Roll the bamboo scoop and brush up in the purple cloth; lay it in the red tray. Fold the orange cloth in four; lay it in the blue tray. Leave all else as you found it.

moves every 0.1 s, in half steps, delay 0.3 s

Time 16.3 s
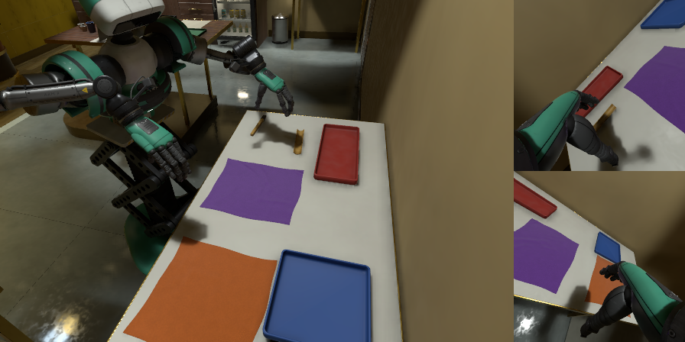C540 R441620400499600500589501454096t515488623i521606624m504606625r487607622l472604602e336569389 L509630488500600499411501546096t515512623i521394624m504394625r487393622l472396602e479620577

hold
B500497506
B499489520
B498479538
B497472552
B498469558
B498470554
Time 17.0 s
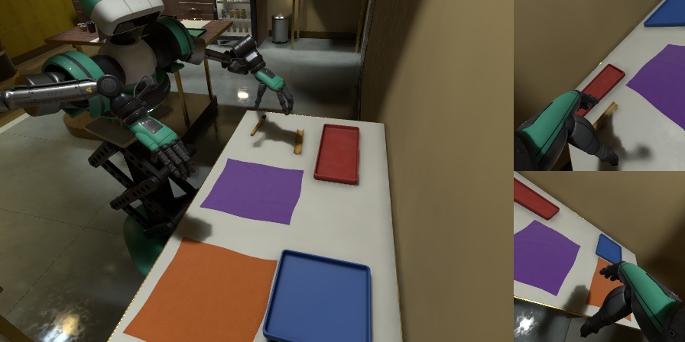C540 R444620401499600500590501457096t515488623i521606624m504606625r487607622l472604602e338569386 L509630492500600499410501543096t515512623i521394624m504394625r487393622l472396602e476620578

B498476543
B499486526
hold
hold
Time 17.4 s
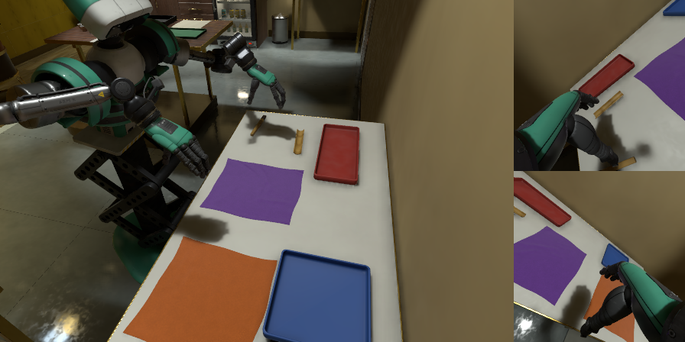C540 R453620401499600500596501472096t515488623i521606624m504606625r487607622l472604602e352569371 L503630501501600499404501528096t515512623i521394624m504394625r487393622l472396602e458620581

hold
hold
hold
hold
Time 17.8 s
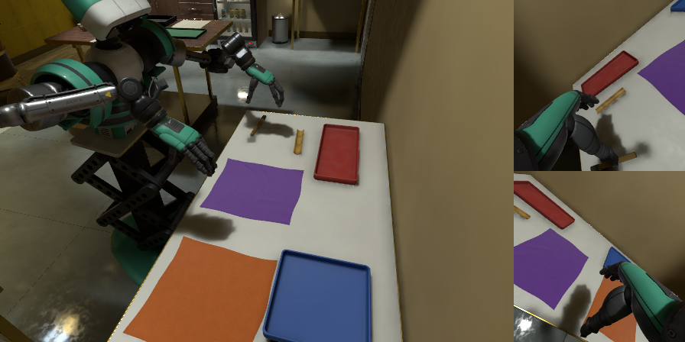C540 R456620402499600500597501475096t515488623i521606624m504606625r487607622l472604602e356569367 L502630503500600499403501525096t515512623i521394624m504394625r487393622l472396602e452620582

hold
hold
hold
Li501500500r500508501l500501501
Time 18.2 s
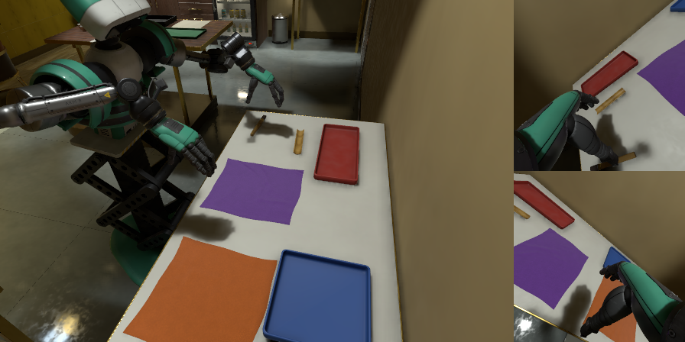C540 R455620401499600500597501475096t515488623i521606624m504606625r487607622l472604602e356569367 L502630503500600499403501525096t515512623i521394624m504394625r487393622l472396602e452620582

Li502500500m501500500r500538496l502520507
Li502500500m502500500r502563471l505552498
Lr502553450l507562471
Lr502525452l505540452
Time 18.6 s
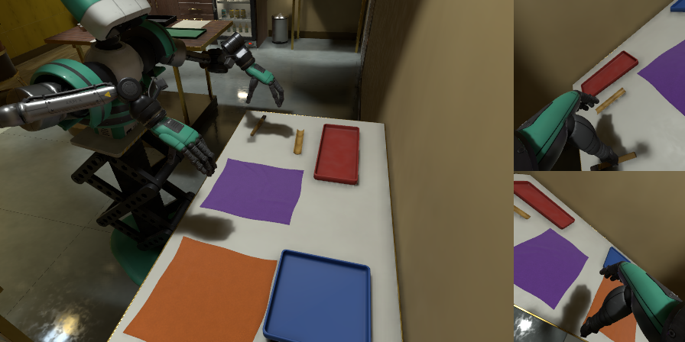C540 R455620401499600500597501475096t515488623i521606624m504606625r487607622l472604602e356569367 L502630503500600499403501525096t515512623i522395624m504394625r488399622l472397603e452620582

Lr501504474l502513463
Ll500499483
Lr500500498
Lr500500498
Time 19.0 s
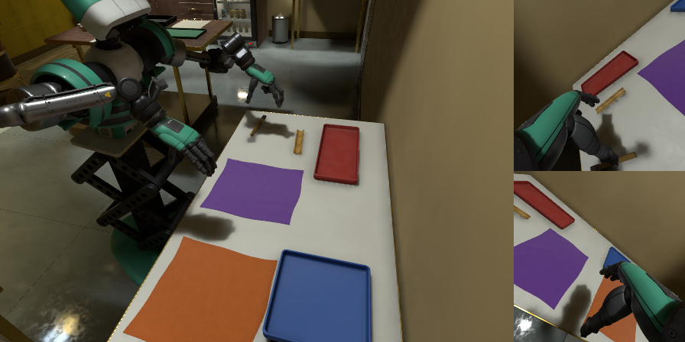C540 R455620401499600500597501475096t515488623i521606624m504606625r487607622l472604602e356569367 L502630503500600499403501525096t515512623i523394624m506394625r490460571l479462569e452620582

Ri501500500r500492501l500499501 Ll500500499
Ri502500500m501500500r500462496l502480507
Rm502500500r502437471l505448498
Ri502500500m502500500r502447450l507438471
Rr502475452l505460452
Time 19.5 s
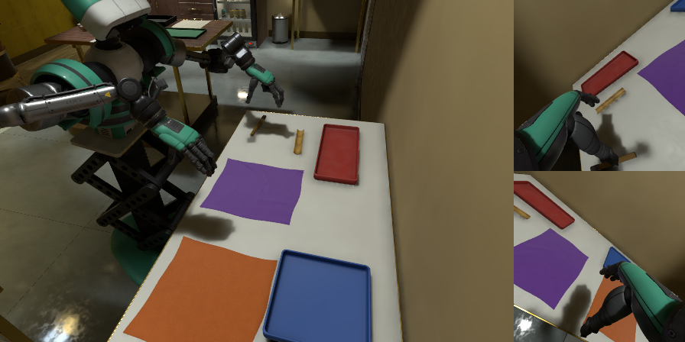C540 R455620401499600500597501475096t515488623i521606624m504606625r487605622l472604602e356569367 L502630503500600499403501525096t515512623i523394624m506394625r490460566l478461560e452620582

Rr501496474l502487464
Rl500500483
Rr500500498
R501500498r500500498l500501497
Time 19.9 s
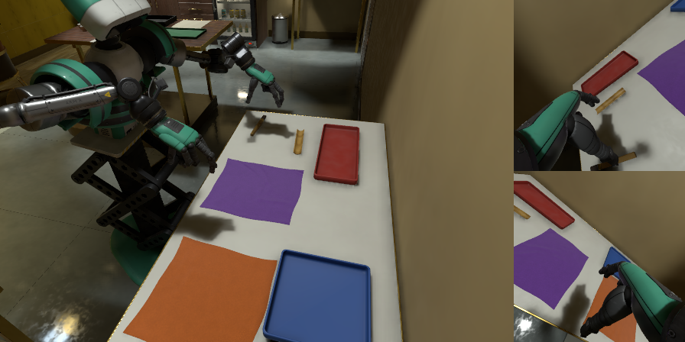C540 R455620401499600500597501475096t515488623i524605624m506606625r489540576l479538577e356569367 L502630503500600499403501525096t515512623i523394624m506394625r490460566l478461560e452620582

R508498488501500498500
R519496469502498496500e500532491
R529498450502498495500e502554486
R539506432503496493500e507574484
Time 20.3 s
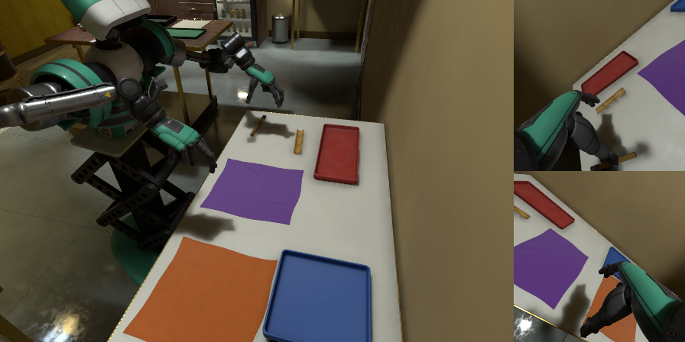C540 R455620401499600500597501475096t515488623i524605624m506606625r490540567l478538561e356569367 L502630503500600499403501525096t515512623i523394624m506394625r490460566l478461560e452620582

R545518424503492493500e517588486
R552534425502488495500e529594489
R558552436501484498500e540598494
R562566451500480500500e556592501
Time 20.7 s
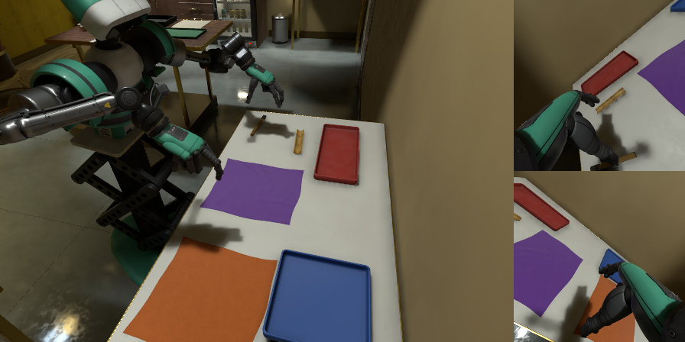C540 R461620392503600502597498477096t515488623i524605624m506606625r490540566l478539560e357579364 L502630503500600499403501525096t515512623i523394624m506394625r490460566l478461560e452620582

R563574472497476503500e563582507
R561572490494474504500e565568512
R557564504492474503500e560552514
R545550512493478501500
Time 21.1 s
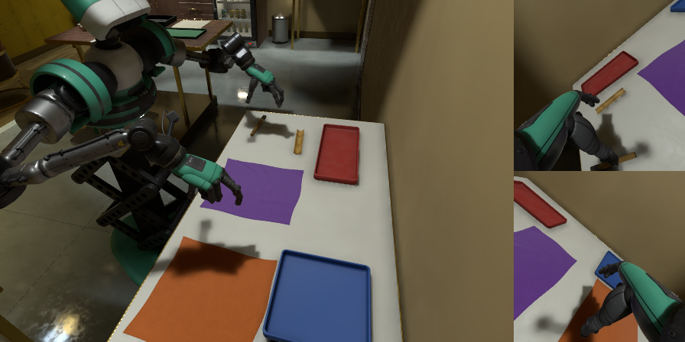C540 R473631378504600505599497488096t515488623i524605624m506606625r490540566l478539560e365600363 L502630503501600499403501525096t515512623i523394624m506394625r490460566l478461560e452620582

R530534511496486500500
R515514507496492500500
hold
R500500500
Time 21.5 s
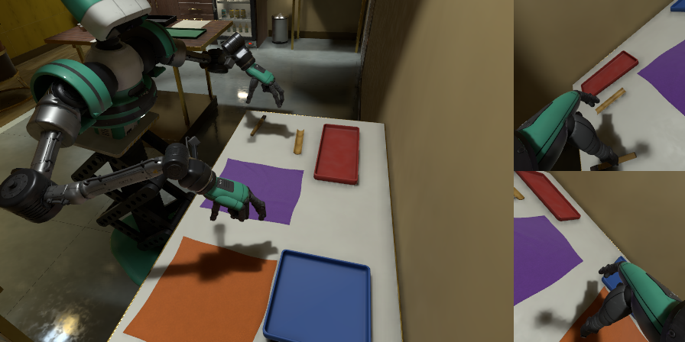C540 R485645378500600502600500507096t515488623i524605624m506606625r490540566l478539560e379612366 L502630503500600499403501525096t515512623i523394624m506394625r490460566l478461560e453620582

hold
hold
Rt500505501i500492501m500495500 L534520493502498505500t500495501i501508501m500505500
Rt500510501i500486501m500489500 L566542486502496510500t500490501i501514501m500511500
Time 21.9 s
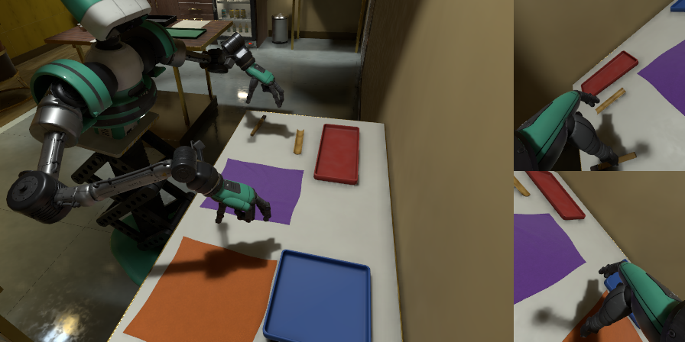C540 R487647379500600500599500511096t515488623i524605624m506606625r490540566l478539560e381613367 L502630503500600499403501525096t515512623i523394624m506394625r490460566l478461560e453620582

R500500500t500511501i500486500m500488500 L581554482501496512500t500489501i500514500m500512500
Rt500513500i500489500m500488500 L583556483502496510500t500487500i500511500m500512500
R500500500503502499500t500512500i500488500m500488500 L583552483502494510500t500488500i500512500m500512500
Rt500512500i500487500m500488500 L580552484502494510500t500488500i500513500m500512500
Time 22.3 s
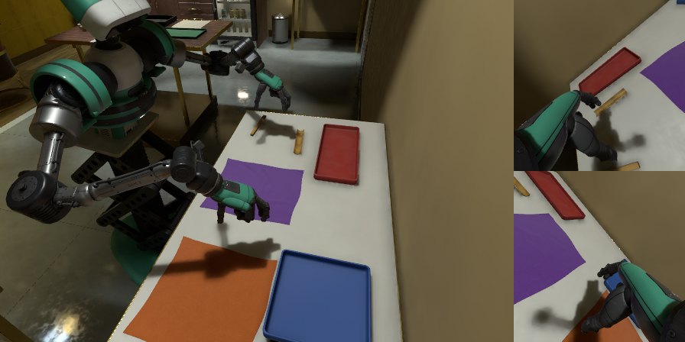C540 R487647379500600500599500511086t515495624i524594626m506598625r490540566l478539560e381613367 L511636501495600500403495523086t515505624i524406625m506402625r490460566l478461560e455621578

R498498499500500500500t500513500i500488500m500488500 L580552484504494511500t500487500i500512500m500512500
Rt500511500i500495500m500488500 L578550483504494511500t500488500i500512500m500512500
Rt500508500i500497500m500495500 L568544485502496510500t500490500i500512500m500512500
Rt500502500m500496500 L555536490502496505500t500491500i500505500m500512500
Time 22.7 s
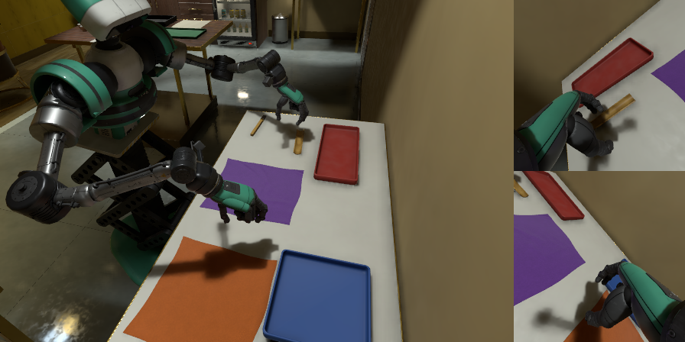C540 R487647379500600501600500510056t515510624i524578625m506583625r490540566l478539560e381614367 L528647497486599502403486520056t515490624i524421625m506417625r490460566l478461560e459622567

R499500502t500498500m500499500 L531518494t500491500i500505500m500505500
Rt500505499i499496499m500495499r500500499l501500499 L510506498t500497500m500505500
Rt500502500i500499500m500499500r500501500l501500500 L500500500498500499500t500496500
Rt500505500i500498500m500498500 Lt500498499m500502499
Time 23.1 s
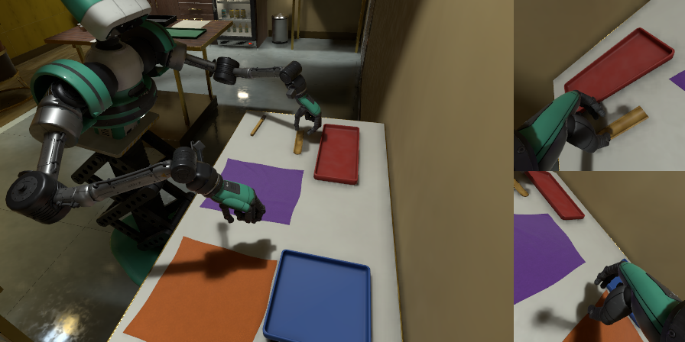C540 R487647378500600500599500510040t515519624i524574625m506575625r490540566l478539560e381613367 L541656494479598504404478516030t515477624i524433625m506432625r490460566l478461560e464620554

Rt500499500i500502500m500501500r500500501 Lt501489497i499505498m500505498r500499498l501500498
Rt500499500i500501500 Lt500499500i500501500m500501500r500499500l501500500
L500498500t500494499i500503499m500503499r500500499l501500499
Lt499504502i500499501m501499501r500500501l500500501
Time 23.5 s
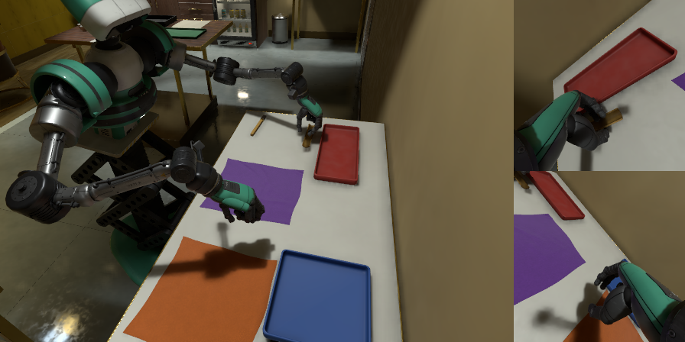C540 R487647379500600500599500510035t515522624i524572625m506572625r490541566l479539560e381613367 L541656494479598503404479517022t515472624i524436625m506435625r490460566l478461560e465620553

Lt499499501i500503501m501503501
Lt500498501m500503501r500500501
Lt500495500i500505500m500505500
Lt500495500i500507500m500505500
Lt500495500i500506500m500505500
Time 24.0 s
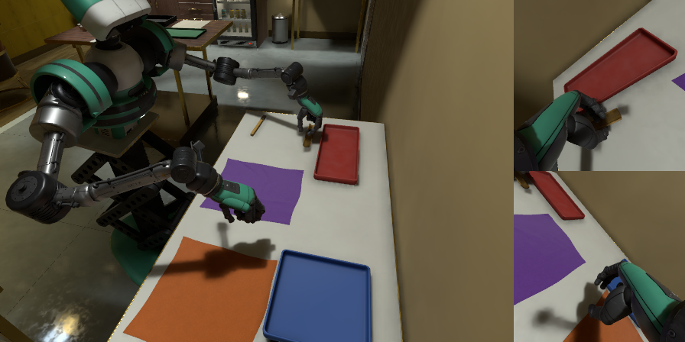C540 R487647379500600500599500510037t515521624i524573625m506573625r490540566l479539560e381613367 L541656494479598503404479517017t515469624i524438625m507437625r490460566l479461560e465620553

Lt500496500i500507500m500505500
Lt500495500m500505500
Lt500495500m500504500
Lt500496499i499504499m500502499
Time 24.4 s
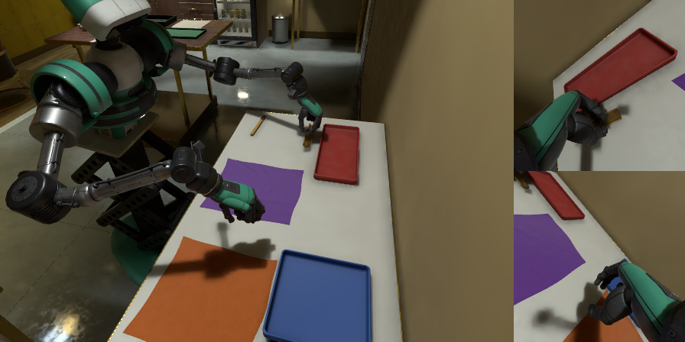C540 R487647379500600500599500510037t515521624i524573625m506573625r490540566l479539560e381613367 L541656494479598503404479517004t515463624i524445626m507444625r490460566l479461560e465620553

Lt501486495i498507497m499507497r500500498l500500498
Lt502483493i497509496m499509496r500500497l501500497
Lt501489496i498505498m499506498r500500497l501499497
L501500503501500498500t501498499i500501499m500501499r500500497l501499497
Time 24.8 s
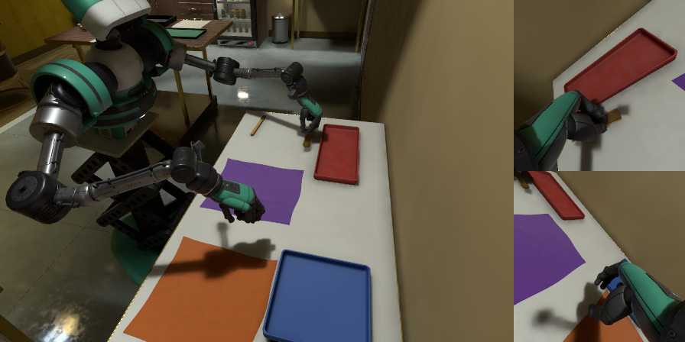C540 R487647379500600500599500510037t515521624i524573625m506573625r490540566l479539560e381613367 L541656494479598503404479517000t515459625i524449626m507448625r490460566l479461560e465620553

L510504518499504488500r500500497
L517508536496508476500t500498499r500500497l500500498
L521510547492510470500t500497499r500499498l500500498e473518569
L521512547492510470500l500500499
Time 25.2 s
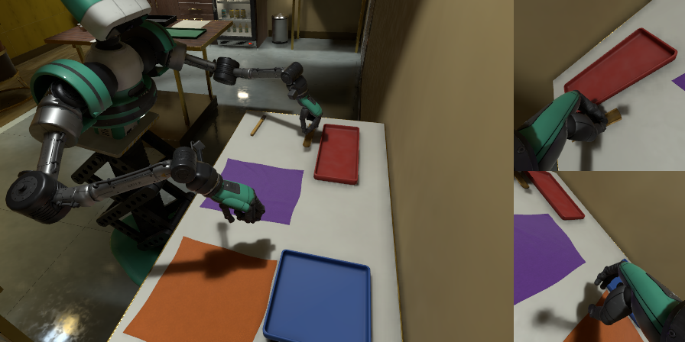C540 R487647379500600500599500510037t515521624i524573625m506573625r490540566l479539560e381613367 L541656494480598503404479517000t515458624i523450625m506450625r490460562l479460556e465620553

L516520538494508475500r500499500
L511530529496506480500l500500501
L506532516497504488500
L502530505
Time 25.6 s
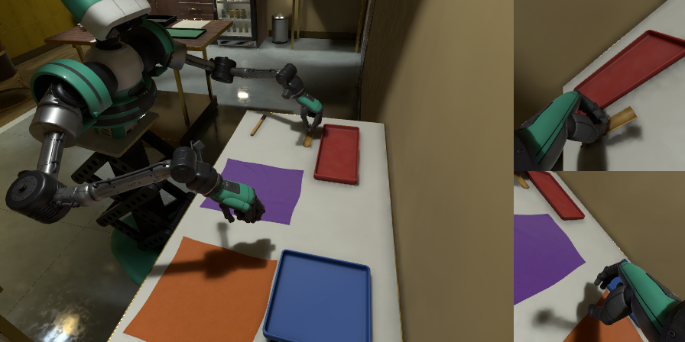C540 R487647379500600500599500510037t515521624i524573625m506573625r490540566l479539560e381613367 L546658503499600500403499523000t515458624i524450625m506450625r490459560l479460554e460623565

L500522500
L500518500
L497520501t502487495i498506498m499506497r500500501
L499526502t503476489i496512495m499511494r499500500l500500499
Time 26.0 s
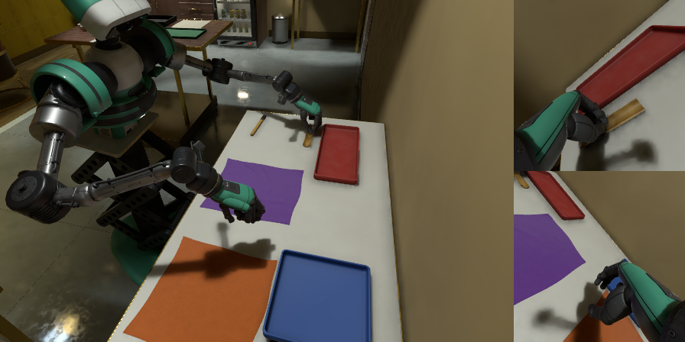C540 R487647379500600500599500510037t515521624i524573625m506573625r490540566l479539560e381613367 L548664506509600497404509526000t515458624i524450625m506450625r490459560l478460555e456627570

L499526502t504470484i495516493m499515492r499499498l500499498
Lt504475488m500511494
Lt503481491i497512495m500508495r500499498
Lt503487495i498507497m501504497
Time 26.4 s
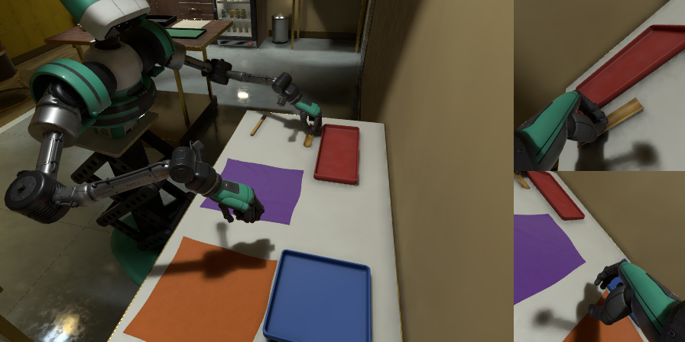C540 R486647379500600500599500510037t515521624i524573625m506573625r490540566l479539560e381613367 L548665506510599497404510526000t514456623i523451625m505451624r490459561l478460555e455627569

L501520503t502494498i498505498m503501499r500500501
L501514503t502498500i499503499m502500500r500501502l501501502
L499508502r500501503
L495506502i499503499l501501502
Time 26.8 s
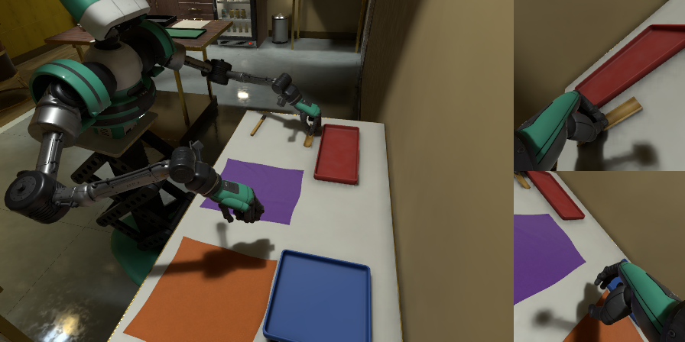C540 R486647379500600500599500510037t515521624i524573625m506573625r490540566l479539560e381613367 L548666506510599497404510526000t514454622i523454624m504452624r490458558l478459553e455628570

L486506502t501499500i499500500r500501502l500500502
L479506504i499501499l500500502
L477506507t500498499r500500501
L481498507t501496498i498503498m499504498
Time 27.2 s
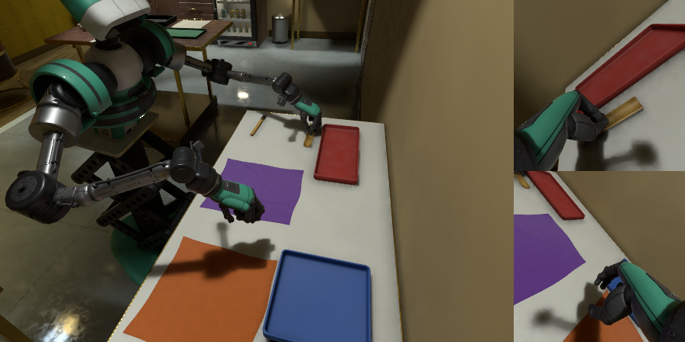C540 R487647379500600500599500510037t515521624i524573625m506573625r490540566l479539560e381613367 L548665507509600497404510526000t515454623i524452625m506450625r490459561l479460555e455627570

L488490503l501500500
L497476501502500505500t501492497i498504498m500504498r500500499l501500499
L504466500503500512500t502488495i499505497m500505497
L510464498506498520500t502487495i499506497m500506497r500500498l500500498
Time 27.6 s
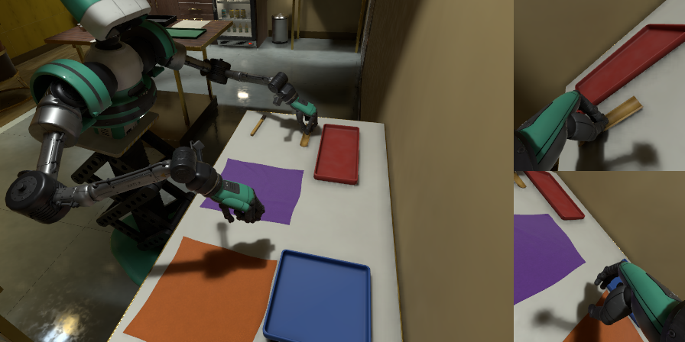C540 R487647379500600500599500510037t515521624i524573625m506573625r490540566l479539560e381613367 L544665508509600497404509526000t515455623i524451625m506451624r490459562l478460557e453628573

L513468495507500527500t502486494i498506497
L511478496506500520500t502488496i498504498m499505498r500499499
Lt502489496
Lt502487495i498505498m499505497
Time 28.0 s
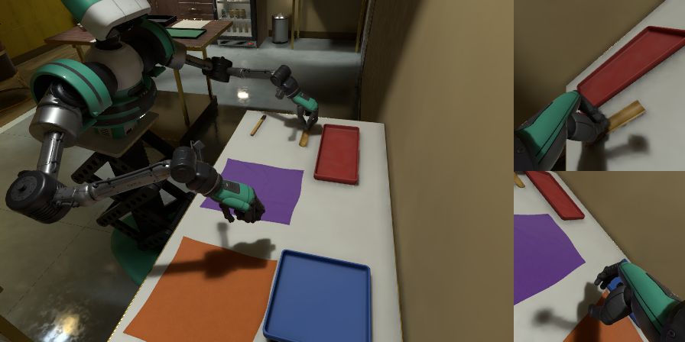C540 R487647379500600500599500510037t515521624i524573625m506573625r490540566l479539560e381613367 L544659508501600500403501526000t515455623i524453625m506452624r490459561l479460556e457625570

L497500501500500500500t501495498i500501499m500501499r500499497l500499498
Lt500501499i501498500m500498500
L500500500t500502500i501498501m500498501r500500499l500500499
Lt499500499r500501502l501501501
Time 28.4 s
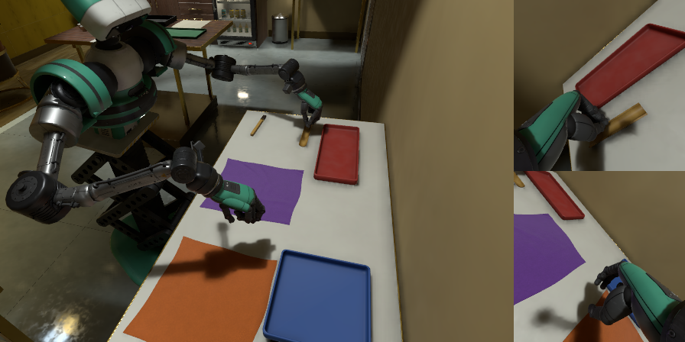C540 R487647379500600500599500510037t515521624i524573625m506573625r490540566l479539560e381613367 L545656507492600502404491526000t514455623i523452625m505452625r490458560l479460555e460622565

L504502500500500504500t499500500i502495502
L513510499504502515500t499505500i501494501m499494501l500500502
L520518496505502522500t499513501i501493500m500487501r500500503l500502503
L515528496504500515500t499516501i501487500m500486501r500500504l500501505
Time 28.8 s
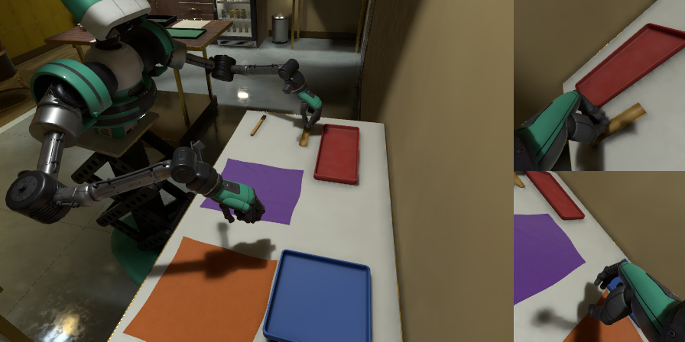C540 R487647379500600500599500510037t515521624i524573625m506573625r490540566l479539560e381613367 L545657507491600502404491526000t515456623i524451625m505450625r490458559l478460553e460622565

L508534497t500511501i500493499m501490500
L502528501i500491500r500500502
L499520502i499496500r500500502
L499518502t501500500m500499500
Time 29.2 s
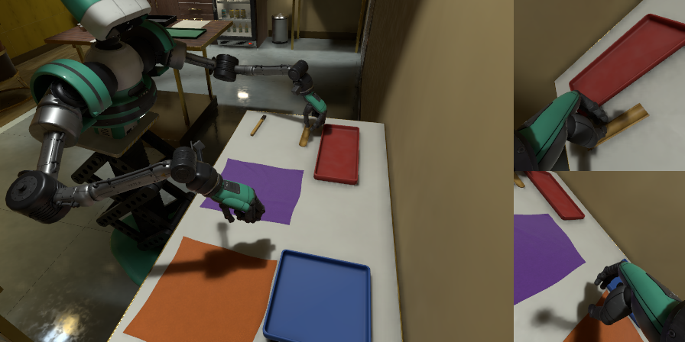C540 R487647379500600500599500510037t515521624i524573625m506573625r490540566l479539560e381613367 L548660507480598505406479526011t514467623i525444626m505439626r490459563l479462557e464619557

L500516500r500501501
Lm501500500r500501501
L499510502t501499501i499499500
Li499498500
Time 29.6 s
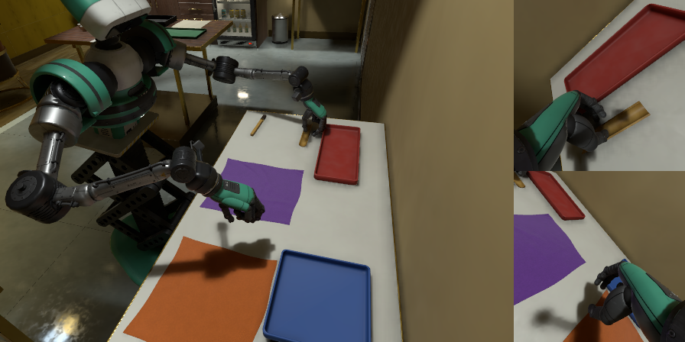C540 R487647379500600500599500510037t515521624i524573625m506573625r490540566l479539560e381613367 L548665507480598505406480526021t514472624i525436626m506435626r490459565l479461559e463621557

hold
L497508503t500496500i500502501m500504500
L497504503t500494500m500505500
L494502504t500494499i501503500m500505500
L491504505t500494500i501505500m500505500
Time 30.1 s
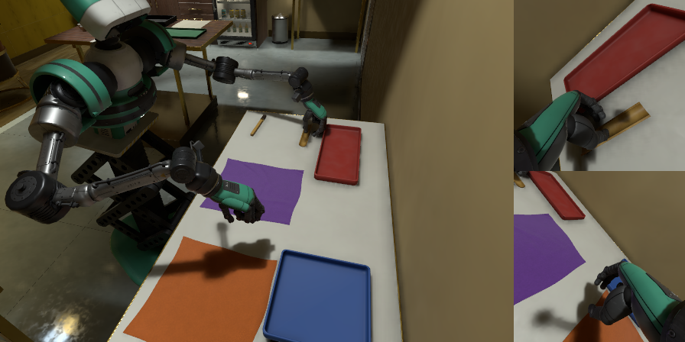C540 R487647379500600500599500510037t515521624i524573625m506573625r490540566l479539560e381613367 L548666506481598505406480526019t515471625i523437625m506437625r490460566l479461559e463621557

L491502505t500495500i500505500m500505500
L492502503i500504500m500505500
L493502501t500495500i500505500m500505500
Lt500499500i500505500m500501500
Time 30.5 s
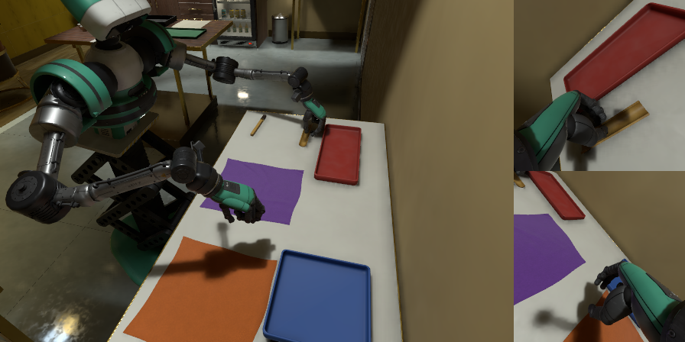C540 R487647379500600500599500510037t515521624i524573625m506573625r490540566l479539560e381613367 L547666507480598505406480526008t515465624i524442625m506442625r490460566l479461559e463621558

Lt500495499i500500499m500502499
Lt501490496i499501498m499503497r500500498l500499498
L500494500t501489496m499504498r500500497l501500497
L500470500i499503499l501499497e506484505
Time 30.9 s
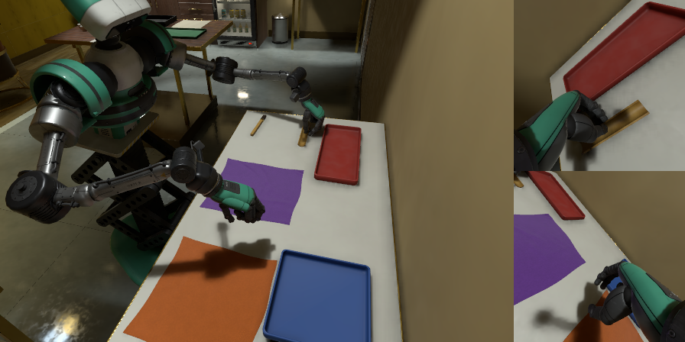C540 R487647379500600500599500510037t515521624i524573625m506573625r490540566l479539560e381613367 L546666507480598505406480526001t515463625i524447626m507446626r490460566l479461559e462622559

L498448495t501493497i499504499r500500497l501499498
L489442482m500504498r500500497l500500498
L476454461r500500497l500500498
L464472435500502500500
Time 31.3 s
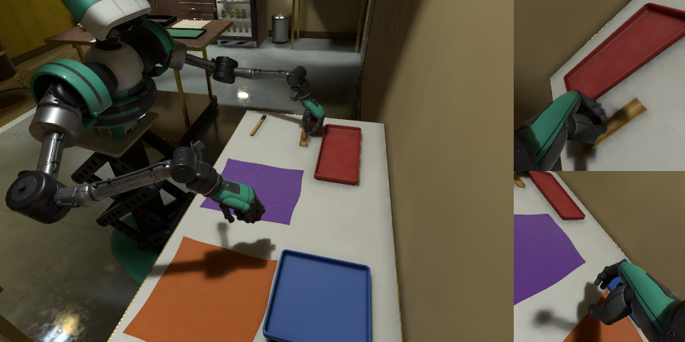C540 R487647379500600500599500510037t515521624i524573625m506573625r490540566l479539560e381613367 L546664507480598505406479526000t516460624i524445625m506446625r490460564l479461557e463620559

L454488418t500492498m500503499r500500497l500499498
L449496409
L449496409
L447496408r500499498l500499498
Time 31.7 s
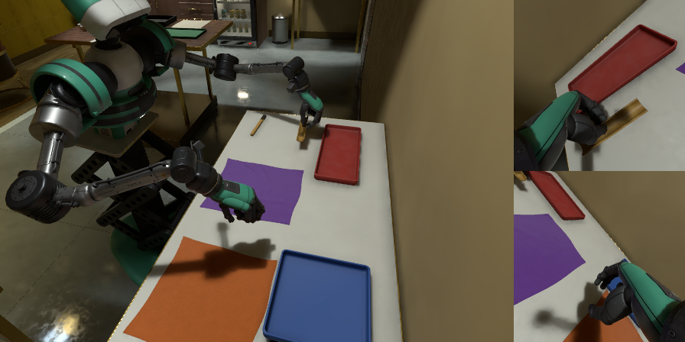C540 R487647379500600500599500510037t515521624i524573625m506573625r490540566l479539560e381613367 L542654499480598505406480526000t516461624i524446625m506447625r490460560l479460554e464618557

L446498410e504500453
L449500409
L449502409r499499499
L448506411
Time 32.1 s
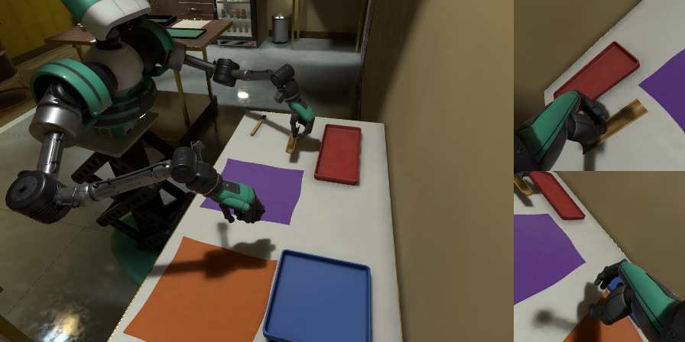C540 R487647379500600500599500510037t515521624i524573625m506573625r490540566l479539560e381613367 L531653480480598505406480527000t515461624i524446625m506447625r490460558l479459552e464621549

L448506411
L449510409r500498499
L449512409500502500500
L448516411
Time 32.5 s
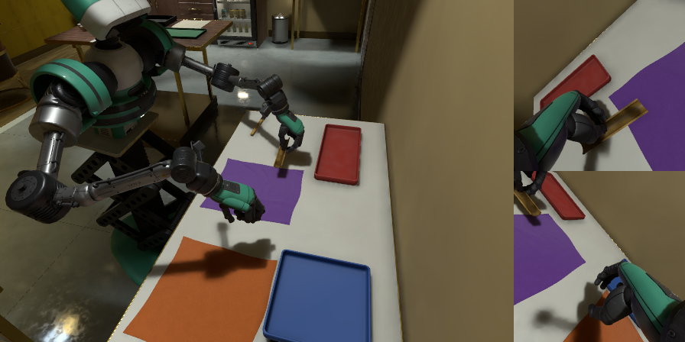C540 R487647379500600500599500510037t515521624i524573625m506573625r490540566l479539560e381613367 L520654461480598505406479527000t515461624i524446625m506447625r490459556l478458551e464621537

L452516417e486488439
L458514428e494478451
L469510447e499474464
L484506473e499484482
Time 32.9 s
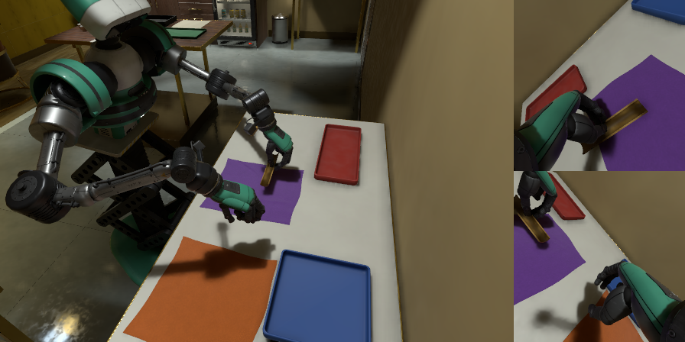C540 R487647379500600500599500510037t515521624i524573625m506573625r490540566l479539560e381613367 L509657441480598506406479527000t515461624i524446625m506447625r490457556l478458551e461621523

L494502493e502494496
hold
L500500500
hold
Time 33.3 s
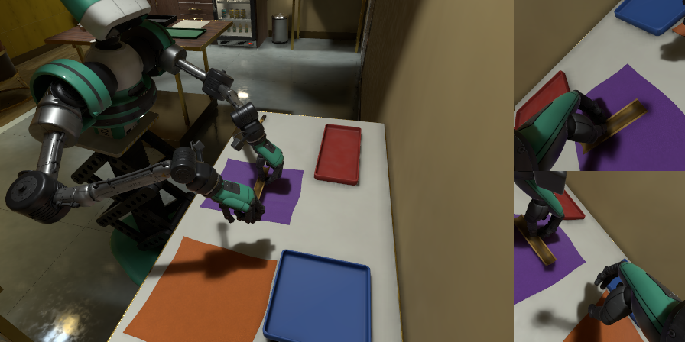C540 R487647379500600500599500510037t515521624i524573625m506573625r490540566l479539560e381613367 L502659430480598506406479527000t515461624i524446625m506447625r490457556l478458551e460617515

hold
L492514499500502500500e503500503
L486530498500504500500e504500506
L490530498e504500506
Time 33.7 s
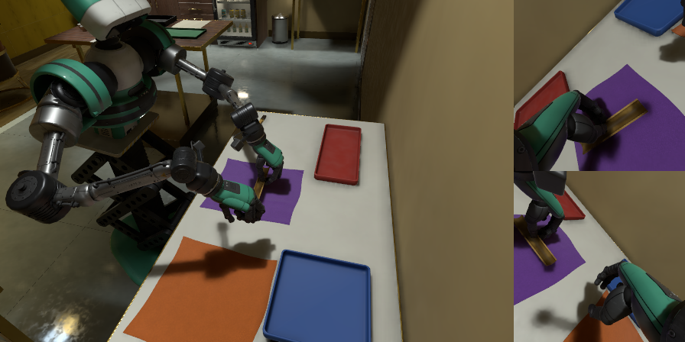C540 R487647379500600500599500510037t515521624i524573625m506573625r490540566l479539560e381613367 L502659429480598506406479527000t515461624i524446625m506447625r490457556l478458551e461617515

L496520500e503498503
hold
hold
L500500500
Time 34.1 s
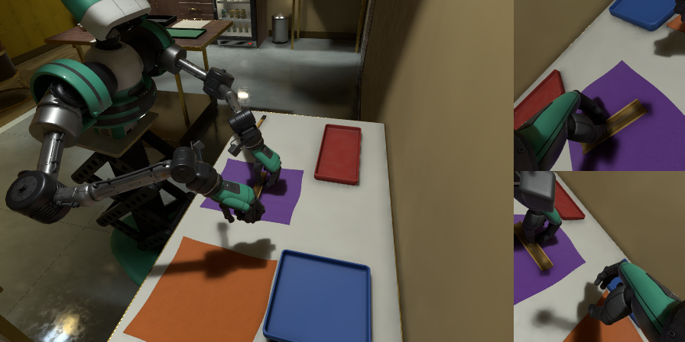C540 R487647379500600500599500510037t515521624i524573625m506573625r490540566l479539560e381613367 L500664429480598506407479529000t515461624i524446625m506447625r490457556l478458551e461617516

hold
Lt500494498i499502499m500503498
L498498499t500498500i500501500m500501500
Lt500501500i500499500m500499500e504490502
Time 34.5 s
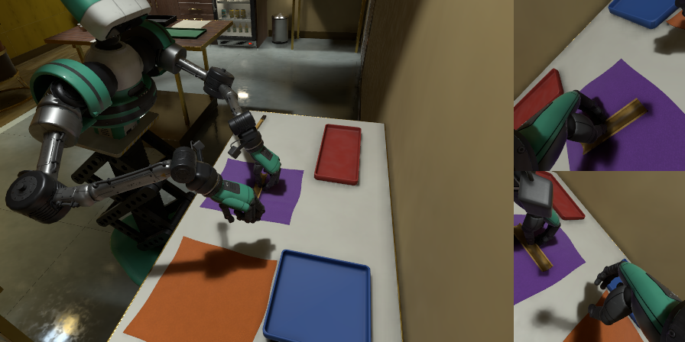C540 R487647379500600500599500510037t515521624i524573625m506573625r490540566l479539560e381613367 L500665429480598506407479529000t515461624i524446625m506447625r490457556l478458551e461616516

L500496500t500501500i500499500m500499500
L501494503t500502500i500498500m500498500
L499482502t500502500i500497500m500497500e507486503
L500466504t500505500i500494500m500493500r500501501l500501501e511478505
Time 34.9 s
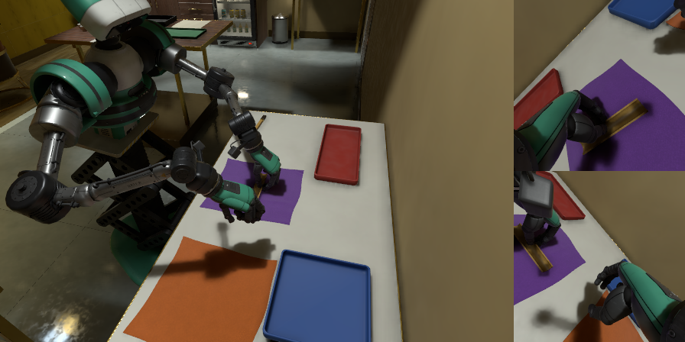C540 R487647379500600500599500510037t515521624i524573625m506573625r490540566l479539560e381613367 L500665429480598506407479529002t515462625i524445625m507446626r490457556l478458551e461616516

L499460517t500506500i500494500m500493500r500501502
L498466534499500497500r500501505l501502505
R497498501 L499472561500500496500r500501504l501501504
L495478583500502496500r500501506l501502504
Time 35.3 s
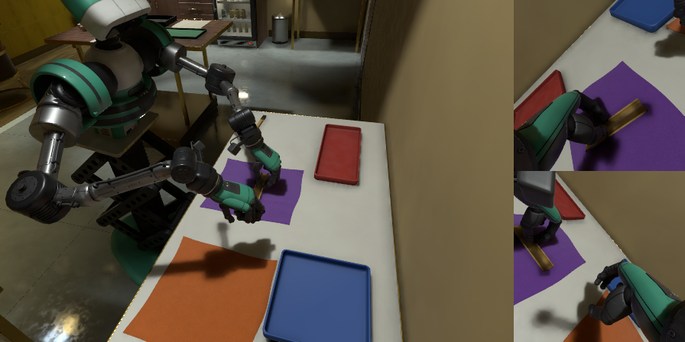C540 R487647379500600500599500510037t515521624i524573625m506573625r490540566l479539560e381613367 L500661429480598506407479529008t515465625i523442625m507442625r490457556l478459551e463613517

R497496501 L495480599497502497500r500501505l501501503
L495482603497502497500r500501505
R497496501 L496482606500502496500r500500502l500500502
R497498501 L494484605500502496500r500500501
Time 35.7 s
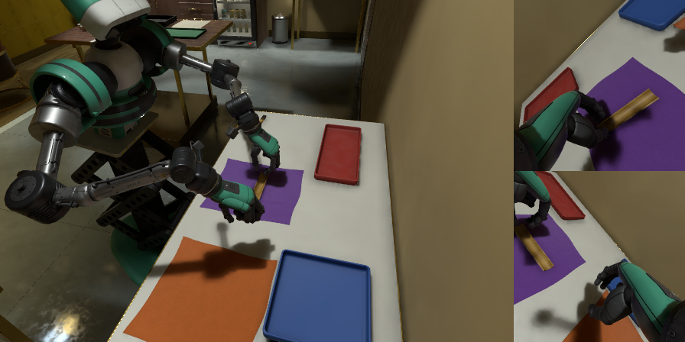C540 R487647379500600500599500510037t515521624i524573625m506573625r490540566l479539560e380613367 L499655441483598505406482530017t515469625i523437625m507437626r490459561l479461556e466613530

R497498501 L494488605500502496500
R497498501 L495494608l500499501
L495498608499500497500
R497498501 L495500608500500496500
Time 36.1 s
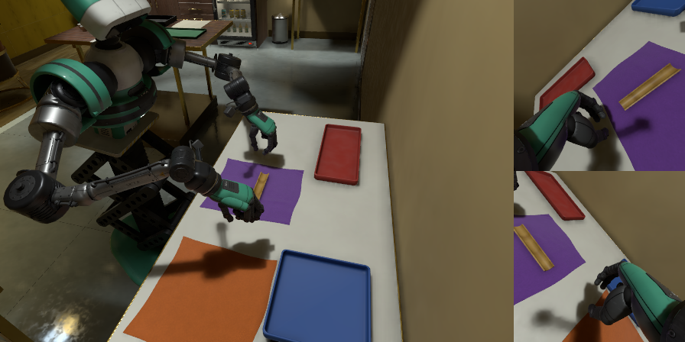C540 R486646379500600500599500510037t515521624i524573625m506573625r490540566l479539560e380613366 L499651463488599504406487531017t515469625i523437625m507437626r490460566l479462559e466615553

R497496501 L496502606498502495500
R497496501 L494504605498502495500e442472603
L494508605498502495500
R497498501 L494508605498502495500
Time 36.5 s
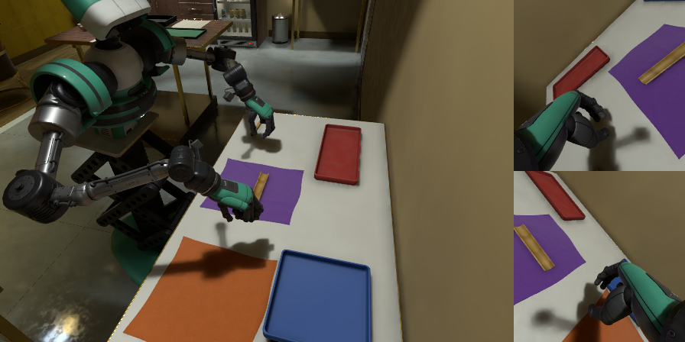C540 R486646379500600500599500510037t515521624i524573625m506573625r490540566l479539560e380613366 L498651486491600503406491531017t515469625i523437625m507437626r490460566l479461559e459615575

L496508606499502493500
R497498501 L496510601
R498498499 L495510588500500496500
R498498499 L497508569
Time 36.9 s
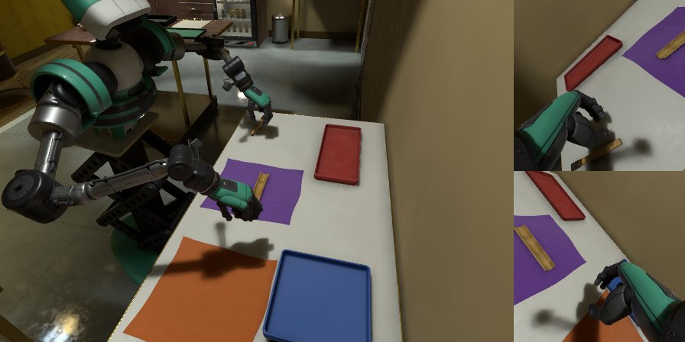C540 R485646379500600500599500510037t515521624i524573625m506573625r490540566l479539560e379612366 L497652508496600501406496533017t515469625i523437625m507437626r490460566l479461560e445608596

L498504539499500497500
L499502513
hold
L500500500
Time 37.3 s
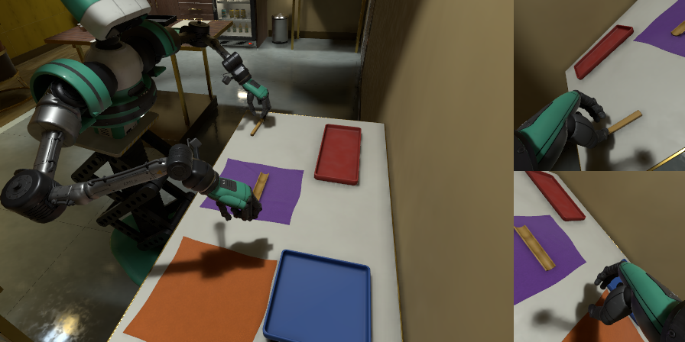C540 R485645379500600500599500510037t515521624i524573625m506573625r490540566l479539560e379612366 L496654527500600501406500534017t515469625i523437625m507437626r490460566l479461560e430597608

L500502500t500502500i500498501m500498500
L502520501t500505500i500494501m500495500
L503542499i500495500
L503548499
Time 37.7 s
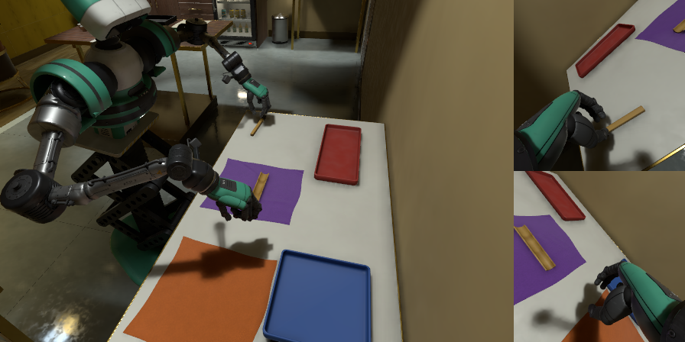C540 R485645379500600500599500510037t515521624i524573625m506573625r490540566l479539560e379612366 L496654528500600500406500534017t515469625i523437625m507437626r490460566l479461560e428596609

L503540499
L503528499
L500518500
L500514500500500500500
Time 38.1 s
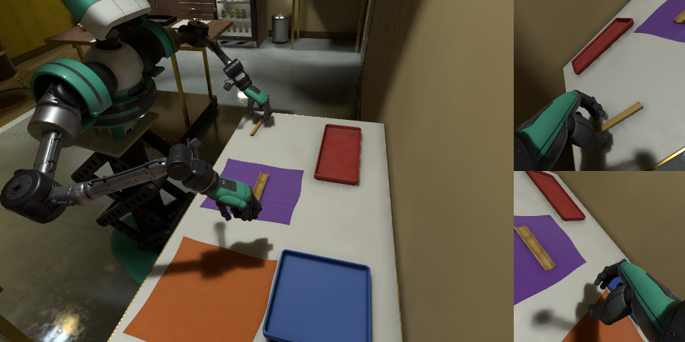C540 R485645379500600500599500510037t515521624i524573625m506573625r490540566l479539560e379612366 L497662528500600500406500534027t515474625i524432625m507432626r490460566l479461560e429598609

L500512500
hold
hold
hold
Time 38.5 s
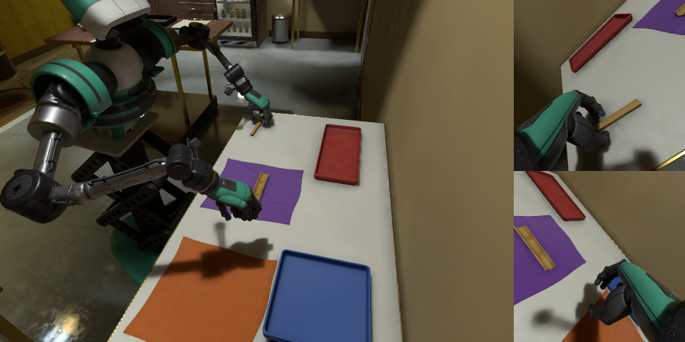C540 R485645379500600500599500510037t515521624i524573625m506573625r490540566l479539560e379612366 L497666528500600500406500534028t515475625i524432625m507432625r490460566l479461560e430600608

L499504502t500492500i500505500m500505500
L499502502
L500500500i500505500m500506500
Lt500492499i500505500m500506500
Lt501493499i500505500m500506500
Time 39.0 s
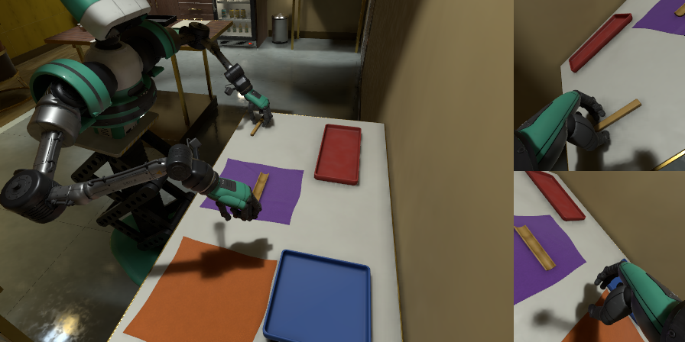C540 R485645379500600500599500510037t515521624i524573625m506573625r490540566l479539560e379612366 L497666528500600500406500534024t515474625i524434625m507435626r490460566l479461560e430600608

Li500505500m500506500
Lt501500500i500506500m500501500
Lt500496498i500502499m500503498
Lt501490497i499503498m499504497r500500498l500500498
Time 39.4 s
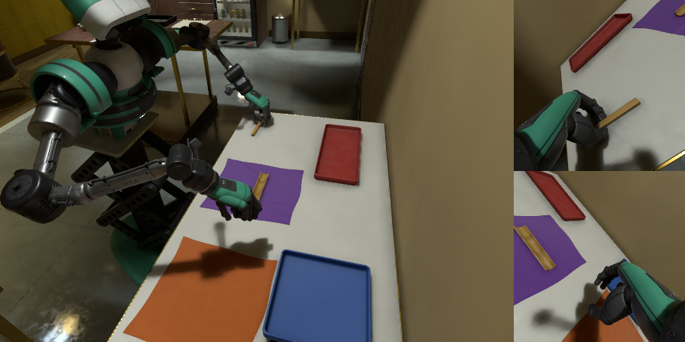C540 R485645379500600500599500510037t515521624i524573625m506573625r490540566l479539560e379612366 L497666528500600500406500534011t515466625i524440626m507441626r490460566l479461560e430600608

L499496502t501488496r500500497l501500497
L500472500
L501448494t500491498r500500497l501499497
L498444475i499505499r500500497
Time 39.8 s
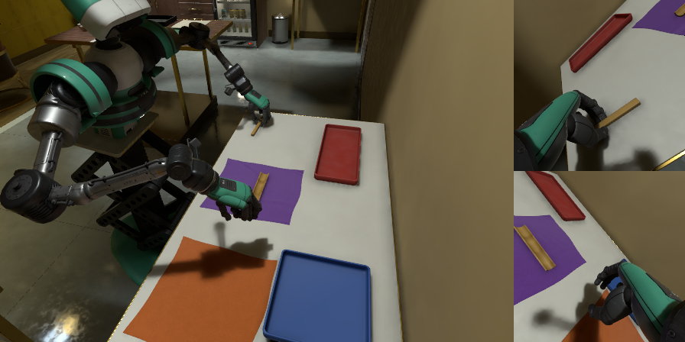C540 R485645379500600500599500510037t515521624i524573625m506573625r490540566l479539560e379612366 L497666528500600500406500534009t515466624i524441625m506442625r490460565l479461558e430600608

L494454449500498500500l500500498
L492472420r500500497l500500498e558538458
L491488399500498500500e574554439
L491494388500498500500r500499497l500499498e579560422
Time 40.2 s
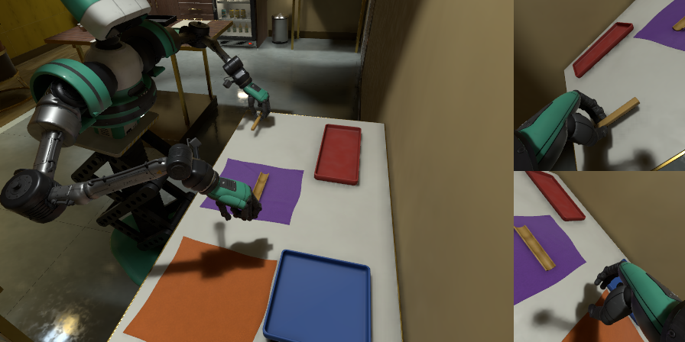C540 R485645379500600500599500510037t515521624i524573625m506573625r490540566l479539560e379612366 L497657524500600500406500533009t515465624i523441626m506441625r490460561l479460555e430599608

L489498388500496500500e576556409
L489496388e571546402
L489498388500496500500r499499499l500499499e562538396
L489500388e554532391
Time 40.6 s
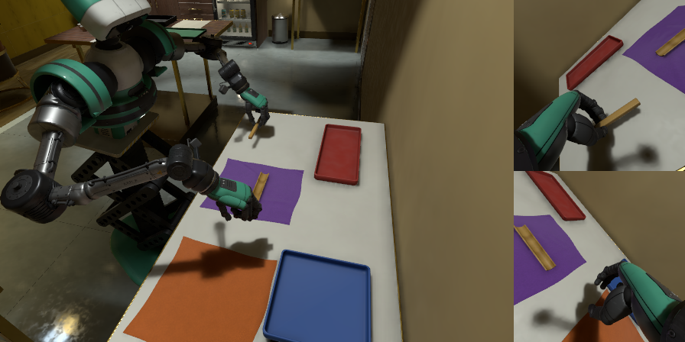C540 R485645379500600500599500510037t515521624i524573625m506573625r490540566l479539560e379612366 L495654503500600500405500532009t515465625i523441626m506441625r491459558l479459553e445609596

L489502388500498500500e544526388
L489506388501498498500m500504499r500499499l500500499e535522389
L489506388499496497500e524516388
L489510389e515510388
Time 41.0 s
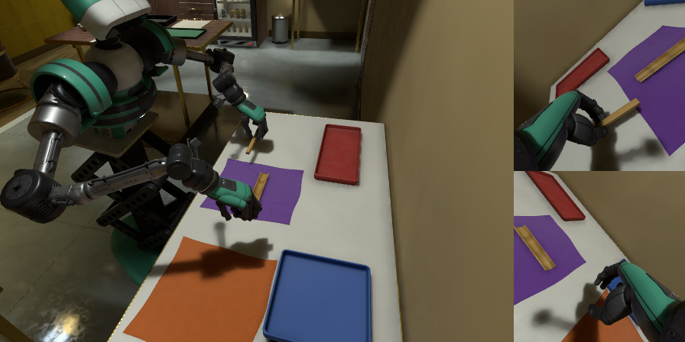C540 R485645379500600500599500510037t515521624i524573625m506573625r490540566l479539560e379612366 L493654479499600500404499529009t515465625i523441626m506441625r490458557l478458552e458618574

L489512389498498499500e507506391
L489516389e499504392
L489518394498498499500e492500396
L491518408
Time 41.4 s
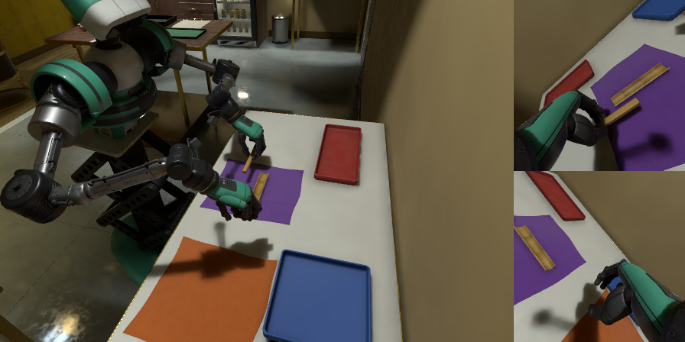C540 R485645379500600500599500510037t515521624i524573625m506573625r490540566l479539560e379612366 L490656455500600500404500527009t515465625i523441626m506441626r490458556l478458551e464621550

L494516427498498499500
L497508457
hold
hold
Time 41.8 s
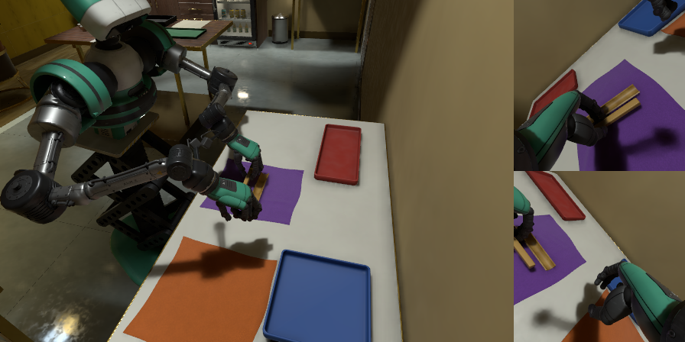C540 R485645379500600500599500510037t515521624i524573625m506573625r490540566l479539560e379612366 L488660434500600500403499526009t515465625i523441626m506441626r490458556l478458551e463621528

hold
hold
hold
L519500497500502500500
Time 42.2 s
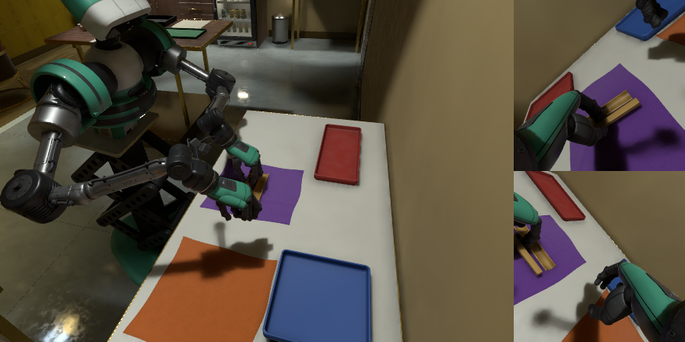C540 R485645379500600500599500510037t515521624i524573625m506573625r490540566l479539560e379612366 L488660430500600500403500525009t515465625i523441626m506441626r490458556l478458551e461621523

L538502498
L543504497500502500500
L534506498500504500500
L521508498
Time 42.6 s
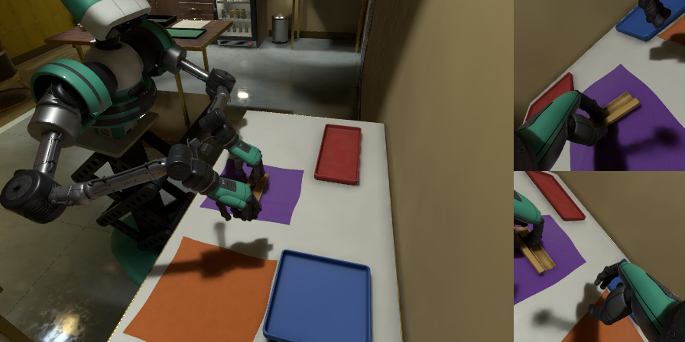C540 R485645379500600500599500510037t515521624i524573625m506573625r490540566l479539560e379612366 L491660430500600500403500526009t515465625i523441626m506441626r490458556l478458551e462621523

L511510500
hold
hold
L500500500
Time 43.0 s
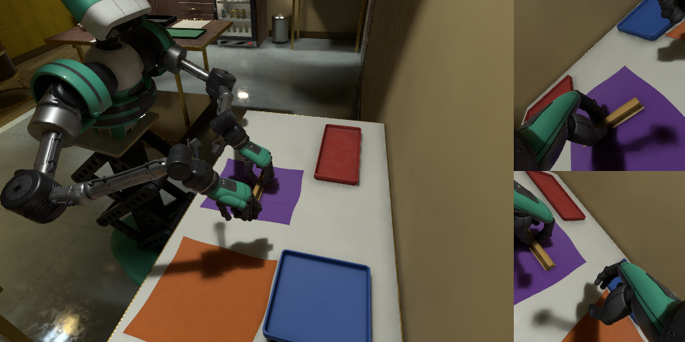C540 R485645379500600500599500510037t515521624i524573625m506573625r490540566l479539560e379612366 L497662430500600500404500528009t515465625i523441626m506441626r490458556l478458551e462620522

hold
Lt500494498i500503499m500503499
Lt500498500i500501500m500501500
L500496500t500501500i500499500m500499500
Lt500501500i500498500m500499500
L500494500t500502500i500498500m500498500
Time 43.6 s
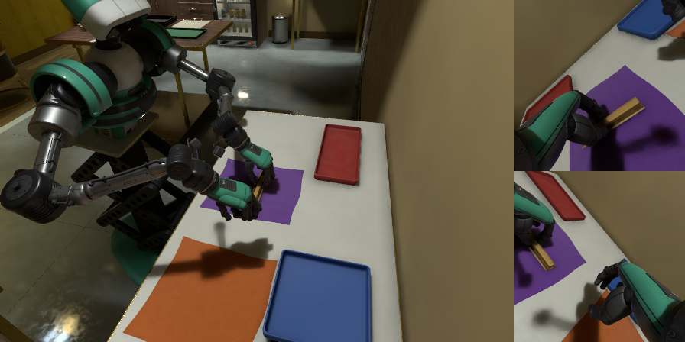C540 R485645379500600500599500510037t515521624i524573625m506573625r490540566l479539560e379612366 L497663430500600500404500528009t514465625i523441626m506441626r490458556l478458551e462621522

L497482501t500502500i500497500m500497500
L499468502t500505500i500495500m500495500r500501501l500501501
R506500505500502500500 L508462506t501505500i500495500m500495500r500503503
R516502514500506500500 L518462513r500502506l501502505e512478508
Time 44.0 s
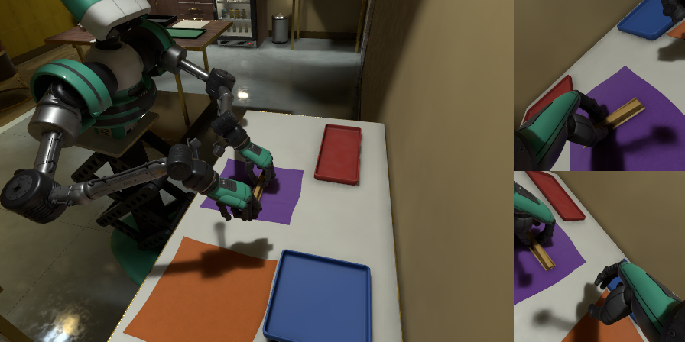C540 R485645379500600500599500510037t515521624i524573625m506573625r490540566l479539560e379612366 L498662430500600500404500528013t514467625i524439626m506439626r490458556l478458551e462621522

R532506526500510500500 L536466523500502500500m500498499l501501504
R547510537500514500500 L551470532500504500500
R562518548500516500500 L566480543500506500500r500500502l501501503
R570524554500518500500 L574492549500506500500r500500502
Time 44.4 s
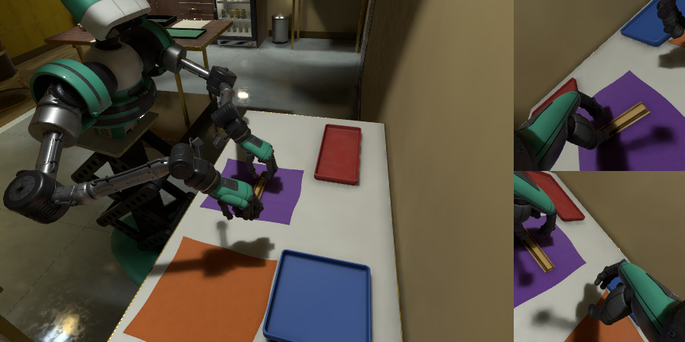C540 R486645380500600500600500508037t515521624i524573625m506573625r490540566l479539560e381613367 L499655431500600500404500528023t515472625i524434626m506434626r490460559l478460553e463617523

R572528555500522500500 L575506552500506500500r500500502l500501503
R568530553499522497500 L573516548500506500500r500500502
R558530546499520497500 L562524541r500500502
R545526536500516500500 L549522533498504499500l500499501
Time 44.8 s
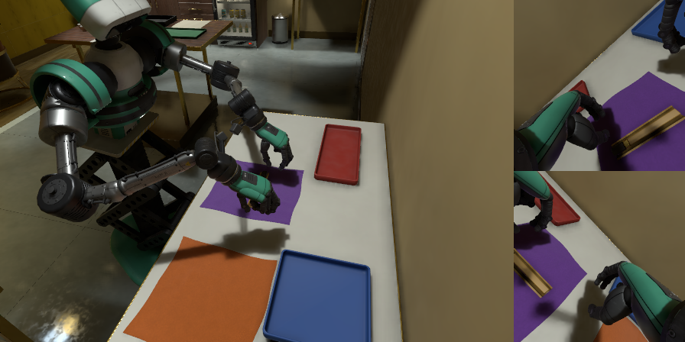C540 R499649389499600501600501497037t515521624i524573625m506573625r490540566l479539560e394620373 L512651439500600500405500531024t515473625i524433626m506433625r490460563l479461557e466615529

R526514520 L527514519
hold
R499498502499500497500
hold
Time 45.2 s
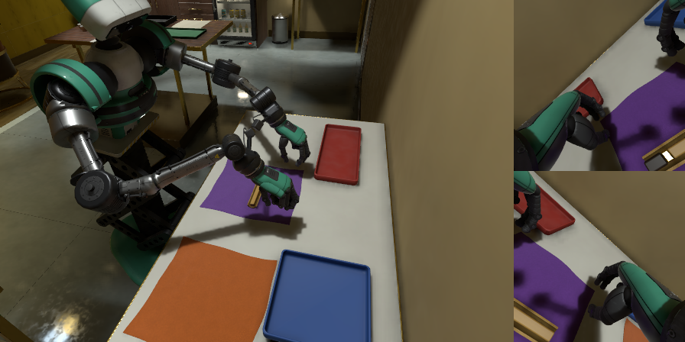C540 R511655399499600501598501482037t515521624i524573625m506573625r490540566l479539560e407624381 L526655448500600500406500535025t515473625i524433626m506433625r490460566l478461559e467615535

R498500499
R500504500 L499504502t500502499i500498499m500499500
R498524499 L497522497t500507499i500493499m500494500e499502497
R497544501 L495540491t500507500i500494500m500494500
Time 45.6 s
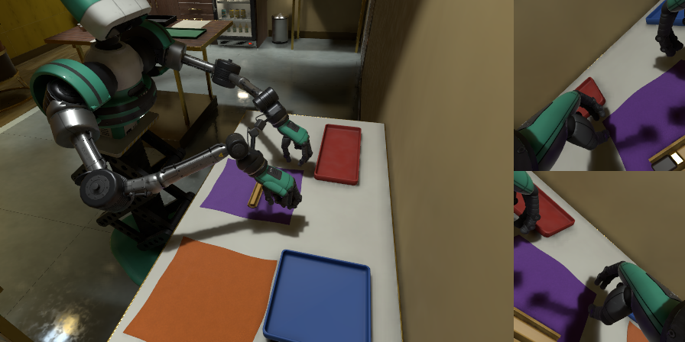C540 R512656400500600500598500481037t515521624i524573625m506573625r490540566l479539560e408624382 L527656449500600500406500535025t515473625i524433626m506433625r490460566l478461560e467615535

R496546500 L495542491
R497534501 L496534494
R500524500 L499520497
R500516500 L499512502
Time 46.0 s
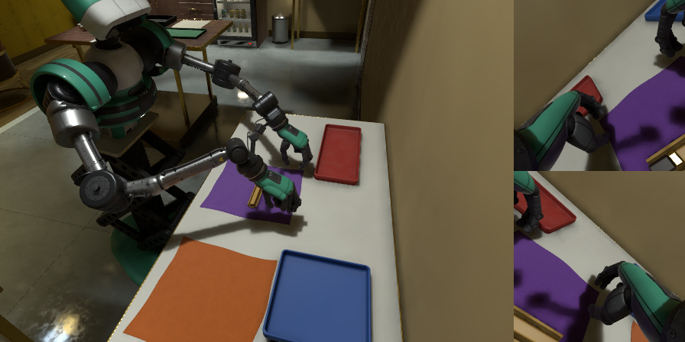C540 R512661400500600500598500482037t515521624i524573625m506573625r490540566l479539560e407626383 L526660448500600500406500535035t515478624i524428625m506428625r490460566l478461560e466616535

R498514499 L499510502
R500512500 L500510500
R500508500
L498508499502500501500i500499500
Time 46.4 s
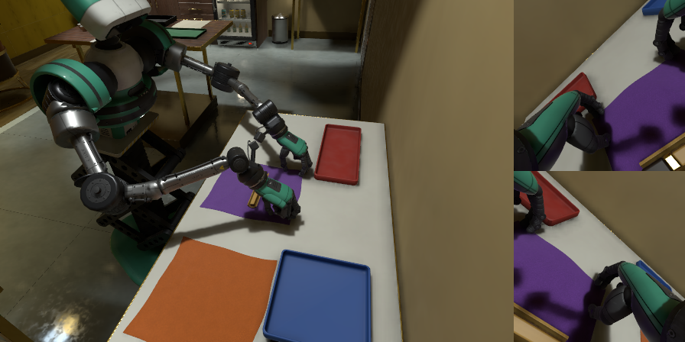C540 R512667400500600500598500482037t515521624i524573625m506573625r490540566l479539560e406628383 L526665447500600500406500535038t515480625i524427626m506427625r490460566l478461560e465619534

hold
hold
R500504500t500502500i500498500m500498500 L500506500t500496500i500502500m500502500
Rt500504500i500496500m500496500 L500504500t500494500i500504500m500505500
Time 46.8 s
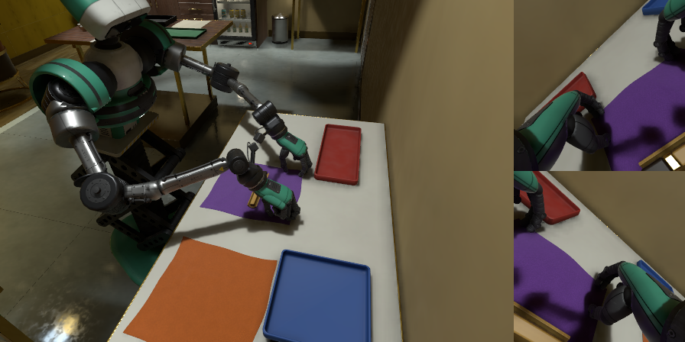C540 R512668400501600500598500482037t515521624i524573625m506573625r490540566l479539560e406628384 L526666447501600499406501535038t515480625i523427625m506427625r490460566l478461560e465619533

Ri500496500
R501504498t501504500i500496500m500496500 Lt500494500i500504500m500505500
Rt500504500i500496500m500496500 Lt500495500i500504500m500505500
Rt500504500i500496500m500496500 Lt500494500i500504500m500505500
Rt500504500i500496500m500496500 Lt500494499i500504500m500505500
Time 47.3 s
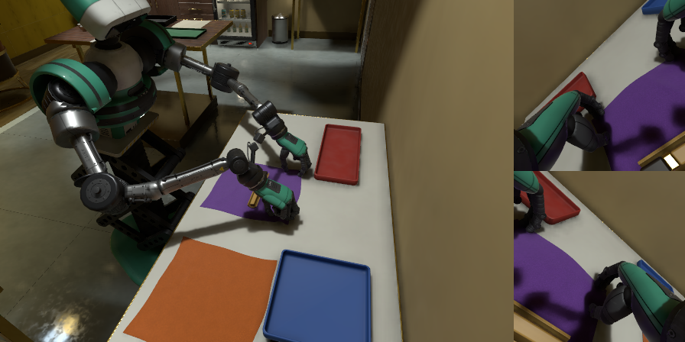C540 R512668400500600500598500482033t515522624i524570625m506570625r490540566l479539560e406628384 L526666447500600500406500535031t515476625i523430625m506431625r490460566l478461560e465619533

Rt500504500i500496500m500496500 L502504501t500493499i500504500m500505500
Rt500505500i500496500m500496500 Li500504500m500505500
Rt500505500i500495500m500496500 Lt500496500i500504500m500505500
Rt500505500i500495500m500496500 Lt500497500i500504500m500505500
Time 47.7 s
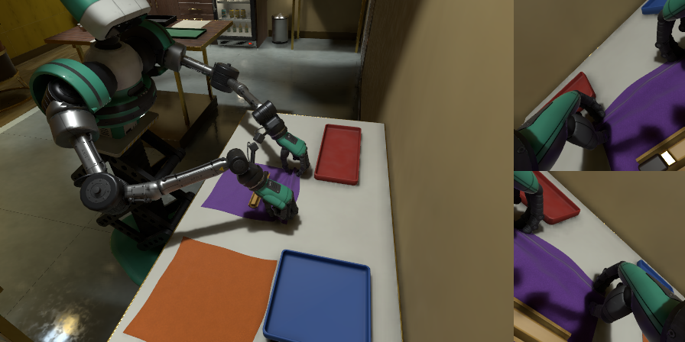C540 R512668400500600500598500482025t515525624i524565625m506565625r490540566l479539560e406628384 L526666447500600500406500535022t515472625i523434625m506437625r490460566l478461560e465619533

Rt500506500i500495500m500496500 Lt500497500i500504500m500505500
Rt500506500i500495500m500496500 Lt500496500i500504500m500505500
Rt500506500i500495500m500496500 Lt500496500i500504500m500505500
Rt500507500i500495500m500496500 Lt500496500i500504500m500505500
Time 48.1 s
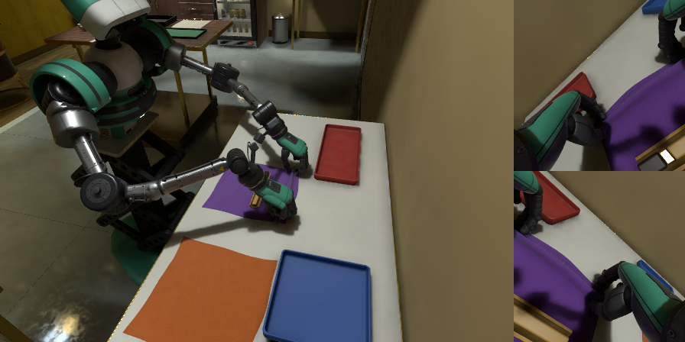C540 R512668400500600500598500482016t515528625i524560625m506560625r490540566l479539560e406628384 L526666447500600500406500535010t515466624i523439625m506443625r490460566l478461560e465619533

R498502499t500507499i500494499m500495500 L497500501t500496500i500504500m500505500
R490490502499500497500t500507499i500494499m500495500 L489488504499500497500t500495500i500504500m500504500
R480474504498500495500t500507499i500495499m500495500e480490480 L480474506498500495500t500494500i500505500
R473462507499500493500m500495500 L473464507499500493500t500492499i500505500
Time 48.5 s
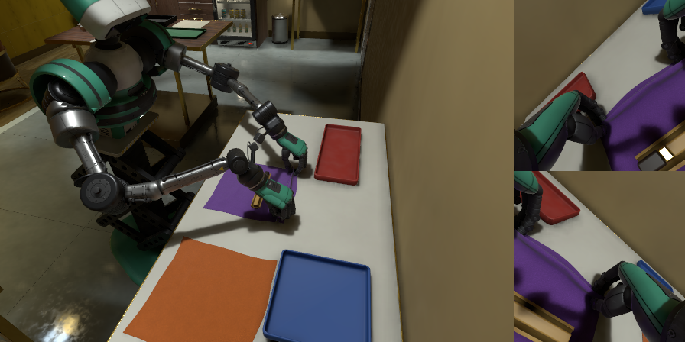C540 R512668400500600500598500482006t515533625i524554626m506555625r490540566l479539560e406628384 L526666447500600500406500535000t515462624i523445625m506449625r490460566l478461560e465619533

R465460508497500492500t500506500 L467462509499500493500t500496499i500506499
R463464509498500490500t501506498i498498499m500497498r500500499 L465464510498500490500t500490497i499504499m499506497
R465470510498500490500t501513496i498495498m500494496r500500498l500500498 L466470511498500490500t501485495i498505498m499509496r500500498l501500498
R478482505499500493500t502518493i497492497m499491495r500500497l500500497 L478482505498500495500t501480493i497507497m499510495r500500497e503496519
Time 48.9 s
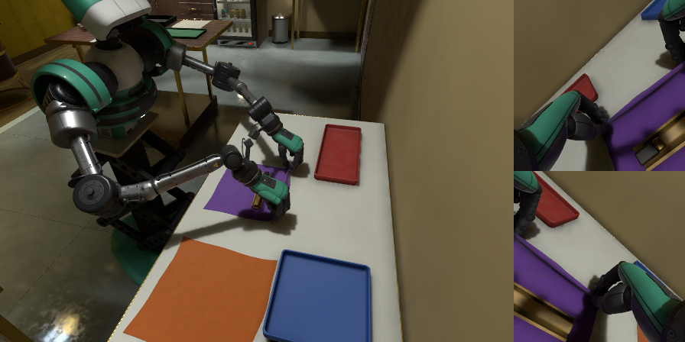C540 R508663401504600499598496482000t515538625i525549625m506551626r490540566l479539560e402627380 L523661448504600499406504535000t515462626i524448626m507450627r490460566l478461560e465619538

Rt502518493r500500497l501500497 Lr500500497l501500497
R500500500r500500497l501501497 L500500500500500500500r500500497
Rr500500497 Lr500500497l500500498
Rr500500497l500500498 Lr500500497l500500498
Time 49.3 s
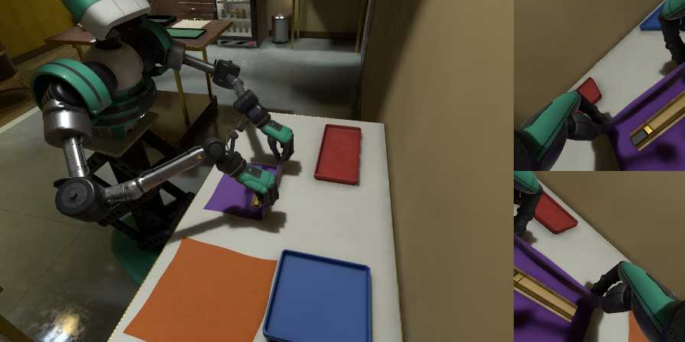C540 R502657403511599498598489482000t515538625i524549625m507551626r490540564l479539558e395626376 L516655450510599497407510535000t515462626i523451625m508451627r490460564l479461558e466619543

Rr500500497l500500498 Lr500500497l500500498
Rl500500498 Lr500499497l500499498
Rr500501497l500501498 Ll500499498
Rl500501498 Lr500499498l500499498
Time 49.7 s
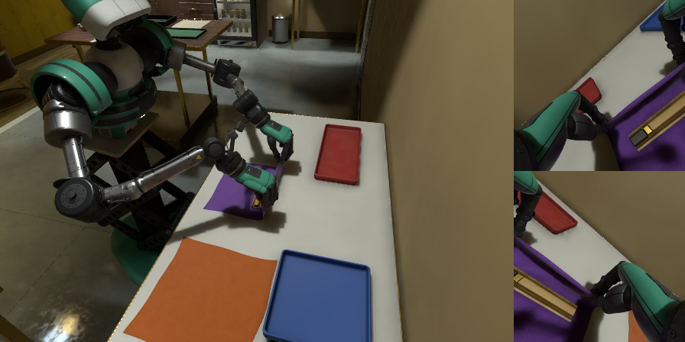C540 R502657403511599498598489482000t515539625i524549625m506550626r490540561l479540555e395626376 L516655450510599497407511535000t515462626i523451625m508451627r490460561l479461555e466619543

Ll500499498
Rr500501499l500501499 Lr500499499
Rl500501499 Ll500499499
Rr499501499 Lr499499499
Rr499501499 Lr499499499
Rr499502499 Lr499499499
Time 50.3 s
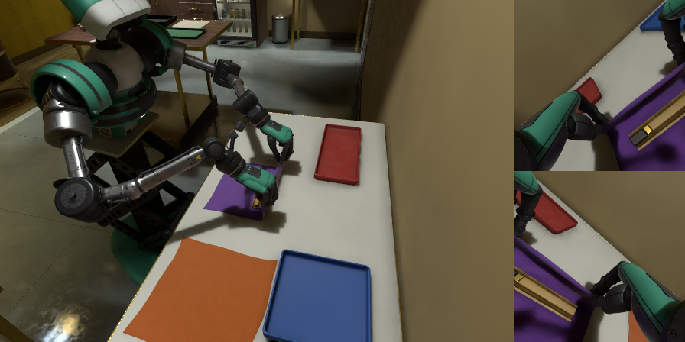C540 R502657403510599498598489482000t515539625i524549625m506550626r490541557l478542551e395626376 L516655450510599497407510535000t515462626i523451625m508451627r490458557l478458551e466619543

hold
Rr500501500 Lr500499500
hold
R488496503499500497500 L487496505499500497500
R467494509497500492500 L467492509498500490500
R455494512495500487500 L457494513497500488500
R453500512495500487500 L455500512497500488500
R461508509497500488500 L462508511497500488500
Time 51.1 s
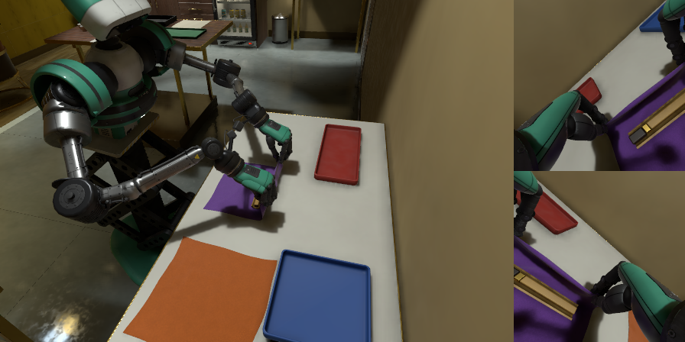C540 R500657403512599497598488482000t515539625i524549625m506550626r490543556l478542551e394626376 L514655450512599496407512535000t515462626i523451625m508451627r490457556l478458551e466619544

R470516508497500488500 L469516510497500488500
R474520508497500488500 L474520508497500488500
R477522507497500488500 L477522507497500488500
R477524507497500488500 L475524506497500488500e492510514
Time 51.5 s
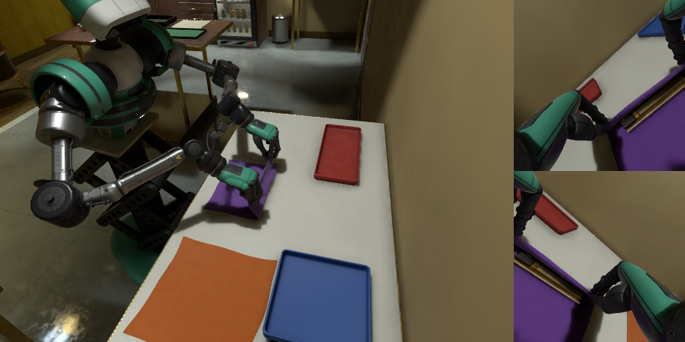C540 R492657405522597494596477482000t515539625i524549625m506550626r490543556l478542551e384625372 L506655453521597494409522534000t515462626i523451625m508451627r490457556l478458551e464622549

R477524507496500489500 L475524506497500488500t501479493
R482518505497500492500 L484516506498500490500
L492508503
hold
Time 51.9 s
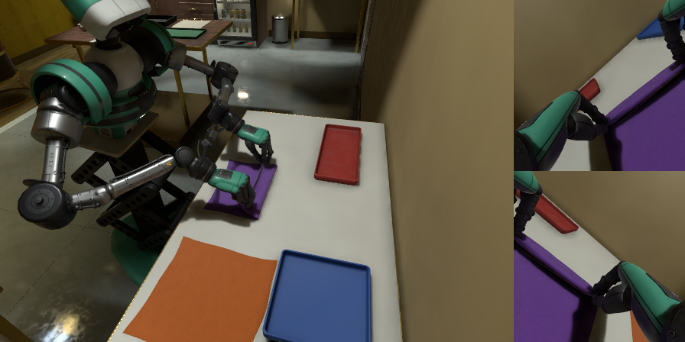C540 R487662407531595492593468483000t515539625i524549625m506550626r490543556l478542551e376625372 L501660454530595491411531534000t515462626i523451625m508451627r490457556l478458551e462625553

Li498507497
L500500500
Rt501514495i498495498m500495496r500500501l500500501 L500498500t501483494i500502499m497506496r500500501l500500501
R498496499t500502498i500508502m500505499r500498504l501498504 Lt500496497i500494500m499496498r500501502l501502503
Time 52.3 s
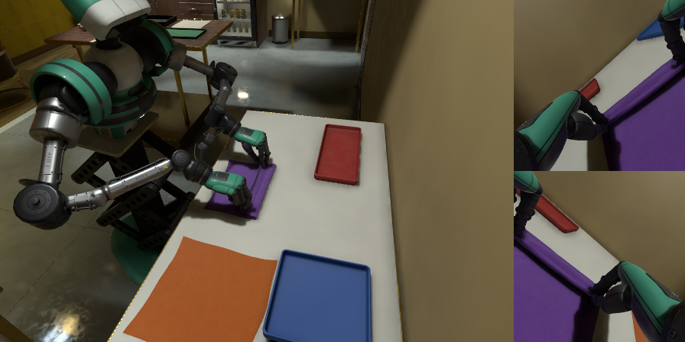C540 R486663407533594491592466483000t515539625i524549625m506550626r490543556l478542551e373626372 L500662455533594491412534533000t515462626i523451625m508451627r490457556l478458551e461627554

Rt500489500i500517501m500516500r500498507l501498506 L500496500t500509498i501485501m499486499r500502505l501501505
R500498500t500485500i500515500m500516500r500498508l501498506 Lt500515499i500483501m499484500r500502508l500502504
R499488502t500485501i500515500m500514500l500499504 L498488499t500516500i500485500m499484500
R497472503t500493500i500508499r500499503 L497472501t500508500m499491500r500501505l500500502
R489462504502500505500l500500502 L489462504502500505500t500502500i500497499m500496500r500500502l501500502
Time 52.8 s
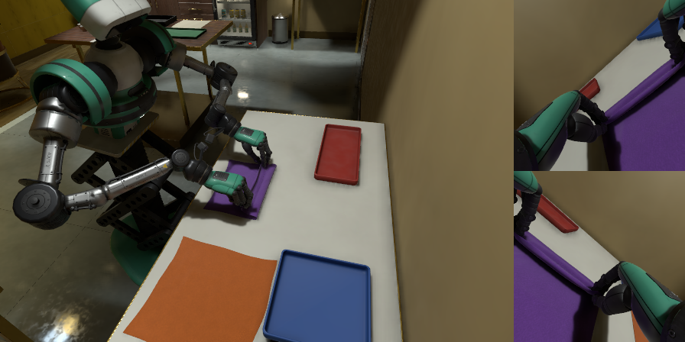C540 R486663407533594491592466483002t515538624i524556627m506556625r490541560l479540555e373625371 L500661455533594491412534533001t515461624i524445626m507446625r490458559l478460554e461627554

R477460507504500515500i500500499r500500501 L476462509504500515500
R460470515506500525500 L461470513506500525500l500500502
R444486521509500533500e504470486 L445484519509500533500
R440506521510500535500 L440504521510500535500l500500501
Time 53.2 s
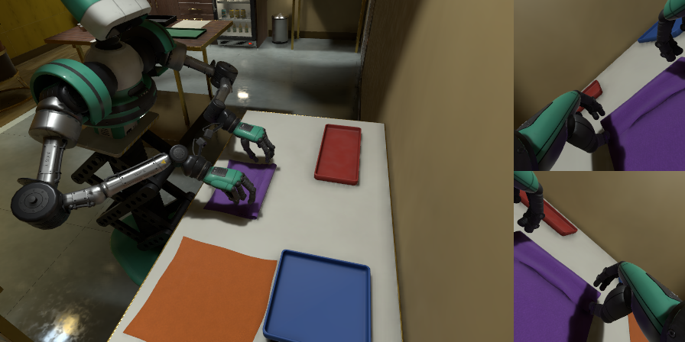C540 R485658408532594491593467483030t515524625i524569625m506570625r490540566l478539559e374624370 L499657455532594491412533534031t515476624i524431626m506430626r490460566l478460557e461625554

R446522517510500535500 L446522517511500534500l501501501e500502500
R464524512508500526500 L464522512508500526500
R484512506 L484510506
hold
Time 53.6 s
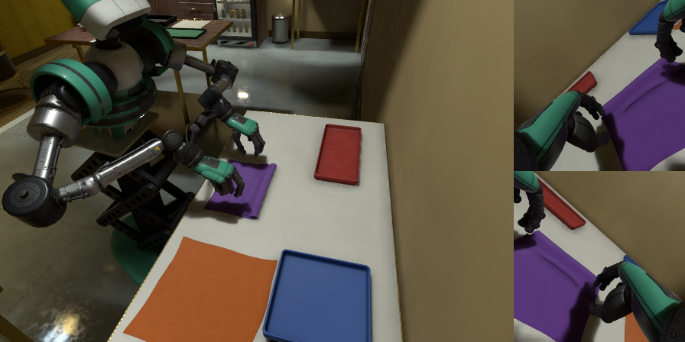C540 R474655411512599497597488481030t515524625i524569625m506570625r490540566l478539560e374618368 L488654459511599496407512535031t515476624i524431625m506430626r490460566l478460559e462624554

hold
R498502499i500501500 L498504499
R492516499500498500500t500496500i500504500m500503500 L485518500t500504500i500496500m500497500
R483532499500496500500 L473530501500498500500
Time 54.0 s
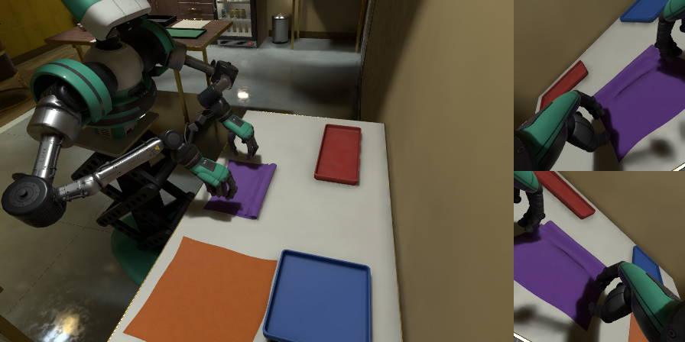C540 R468658413500600501598500481030t515524625i524569625m506570625r490540566l478539560e374618368 L483657461500600500406500535031t515476624i524431625m506430626r490460566l479461560e462624554

R481534498t500497500m500503500 L471534500500496500500
R483530499500498500500 L474530499
R489522500500498500500 L484522502500498500500
R496516500 L493516501
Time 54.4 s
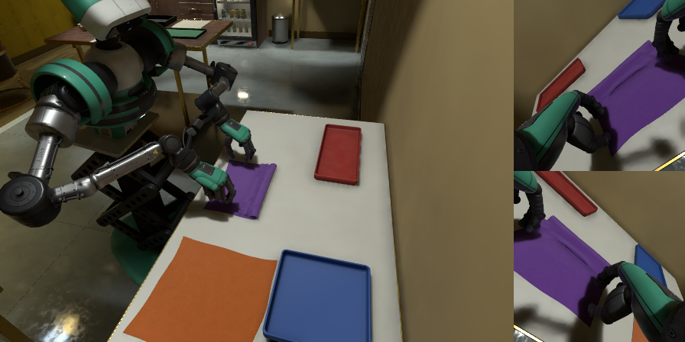C540 R466663413500600501598500483037t515521625i524573625m506572625r490540566l478539560e372617367 L479661461500600500406500534037t515479624i524427625m506428626r490460566l479461560e461626554

R498512499 L497514501
R500512500 L500512500
Lm500499500
L500506500m500499500
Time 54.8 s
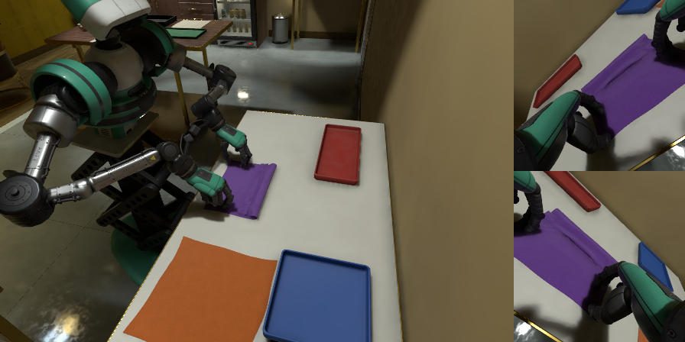C540 R464667413500600501599500484038t515521624i524573625m506573625r490540566l478539560e369616367 L476666461500600500406500533038t515480624i524427625m506427626r490460566l479461560e459629554

hold
hold
hold
R501506498t500505500i500495500m500495500 Lt500495500i500505500m500505500
R501504498 L500504500
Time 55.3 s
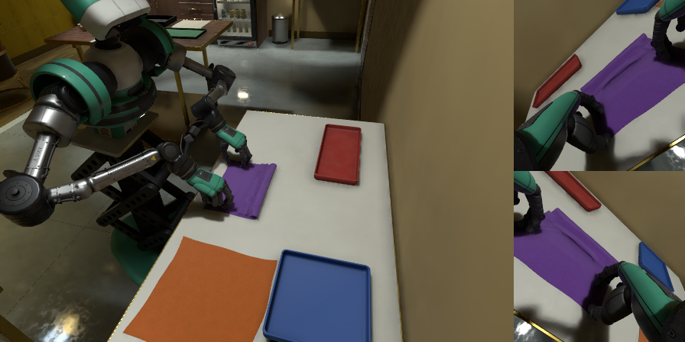C540 R464667413500600501599500484037t515521624i524573625m506573625r490540566l478539560e370617367 L476666461500600500406501533038t515480624i524427625m506427625r490460566l479461560e459629554

Rm500495500 Li500505500m500505500
Rt500505500i500495500m500495500 Lt500496500i500505500m500505500
Rm500495500 Lt500496500i500505500m500505500
Rt500504500i500495500m500495500 Lt500496500i500505500m500505500
Rt500505500i500495500m500495500 Lt500496500i500505500m500505500
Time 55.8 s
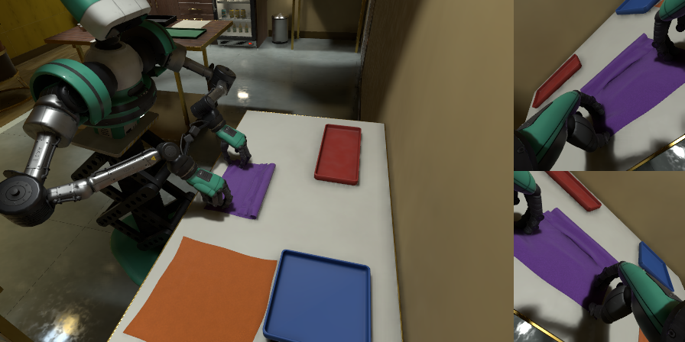C540 R464667413500600501599500484030t515523624i524568625m506569625r490540566l478539560e370617367 L476666461500600500406500533030t515476624i524431625m506432625r490460566l479461560e459629554

Ri500495500m500495500 Lt500496500i500505500m500505500
Rt501505500i499495500m500495500 Lt500496500i500506500m500505500
Rt501506500i499495500m500495500 Lt500496500i500506500m500505500
Ri500495500m500495500 Lt500495500i500506500m500505500
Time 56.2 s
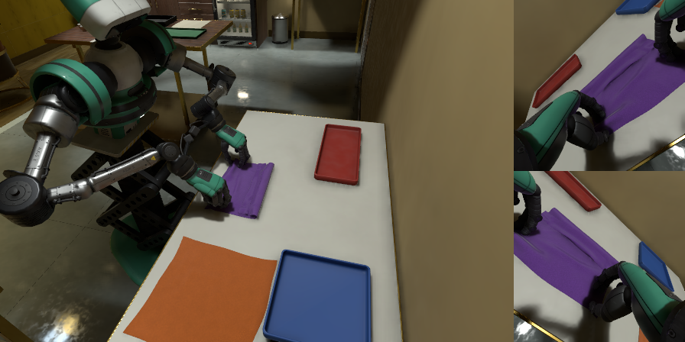C540 R464667413500600501599500484021t514526625i524563625m506562625r490540566l478539560e370617367 L476666461500600500406500533020t515472624i524436626m506438625r490460566l479461560e459629554

Rt500506500i500495500m500495500 Lt500495500i500506500m500505500
Rt500506500i500495500m500495500 Lt500495500i500506500m500505500
Rt500506500i500495500m500495500 Lt500495500i500507500m500505500
Rt500507500i500494500m500494500 Lt500495500i500507499m500505500
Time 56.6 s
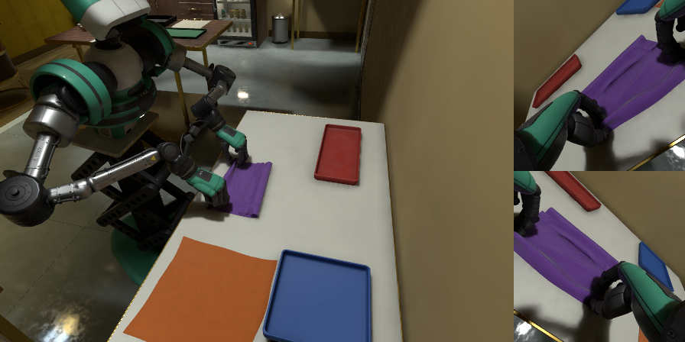C540 R464667413500600501599500484010t515531625i524556625m506556625r490540566l478539560e369617367 L476666460500600500406501533009t515467624i524443626m506444625r490460566l479461560e459629554

R501502498t500507500i500494499m500495500 L502502501t500495500m500505500
R508488497499500502500t500508499 L507488499501500503500t500494500
R515472496t501507498i499497499m500497498 L514470498t500491497i498505498m500504497r500500499l500500499
R520460494501500503500t501513495i498495498m499493496r500500498l501500498 L520458496501500503500t501485495i497508497m499507496r500500497l500500498
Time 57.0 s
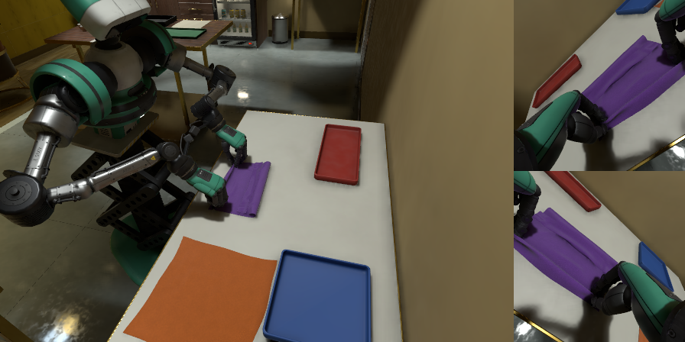C540 R464667413500600501599500484000t515536625i524551626m506550626r490540566l478539560e369617367 L476666461500600500406501533000t515462625i525449626m506450626r490460566l479461560e459629554

R520456494502500505500t502518493i497492497m499491495r500500497 L522456495502500505500t501481492i496510496m498510494l501500497
R525458494502500505500t502519493m498490495r500500497l501500497 L527460495502500505500t501481493r500500497e517476488
R527464493500500504500r500500497 L529466494502500505500r500500497l501499497e514476489
R518478495r500500497l501500497 L520478496r500500497
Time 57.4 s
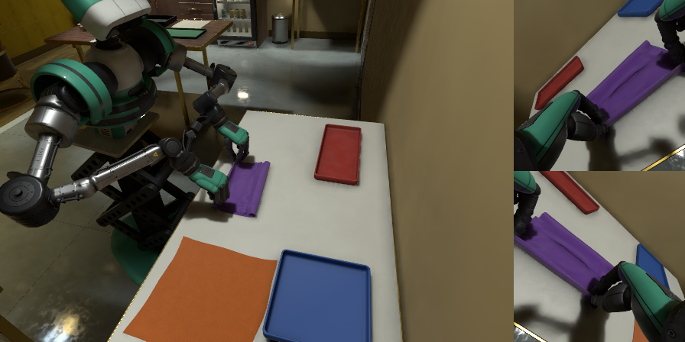C540 R467662412499600501599501484000t515538626i524549625m507550626r490540566l479539559e372617367 L479661460499600500406499533000t515461625i525451625m507450626r490460565l479461559e460628553

Rr500500497 Lr500500497l500500498
Rr500500497l500500498 Lr500500497l500500498
R498500499500500500500r500501497l500500498 Ll500500498
R500500500l500500498 Lr500499497l500499498
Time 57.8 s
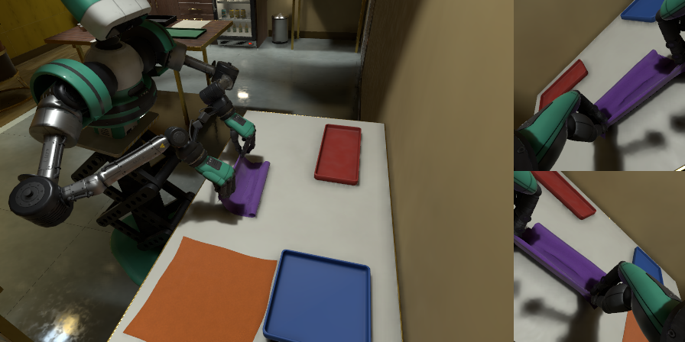C540 R471655411495600501599505484000t515538625i524548625m505548626r490540562l479539556e378618368 L484654459495600501406495533000t515461625i524451625m504452626r490460561l479460555e463623550

Rr500501498l500501498 Ll500499498
Rr500501498
Rl500501499 Lr500499499l500499499
Rr499501499l500501499
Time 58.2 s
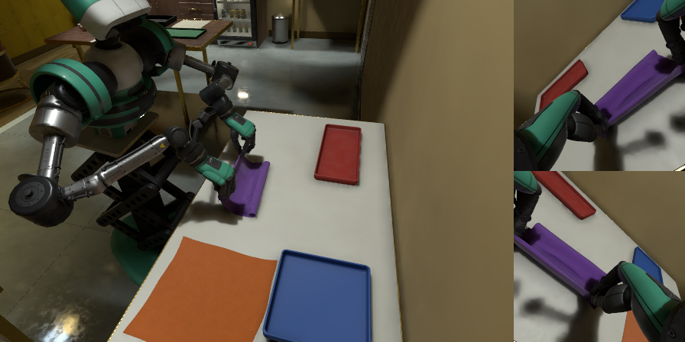C540 R471655411495600501599505484000t515538625i524548625m505547626r490541559l479539553e378619368 L483654459495600501406495533000t515461625i524451625m504452625r490460558l479460553e463623550

Rr499501499 Lr499498499
Rl500501499
Rr500501499
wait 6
R527488493501500503500 L527490493501500503500
R556480484502500505500 L555480485500500504500
R573482480501500507500 L572482482501500507500
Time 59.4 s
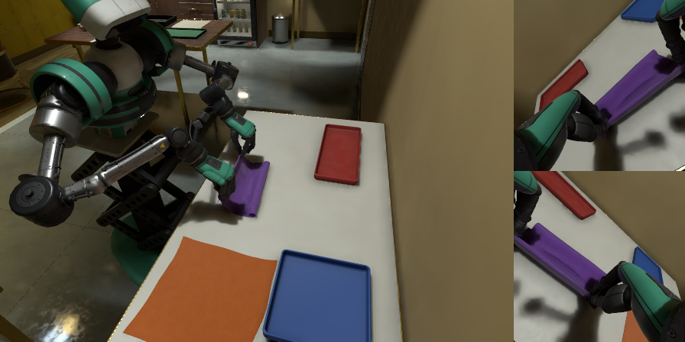C540 R471655411495600501599505484000t515538625i524548625m505547626r490543556l478542551e378619368 L483654459495600501406495533000t515461625i524451625m504452625r490457556l478459551e463623551

R575494479503500508500 L578492483502500510500
R574506481502500510500 L576506482502500510500
R570518481502500510500 L572518482502500510500
R560524483501500507500 L561524486500500509500e505488469
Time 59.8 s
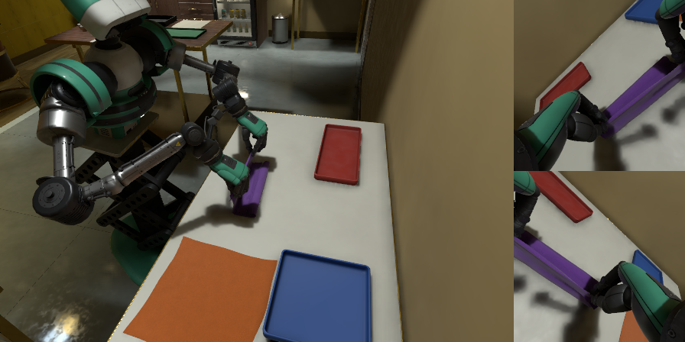C540 R483652408491600503598509484000t515538625i524548625m505547626r490543556l478542551e387622372 L495651456491600503406490533000t515461625i524451625m504452625r490457556l478459551e464621547

R548528487502500505500 L550526487499500506500
R535528490500500504500 L537528491500500504500
R528530491500500504500 L531528494501500503500
R526530492 L527528495501500503500
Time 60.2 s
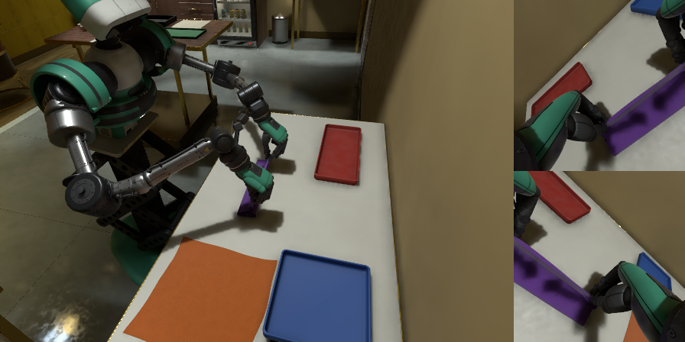C540 R497656405484599505597517484000t515538625i524548625m505547626r490543556l478542551e401624378 L508655452483598504407483532000t515461625i524451625m504452625r490457556l478459551e466618539

R523530493499500502500 L524528496
R513520495 L514518498
L504508500
hold
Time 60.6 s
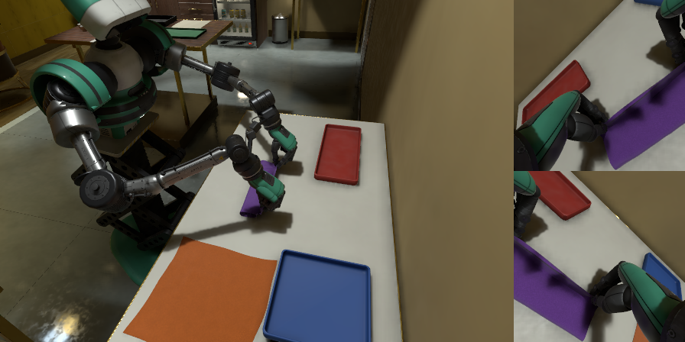C540 R503663403480598506597520485000t515538625i524548625m505547626r490543556l478542551e407625382 L515661451480598505408479532000t515461625i524451625m504452625r490457556l478459551e465618535

L499498502500500500500
hold
L502500501
Rm501493496 Lt501482494m502507496
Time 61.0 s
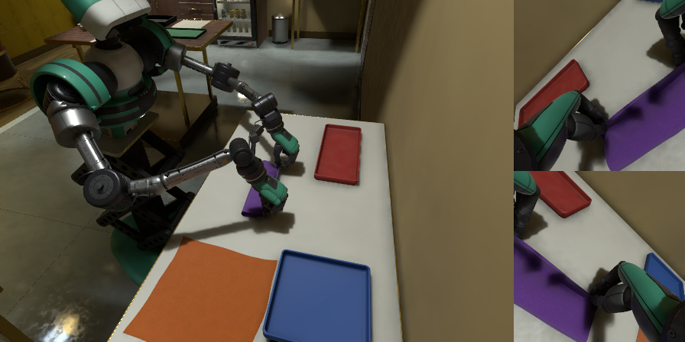C540 R504664403480598505597521485000t515538625i524548625m505547626r490543556l478542551e409625384 L516663450480598505408479532000t515461625i524451625m504452625r490457556l478459551e465618533

R498498499t501511496i499499499m501500498r500499502l500499501 L500498500t501490496i499502499m502501498r500501502l500500501
R498496499t500497499i501511502m501512500r500498506l501498505 L500496500t500504499i500490502m502488500r500501503l501501503
R500496500t499487499i501519501m500520500r500497507l500499506 Lt499514499i500482500m500482500r500502508l501502507
R500494500t500485499i500520500m500520500r500499507l501499507 L498494499t498517500i499482499m500481500r500501505
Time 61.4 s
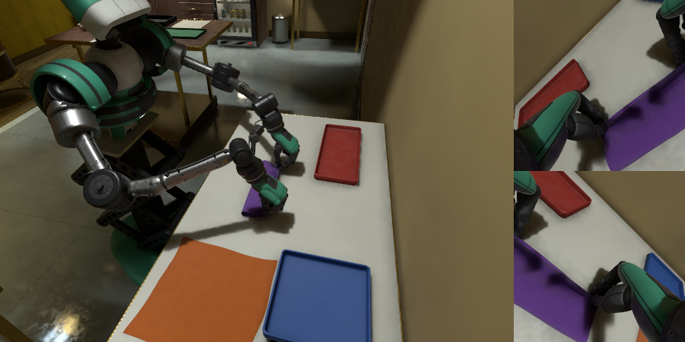C540 R504664403480598505597521485000t515538625i524548625m506548626r490543556l478542551e409625384 L516663451480598505408479532000t516461625i525451625m506452626r490457556l478459551e465618533

R499482502i499514499m500511500 L497480501t499512500
R495466502t500496500i499506499r500500502l501499503 L495464502i499495500m500496500r500500502l500500502
R480458506499502497500r500500502 L482458510499500497500t500501500
R463458514499502493500r500500501e470490473 L466460517499500493500r500500502
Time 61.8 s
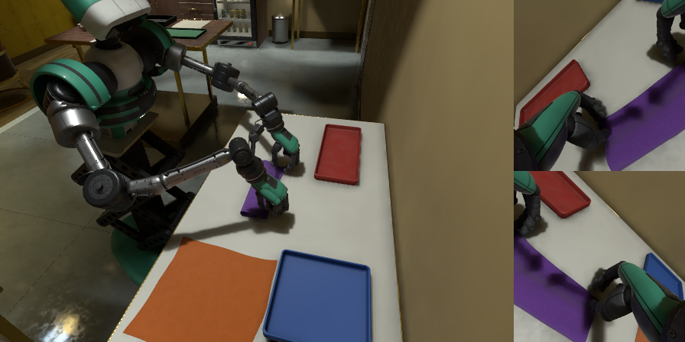C540 R504663402480598505597521485025t515526624i525566626m506568625r490540564l478540558e409625383 L516662451480598505408479532026t515474624i524433625m506433625r490459563l479461558e465618533

R440460521498502490500 L443462529498500490500r500500502
R421462528497500488500 L424462536497500488500e499506565
R410472534497500483500 L412470544497498483500
R405484536497502483500 L409482546497498483500
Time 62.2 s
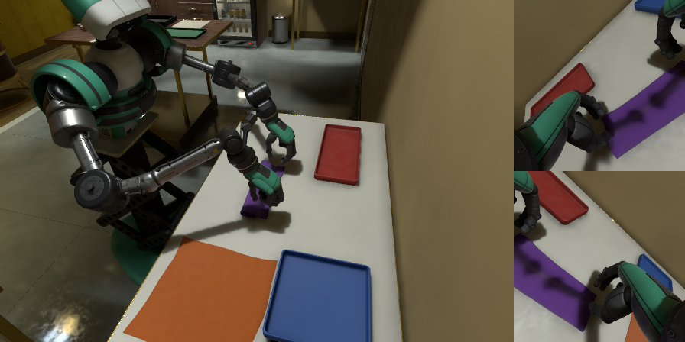C540 R499655404484599504597517483030t515524624i524569626m506569625r490540566l479539560e406623380 L511654453483599504407483532031t515476624i523430626m506431625r490459565l478461559e466617537

R413494533496502485500 L416494541498500486500
R431500526496502489500 L432500533499500488500
R460502515500500496500 L461504518
L487502505
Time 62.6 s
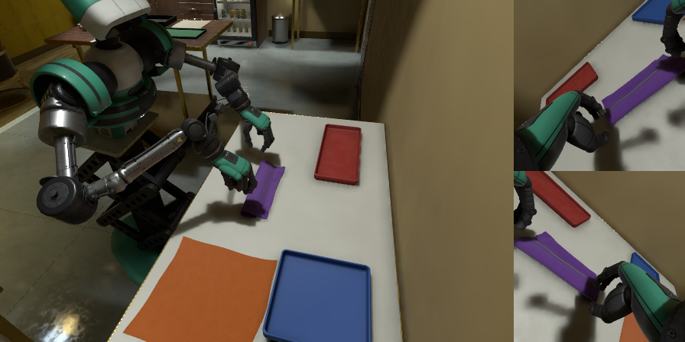C540 R480650411496600501598504482030t515524624i524569626m506569625r490540566l479539560e389622372 L493648462496600500405496532031t515476624i523430626m506431625r490459566l478461559e465620552

hold
R502500501500500500500
L500500500500500500500
hold
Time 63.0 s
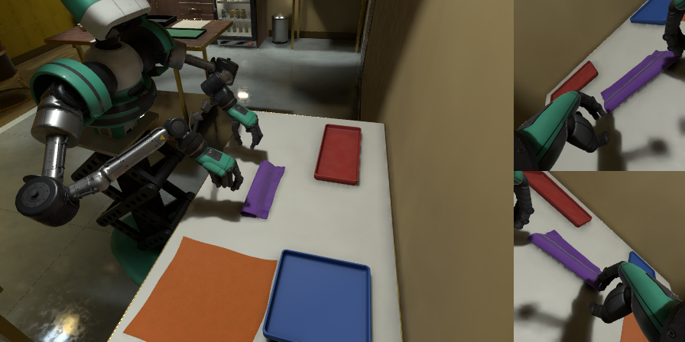C540 R473650414500600500598500482030t515524624i524569626m506569625r490540566l479539560e381619369 L487649465500600500405500532031t515476624i523430626m506431625r490459566l478461559e463622557

hold
B505497500
R500500500 B514494501
B523491501
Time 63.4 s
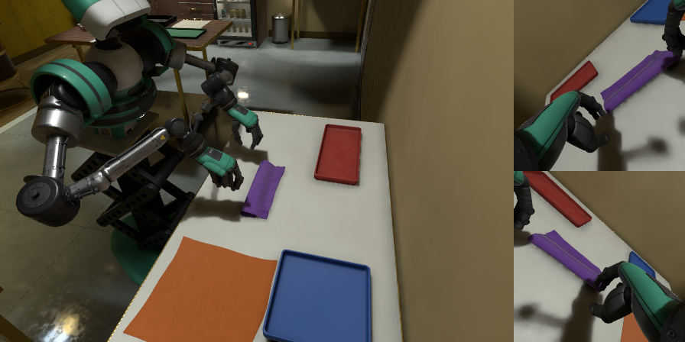C540 R473650414500600500598500481030t515524624i524569626m506569625r490540566l479539560e381620369 L487649465500600500405500532031t515476624i523430626m506431625r490459566l478461559e463622557

L506504496 B528488501
B531487502
B530488502
B524490501
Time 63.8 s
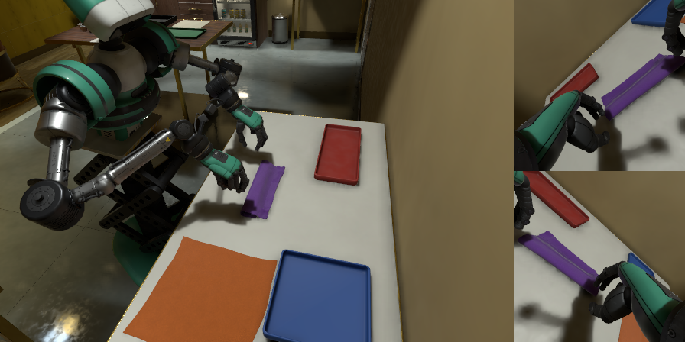C540 R479650410500600500598500482030t515524624i524569626m506569625r490540566l479539560e386620366 L492649461500600500405500531031t515476624i523430626m506431625r490459566l478461559e467622553

B516493501
hold
hold
hold
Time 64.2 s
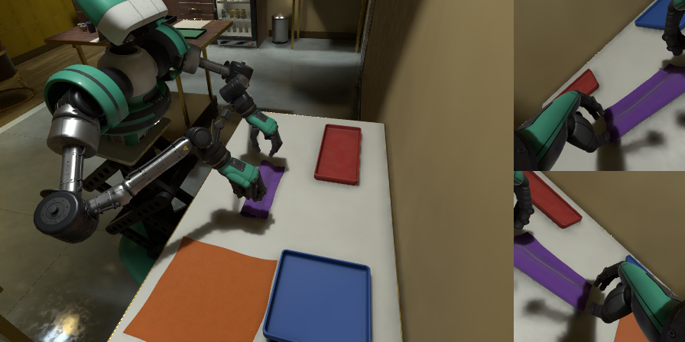C540 R490650402500600501598500482030t515524624i524569626m506569625r490540566l479539560e397620358 L503649454499600500405499531031t515476624i523430626m506431625r490459566l478461559e477622546

hold
hold
hold
hold
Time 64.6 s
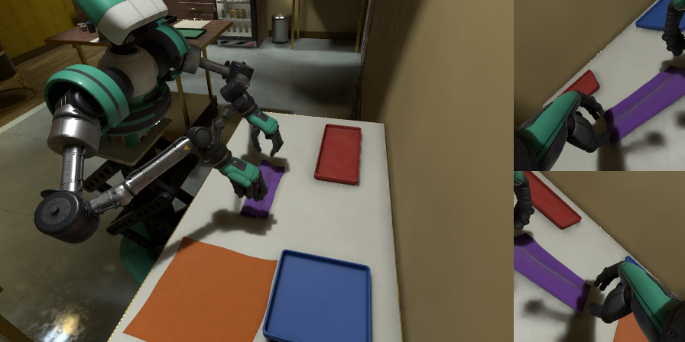C540 R490650402500600500598500482030t515524624i524569626m506569625r490540566l479539560e398620357 L503648454500600500405500531031t515476624i523430626m506431625r490459566l478461559e479622545

hold
R499516502t500497500i500503500m500503500 L498516499t500503500i500497500m500497500
R500536500t500491500i500509500m500509500 L498536499t500508500i500492500m500491500
R502544501t500486500i500514500m500514500 L500544500t500513500i500487500m500486500
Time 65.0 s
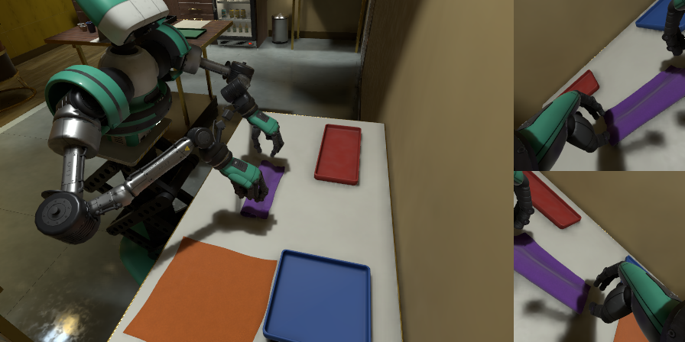C540 R491650402500600500598500482030t515524624i524569626m506569625r490540566l479539560e398620357 L503649454500600500405500531031t515476624i523430626m506431625r490459566l478461559e479622545

R499544502t500487500i500513500m500512500 L500542500t500513500i500488500m500487500
R499542502500498500500 L498542499
R499540502m500503500 L500540500
R502534501 L500534500
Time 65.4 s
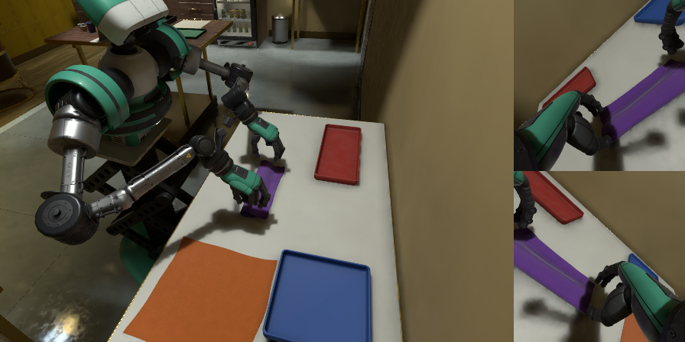C540 R491657402500600500598500482051t515514624i524580626m506581625r490540566l479539560e397621357 L503656453500600500405500531051t515486624i523420626m506420626r490459566l478461559e477624546

R500528500 L500526500
R500520500 L500520500
R500514500 L498516499
R499508502
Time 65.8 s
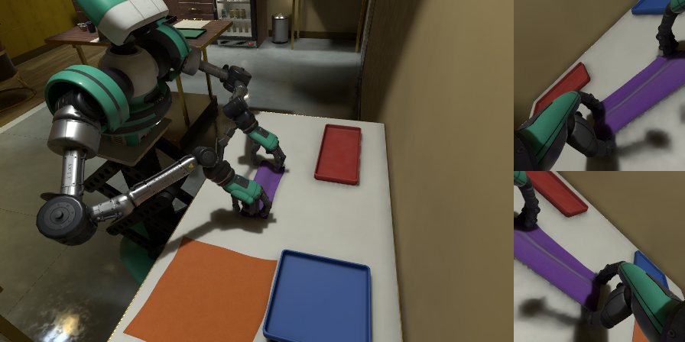C540 R491665402500600500599500483062t515508624i524585626m507585625r490540566l479539560e396624358 L503664453500600500405500531062t515492624i523415626m506415625r490459566l478461559e475627546

hold
R500504500
Li501500499
Rt501504500i500498500m500497500 Lt500496500i500501499m500503500
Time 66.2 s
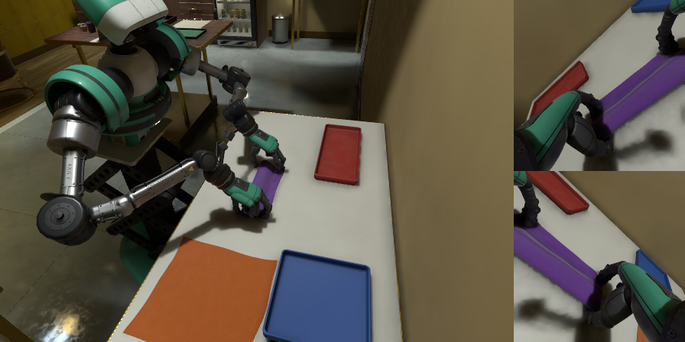C540 R491667403501600500599499483062t515509624i524585626m506585625r490540566l479539560e395624359 L503666453500600500405500531063t515492624i523415626m506414625r490459566l478461559e475628547

R500502500t500506500i500496500m500495500 L500502500t500494500i500504500m500505500
Ri500496500 L500500500i500506500
R500500500t500505500i500495500m500495500 Lt500496500m500505500
Rt500505500i500495500m500495500 Lt500496500i500505500m500505500
Ri500495500 Lt500496500i500505500m500505500
Rt500504500i500495500m500496500 Lt500496500i500505500m500504500
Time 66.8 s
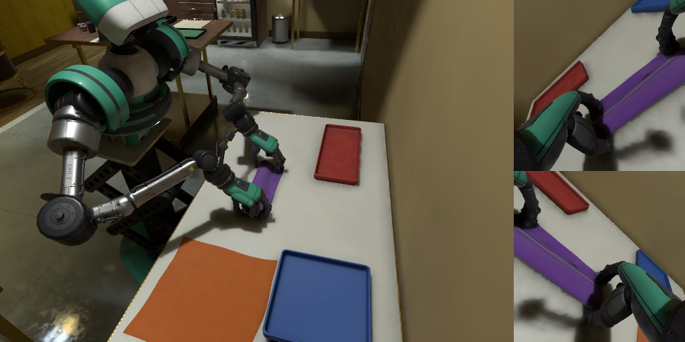C540 R491667403500600500599500483055t515512624i524582626m506582625r490540566l479539560e395624359 L503666453500600500405500531054t515487624i524418625m506418625r490459566l478461559e475629547

Rt500504500i500494500m500496500 Lt500496500i500505500m500504500
Rt500504500i500494500m500496501 Lt500496500i500505500m500504500
Rt500504500i500494500m500496501 Lt500496500i500504500m500504500
Rt500504500i500494500m500495500 Lt500496500i500504500m500504500
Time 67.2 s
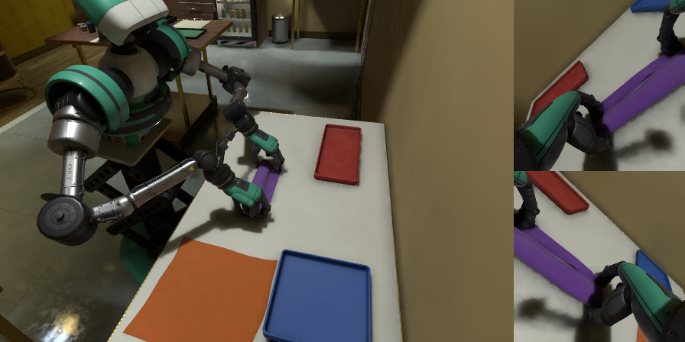C540 R491667403500600500599500483045t515516624i524577626m506576625r490540566l479539560e395624359 L503666453500600500405500531044t515483624i524424625m506424625r490459566l478461559e475628547

Rt500504500i500494500m500495500 Lt500496500i500504500m500504500
Rt500504500i500494500m500495500 Lt500496500i500504500m500504500
Rt500504500i500494500m500495500 Lt500496500i500504500m500504500
Rt500504500i500494500m500495500 Lt500495500i500504500m500504500
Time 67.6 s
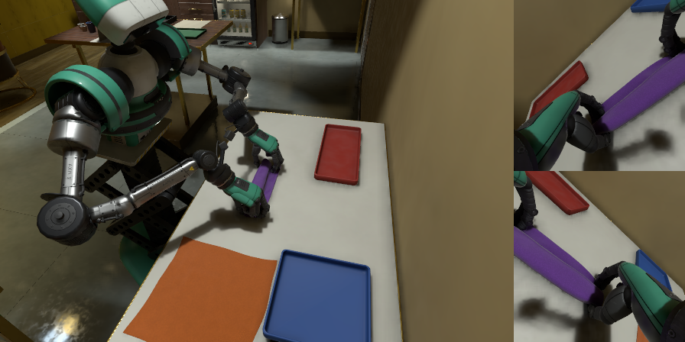C540 R491667403500600500599500483034t515521624i524569626m506571625r490540566l479539560e395624359 L503666453500600500405500531035t515478624i524429625m506429625r490459566l478461559e475628547

Rt500505500i500493500m500495500 Lt500495500i500504500m500504500
Rt500505500i500493499m500495500 Lt500495500i500504500m500504500
Rt500505500i500493499m500495500 Lt500495500i500505500m500504500
Rt500505500i500493500m500495500 Lt500496500i500505500m500504500
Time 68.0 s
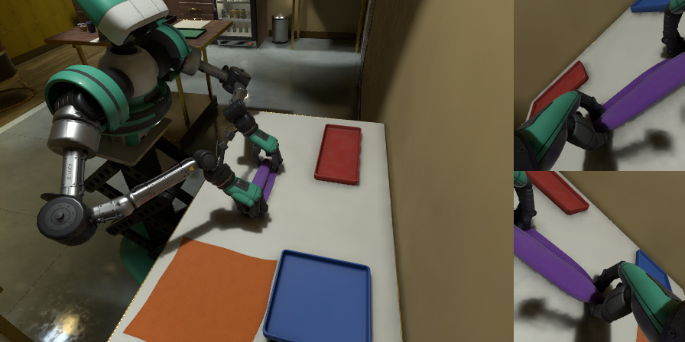C540 R491667403500600500599500483023t515525624i524563626m506565625r490540566l479539560e395624359 L503666453500600500405500531025t515474624i524434625m506434625r490459566l478461559e475628547

Rt500505500m500495500 Lt500495500i500505500m500504500
Rt500505500i499494499m500495500 Lt500495500i500505500m500504500
Rt500505500i499493498m500495500 Lt500495500i500505500m500504500
Rt500506500m500495500 Lt500495500i500506500m500504500
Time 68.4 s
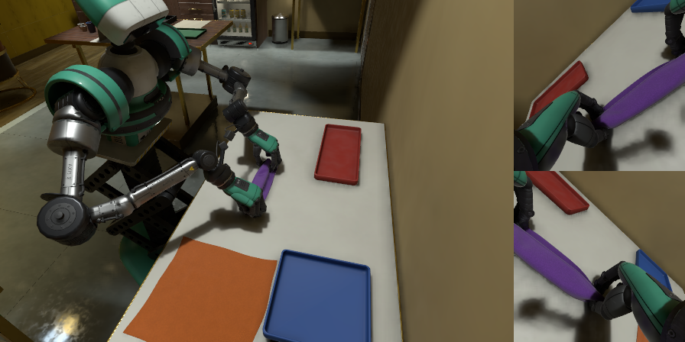C540 R491667403500600500599500483011t515531625i524555626m506558625r490540566l479539560e395624359 L503666453500600500405500531014t515468625i524439625m506439625r490459566l478461559e475628546

Rt500507500m500495500 Lt499494500i500506500m500504501
R500498500498500499500t500508499m500495500 L500496500t499494499i499507499m500505500
R498480499499500497500t500508498i498497499m500498499 L499478502499500497500t499492499i499508499m500505500e508488501
R498458499498500495500t501514496i498493498m499495498r500501498l500500498 L501458503499500493500t500493499i499507498m500507499e510482502
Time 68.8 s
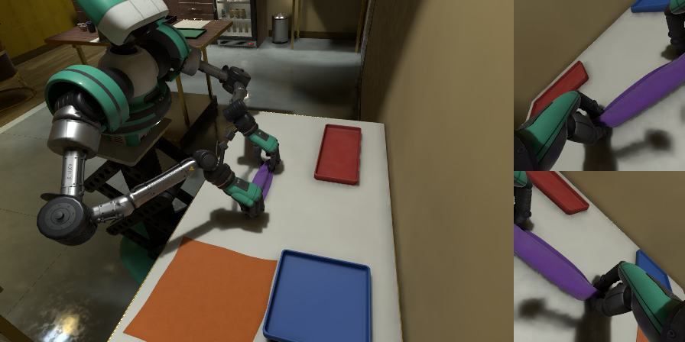C540 R491667403500600500599500483002t515534625i525550626m506552625r490540566l479539560e395624359 L503666453500600500405500531005t516463625i524444626m506443625r490459566l478461559e475628546

R498442499499500493500t501519494i497490497m499493496r500500497 L500444504499500493500t500496499m500507499e511480500
R498444499499500493500t501519493i497489496r500500497l501500497 L499444502499500493500t500492498m500504498
R499466497i496490496m499493496r500500497 L497466501t501484495i498506498m499506496r500500499l500500499
R499488497t501519493r500500497l501501497 L500488500t501478493i497508497m499507495r500500497l501500497
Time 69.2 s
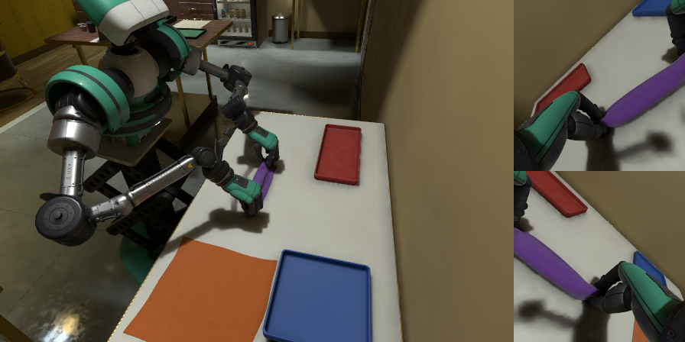C540 R490663402502600500599498483000t515537626i525551626m506550626r490540566l479539560e395623358 L503662453502600499405502531000t515463626i525449626m507447627r490459566l478461559e476627547

Rr500500497 Lt502477492m499509495
Rr500500497l500500498 Li497509496r500500497
Rr500501497l500500498 Li497510496r500500497l501500498
Rl500500498 Ll500500498
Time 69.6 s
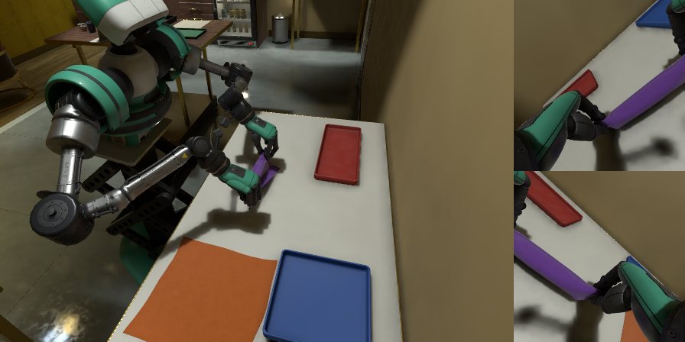C540 R490656402505600499598495483000t516538625i525551626m505548625r490540562l479539556e395621357 L503654454505600499405505531000t515463626i524450626m507448626r490459565l479461558e477624546

Rr500501498l500501498 Lr500500497l500500498
Rl500501498 Ll500500498
Rr499501498 Lr500499497l500499498
Rl500501499 Ll500499498
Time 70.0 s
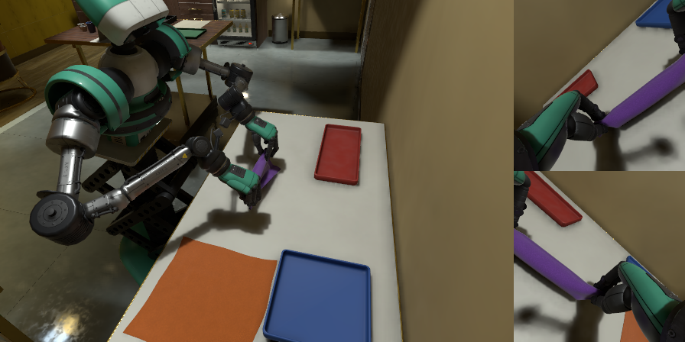C540 R490656402505600499598495483000t516538625i525551626m505547625r490541558l479540553e395621357 L503654454505600499405505531000t516463626i525449626m507448626r490460561l479460555e477624546

Rr500501499 Lr500499498l500499498
Rr500502499 Lr500499498
Ll500499499
Lr500499499
Lr500499499
R508492506498500499500 L508492506
R527476519497500497500 L528478519499500497500
R544472540498500495500 L545472540498500495500
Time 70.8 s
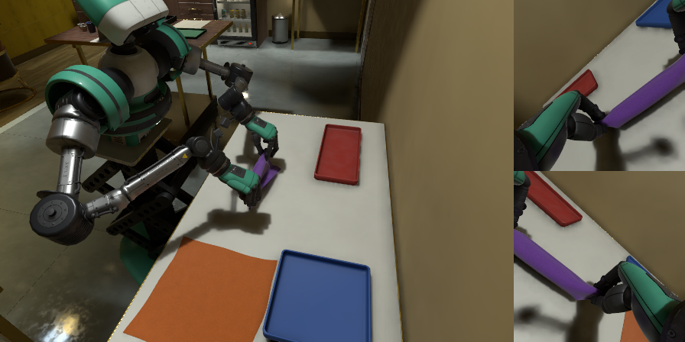C540 R490656402505600499598495483000t516538625i525551626m505547625r490543556l478542551e395621357 L503654454505600499405505531000t516463626i525449626m507448626r490458556l478459551e477624546

R554484566 L555482567
R557494583499502497500 L559494584499502497500
R558498590e591530561 L561500589e474474582
R556500589499502497500 L561502589499502497500e472470577
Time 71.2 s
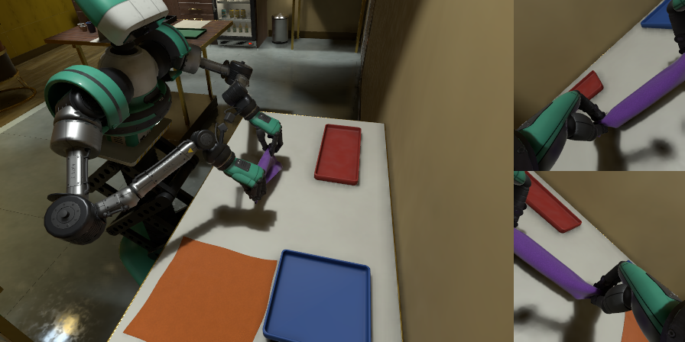C540 R495652406507600498598493483000t516538625i525551626m505547625r490543556l478542551e402625360 L508651457507600498405507531000t516463626i525449626m507448626r490457556l478458551e477622550

R555502587 L561502589
R555506587500500496500 L559506588
R557506587500502496500 L560506586499500497500
R556508585 L558508586499502497500
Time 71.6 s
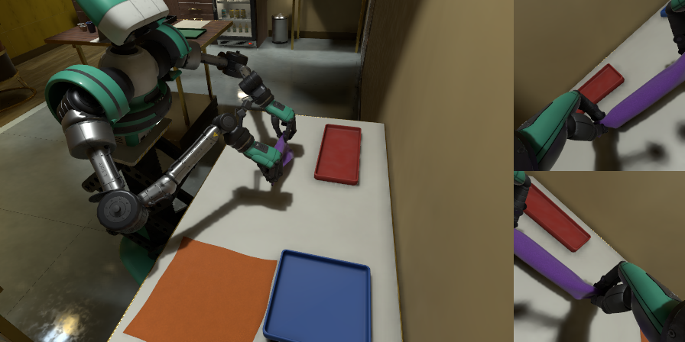C540 R508652424508600497598491482000t516538625i525551626m505547625r490543556l478542551e421632373 L521650475509600498406509532000t516463626i525449626m507448626r490457556l478458551e472617567

R556508585500502496500 L558508586499502497500
R551508580e548488568 L555508582499502497500
R545508571 L547508572499500497500
R534506551 L534504551499500497500
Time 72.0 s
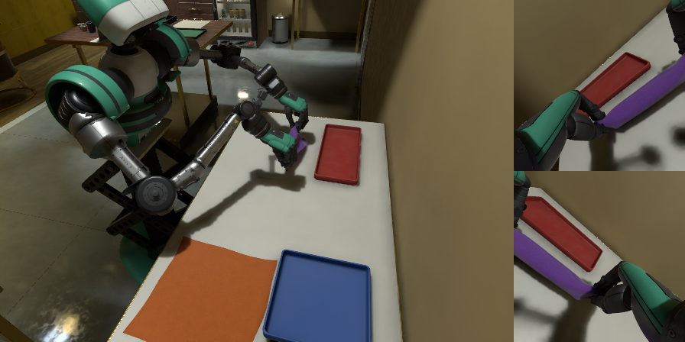C540 R520653443510599497598490481000t516538625i525551626m505547625r490543556l478542551e436634389 L534652494510599497406510533000t516463626i525449626m507448626r490457556l478458551e465613579

R516504523 L517502525
hold
R499502497501500498500
hold
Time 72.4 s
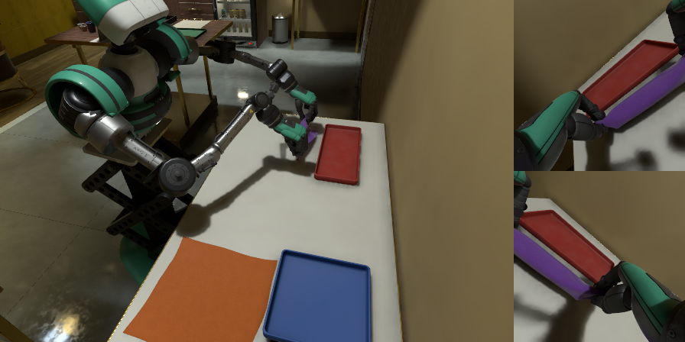C540 R530655458511599496597489480000t516538625i525551626m505547625r490543556l478542551e444631403 L544653509511599497406512533000t516463626i525449626m507448626r490457556l478458551e460610584

hold
hold
hold
R524504491499500493500 L521506492499500493500
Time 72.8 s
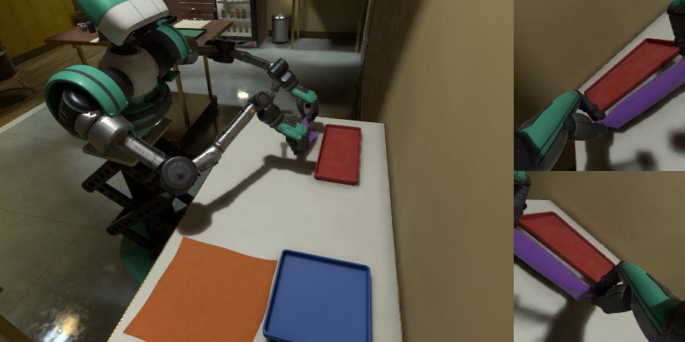C540 R530655458512599497597488480000t516538625i525551626m505547625r490543556l478542551e445631403 L545653509512599496406512533000t516463626i525449626m507448626r490457556l478458551e460610584

R547512484497498488500 L544512485497498488500
R559514481496498485500 L556516484496498485500e520516474
R559510481496500485500 L558512484496500485500
R558506484497500483500 L558506484497500483500
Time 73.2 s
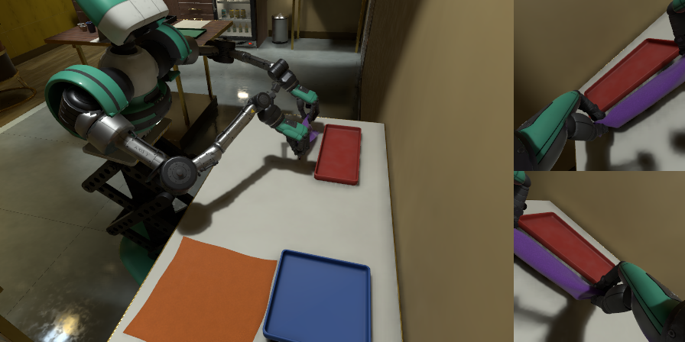C540 R532655458514599496597486480000t516538625i525551626m505547625r490543556l478542551e445631403 L546654509514599496407514533000t516463626i525449626m507448626r490457556l478458551e461610584

R555504485497500483500 L555504485497500483500
R550508486496500485500 L550508487496500485500
R546514486496500485500 L547514488496500485500
R543518487496500485500 L544516489496500485500
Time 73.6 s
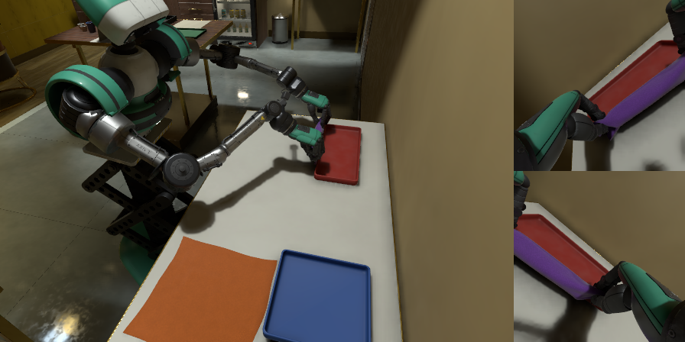C540 R545658454524597494595475482000t516538625i525551626m505547625r490543556l478542551e446630405 L559657505524597494408524532000t516462626i525449626m507448626r490457556l478458551e465614578

R540516490496500485500 L540514490496500485500
R535510490497500488500e508492510 L535512490497500488500
R531508490497500488500e507490508 L533508491497498488500
R530506492497500488500 L532506493497498488500
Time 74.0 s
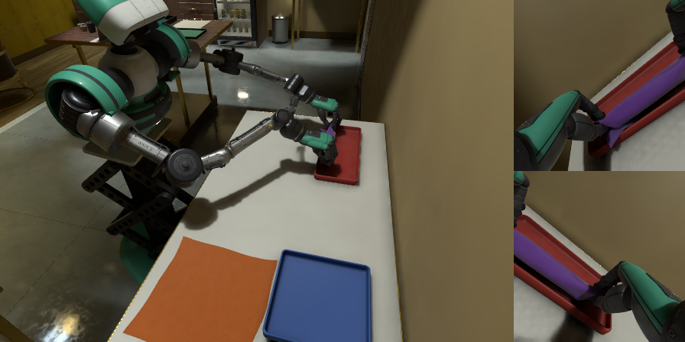C540 R555661451533594491592465482000t516538625i525551626m505547625r490543556l478542551e448629408 L569659502533594491411534531000t516462626i525449626m507448626r490457556l478458551e468618572

R527506493498500490500 L529506494496500489500
R518504495499500493500 L517504497499500493500
hold
L500498500
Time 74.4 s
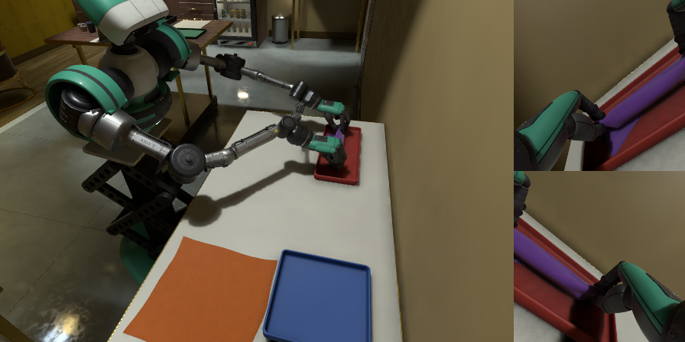C540 R563663449541590489589457483000t516538625i525551626m505547625r490543556l478542551e450627411 L577661500541590489415542530000t516462626i525449626m508448626r490457556l478458551e470621566

hold
hold
hold
R500498500 L500498500t501479493i496510496m498508496
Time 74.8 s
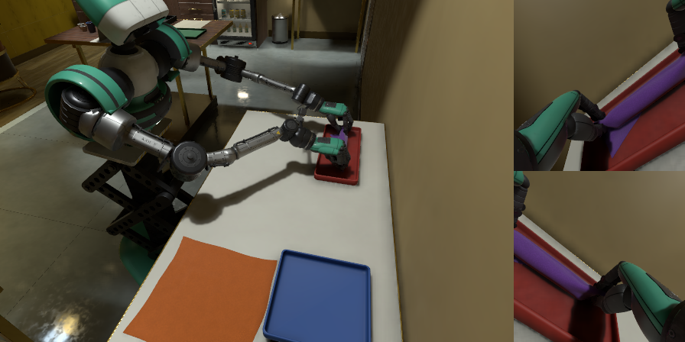C540 R565663449544589488587454484000t516538625i525551626m505547625r490543556l478542551e450627412 L579662500544589488416545530000t516462626i525449626m508448626r490457556l478458551e470623565

R500496500t500510496i498496498m501501499r500499502l500499501 L500496500t500487496i498503499m499502498r500501502l500501501
Rt499496499i500510501m501514501r500498506l500499503 Lt500503498i499490501m499490499r500502506l500501503
R500494500t499486499i500517500m501518500r500499506l501497506 L499494502t499515499i499482500m500482500l501503506
R500480500t499482500i499519499m500521501r500498508l501498507 L497480501t499518499i500481499m499482500l501502507
R498462499t500487500r500499505 L498462499t500514500i499487499m500489500r500500502
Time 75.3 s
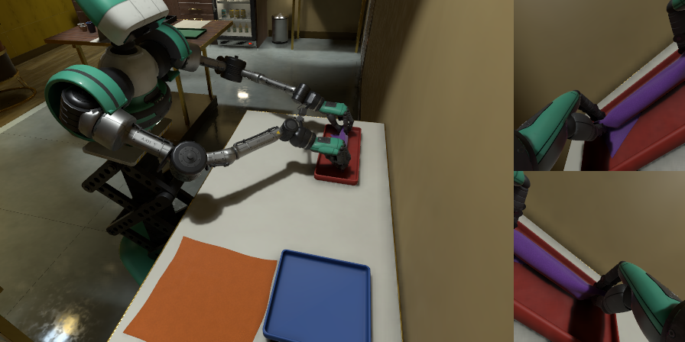C540 R565663449544589488587454484000t516538625i525552626m506549624r490543557l478541552e450627412 L579662500544589489416545530000t516462626i525448626m507447626r490458557l478459552e470623565

R497452497t500495500i499505499r500499503 L497452497t500505499i499495499m500497499r500500502
R494454495500498500500m500501500r500500501 L491456491500502500500t500501500r500500502e506478511
R488468488498490504500 L472468479502510501500r500500502
R480482480497480507500 L451482462505518504500r500500502
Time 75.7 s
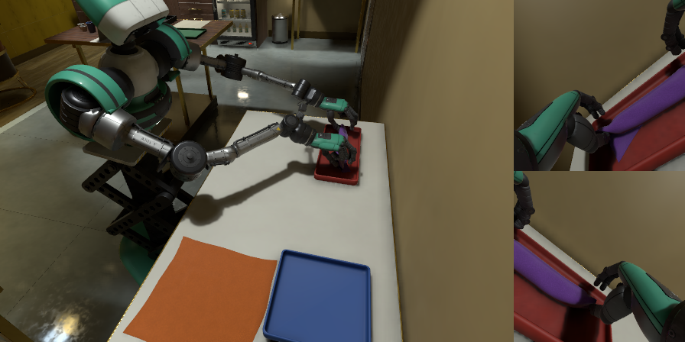C540 R565658449544589488587454484034t515522624i524571625m506571625r490540565l479539559e450626412 L579656500544589489416545529035t515478625i524429626m506428626r490459562l479461559e471621566

R475490469494472508500 L433488445508524506500r500500502
R470494464494468508500 L420492435510530507500t500499500
R466494463495466511500 L415494431509532509500
R465494462495464511500e475478429 L413494430509530509500
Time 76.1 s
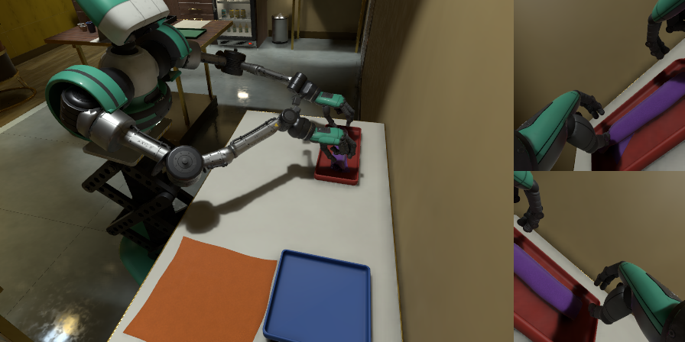C540 R562652446542590491590457493034t515522624i524571625m506571625r490540566l479539559e450625405 L572651494542590487418543538035t515478625i523429625m506429625r490460565l479461559e471617569

R466494463495464511500e476472432 L413494430507530508500
R465494460495466511500 L413494430508530506500
R465496460495468511500 L415496431510530507500
R465494460496468509500 L416494429507530508500e515490482
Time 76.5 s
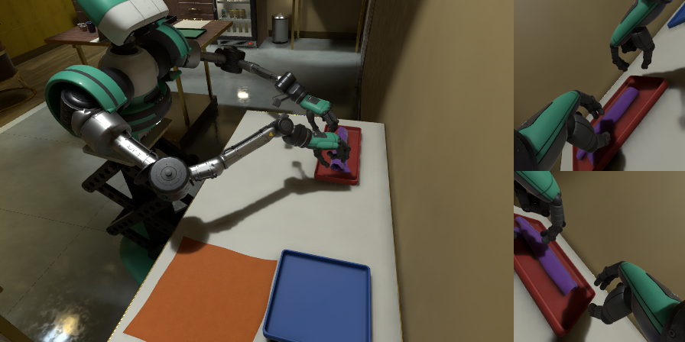C540 R555651438538593497591463518034t515522624i524571625m506571625r490540566l479539559e444623390 L554649479534593485427536558034t515478625i523429625m506429625r490460566l479461559e470616571

R464496459495468511500 L413496430507530508500
R462496458495468511500 L413496430507528508500
R463498457495468511500 L413496430508528506500
R463498457495468511500 L415498431508528506500
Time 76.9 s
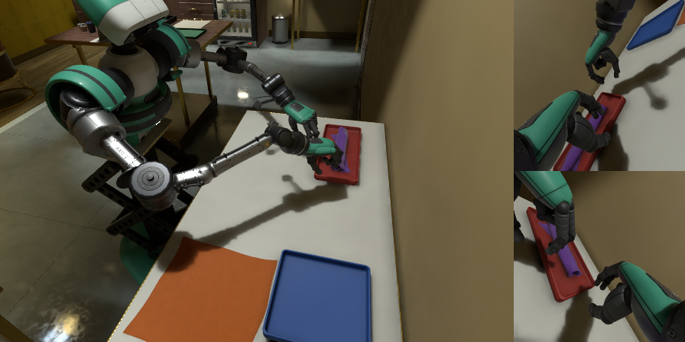C540 R548650430531595501587471541034t515522624i524571625m506571625r490540566l479539559e439618379 L535649464527595484440529575034t515478625i523429625m506429625r490460566l479461559e472615568

R465500460493466510500 L415498431509530509500
R470498464493464510500 L414498428509534509500
R471498467494462513500 L414498428510534507500e525494441
R469500466494462513500 L415498431510532507500e524492438
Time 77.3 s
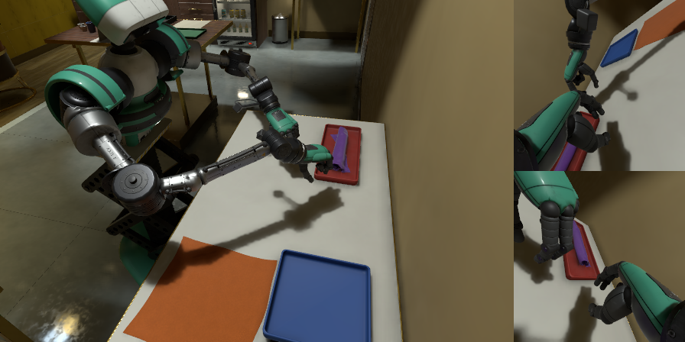C540 R539650421524597504576479561034t515522624i524571625m506571625r490540566l479539559e434614371 L516648450519597486456521587034t515478625i523429625m506429625r490460566l479461559e476615561

R469500466494464513500 L415498431509532509500
R470502464492464512500 L413500430509532509500
R470500464493464510500 L414498428508532506500
R469500466493466510500 L416500429508530506500
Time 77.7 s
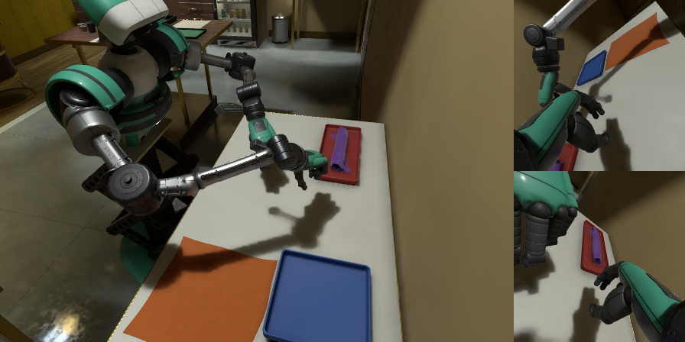C540 R532650414515599505558487580034t515522624i524571625m506571625r490540566l479539559e433612370 L498648435511599490477512597034t515478625i523429625m506429625r490460566l479461559e481614549

R468500468492466512500 L415500431508530506500
R468500468494468513500 L416500433507530508500
R471502472495472511500 L428500441508526506500
R478500477495478506500 L443500452505520504500e493490438
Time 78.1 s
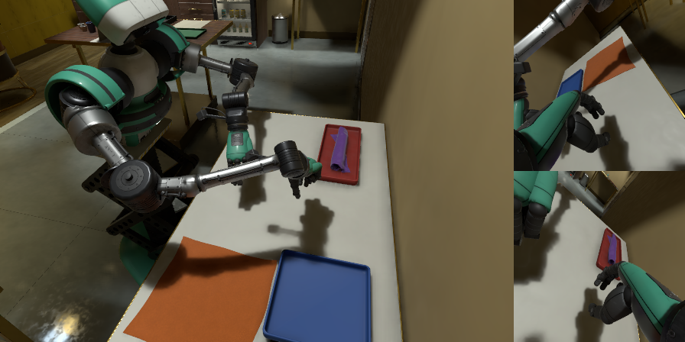C540 R526650406507600503536495593034t515522624i524571625m506571625r490540566l479539559e434610371 L479648420504600495500505600034t515478625i523429625m506429625r490460566l479461559e483614532

R488500488496486505500 L466498474503510503500
R495500496
hold
L501500503498500499500
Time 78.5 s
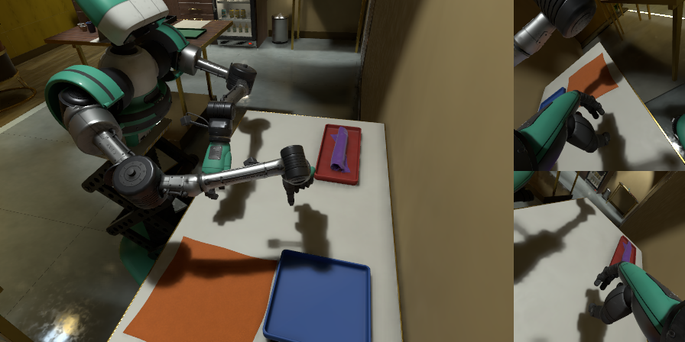C540 R520650401501600500518500598034t515522624i524571625m506571625r490540566l479539559e436608372 L465649408500600500517500599034t515478625i523429625m506429625r490460566l479461559e482613515

L500500500
B500499500
B501493497
B502482493
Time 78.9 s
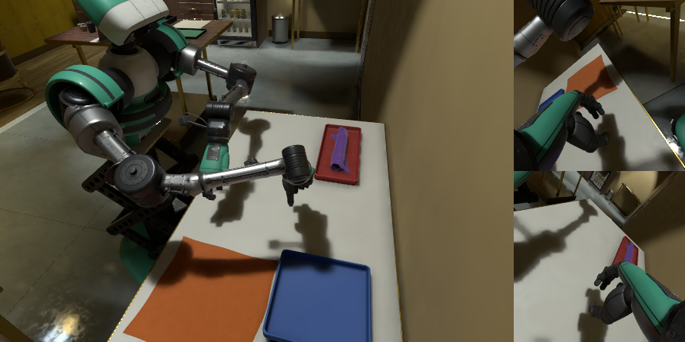C540 R520650400500600500517500599034t515522624i524571625m506571625r490540566l479539559e437608372 L464649408500600500517500598034t515478625i523429625m506429625r490460566l479461559e482613514

B503470488
B503459484
B504450480
B504444478
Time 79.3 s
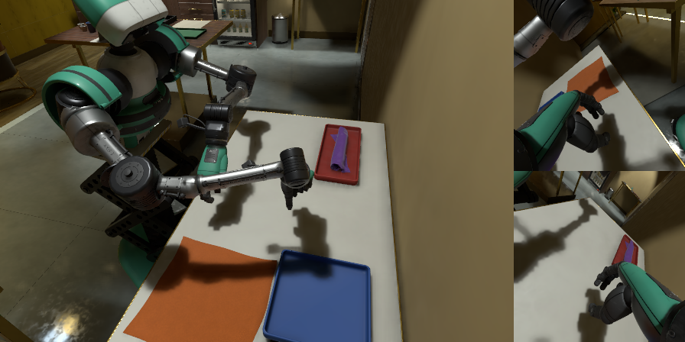C540 R518650395500600499518501598034t515522624i524571625m506571625r490540566l479539559e436608368 L463648403500600499519501598034t515478625i523429625m506429625r490460566l479461559e482613510

B504442478
B504444478
B504448479
B503455482
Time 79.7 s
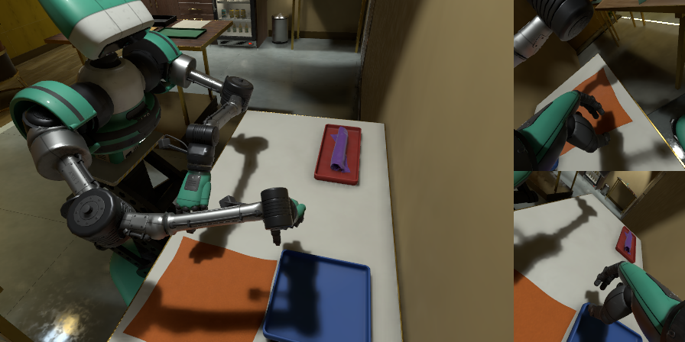C540 R509650364500600500524500597034t515522624i524571625m506571625r490540566l479539559e426608346 L454649376500600500525500597034t515478625i523429625m506429625r490460566l479461559e480613485

R500498504500500500500 B503464486
B502476490
B501488495
hold
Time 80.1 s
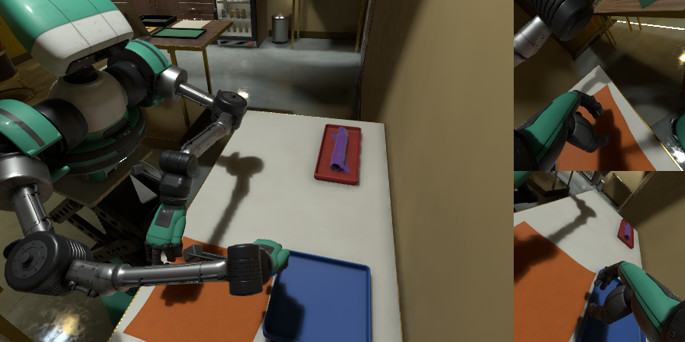C540 R498650337500600500530500596034t515522624i524571625m506571625r490540566l479539559e414608322 L444649351500600500530500595034t515478625i523429625m506429625r490460566l479461559e476613457

hold
hold
hold
R499500497
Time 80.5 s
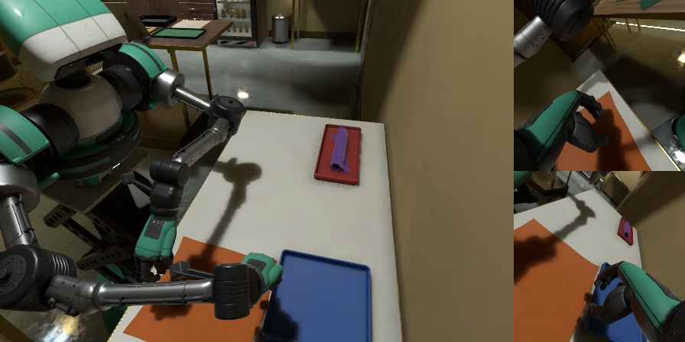C540 R495650331500600500531500595034t515522624i524571625m506571625r490540566l479539559e409608315 L442649347500600500531500595034t515478625i523429625m506429625r490460566l479461559e474613449

hold
hold
hold
hold
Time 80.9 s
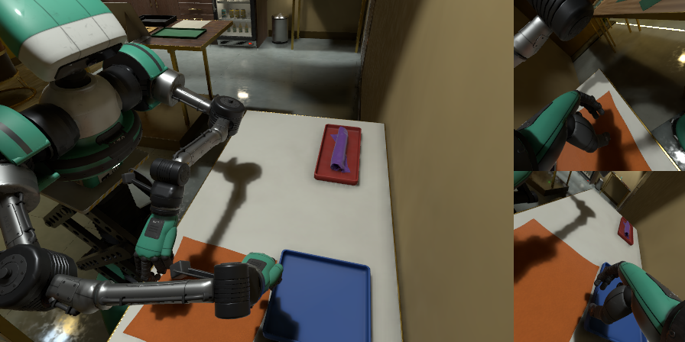C540 R495650331500600500531500595034t515522624i524571625m506571625r490540566l479539559e410608315 L442649346500600500531500595034t515478625i523429625m506429625r490460566l479461559e474613449

hold
R497526501t500495500i500505500m500506500 L497526501t500505500i500495500m500495500
R495554502t500494500i500506500 L497554503t500506500i500494500m500494500
R492568503 L498566505
R493562501 L498562504
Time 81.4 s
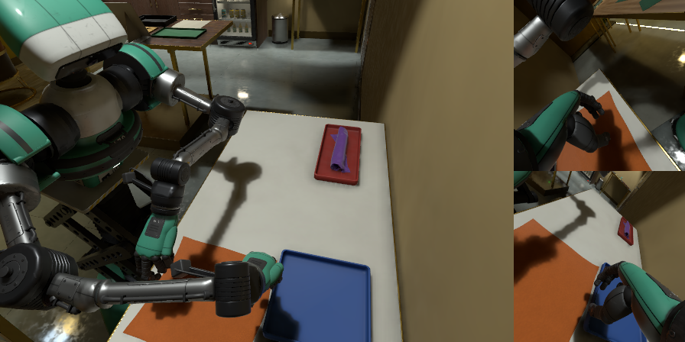C540 R496650331500600500531500595034t515522624i524571625m506571625r490540566l479539559e410608315 L442649347500600500531500595034t515478625i523429625m506429625r490460566l479461559e474613449

R493548501 L497548503
R495532502 L497532501
R497520501 L499522502
R500516500 L499516502
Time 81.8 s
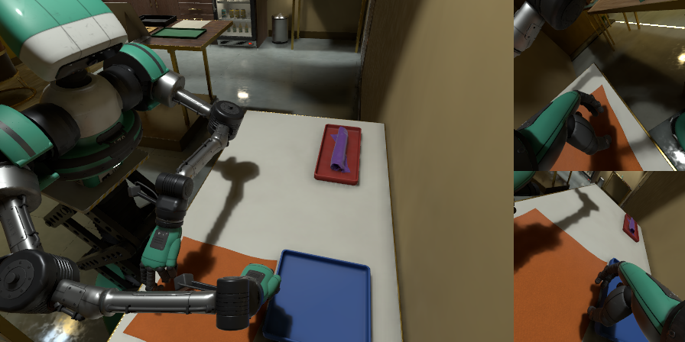C540 R494662332500600500531500595045t515516624i524577625m506577625r490540566l479539559e408613316 L441661347500600500531500595045t515483625i523423625m506423625r490460566l479461559e473619451

L500508500
hold
hold
Rt500506500i500496500m500496500 L500504500t500493500i500504501m500504501
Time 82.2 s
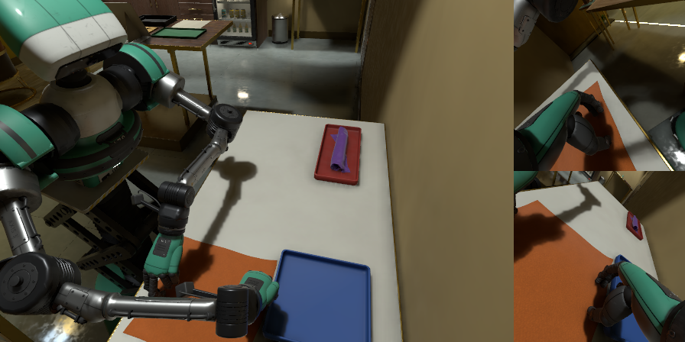C540 R494668332500600500531500595046t515516624i524577625m506577625r490540566l479539559e408615317 L441666347500600499531500595046t515484625i523423625m506423625r490460566l479461559e472621452

R501502498
Ri500496500m500496500 L500502500i500505500m500505500
Rt500505500i500496500m500496500 Lt500495500i500506500m500506500
Ri500496500m500496500 Lt500496500i500506500m500506500
Rt500504500i500496500m500496500 Lt500496500i500506500m500505500
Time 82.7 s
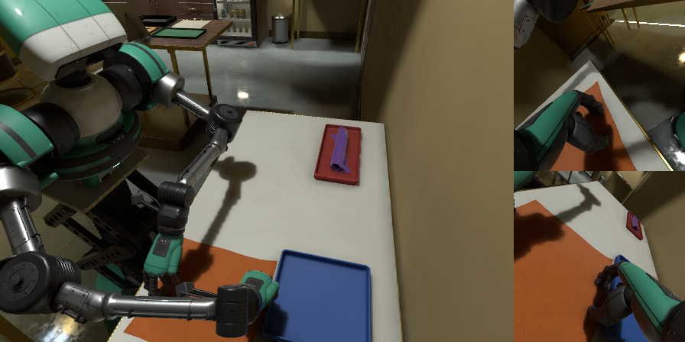C540 R494668332500600500531500595040t515519624i524574625m506574625r490540566l479539559e408615317 L441666347500600499531501595039t515479625i523424626m506426626r490460566l479461559e472621452

Rt500505500i500496500m500496500 Lt500496500i500506500m500506500
Ri500496500m500496500 Lt500495500i500506500m500506500
Rt500505499i500496500m500496500 Lt500495500i500506500m500506500
Rt500505499i500496500m500496500 Lt500495500i500506500m500506500
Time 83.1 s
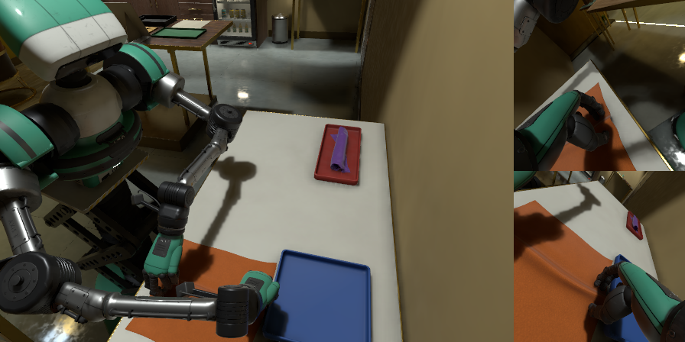C540 R494667332500600500531500595032t515522625i524570625m506569625r490540566l479539559e408615317 L441666347500600499531501595028t515474625i523431626m506432626r490460566l479461559e472621452

Rt500505500i500496500m500496500 Lt500495500i500506500m500506500
Ri500496500m500496500 Lt500495500i500506500m500506500
Rt499503500i500496500m500496500 Lt500495500i500506500m500506500
Rt499504500i500496500m500496500 Lt500495500i500506500m500506500
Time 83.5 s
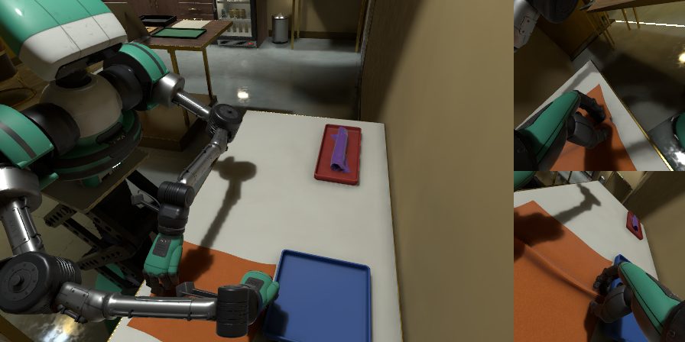C540 R494668332500600500531500595023t516527624i524565625m506565625r490540566l479539559e408615317 L441666347500600499531501595015t515469625i523438626m506439626r490460566l479461559e472621452

Rt499505500i500496500m500496500 Lt500494499i500506499m500506499
Ri500496500m500496500 Lt500494499i500506499m500507499
Rt500505500i500496500m500495500 Lt500494500i500506499
R500500500t500505500i500496500m500495500 L499500502t500498499m500502499
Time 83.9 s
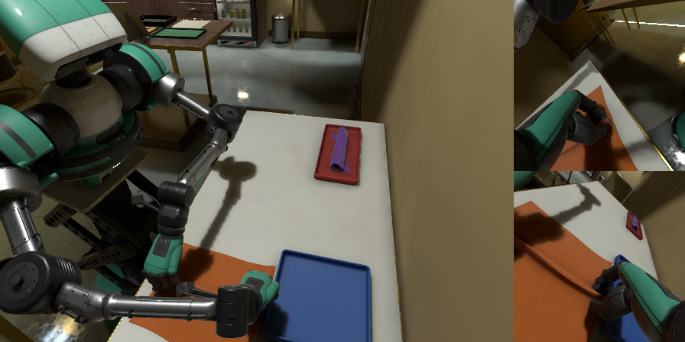C540 R494667332500600500531500595014t515530624i524560625m506560625r490540566l479539559e408615317 L441666347500600499531501595002t515463625i523445626m506446626r490460566l479461559e472621452

R500480500t500505500i500495500m500495500 L499482502t501491498i499504499m499505498
R500456500t500505500i500495500m500495500 L499458502t501485495i498506498m499508496r500500497l500499498
R500440500t500505500i500495500m500495500 L498442499t502480493i497507497m499510495l501500497
R497444501t500506500i500494499m500495500e500474491 L497444501r500500497l501499497e510470493
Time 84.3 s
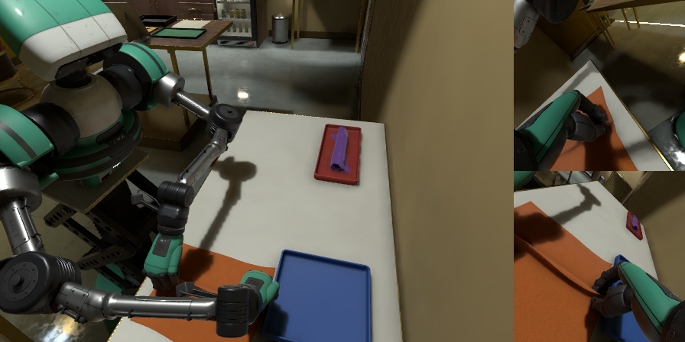C540 R494667332500600500531500595004t515535625i524555625m506554625r490540566l479539559e408615317 L441666347500600499531500595000t515463626i524450626m507449627r490460566l479461559e472621452

R500464500t500509499 L497464501r500500497l501499498
Rt500509497i498496498m500496497 Li498508497l500500498
Rt500516495i497493498m499492496r500500498l500501498 Lr500500497l500500498
Rt501521492i496490496m499489494r500500497l501500497 Lr500500497l500500498
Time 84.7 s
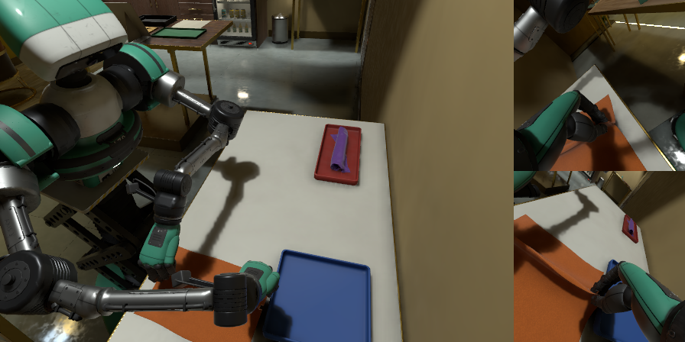C540 R494657332500600500531500595000t516537626i525551626m506550627r490540566l479539559e407612315 L441656348500600500531500595000t515462625i523450626m508450626r490460563l479461556e474617451

Rt501522493l501501497 Ll500499498
Rr500500497l501501497 Lr499499497l500499498
Rr500500497 Ll500499498
Rl500500498
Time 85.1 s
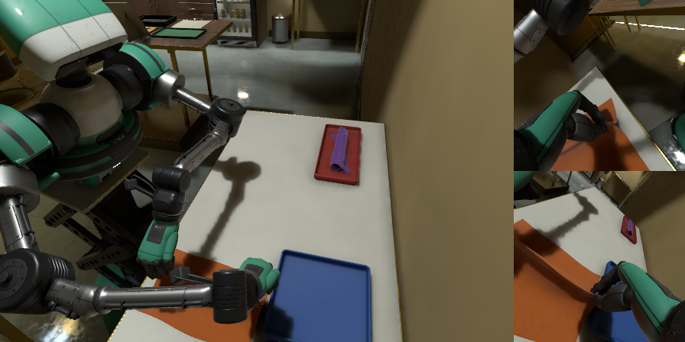C540 R494656332500600500531500595000t516538626i524550626m507550627r490540564l479539558e408611315 L441654348500600500531500595000t515462625i523450626m509450626r491460560l479460554e474616451

Rr500500497l500500498 Lr500499499l500499499
Rl500500498
Rr500501497l500501498 Lr500498499
hold
Rl500501499
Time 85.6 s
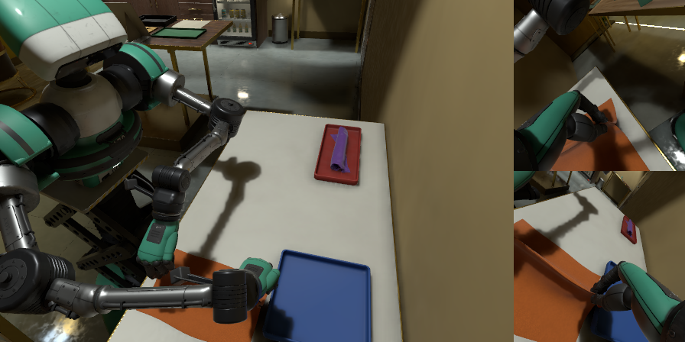C540 R494656332500600500531500595000t516538626i525551626m508550627r490540560l479540554e408611315 L441654348500600500531500595000t515462625i523450626m509450626r490459557l478459551e474616451

R500498500r499501499l500501499 L500498500
R498478499 L497476501
R496450500r500501499 L495450502
R495426502r500501499 L493426501
R494416504 L492418503
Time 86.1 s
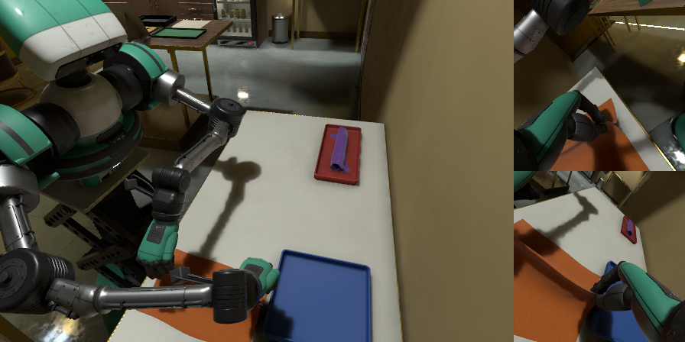C540 R494656332500600500531500595000t516538626i525551626m508550627r490541557l478541551e408611315 L441654348500600500531500595000t515462625i523450626m509450626r490457556l478458551e474615451

R496428509499502502500 L494428508499500502500
R498452514497502503500 L496452514497500501500
R504494524495500502500 L503494523495500502500
R511534534492498503500 L509532533492500503500
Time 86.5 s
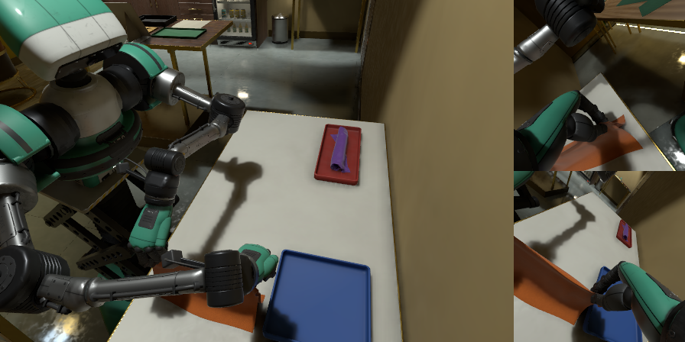C540 R493642332500600500531500595000t516538626i525551626m508550627r490543556l478542551e407606313 L440641348500600500531500595000t515462625i523450626m509450626r490457556l478458551e475610449

R514554542489500504500e513512510 L512552541491500505500
R515548544490500502500 L512550545491500505500e506532569
R514540546492500503500 L513544548490500502500
R515538549492500503500 L513540550490500502500
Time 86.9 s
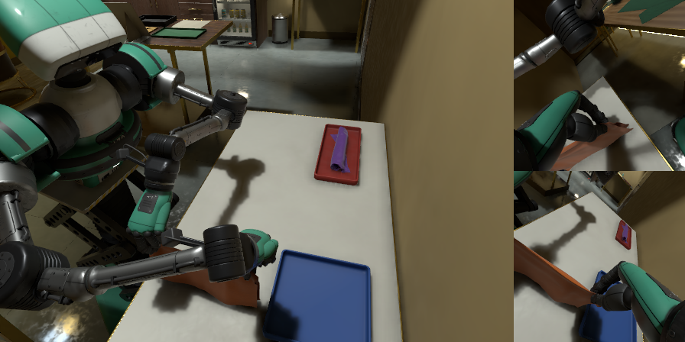C540 R493640337498600496531504595000t516538626i525551626m508550627r490543556l478542551e409605314 L440638352499600496531504595000t515462625i523450626m509450626r490457556l478458551e477611454

R515542549490500502500 L514542550492500503500
R517540549490500502500 L515542549492500503500
R518540548492500503500 L513540548492500503500
R516538547493500501500 L513540548492500503500
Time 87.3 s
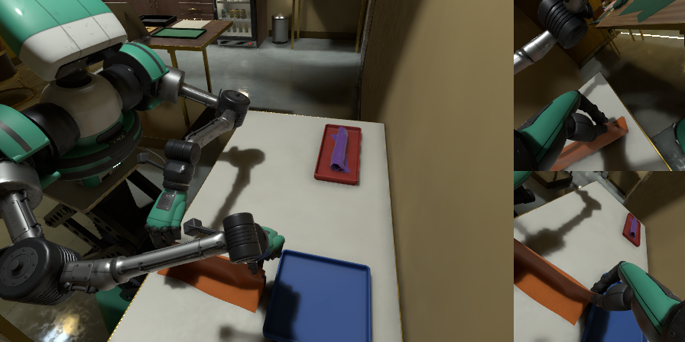C540 R497649346496599489531512594000t516538626i525551626m508551627r490543556l478542551e413607318 L443648362497599488531512594000t515462625i523450626m509450626r490457556l478458551e477618470

R512534541493500501500 L511534543494500504500
R511526534493500501500 L510528535494500504500
R510520526493500501500 L507522527495500502500
R508518526 L506518525495500502500
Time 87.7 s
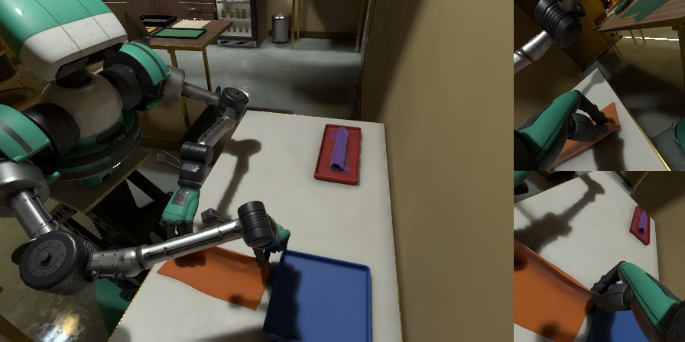C540 R500658356494598483531518593000t516538626i525551626m508551627r490543556l478542551e418610323 L447656372495598482531519593000t515462625i523450626m509450626r490457556l478458551e475622485

R509516524496500500500 L506518525495500502500
R509516524493500501500 L506516525495500502500
R506510516 L503512517
L501504507
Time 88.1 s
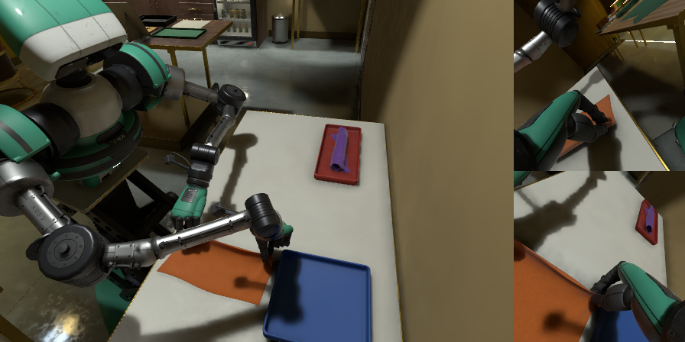C540 R502663363493597478530523593000t516538626i525551626m508551627r490543556l478542551e421611328 L448661378493597478530523592000t515462625i523450626m509450626r490457556l478458551e472624494

hold
hold
R500498500t500519493i497491496m497491495 L498498499t502482494i498507498m497508496
R500496500t499507496i499500499m498501497r500499502l501499502 L498496499t501493497i500497500m498499498r500501502l500501501
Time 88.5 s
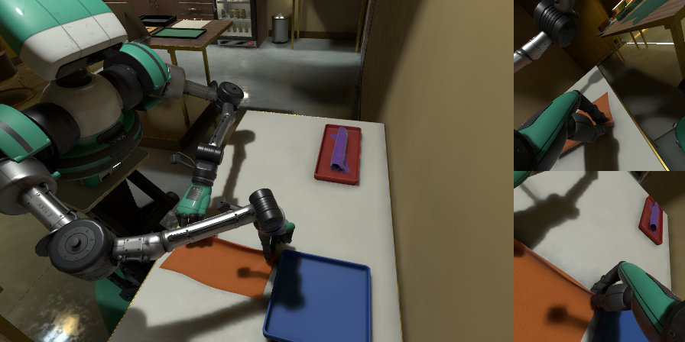C540 R503666366492597475530526592000t516538626i525551626m508551627r490543556l478542551e423612330 L450664382492597475530526592000t515462625i523450626m509450626r490457556l478458551e470624499

R500496500t499492498i501513500m499514499r500498507l501498505 Lt500508499i501486501m499485500r500502507l501502505
R500494500t499483499i500520501m499517500r500498509 L498494499t501515499i501479500m499483500r500502506
R498480499t499482500i499516500m500518500l500499503 L500480500t500518500i500481499m499482500l500501504
R495466498502502501500i498509499m500510499r500500504l500500502 L505466498500498500500t500510500r500500502
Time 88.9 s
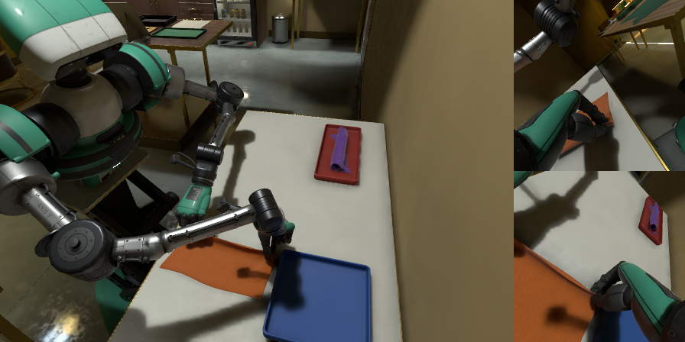C540 R503665366492597475530526592000t516539625i525552626m507551626r490542556l478541551e423612330 L450664382492597475530526592000t514462625i523450625m507449626r490457556l478458551e470624499

R485462493505516498500t500496500i499503499e483486470 L511462494500486504500i500496500r500500502l500500502
R475466487510530498500m500501500l500500502 L518466490503472508500m500499500r500500502
R464470482512540497500 L524470487504460511500r500500502l501500502
R459474479515546496500l500500502 L529474485504454511500r500500502
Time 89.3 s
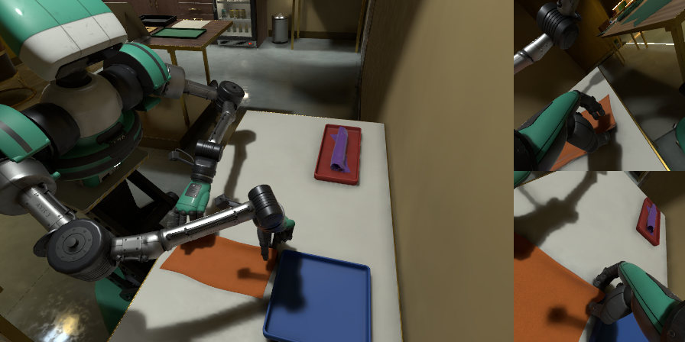C540 R503661366492597476531526592032t515523624i524570626m506571625r490540565l479540556e423611329 L450660382492597475530526592033t515478624i524429626m506430625r490459562l478460556e471623499

R455478478517550497500 L531478485503454512500
R453480477516550498500t500501500 L533480484503452512500r500501501l500501501e503506484
R452486476516548498500l501499501 L537486482505452513500
R450494475515548496500 L537494482506454511500
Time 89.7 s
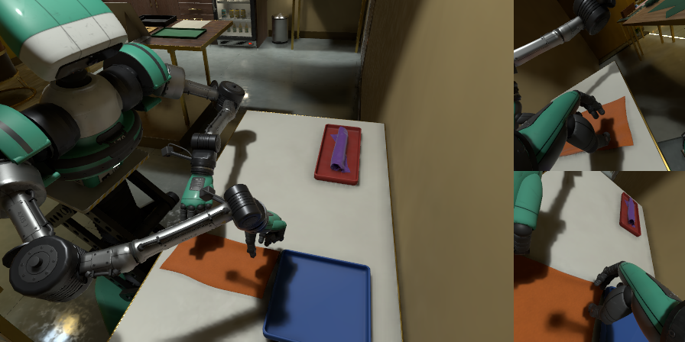C540 R496655363490598486555517582035t515522624i524571625m507572625r490540566l478540558e413610318 L455654379492597476503525597035t515478624i524428626m506428625r490459565l479460559e471623498

R453502477515546496500 L533500484504454511500
R458504481514546498500 L528502486504454511500
R462506483516548498500 L525506487504454511500
R462510483517548497500 L525510487504454511500
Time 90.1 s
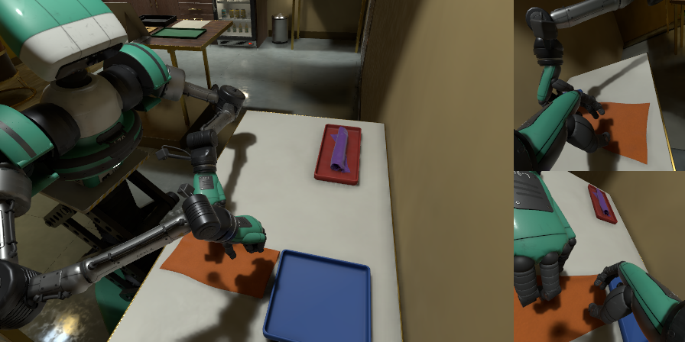C540 R486652358490599501581507558034t515522624i524572625m507572625r490540566l479539560e396612309 L462651375490596476468520592035t515478624i524428626m506429625r490460566l478461560e472625493

R461512480517548497500e429484483 L528512486504454511500
R458514481515550496500 L528514486505452513500
R458516481515550496500 L528516486505452513500
R459518484514546498500 L528516486504456511500
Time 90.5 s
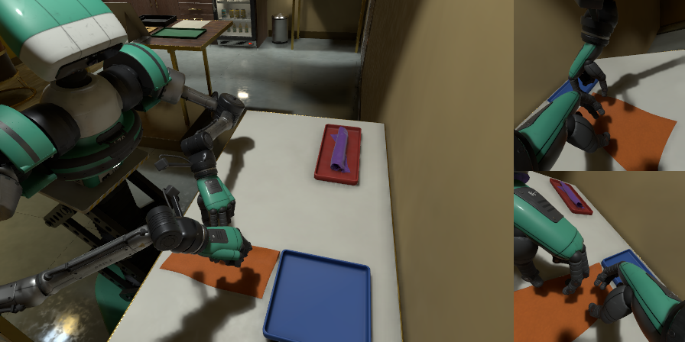C540 R478654354496599515596500526034t515523624i524572625m506572625r490540566l479539560e381611304 L468652373490596475437514576034t515478624i524428626m506429625r490460566l478461560e470630486

R474510488509528500500 L518510490502472505500
R491504496504510500500
hold
hold
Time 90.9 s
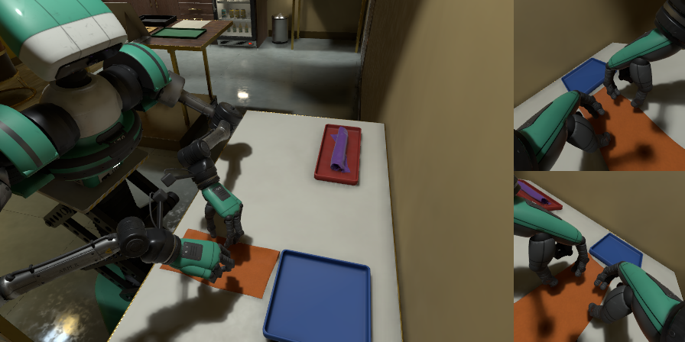C540 R469657351506596526600496491034t515523624i524572625m506572625r490540566l479539560e366607301 L475655370489596474414504551034t515478624i524428626m506429625r490460566l478461560e469633477

R500524504499502502500t500497500i500503500m500503500 L502522510500504500500t500502500i500498500m500498500e499500517
R501546507500506500500t500494500i500506500m500506500 L505544518502506501500t500506500i500494500m500494500e495504531
R501546507500506500500 L505546518e493508530
R502530505 L502532510500502500500
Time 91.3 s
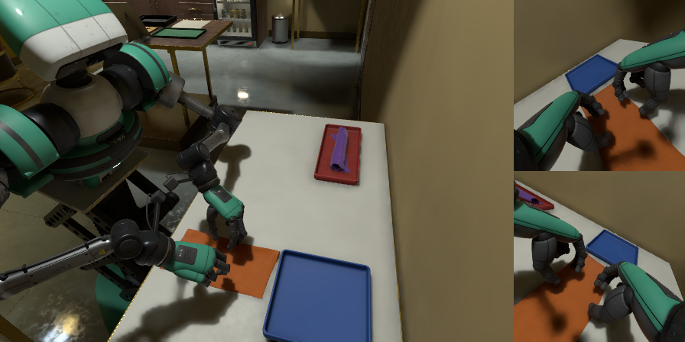C540 R468657350507596527599496486034t515523624i524572625m506572625r490540566l479539560e364607301 L475656369490596474412504547034t515478624i524428626m506429625r490460566l478461560e468634476

R501520503 L500522504
R500516500 L499516502
L499508502
L499506502
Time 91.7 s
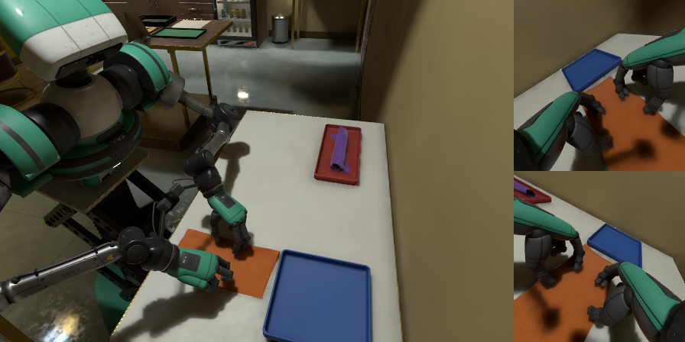C540 R469666352508596527599497483045t515517624i524577625m507577625r490540566l479539560e366610302 L476664372489596475413503549046t515483624i524423626m506423625r490460566l478461560e467635481

L500506500
hold
Rt500504500i500497500m500498501 Lt500497500i500504499m500502500
Rt500506500i500495500m500496500 L500504500t500494500i500506500m500504500
R501504498i500495500m500495500
Rt499505500i500495500m499495500 Li500505500m500504500
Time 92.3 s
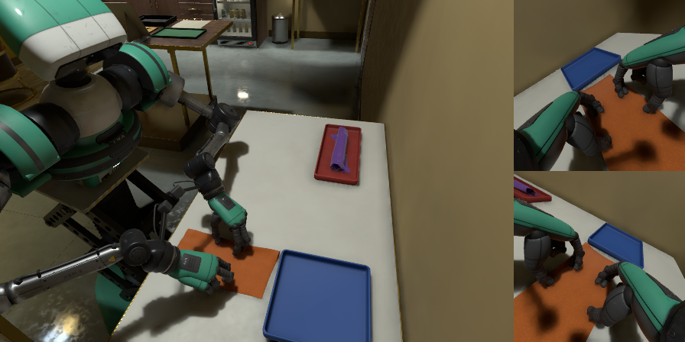C540 R469667352508596527599496483046t515517624i524577625m507577625r490540566l479539560e366611302 L476665372489596474413504550046t515483624i524422626m506422625r490460566l478461560e467636482

R498502499t499504500i500495500m499495500 Lt499496500i500506500m500504501
Rt499504500i500495500 Lt499496500i500506500m500504501
Rt500504500i500495500m500495500 Lt499496500i500505500m500505500
Rt500504500i500495500 Lt500496500i500506500m499506500
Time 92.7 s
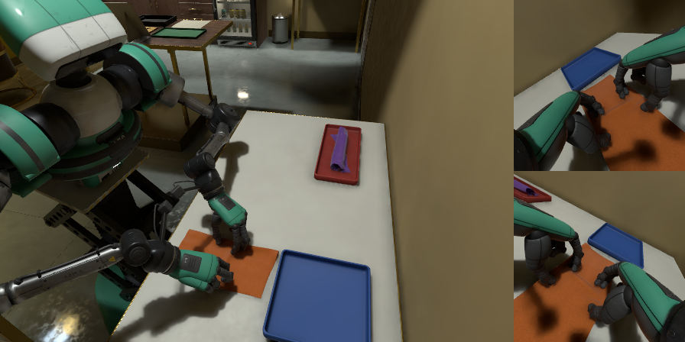C540 R469667352508596527599496483036t516522624i524572625m507574625r490540566l479539560e366611302 L476665372489596474413504550037t516479624i524429626m507425625r490460566l478461560e467636482

Rt500505500i500495500m500495500 Lt500495500i500506500
Rt500505500i500494500m500495500 Lt500495500i500506500m499505500
Rt500505500i500494500 L499504502t500495500i500506500m500505500
Rt500504500i500494500m499495500 Lt500495500i500506500m500505500
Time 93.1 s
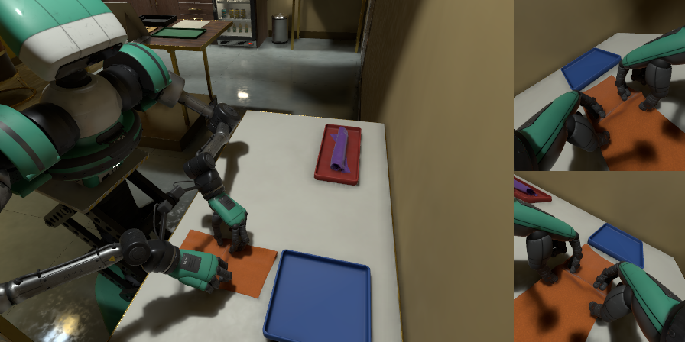C540 R469667352508596527599496483026t515526625i524565626m507570625r490540566l479539560e366611302 L476665372489596474413504550027t515475625i524436626m507429625r490460566l478461560e467636482

R499504497t500505500i500494500m499495500 Lt500495500i500506500m500505500
Rt500505500i500494500m499495500 Lt500495500i499507500m499505500
Rt500505500i500493500m500495500 Lt500495500i499507499m499505500
Rt500506500i500493499m500495500 Lt500495500i499507498m499506500
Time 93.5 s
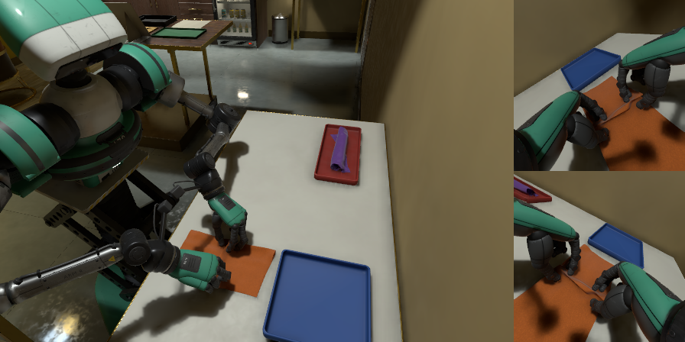C540 R469667352508596527599496483015t515532625i524558626m507565625r490540566l479539560e366611302 L476665372489596474413504550015t515469625i524443626m507434625r490460566l478461560e467636482

Rt499507499i499493498m500494500 Lt500494500m500506500
Rt499507499m499494499 Lt500494500m500506500
R499502497t500505499i499497499m499498499 L499502502t500492499m500506499
R497484497t501511497i498495498m499496498r500500499l500500499 L499484502t500494499i499501500m499502499
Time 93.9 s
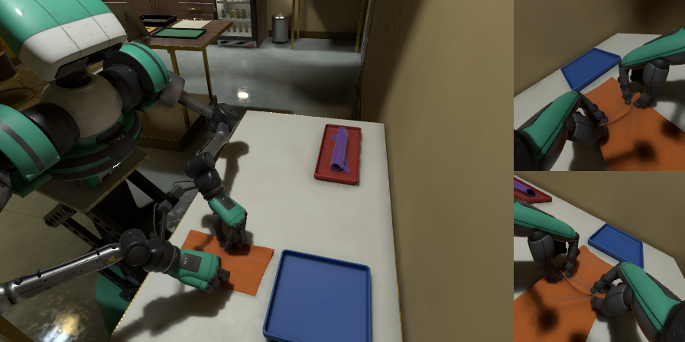C540 R469667352508596527599496483006t516536625i524552626m507562626r490540566l479539560e366611302 L476665372489596474413504550005t515464625i524449626m507439626r490460566l478461560e467636482

R497462497t501516494i497492497m499493497r500500497l500500497 L501460503t500489496i498505498m499504498r500500499l500499499
R499446497t501519493i497490496m500492496l501500497 L502444501t501485494i497509497m499505497r500500497l501500497
R498446499m500494497r500500497 L499446502t501483493i497511496m500506497l501499497
R498466499t502514495m500496498r500500497l501501497 L499466502500502500500t501484494r500500497
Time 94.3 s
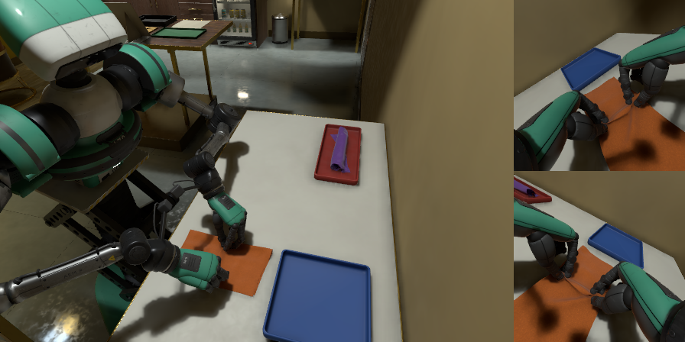C540 R469666352508596527599497483003t515537625i524551626m506559625r490540566l479539560e366611302 L476664372489596475413503550000t515461626i525448626m507444625r490460566l478461560e467635481

Rr500500497 Lr500500497l501499498
Rr500500497l500500498 Lr500500497l500500498
Rr500500497l500500498 Lr500500497l500500498
R501494498l500500498 L502496501r500500497l500500498
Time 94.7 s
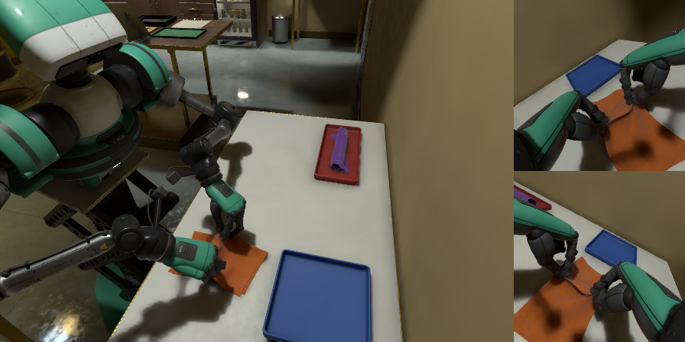C540 R468656352508596527598497483000t515542624i525551626m506556624r490540562l479539556e365608302 L476654372489596474413503550000t516458625i525449626m506446624r490460563l479460557e469633480

R501470498499500497500r500501497l500501498 L502472501500500496500l500499498e511486496
R502444496497500492500 L503444499497500492500r500499498l500499498e518476490
R502422496496500489500l500501499 L503422499495500491500r500499498l500499498
R503412497496500489500r499501499l500501499 L504412500496500489500
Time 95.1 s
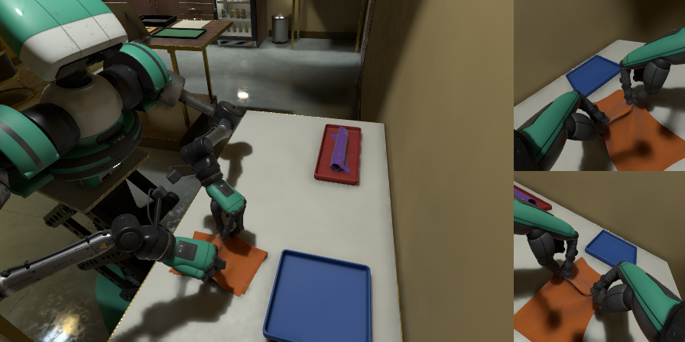C540 R469656352508596527598497483000t515542624i525551626m506556624r490540559l479540553e366608301 L476654372489596474414503550000t516459625i525449626m506446624r490460559l479460554e469633480

R509408495496500489500 L511410496497500488500r500499499l500499499
R519412491494500489500r500501499l500501499e512480497 L521414492497500488500
R541428481494498484500r500502499 L541430483496498485500r499499499
R564446470495498482500 L563448473494496484500r499499499
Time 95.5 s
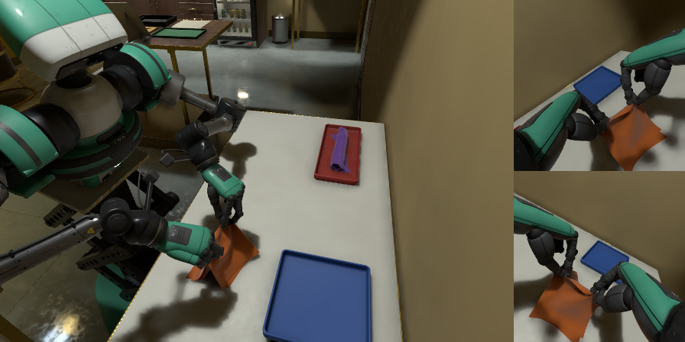C540 R470641351514596525598490483000t515542624i525551626m506556624r490541557l479541552e364604301 L477639372495596472414510550000t516459625i525449626m506446624r490459557l478459552e473627477

R580472464495498482500 L577474467494496484500r499498499
R588488461494496484500 L586490464494496484500e508484488
R591498460496496485500 L589500463496498485500r500499500e506486487
R591500458496498485500 L589504463496498485500e504490482
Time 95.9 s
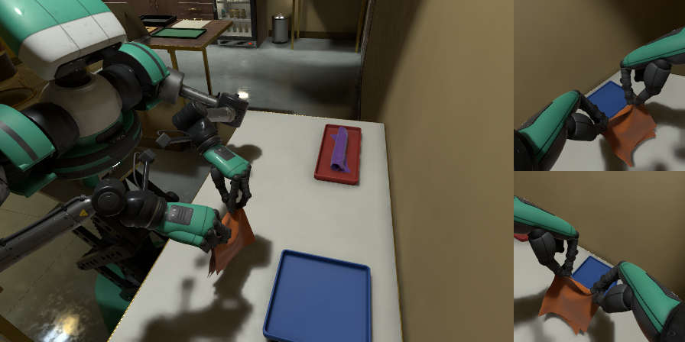C540 R478626347524595521597479484000t515542624i525551626m506556624r490543556l478542551e369602300 L485624368506595469415521548000t516458625i525449626m506446624r490458556l478458551e476620472

R591504458496498485500 L589506463494496484500e501492478
R589508459496498485500 L589510463494496484500e500494476
R587508458494498484500 L586510464494496484500e499494473
R584508461493498481500 L583512467494496484500
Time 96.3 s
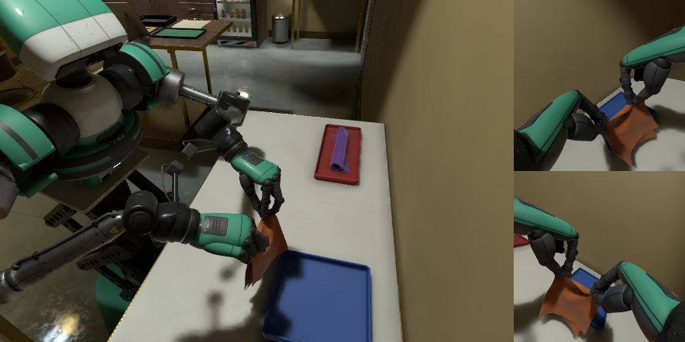C540 R498624339533592519594469488000t515542624i525551626m506556624r490543556l478542551e381607303 L504623360516593467417531546000t516458625i525449626m506446624r490457556l478458551e477617468

R584510461493498481500 L581512466495496482500
R581510462495498482500e552504526 L581514466495496482500
R582512460495498482500 L580514468494496484500
R581512462495498482500 L578514469494496484500
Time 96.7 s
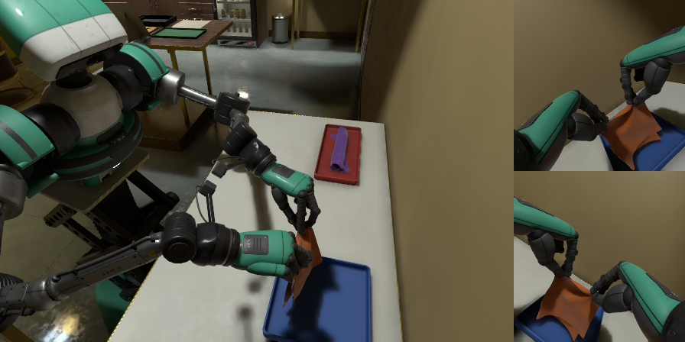C540 R516626331542589517591459491000t515543624i525551626m506556624r490543556l478542551e393610307 L523624352526589464419541542000t516458625i525449626m506446624r490457556l478458551e477616462

R573514465495498487500 L570516470494496484500
R560510470494500489500 L559512476495498487500
R535504481 L536506488
R512500492498502495500
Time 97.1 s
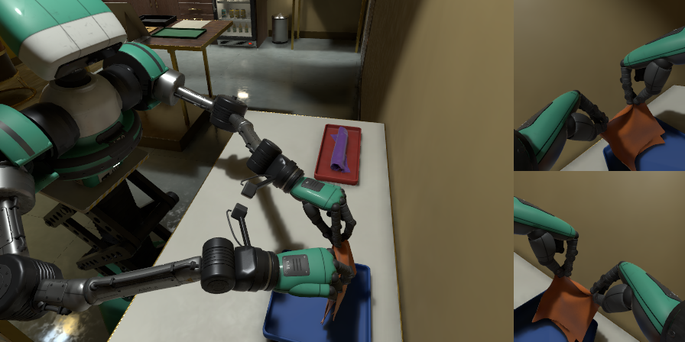C540 R534629324552584516586448495000t515543624i525551626m506556624r490543556l478542551e405611313 L540626345537585462423551539000t516458625i525449626m506446624r490457556l478458551e475614453

R500498496 L501502503
hold
hold
R500502496500500500500
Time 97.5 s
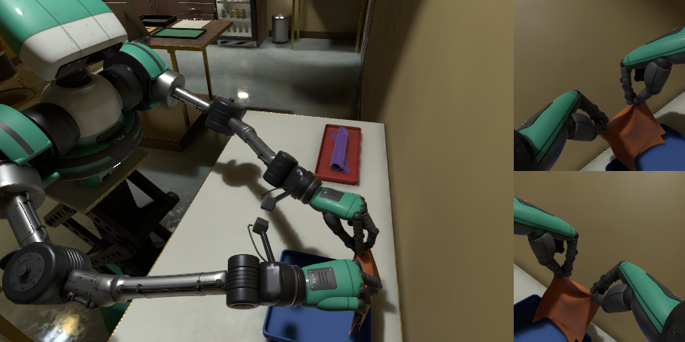C540 R543630320556582514583444497000t515543624i525551626m506556624r490543556l478542551e413611319 L548628341542582460426556537000t516458625i525449626m506447624r490457556l478458551e474612447

hold
hold
hold
hold
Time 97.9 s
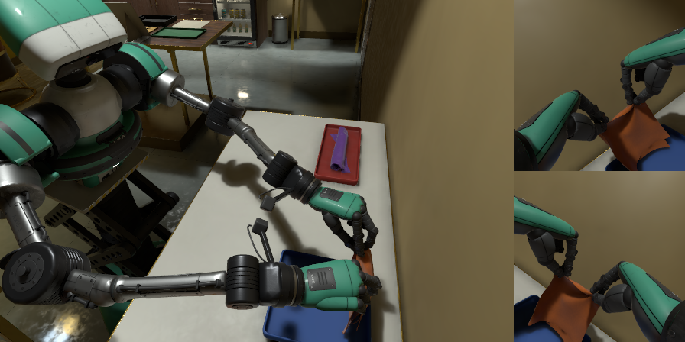C540 R543630320556582514583444497000t515543624i525551626m506556624r490543556l478542551e412611319 L548628341542582460426556537000t516458625i525449626m506447624r490457556l478458551e474612447

hold
hold
hold
hold
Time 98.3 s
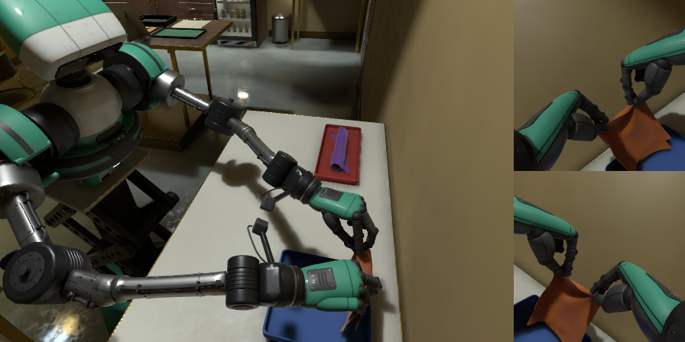C540 R543630320556581514583444497000t515543624i525551626m506556624r490543556l478542551e413611319 L548628341542582460426556537000t516458625i525449626m506447624r490457556l478458551e474612447

hold
hold
hold
hold
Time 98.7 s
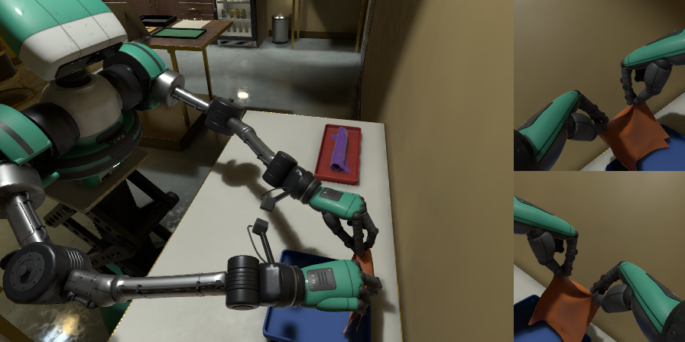C540 R543630320556581514583444497000t515543624i525551626m506556624r490543556l478542551e413611319 L548628341542582460426556537000t516458625i525449626m506447624r490457556l478458551e474612447

hold
hold
hold
hold
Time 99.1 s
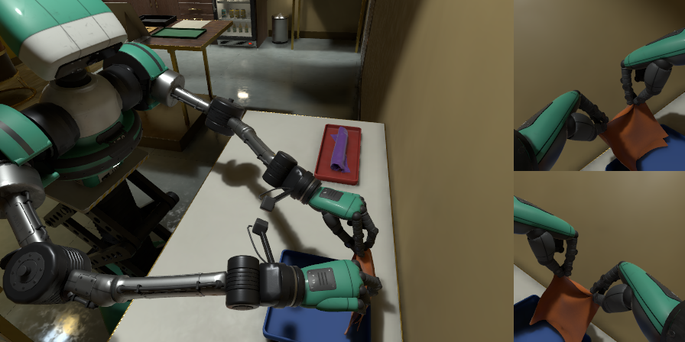C540 R543630320556581514583444497000t515543624i525551626m506556624r490543556l478542551e413611319 L548628341542582460426556537000t516458625i525449626m506447624r490457556l478458551e474612447

hold
hold
hold
hold
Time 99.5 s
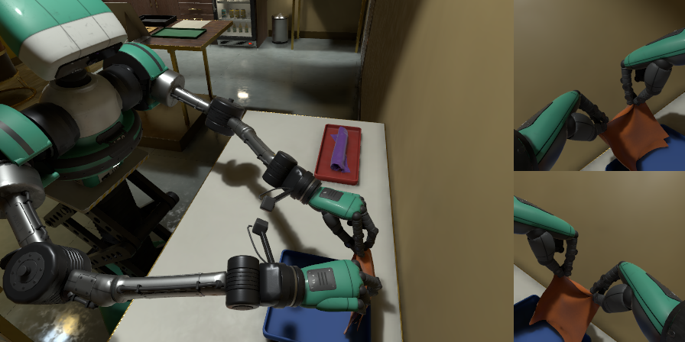C540 R543630320556581514583444497000t515543624i525551626m506556624r490543556l478542551e413611319 L548628341542582460426556537000t516458625i525449626m506447624r490457556l478458551e474612447

R503518497 L505522502
R508538497 L510542502
R505548498 L507552503e496516500
R496546498 L498548505e498518505
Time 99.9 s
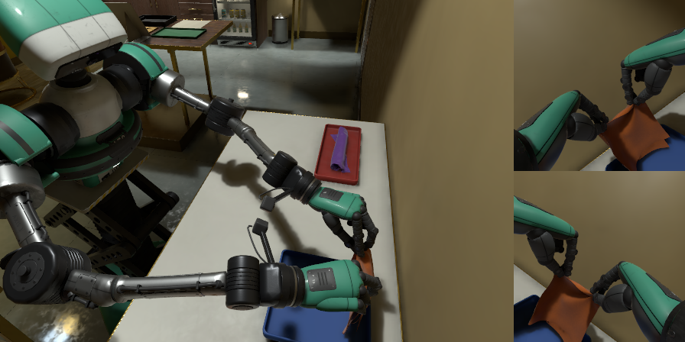C540 R543630320556581514583444497000t515543624i525551626m506556624r490543556l478542551e413611319 L548628341542582460426556537000t516458625i525449626m506447624r490457556l478458551e474612447

R481542503500500504500 L482544510501500503500e498522514
R467534505500500509500 L469538510503500508500e498522519
R459534508502500510500 L461536513504500511500e499522522
R459534508504500511500 L461538513504500511500e499524522
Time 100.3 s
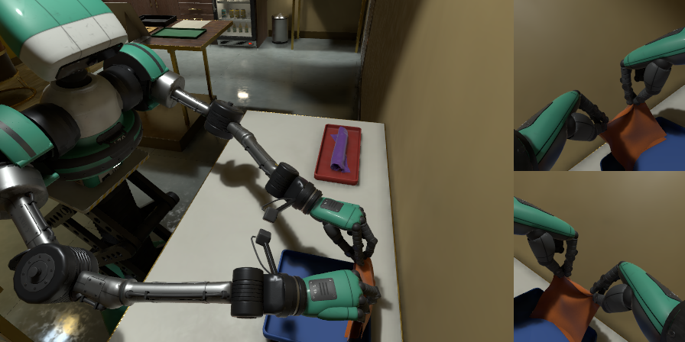C540 R544639320556582515583444497000t515543624i525551626m506556624r490543556l478542551e413615321 L549636341542582460426556537000t516458625i525449626m506447624r490457556l478458551e473615446

R459534508503500512500 L461536513504500511500e499522522
R459532508503500512500 L459536512503500512500
R459530508503500512500 L460534515503500512500
R456532509501500512500e469500481 L458534514503500512500
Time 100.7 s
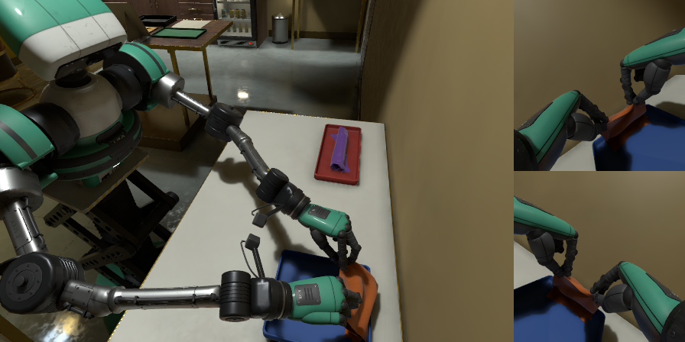C540 R536646322551585516586449496000t515543624i525551626m506556624r490543556l478542551e407617317 L542644343537585462423551538000t516458625i525449626m506446624r490457556l478458551e472619450

R456532509502500510500 L459534512504500511500
R459532508504500511500 L461536513504500511500
R464530508503500512500 L466532513504500511500
R467526505503500512500 L468528512505500513500
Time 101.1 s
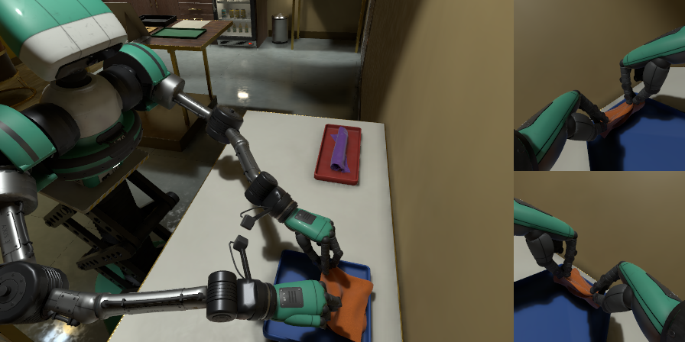C540 R528653324543588517590457495000t515543624i525551626m506556624r490543556l478542551e401618314 L533650345530588463419544539000t516458625i525449626m506446624r490457556l478458551e471624454

R472524505503500512500 L474526510505500513500
R474522504502500514500 L476524509505500513500
R476520504502500514500 L478522510504500515500
R479518504503500512500 L481520509503500512500
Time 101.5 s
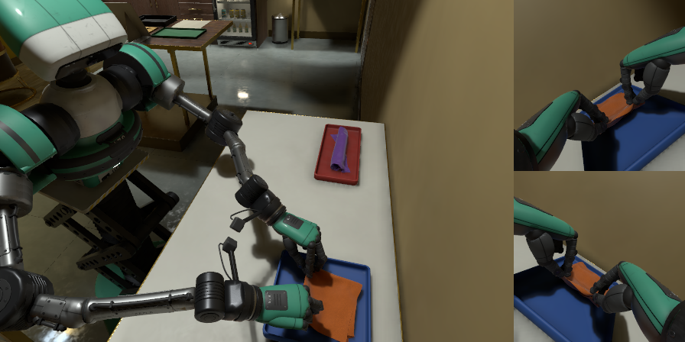C540 R520659326536591519593464494000t515543624i525551626m506556624r490543556l478542551e396619311 L525656347523591465416536540000t516458625i525449626m506446624r490457556l478458551e470627457

R486512502502500510500 L486514507503500508500
L494508504
hold
hold
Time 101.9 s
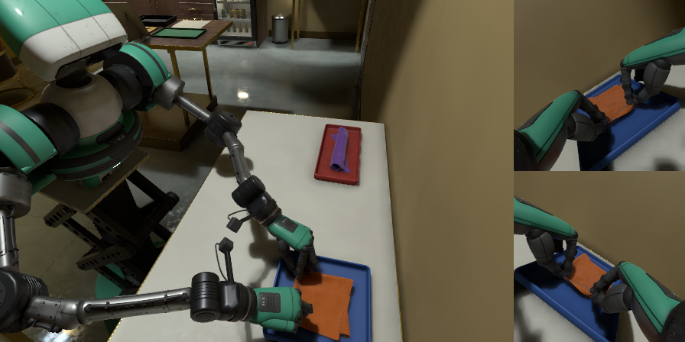C540 R515663327528594521596473493000t515543624i525551626m506556624r490543556l478542551e394619311 L520661349514593467413527540000t516458625i525449626m506446624r490457556l478458551e469629457

R499500497
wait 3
Rt501510496i497492497m500497499r500500501l500500501 L500502504t500487495i497507497m499502499
R499498497t501498499i499503500m500504500r500499502l500500503 L500500504t500500499i499497500m500494501r500500503l500500502e505494504
Rt500485501i499515500m500512501r500499505l501498506 Lt499514500i500486500m500486502r500504506l501503505
R499494497t500481501i500517500m500514501r500498505l501498507 L499498502t500518500i499481500m500484502r500503508l501503507
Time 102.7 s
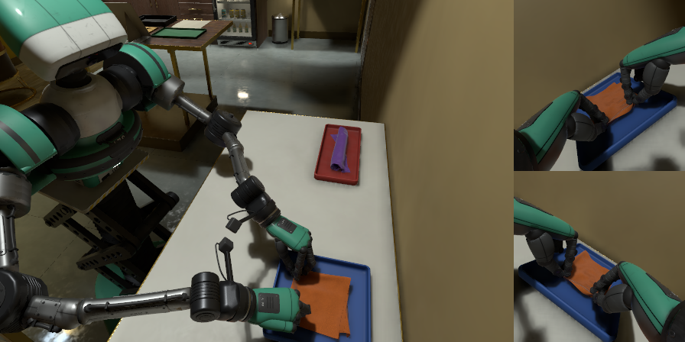C540 R514664328526594522597475493000t515543624i525551626m506556624r490543556l478542551e394619311 L520661349513594468412526540000t516458625i525449626m506446624r490457556l478458551e469629457

R497484501t500483501i500515500l500499503 L496486500t500517500i500483500
R497468503t500492500i499508499r500500502l500500502 L496470500t500509500i499490499m500495500r500500504l500500504
R493462501i499503499r500500502l500500501 L495462502t500503500i500497499
R488462497 L492464507
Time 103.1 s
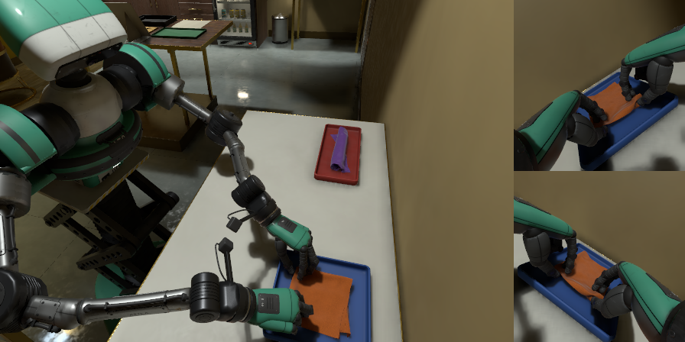C540 R514663327526594522597475493019t515531624i525563626m506566625r490542561l479540556e394618310 L520661349513594469412525540018t515469625i524439626m506434626r490460562l479461556e470628458

R475466491497498503500r500500502 L482466520505502502500
R461464484492496507500r500500502l501499501 L474464534511504505500
R443460476490494513500 L462460549517504506500
R428458470486494516500r500499501 L454458563519506506500e519480540
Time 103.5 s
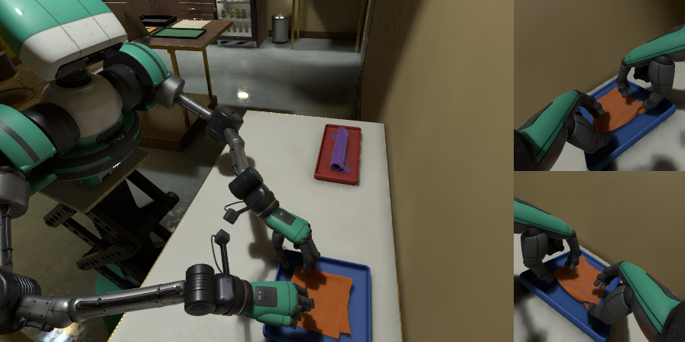C540 R513656327526594522597475493033t515523624i524571625m506571625r490541563l478540558e393616309 L518654350513594468412526541034t515478625i524429625m506429626r490460566l478461560e471626459

R421458466485494518500r500499501e450456475 L447456568521508507500e519476541
R419458465485492518500 L446456570523508508500e516478538
R420456464485492518500 L446454570523506508500e512476532
R423458465485494518500 L449460569523506508500e512478527
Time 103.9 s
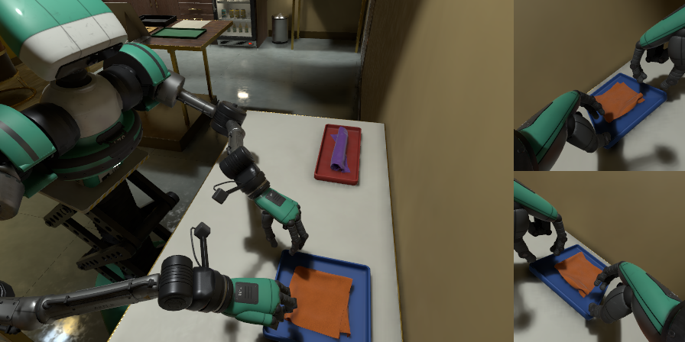C540 R501648322518597515598482498033t515523624i524571625m506571625r490541565l479539559e385610304 L511646360509597478413518545034t515478625i524429625m506429626r490460566l478461560e474624465

R433462469488494517500 L456462559520506509500
R445472477492494514500 L465472548516506507500
R469484486494496508500 L479482528511502505500
hold
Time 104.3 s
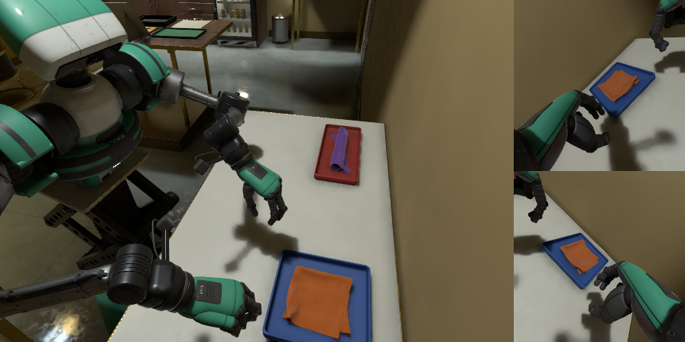C540 R484639314506600505600493503033t515523624i524571625m506571625r490540566l479539559e374602301 L500637375504600492414507551034t515478625i524429625m506429626r490460566l478461560e477619473

hold
R500500500
hold
hold
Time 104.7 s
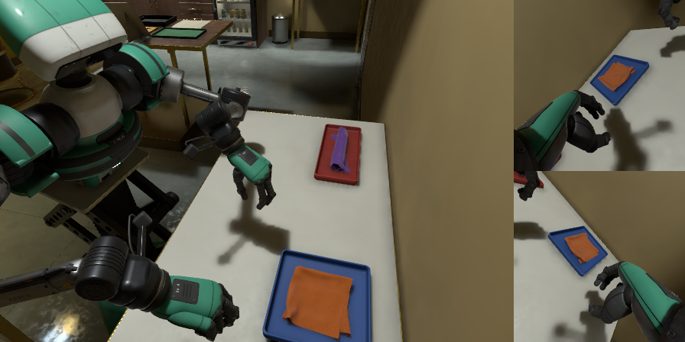C540 R476635310500600500600500506033t515523624i524571625m506571625r490540566l479539559e369599300 L495633382500600500415500553034t515478625i524429625m506429626r490460566l478461560e478617475

hold
hold
hold
hold
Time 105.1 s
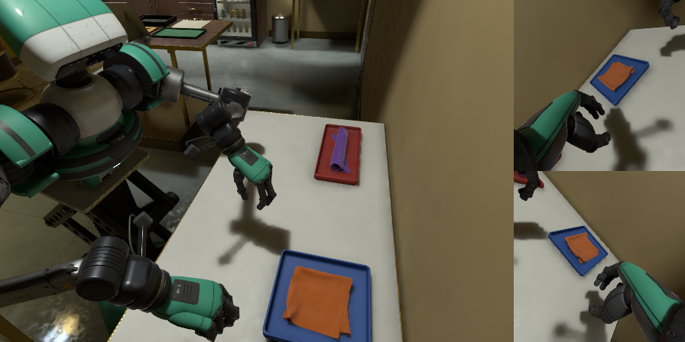C540 R476635310500600500600500506033t515523624i524571625m506571625r490540566l479539559e369599300 L495634382500600500415500553034t515478625i524429625m506429626r490460566l478461560e478617475

hold
hold
hold
hold
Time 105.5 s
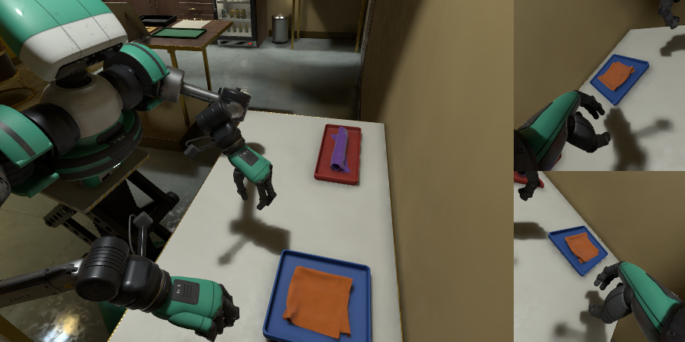C540 R476635310500600500600500506033t515523624i524571625m506571625r490540566l479539559e369599300 L495634382500600500415500553034t515478625i524429625m506429626r490460566l478461560e478617475

hold
hold
hold
hold
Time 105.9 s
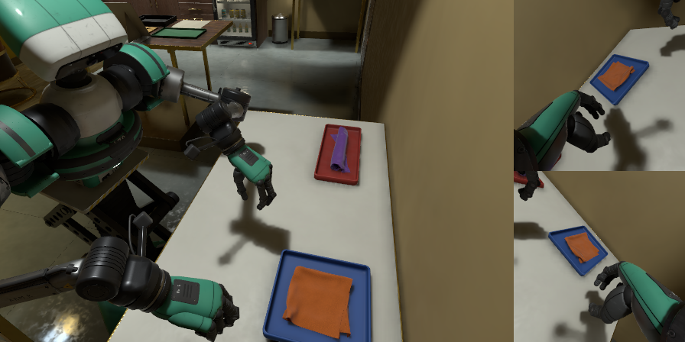C540 R476635310500600500600500506033t515523624i524571625m506571625r490540566l479539559e369599300 L495634382500600500415500553034t515478625i524429625m506429626r490460566l478461560e478617475

done
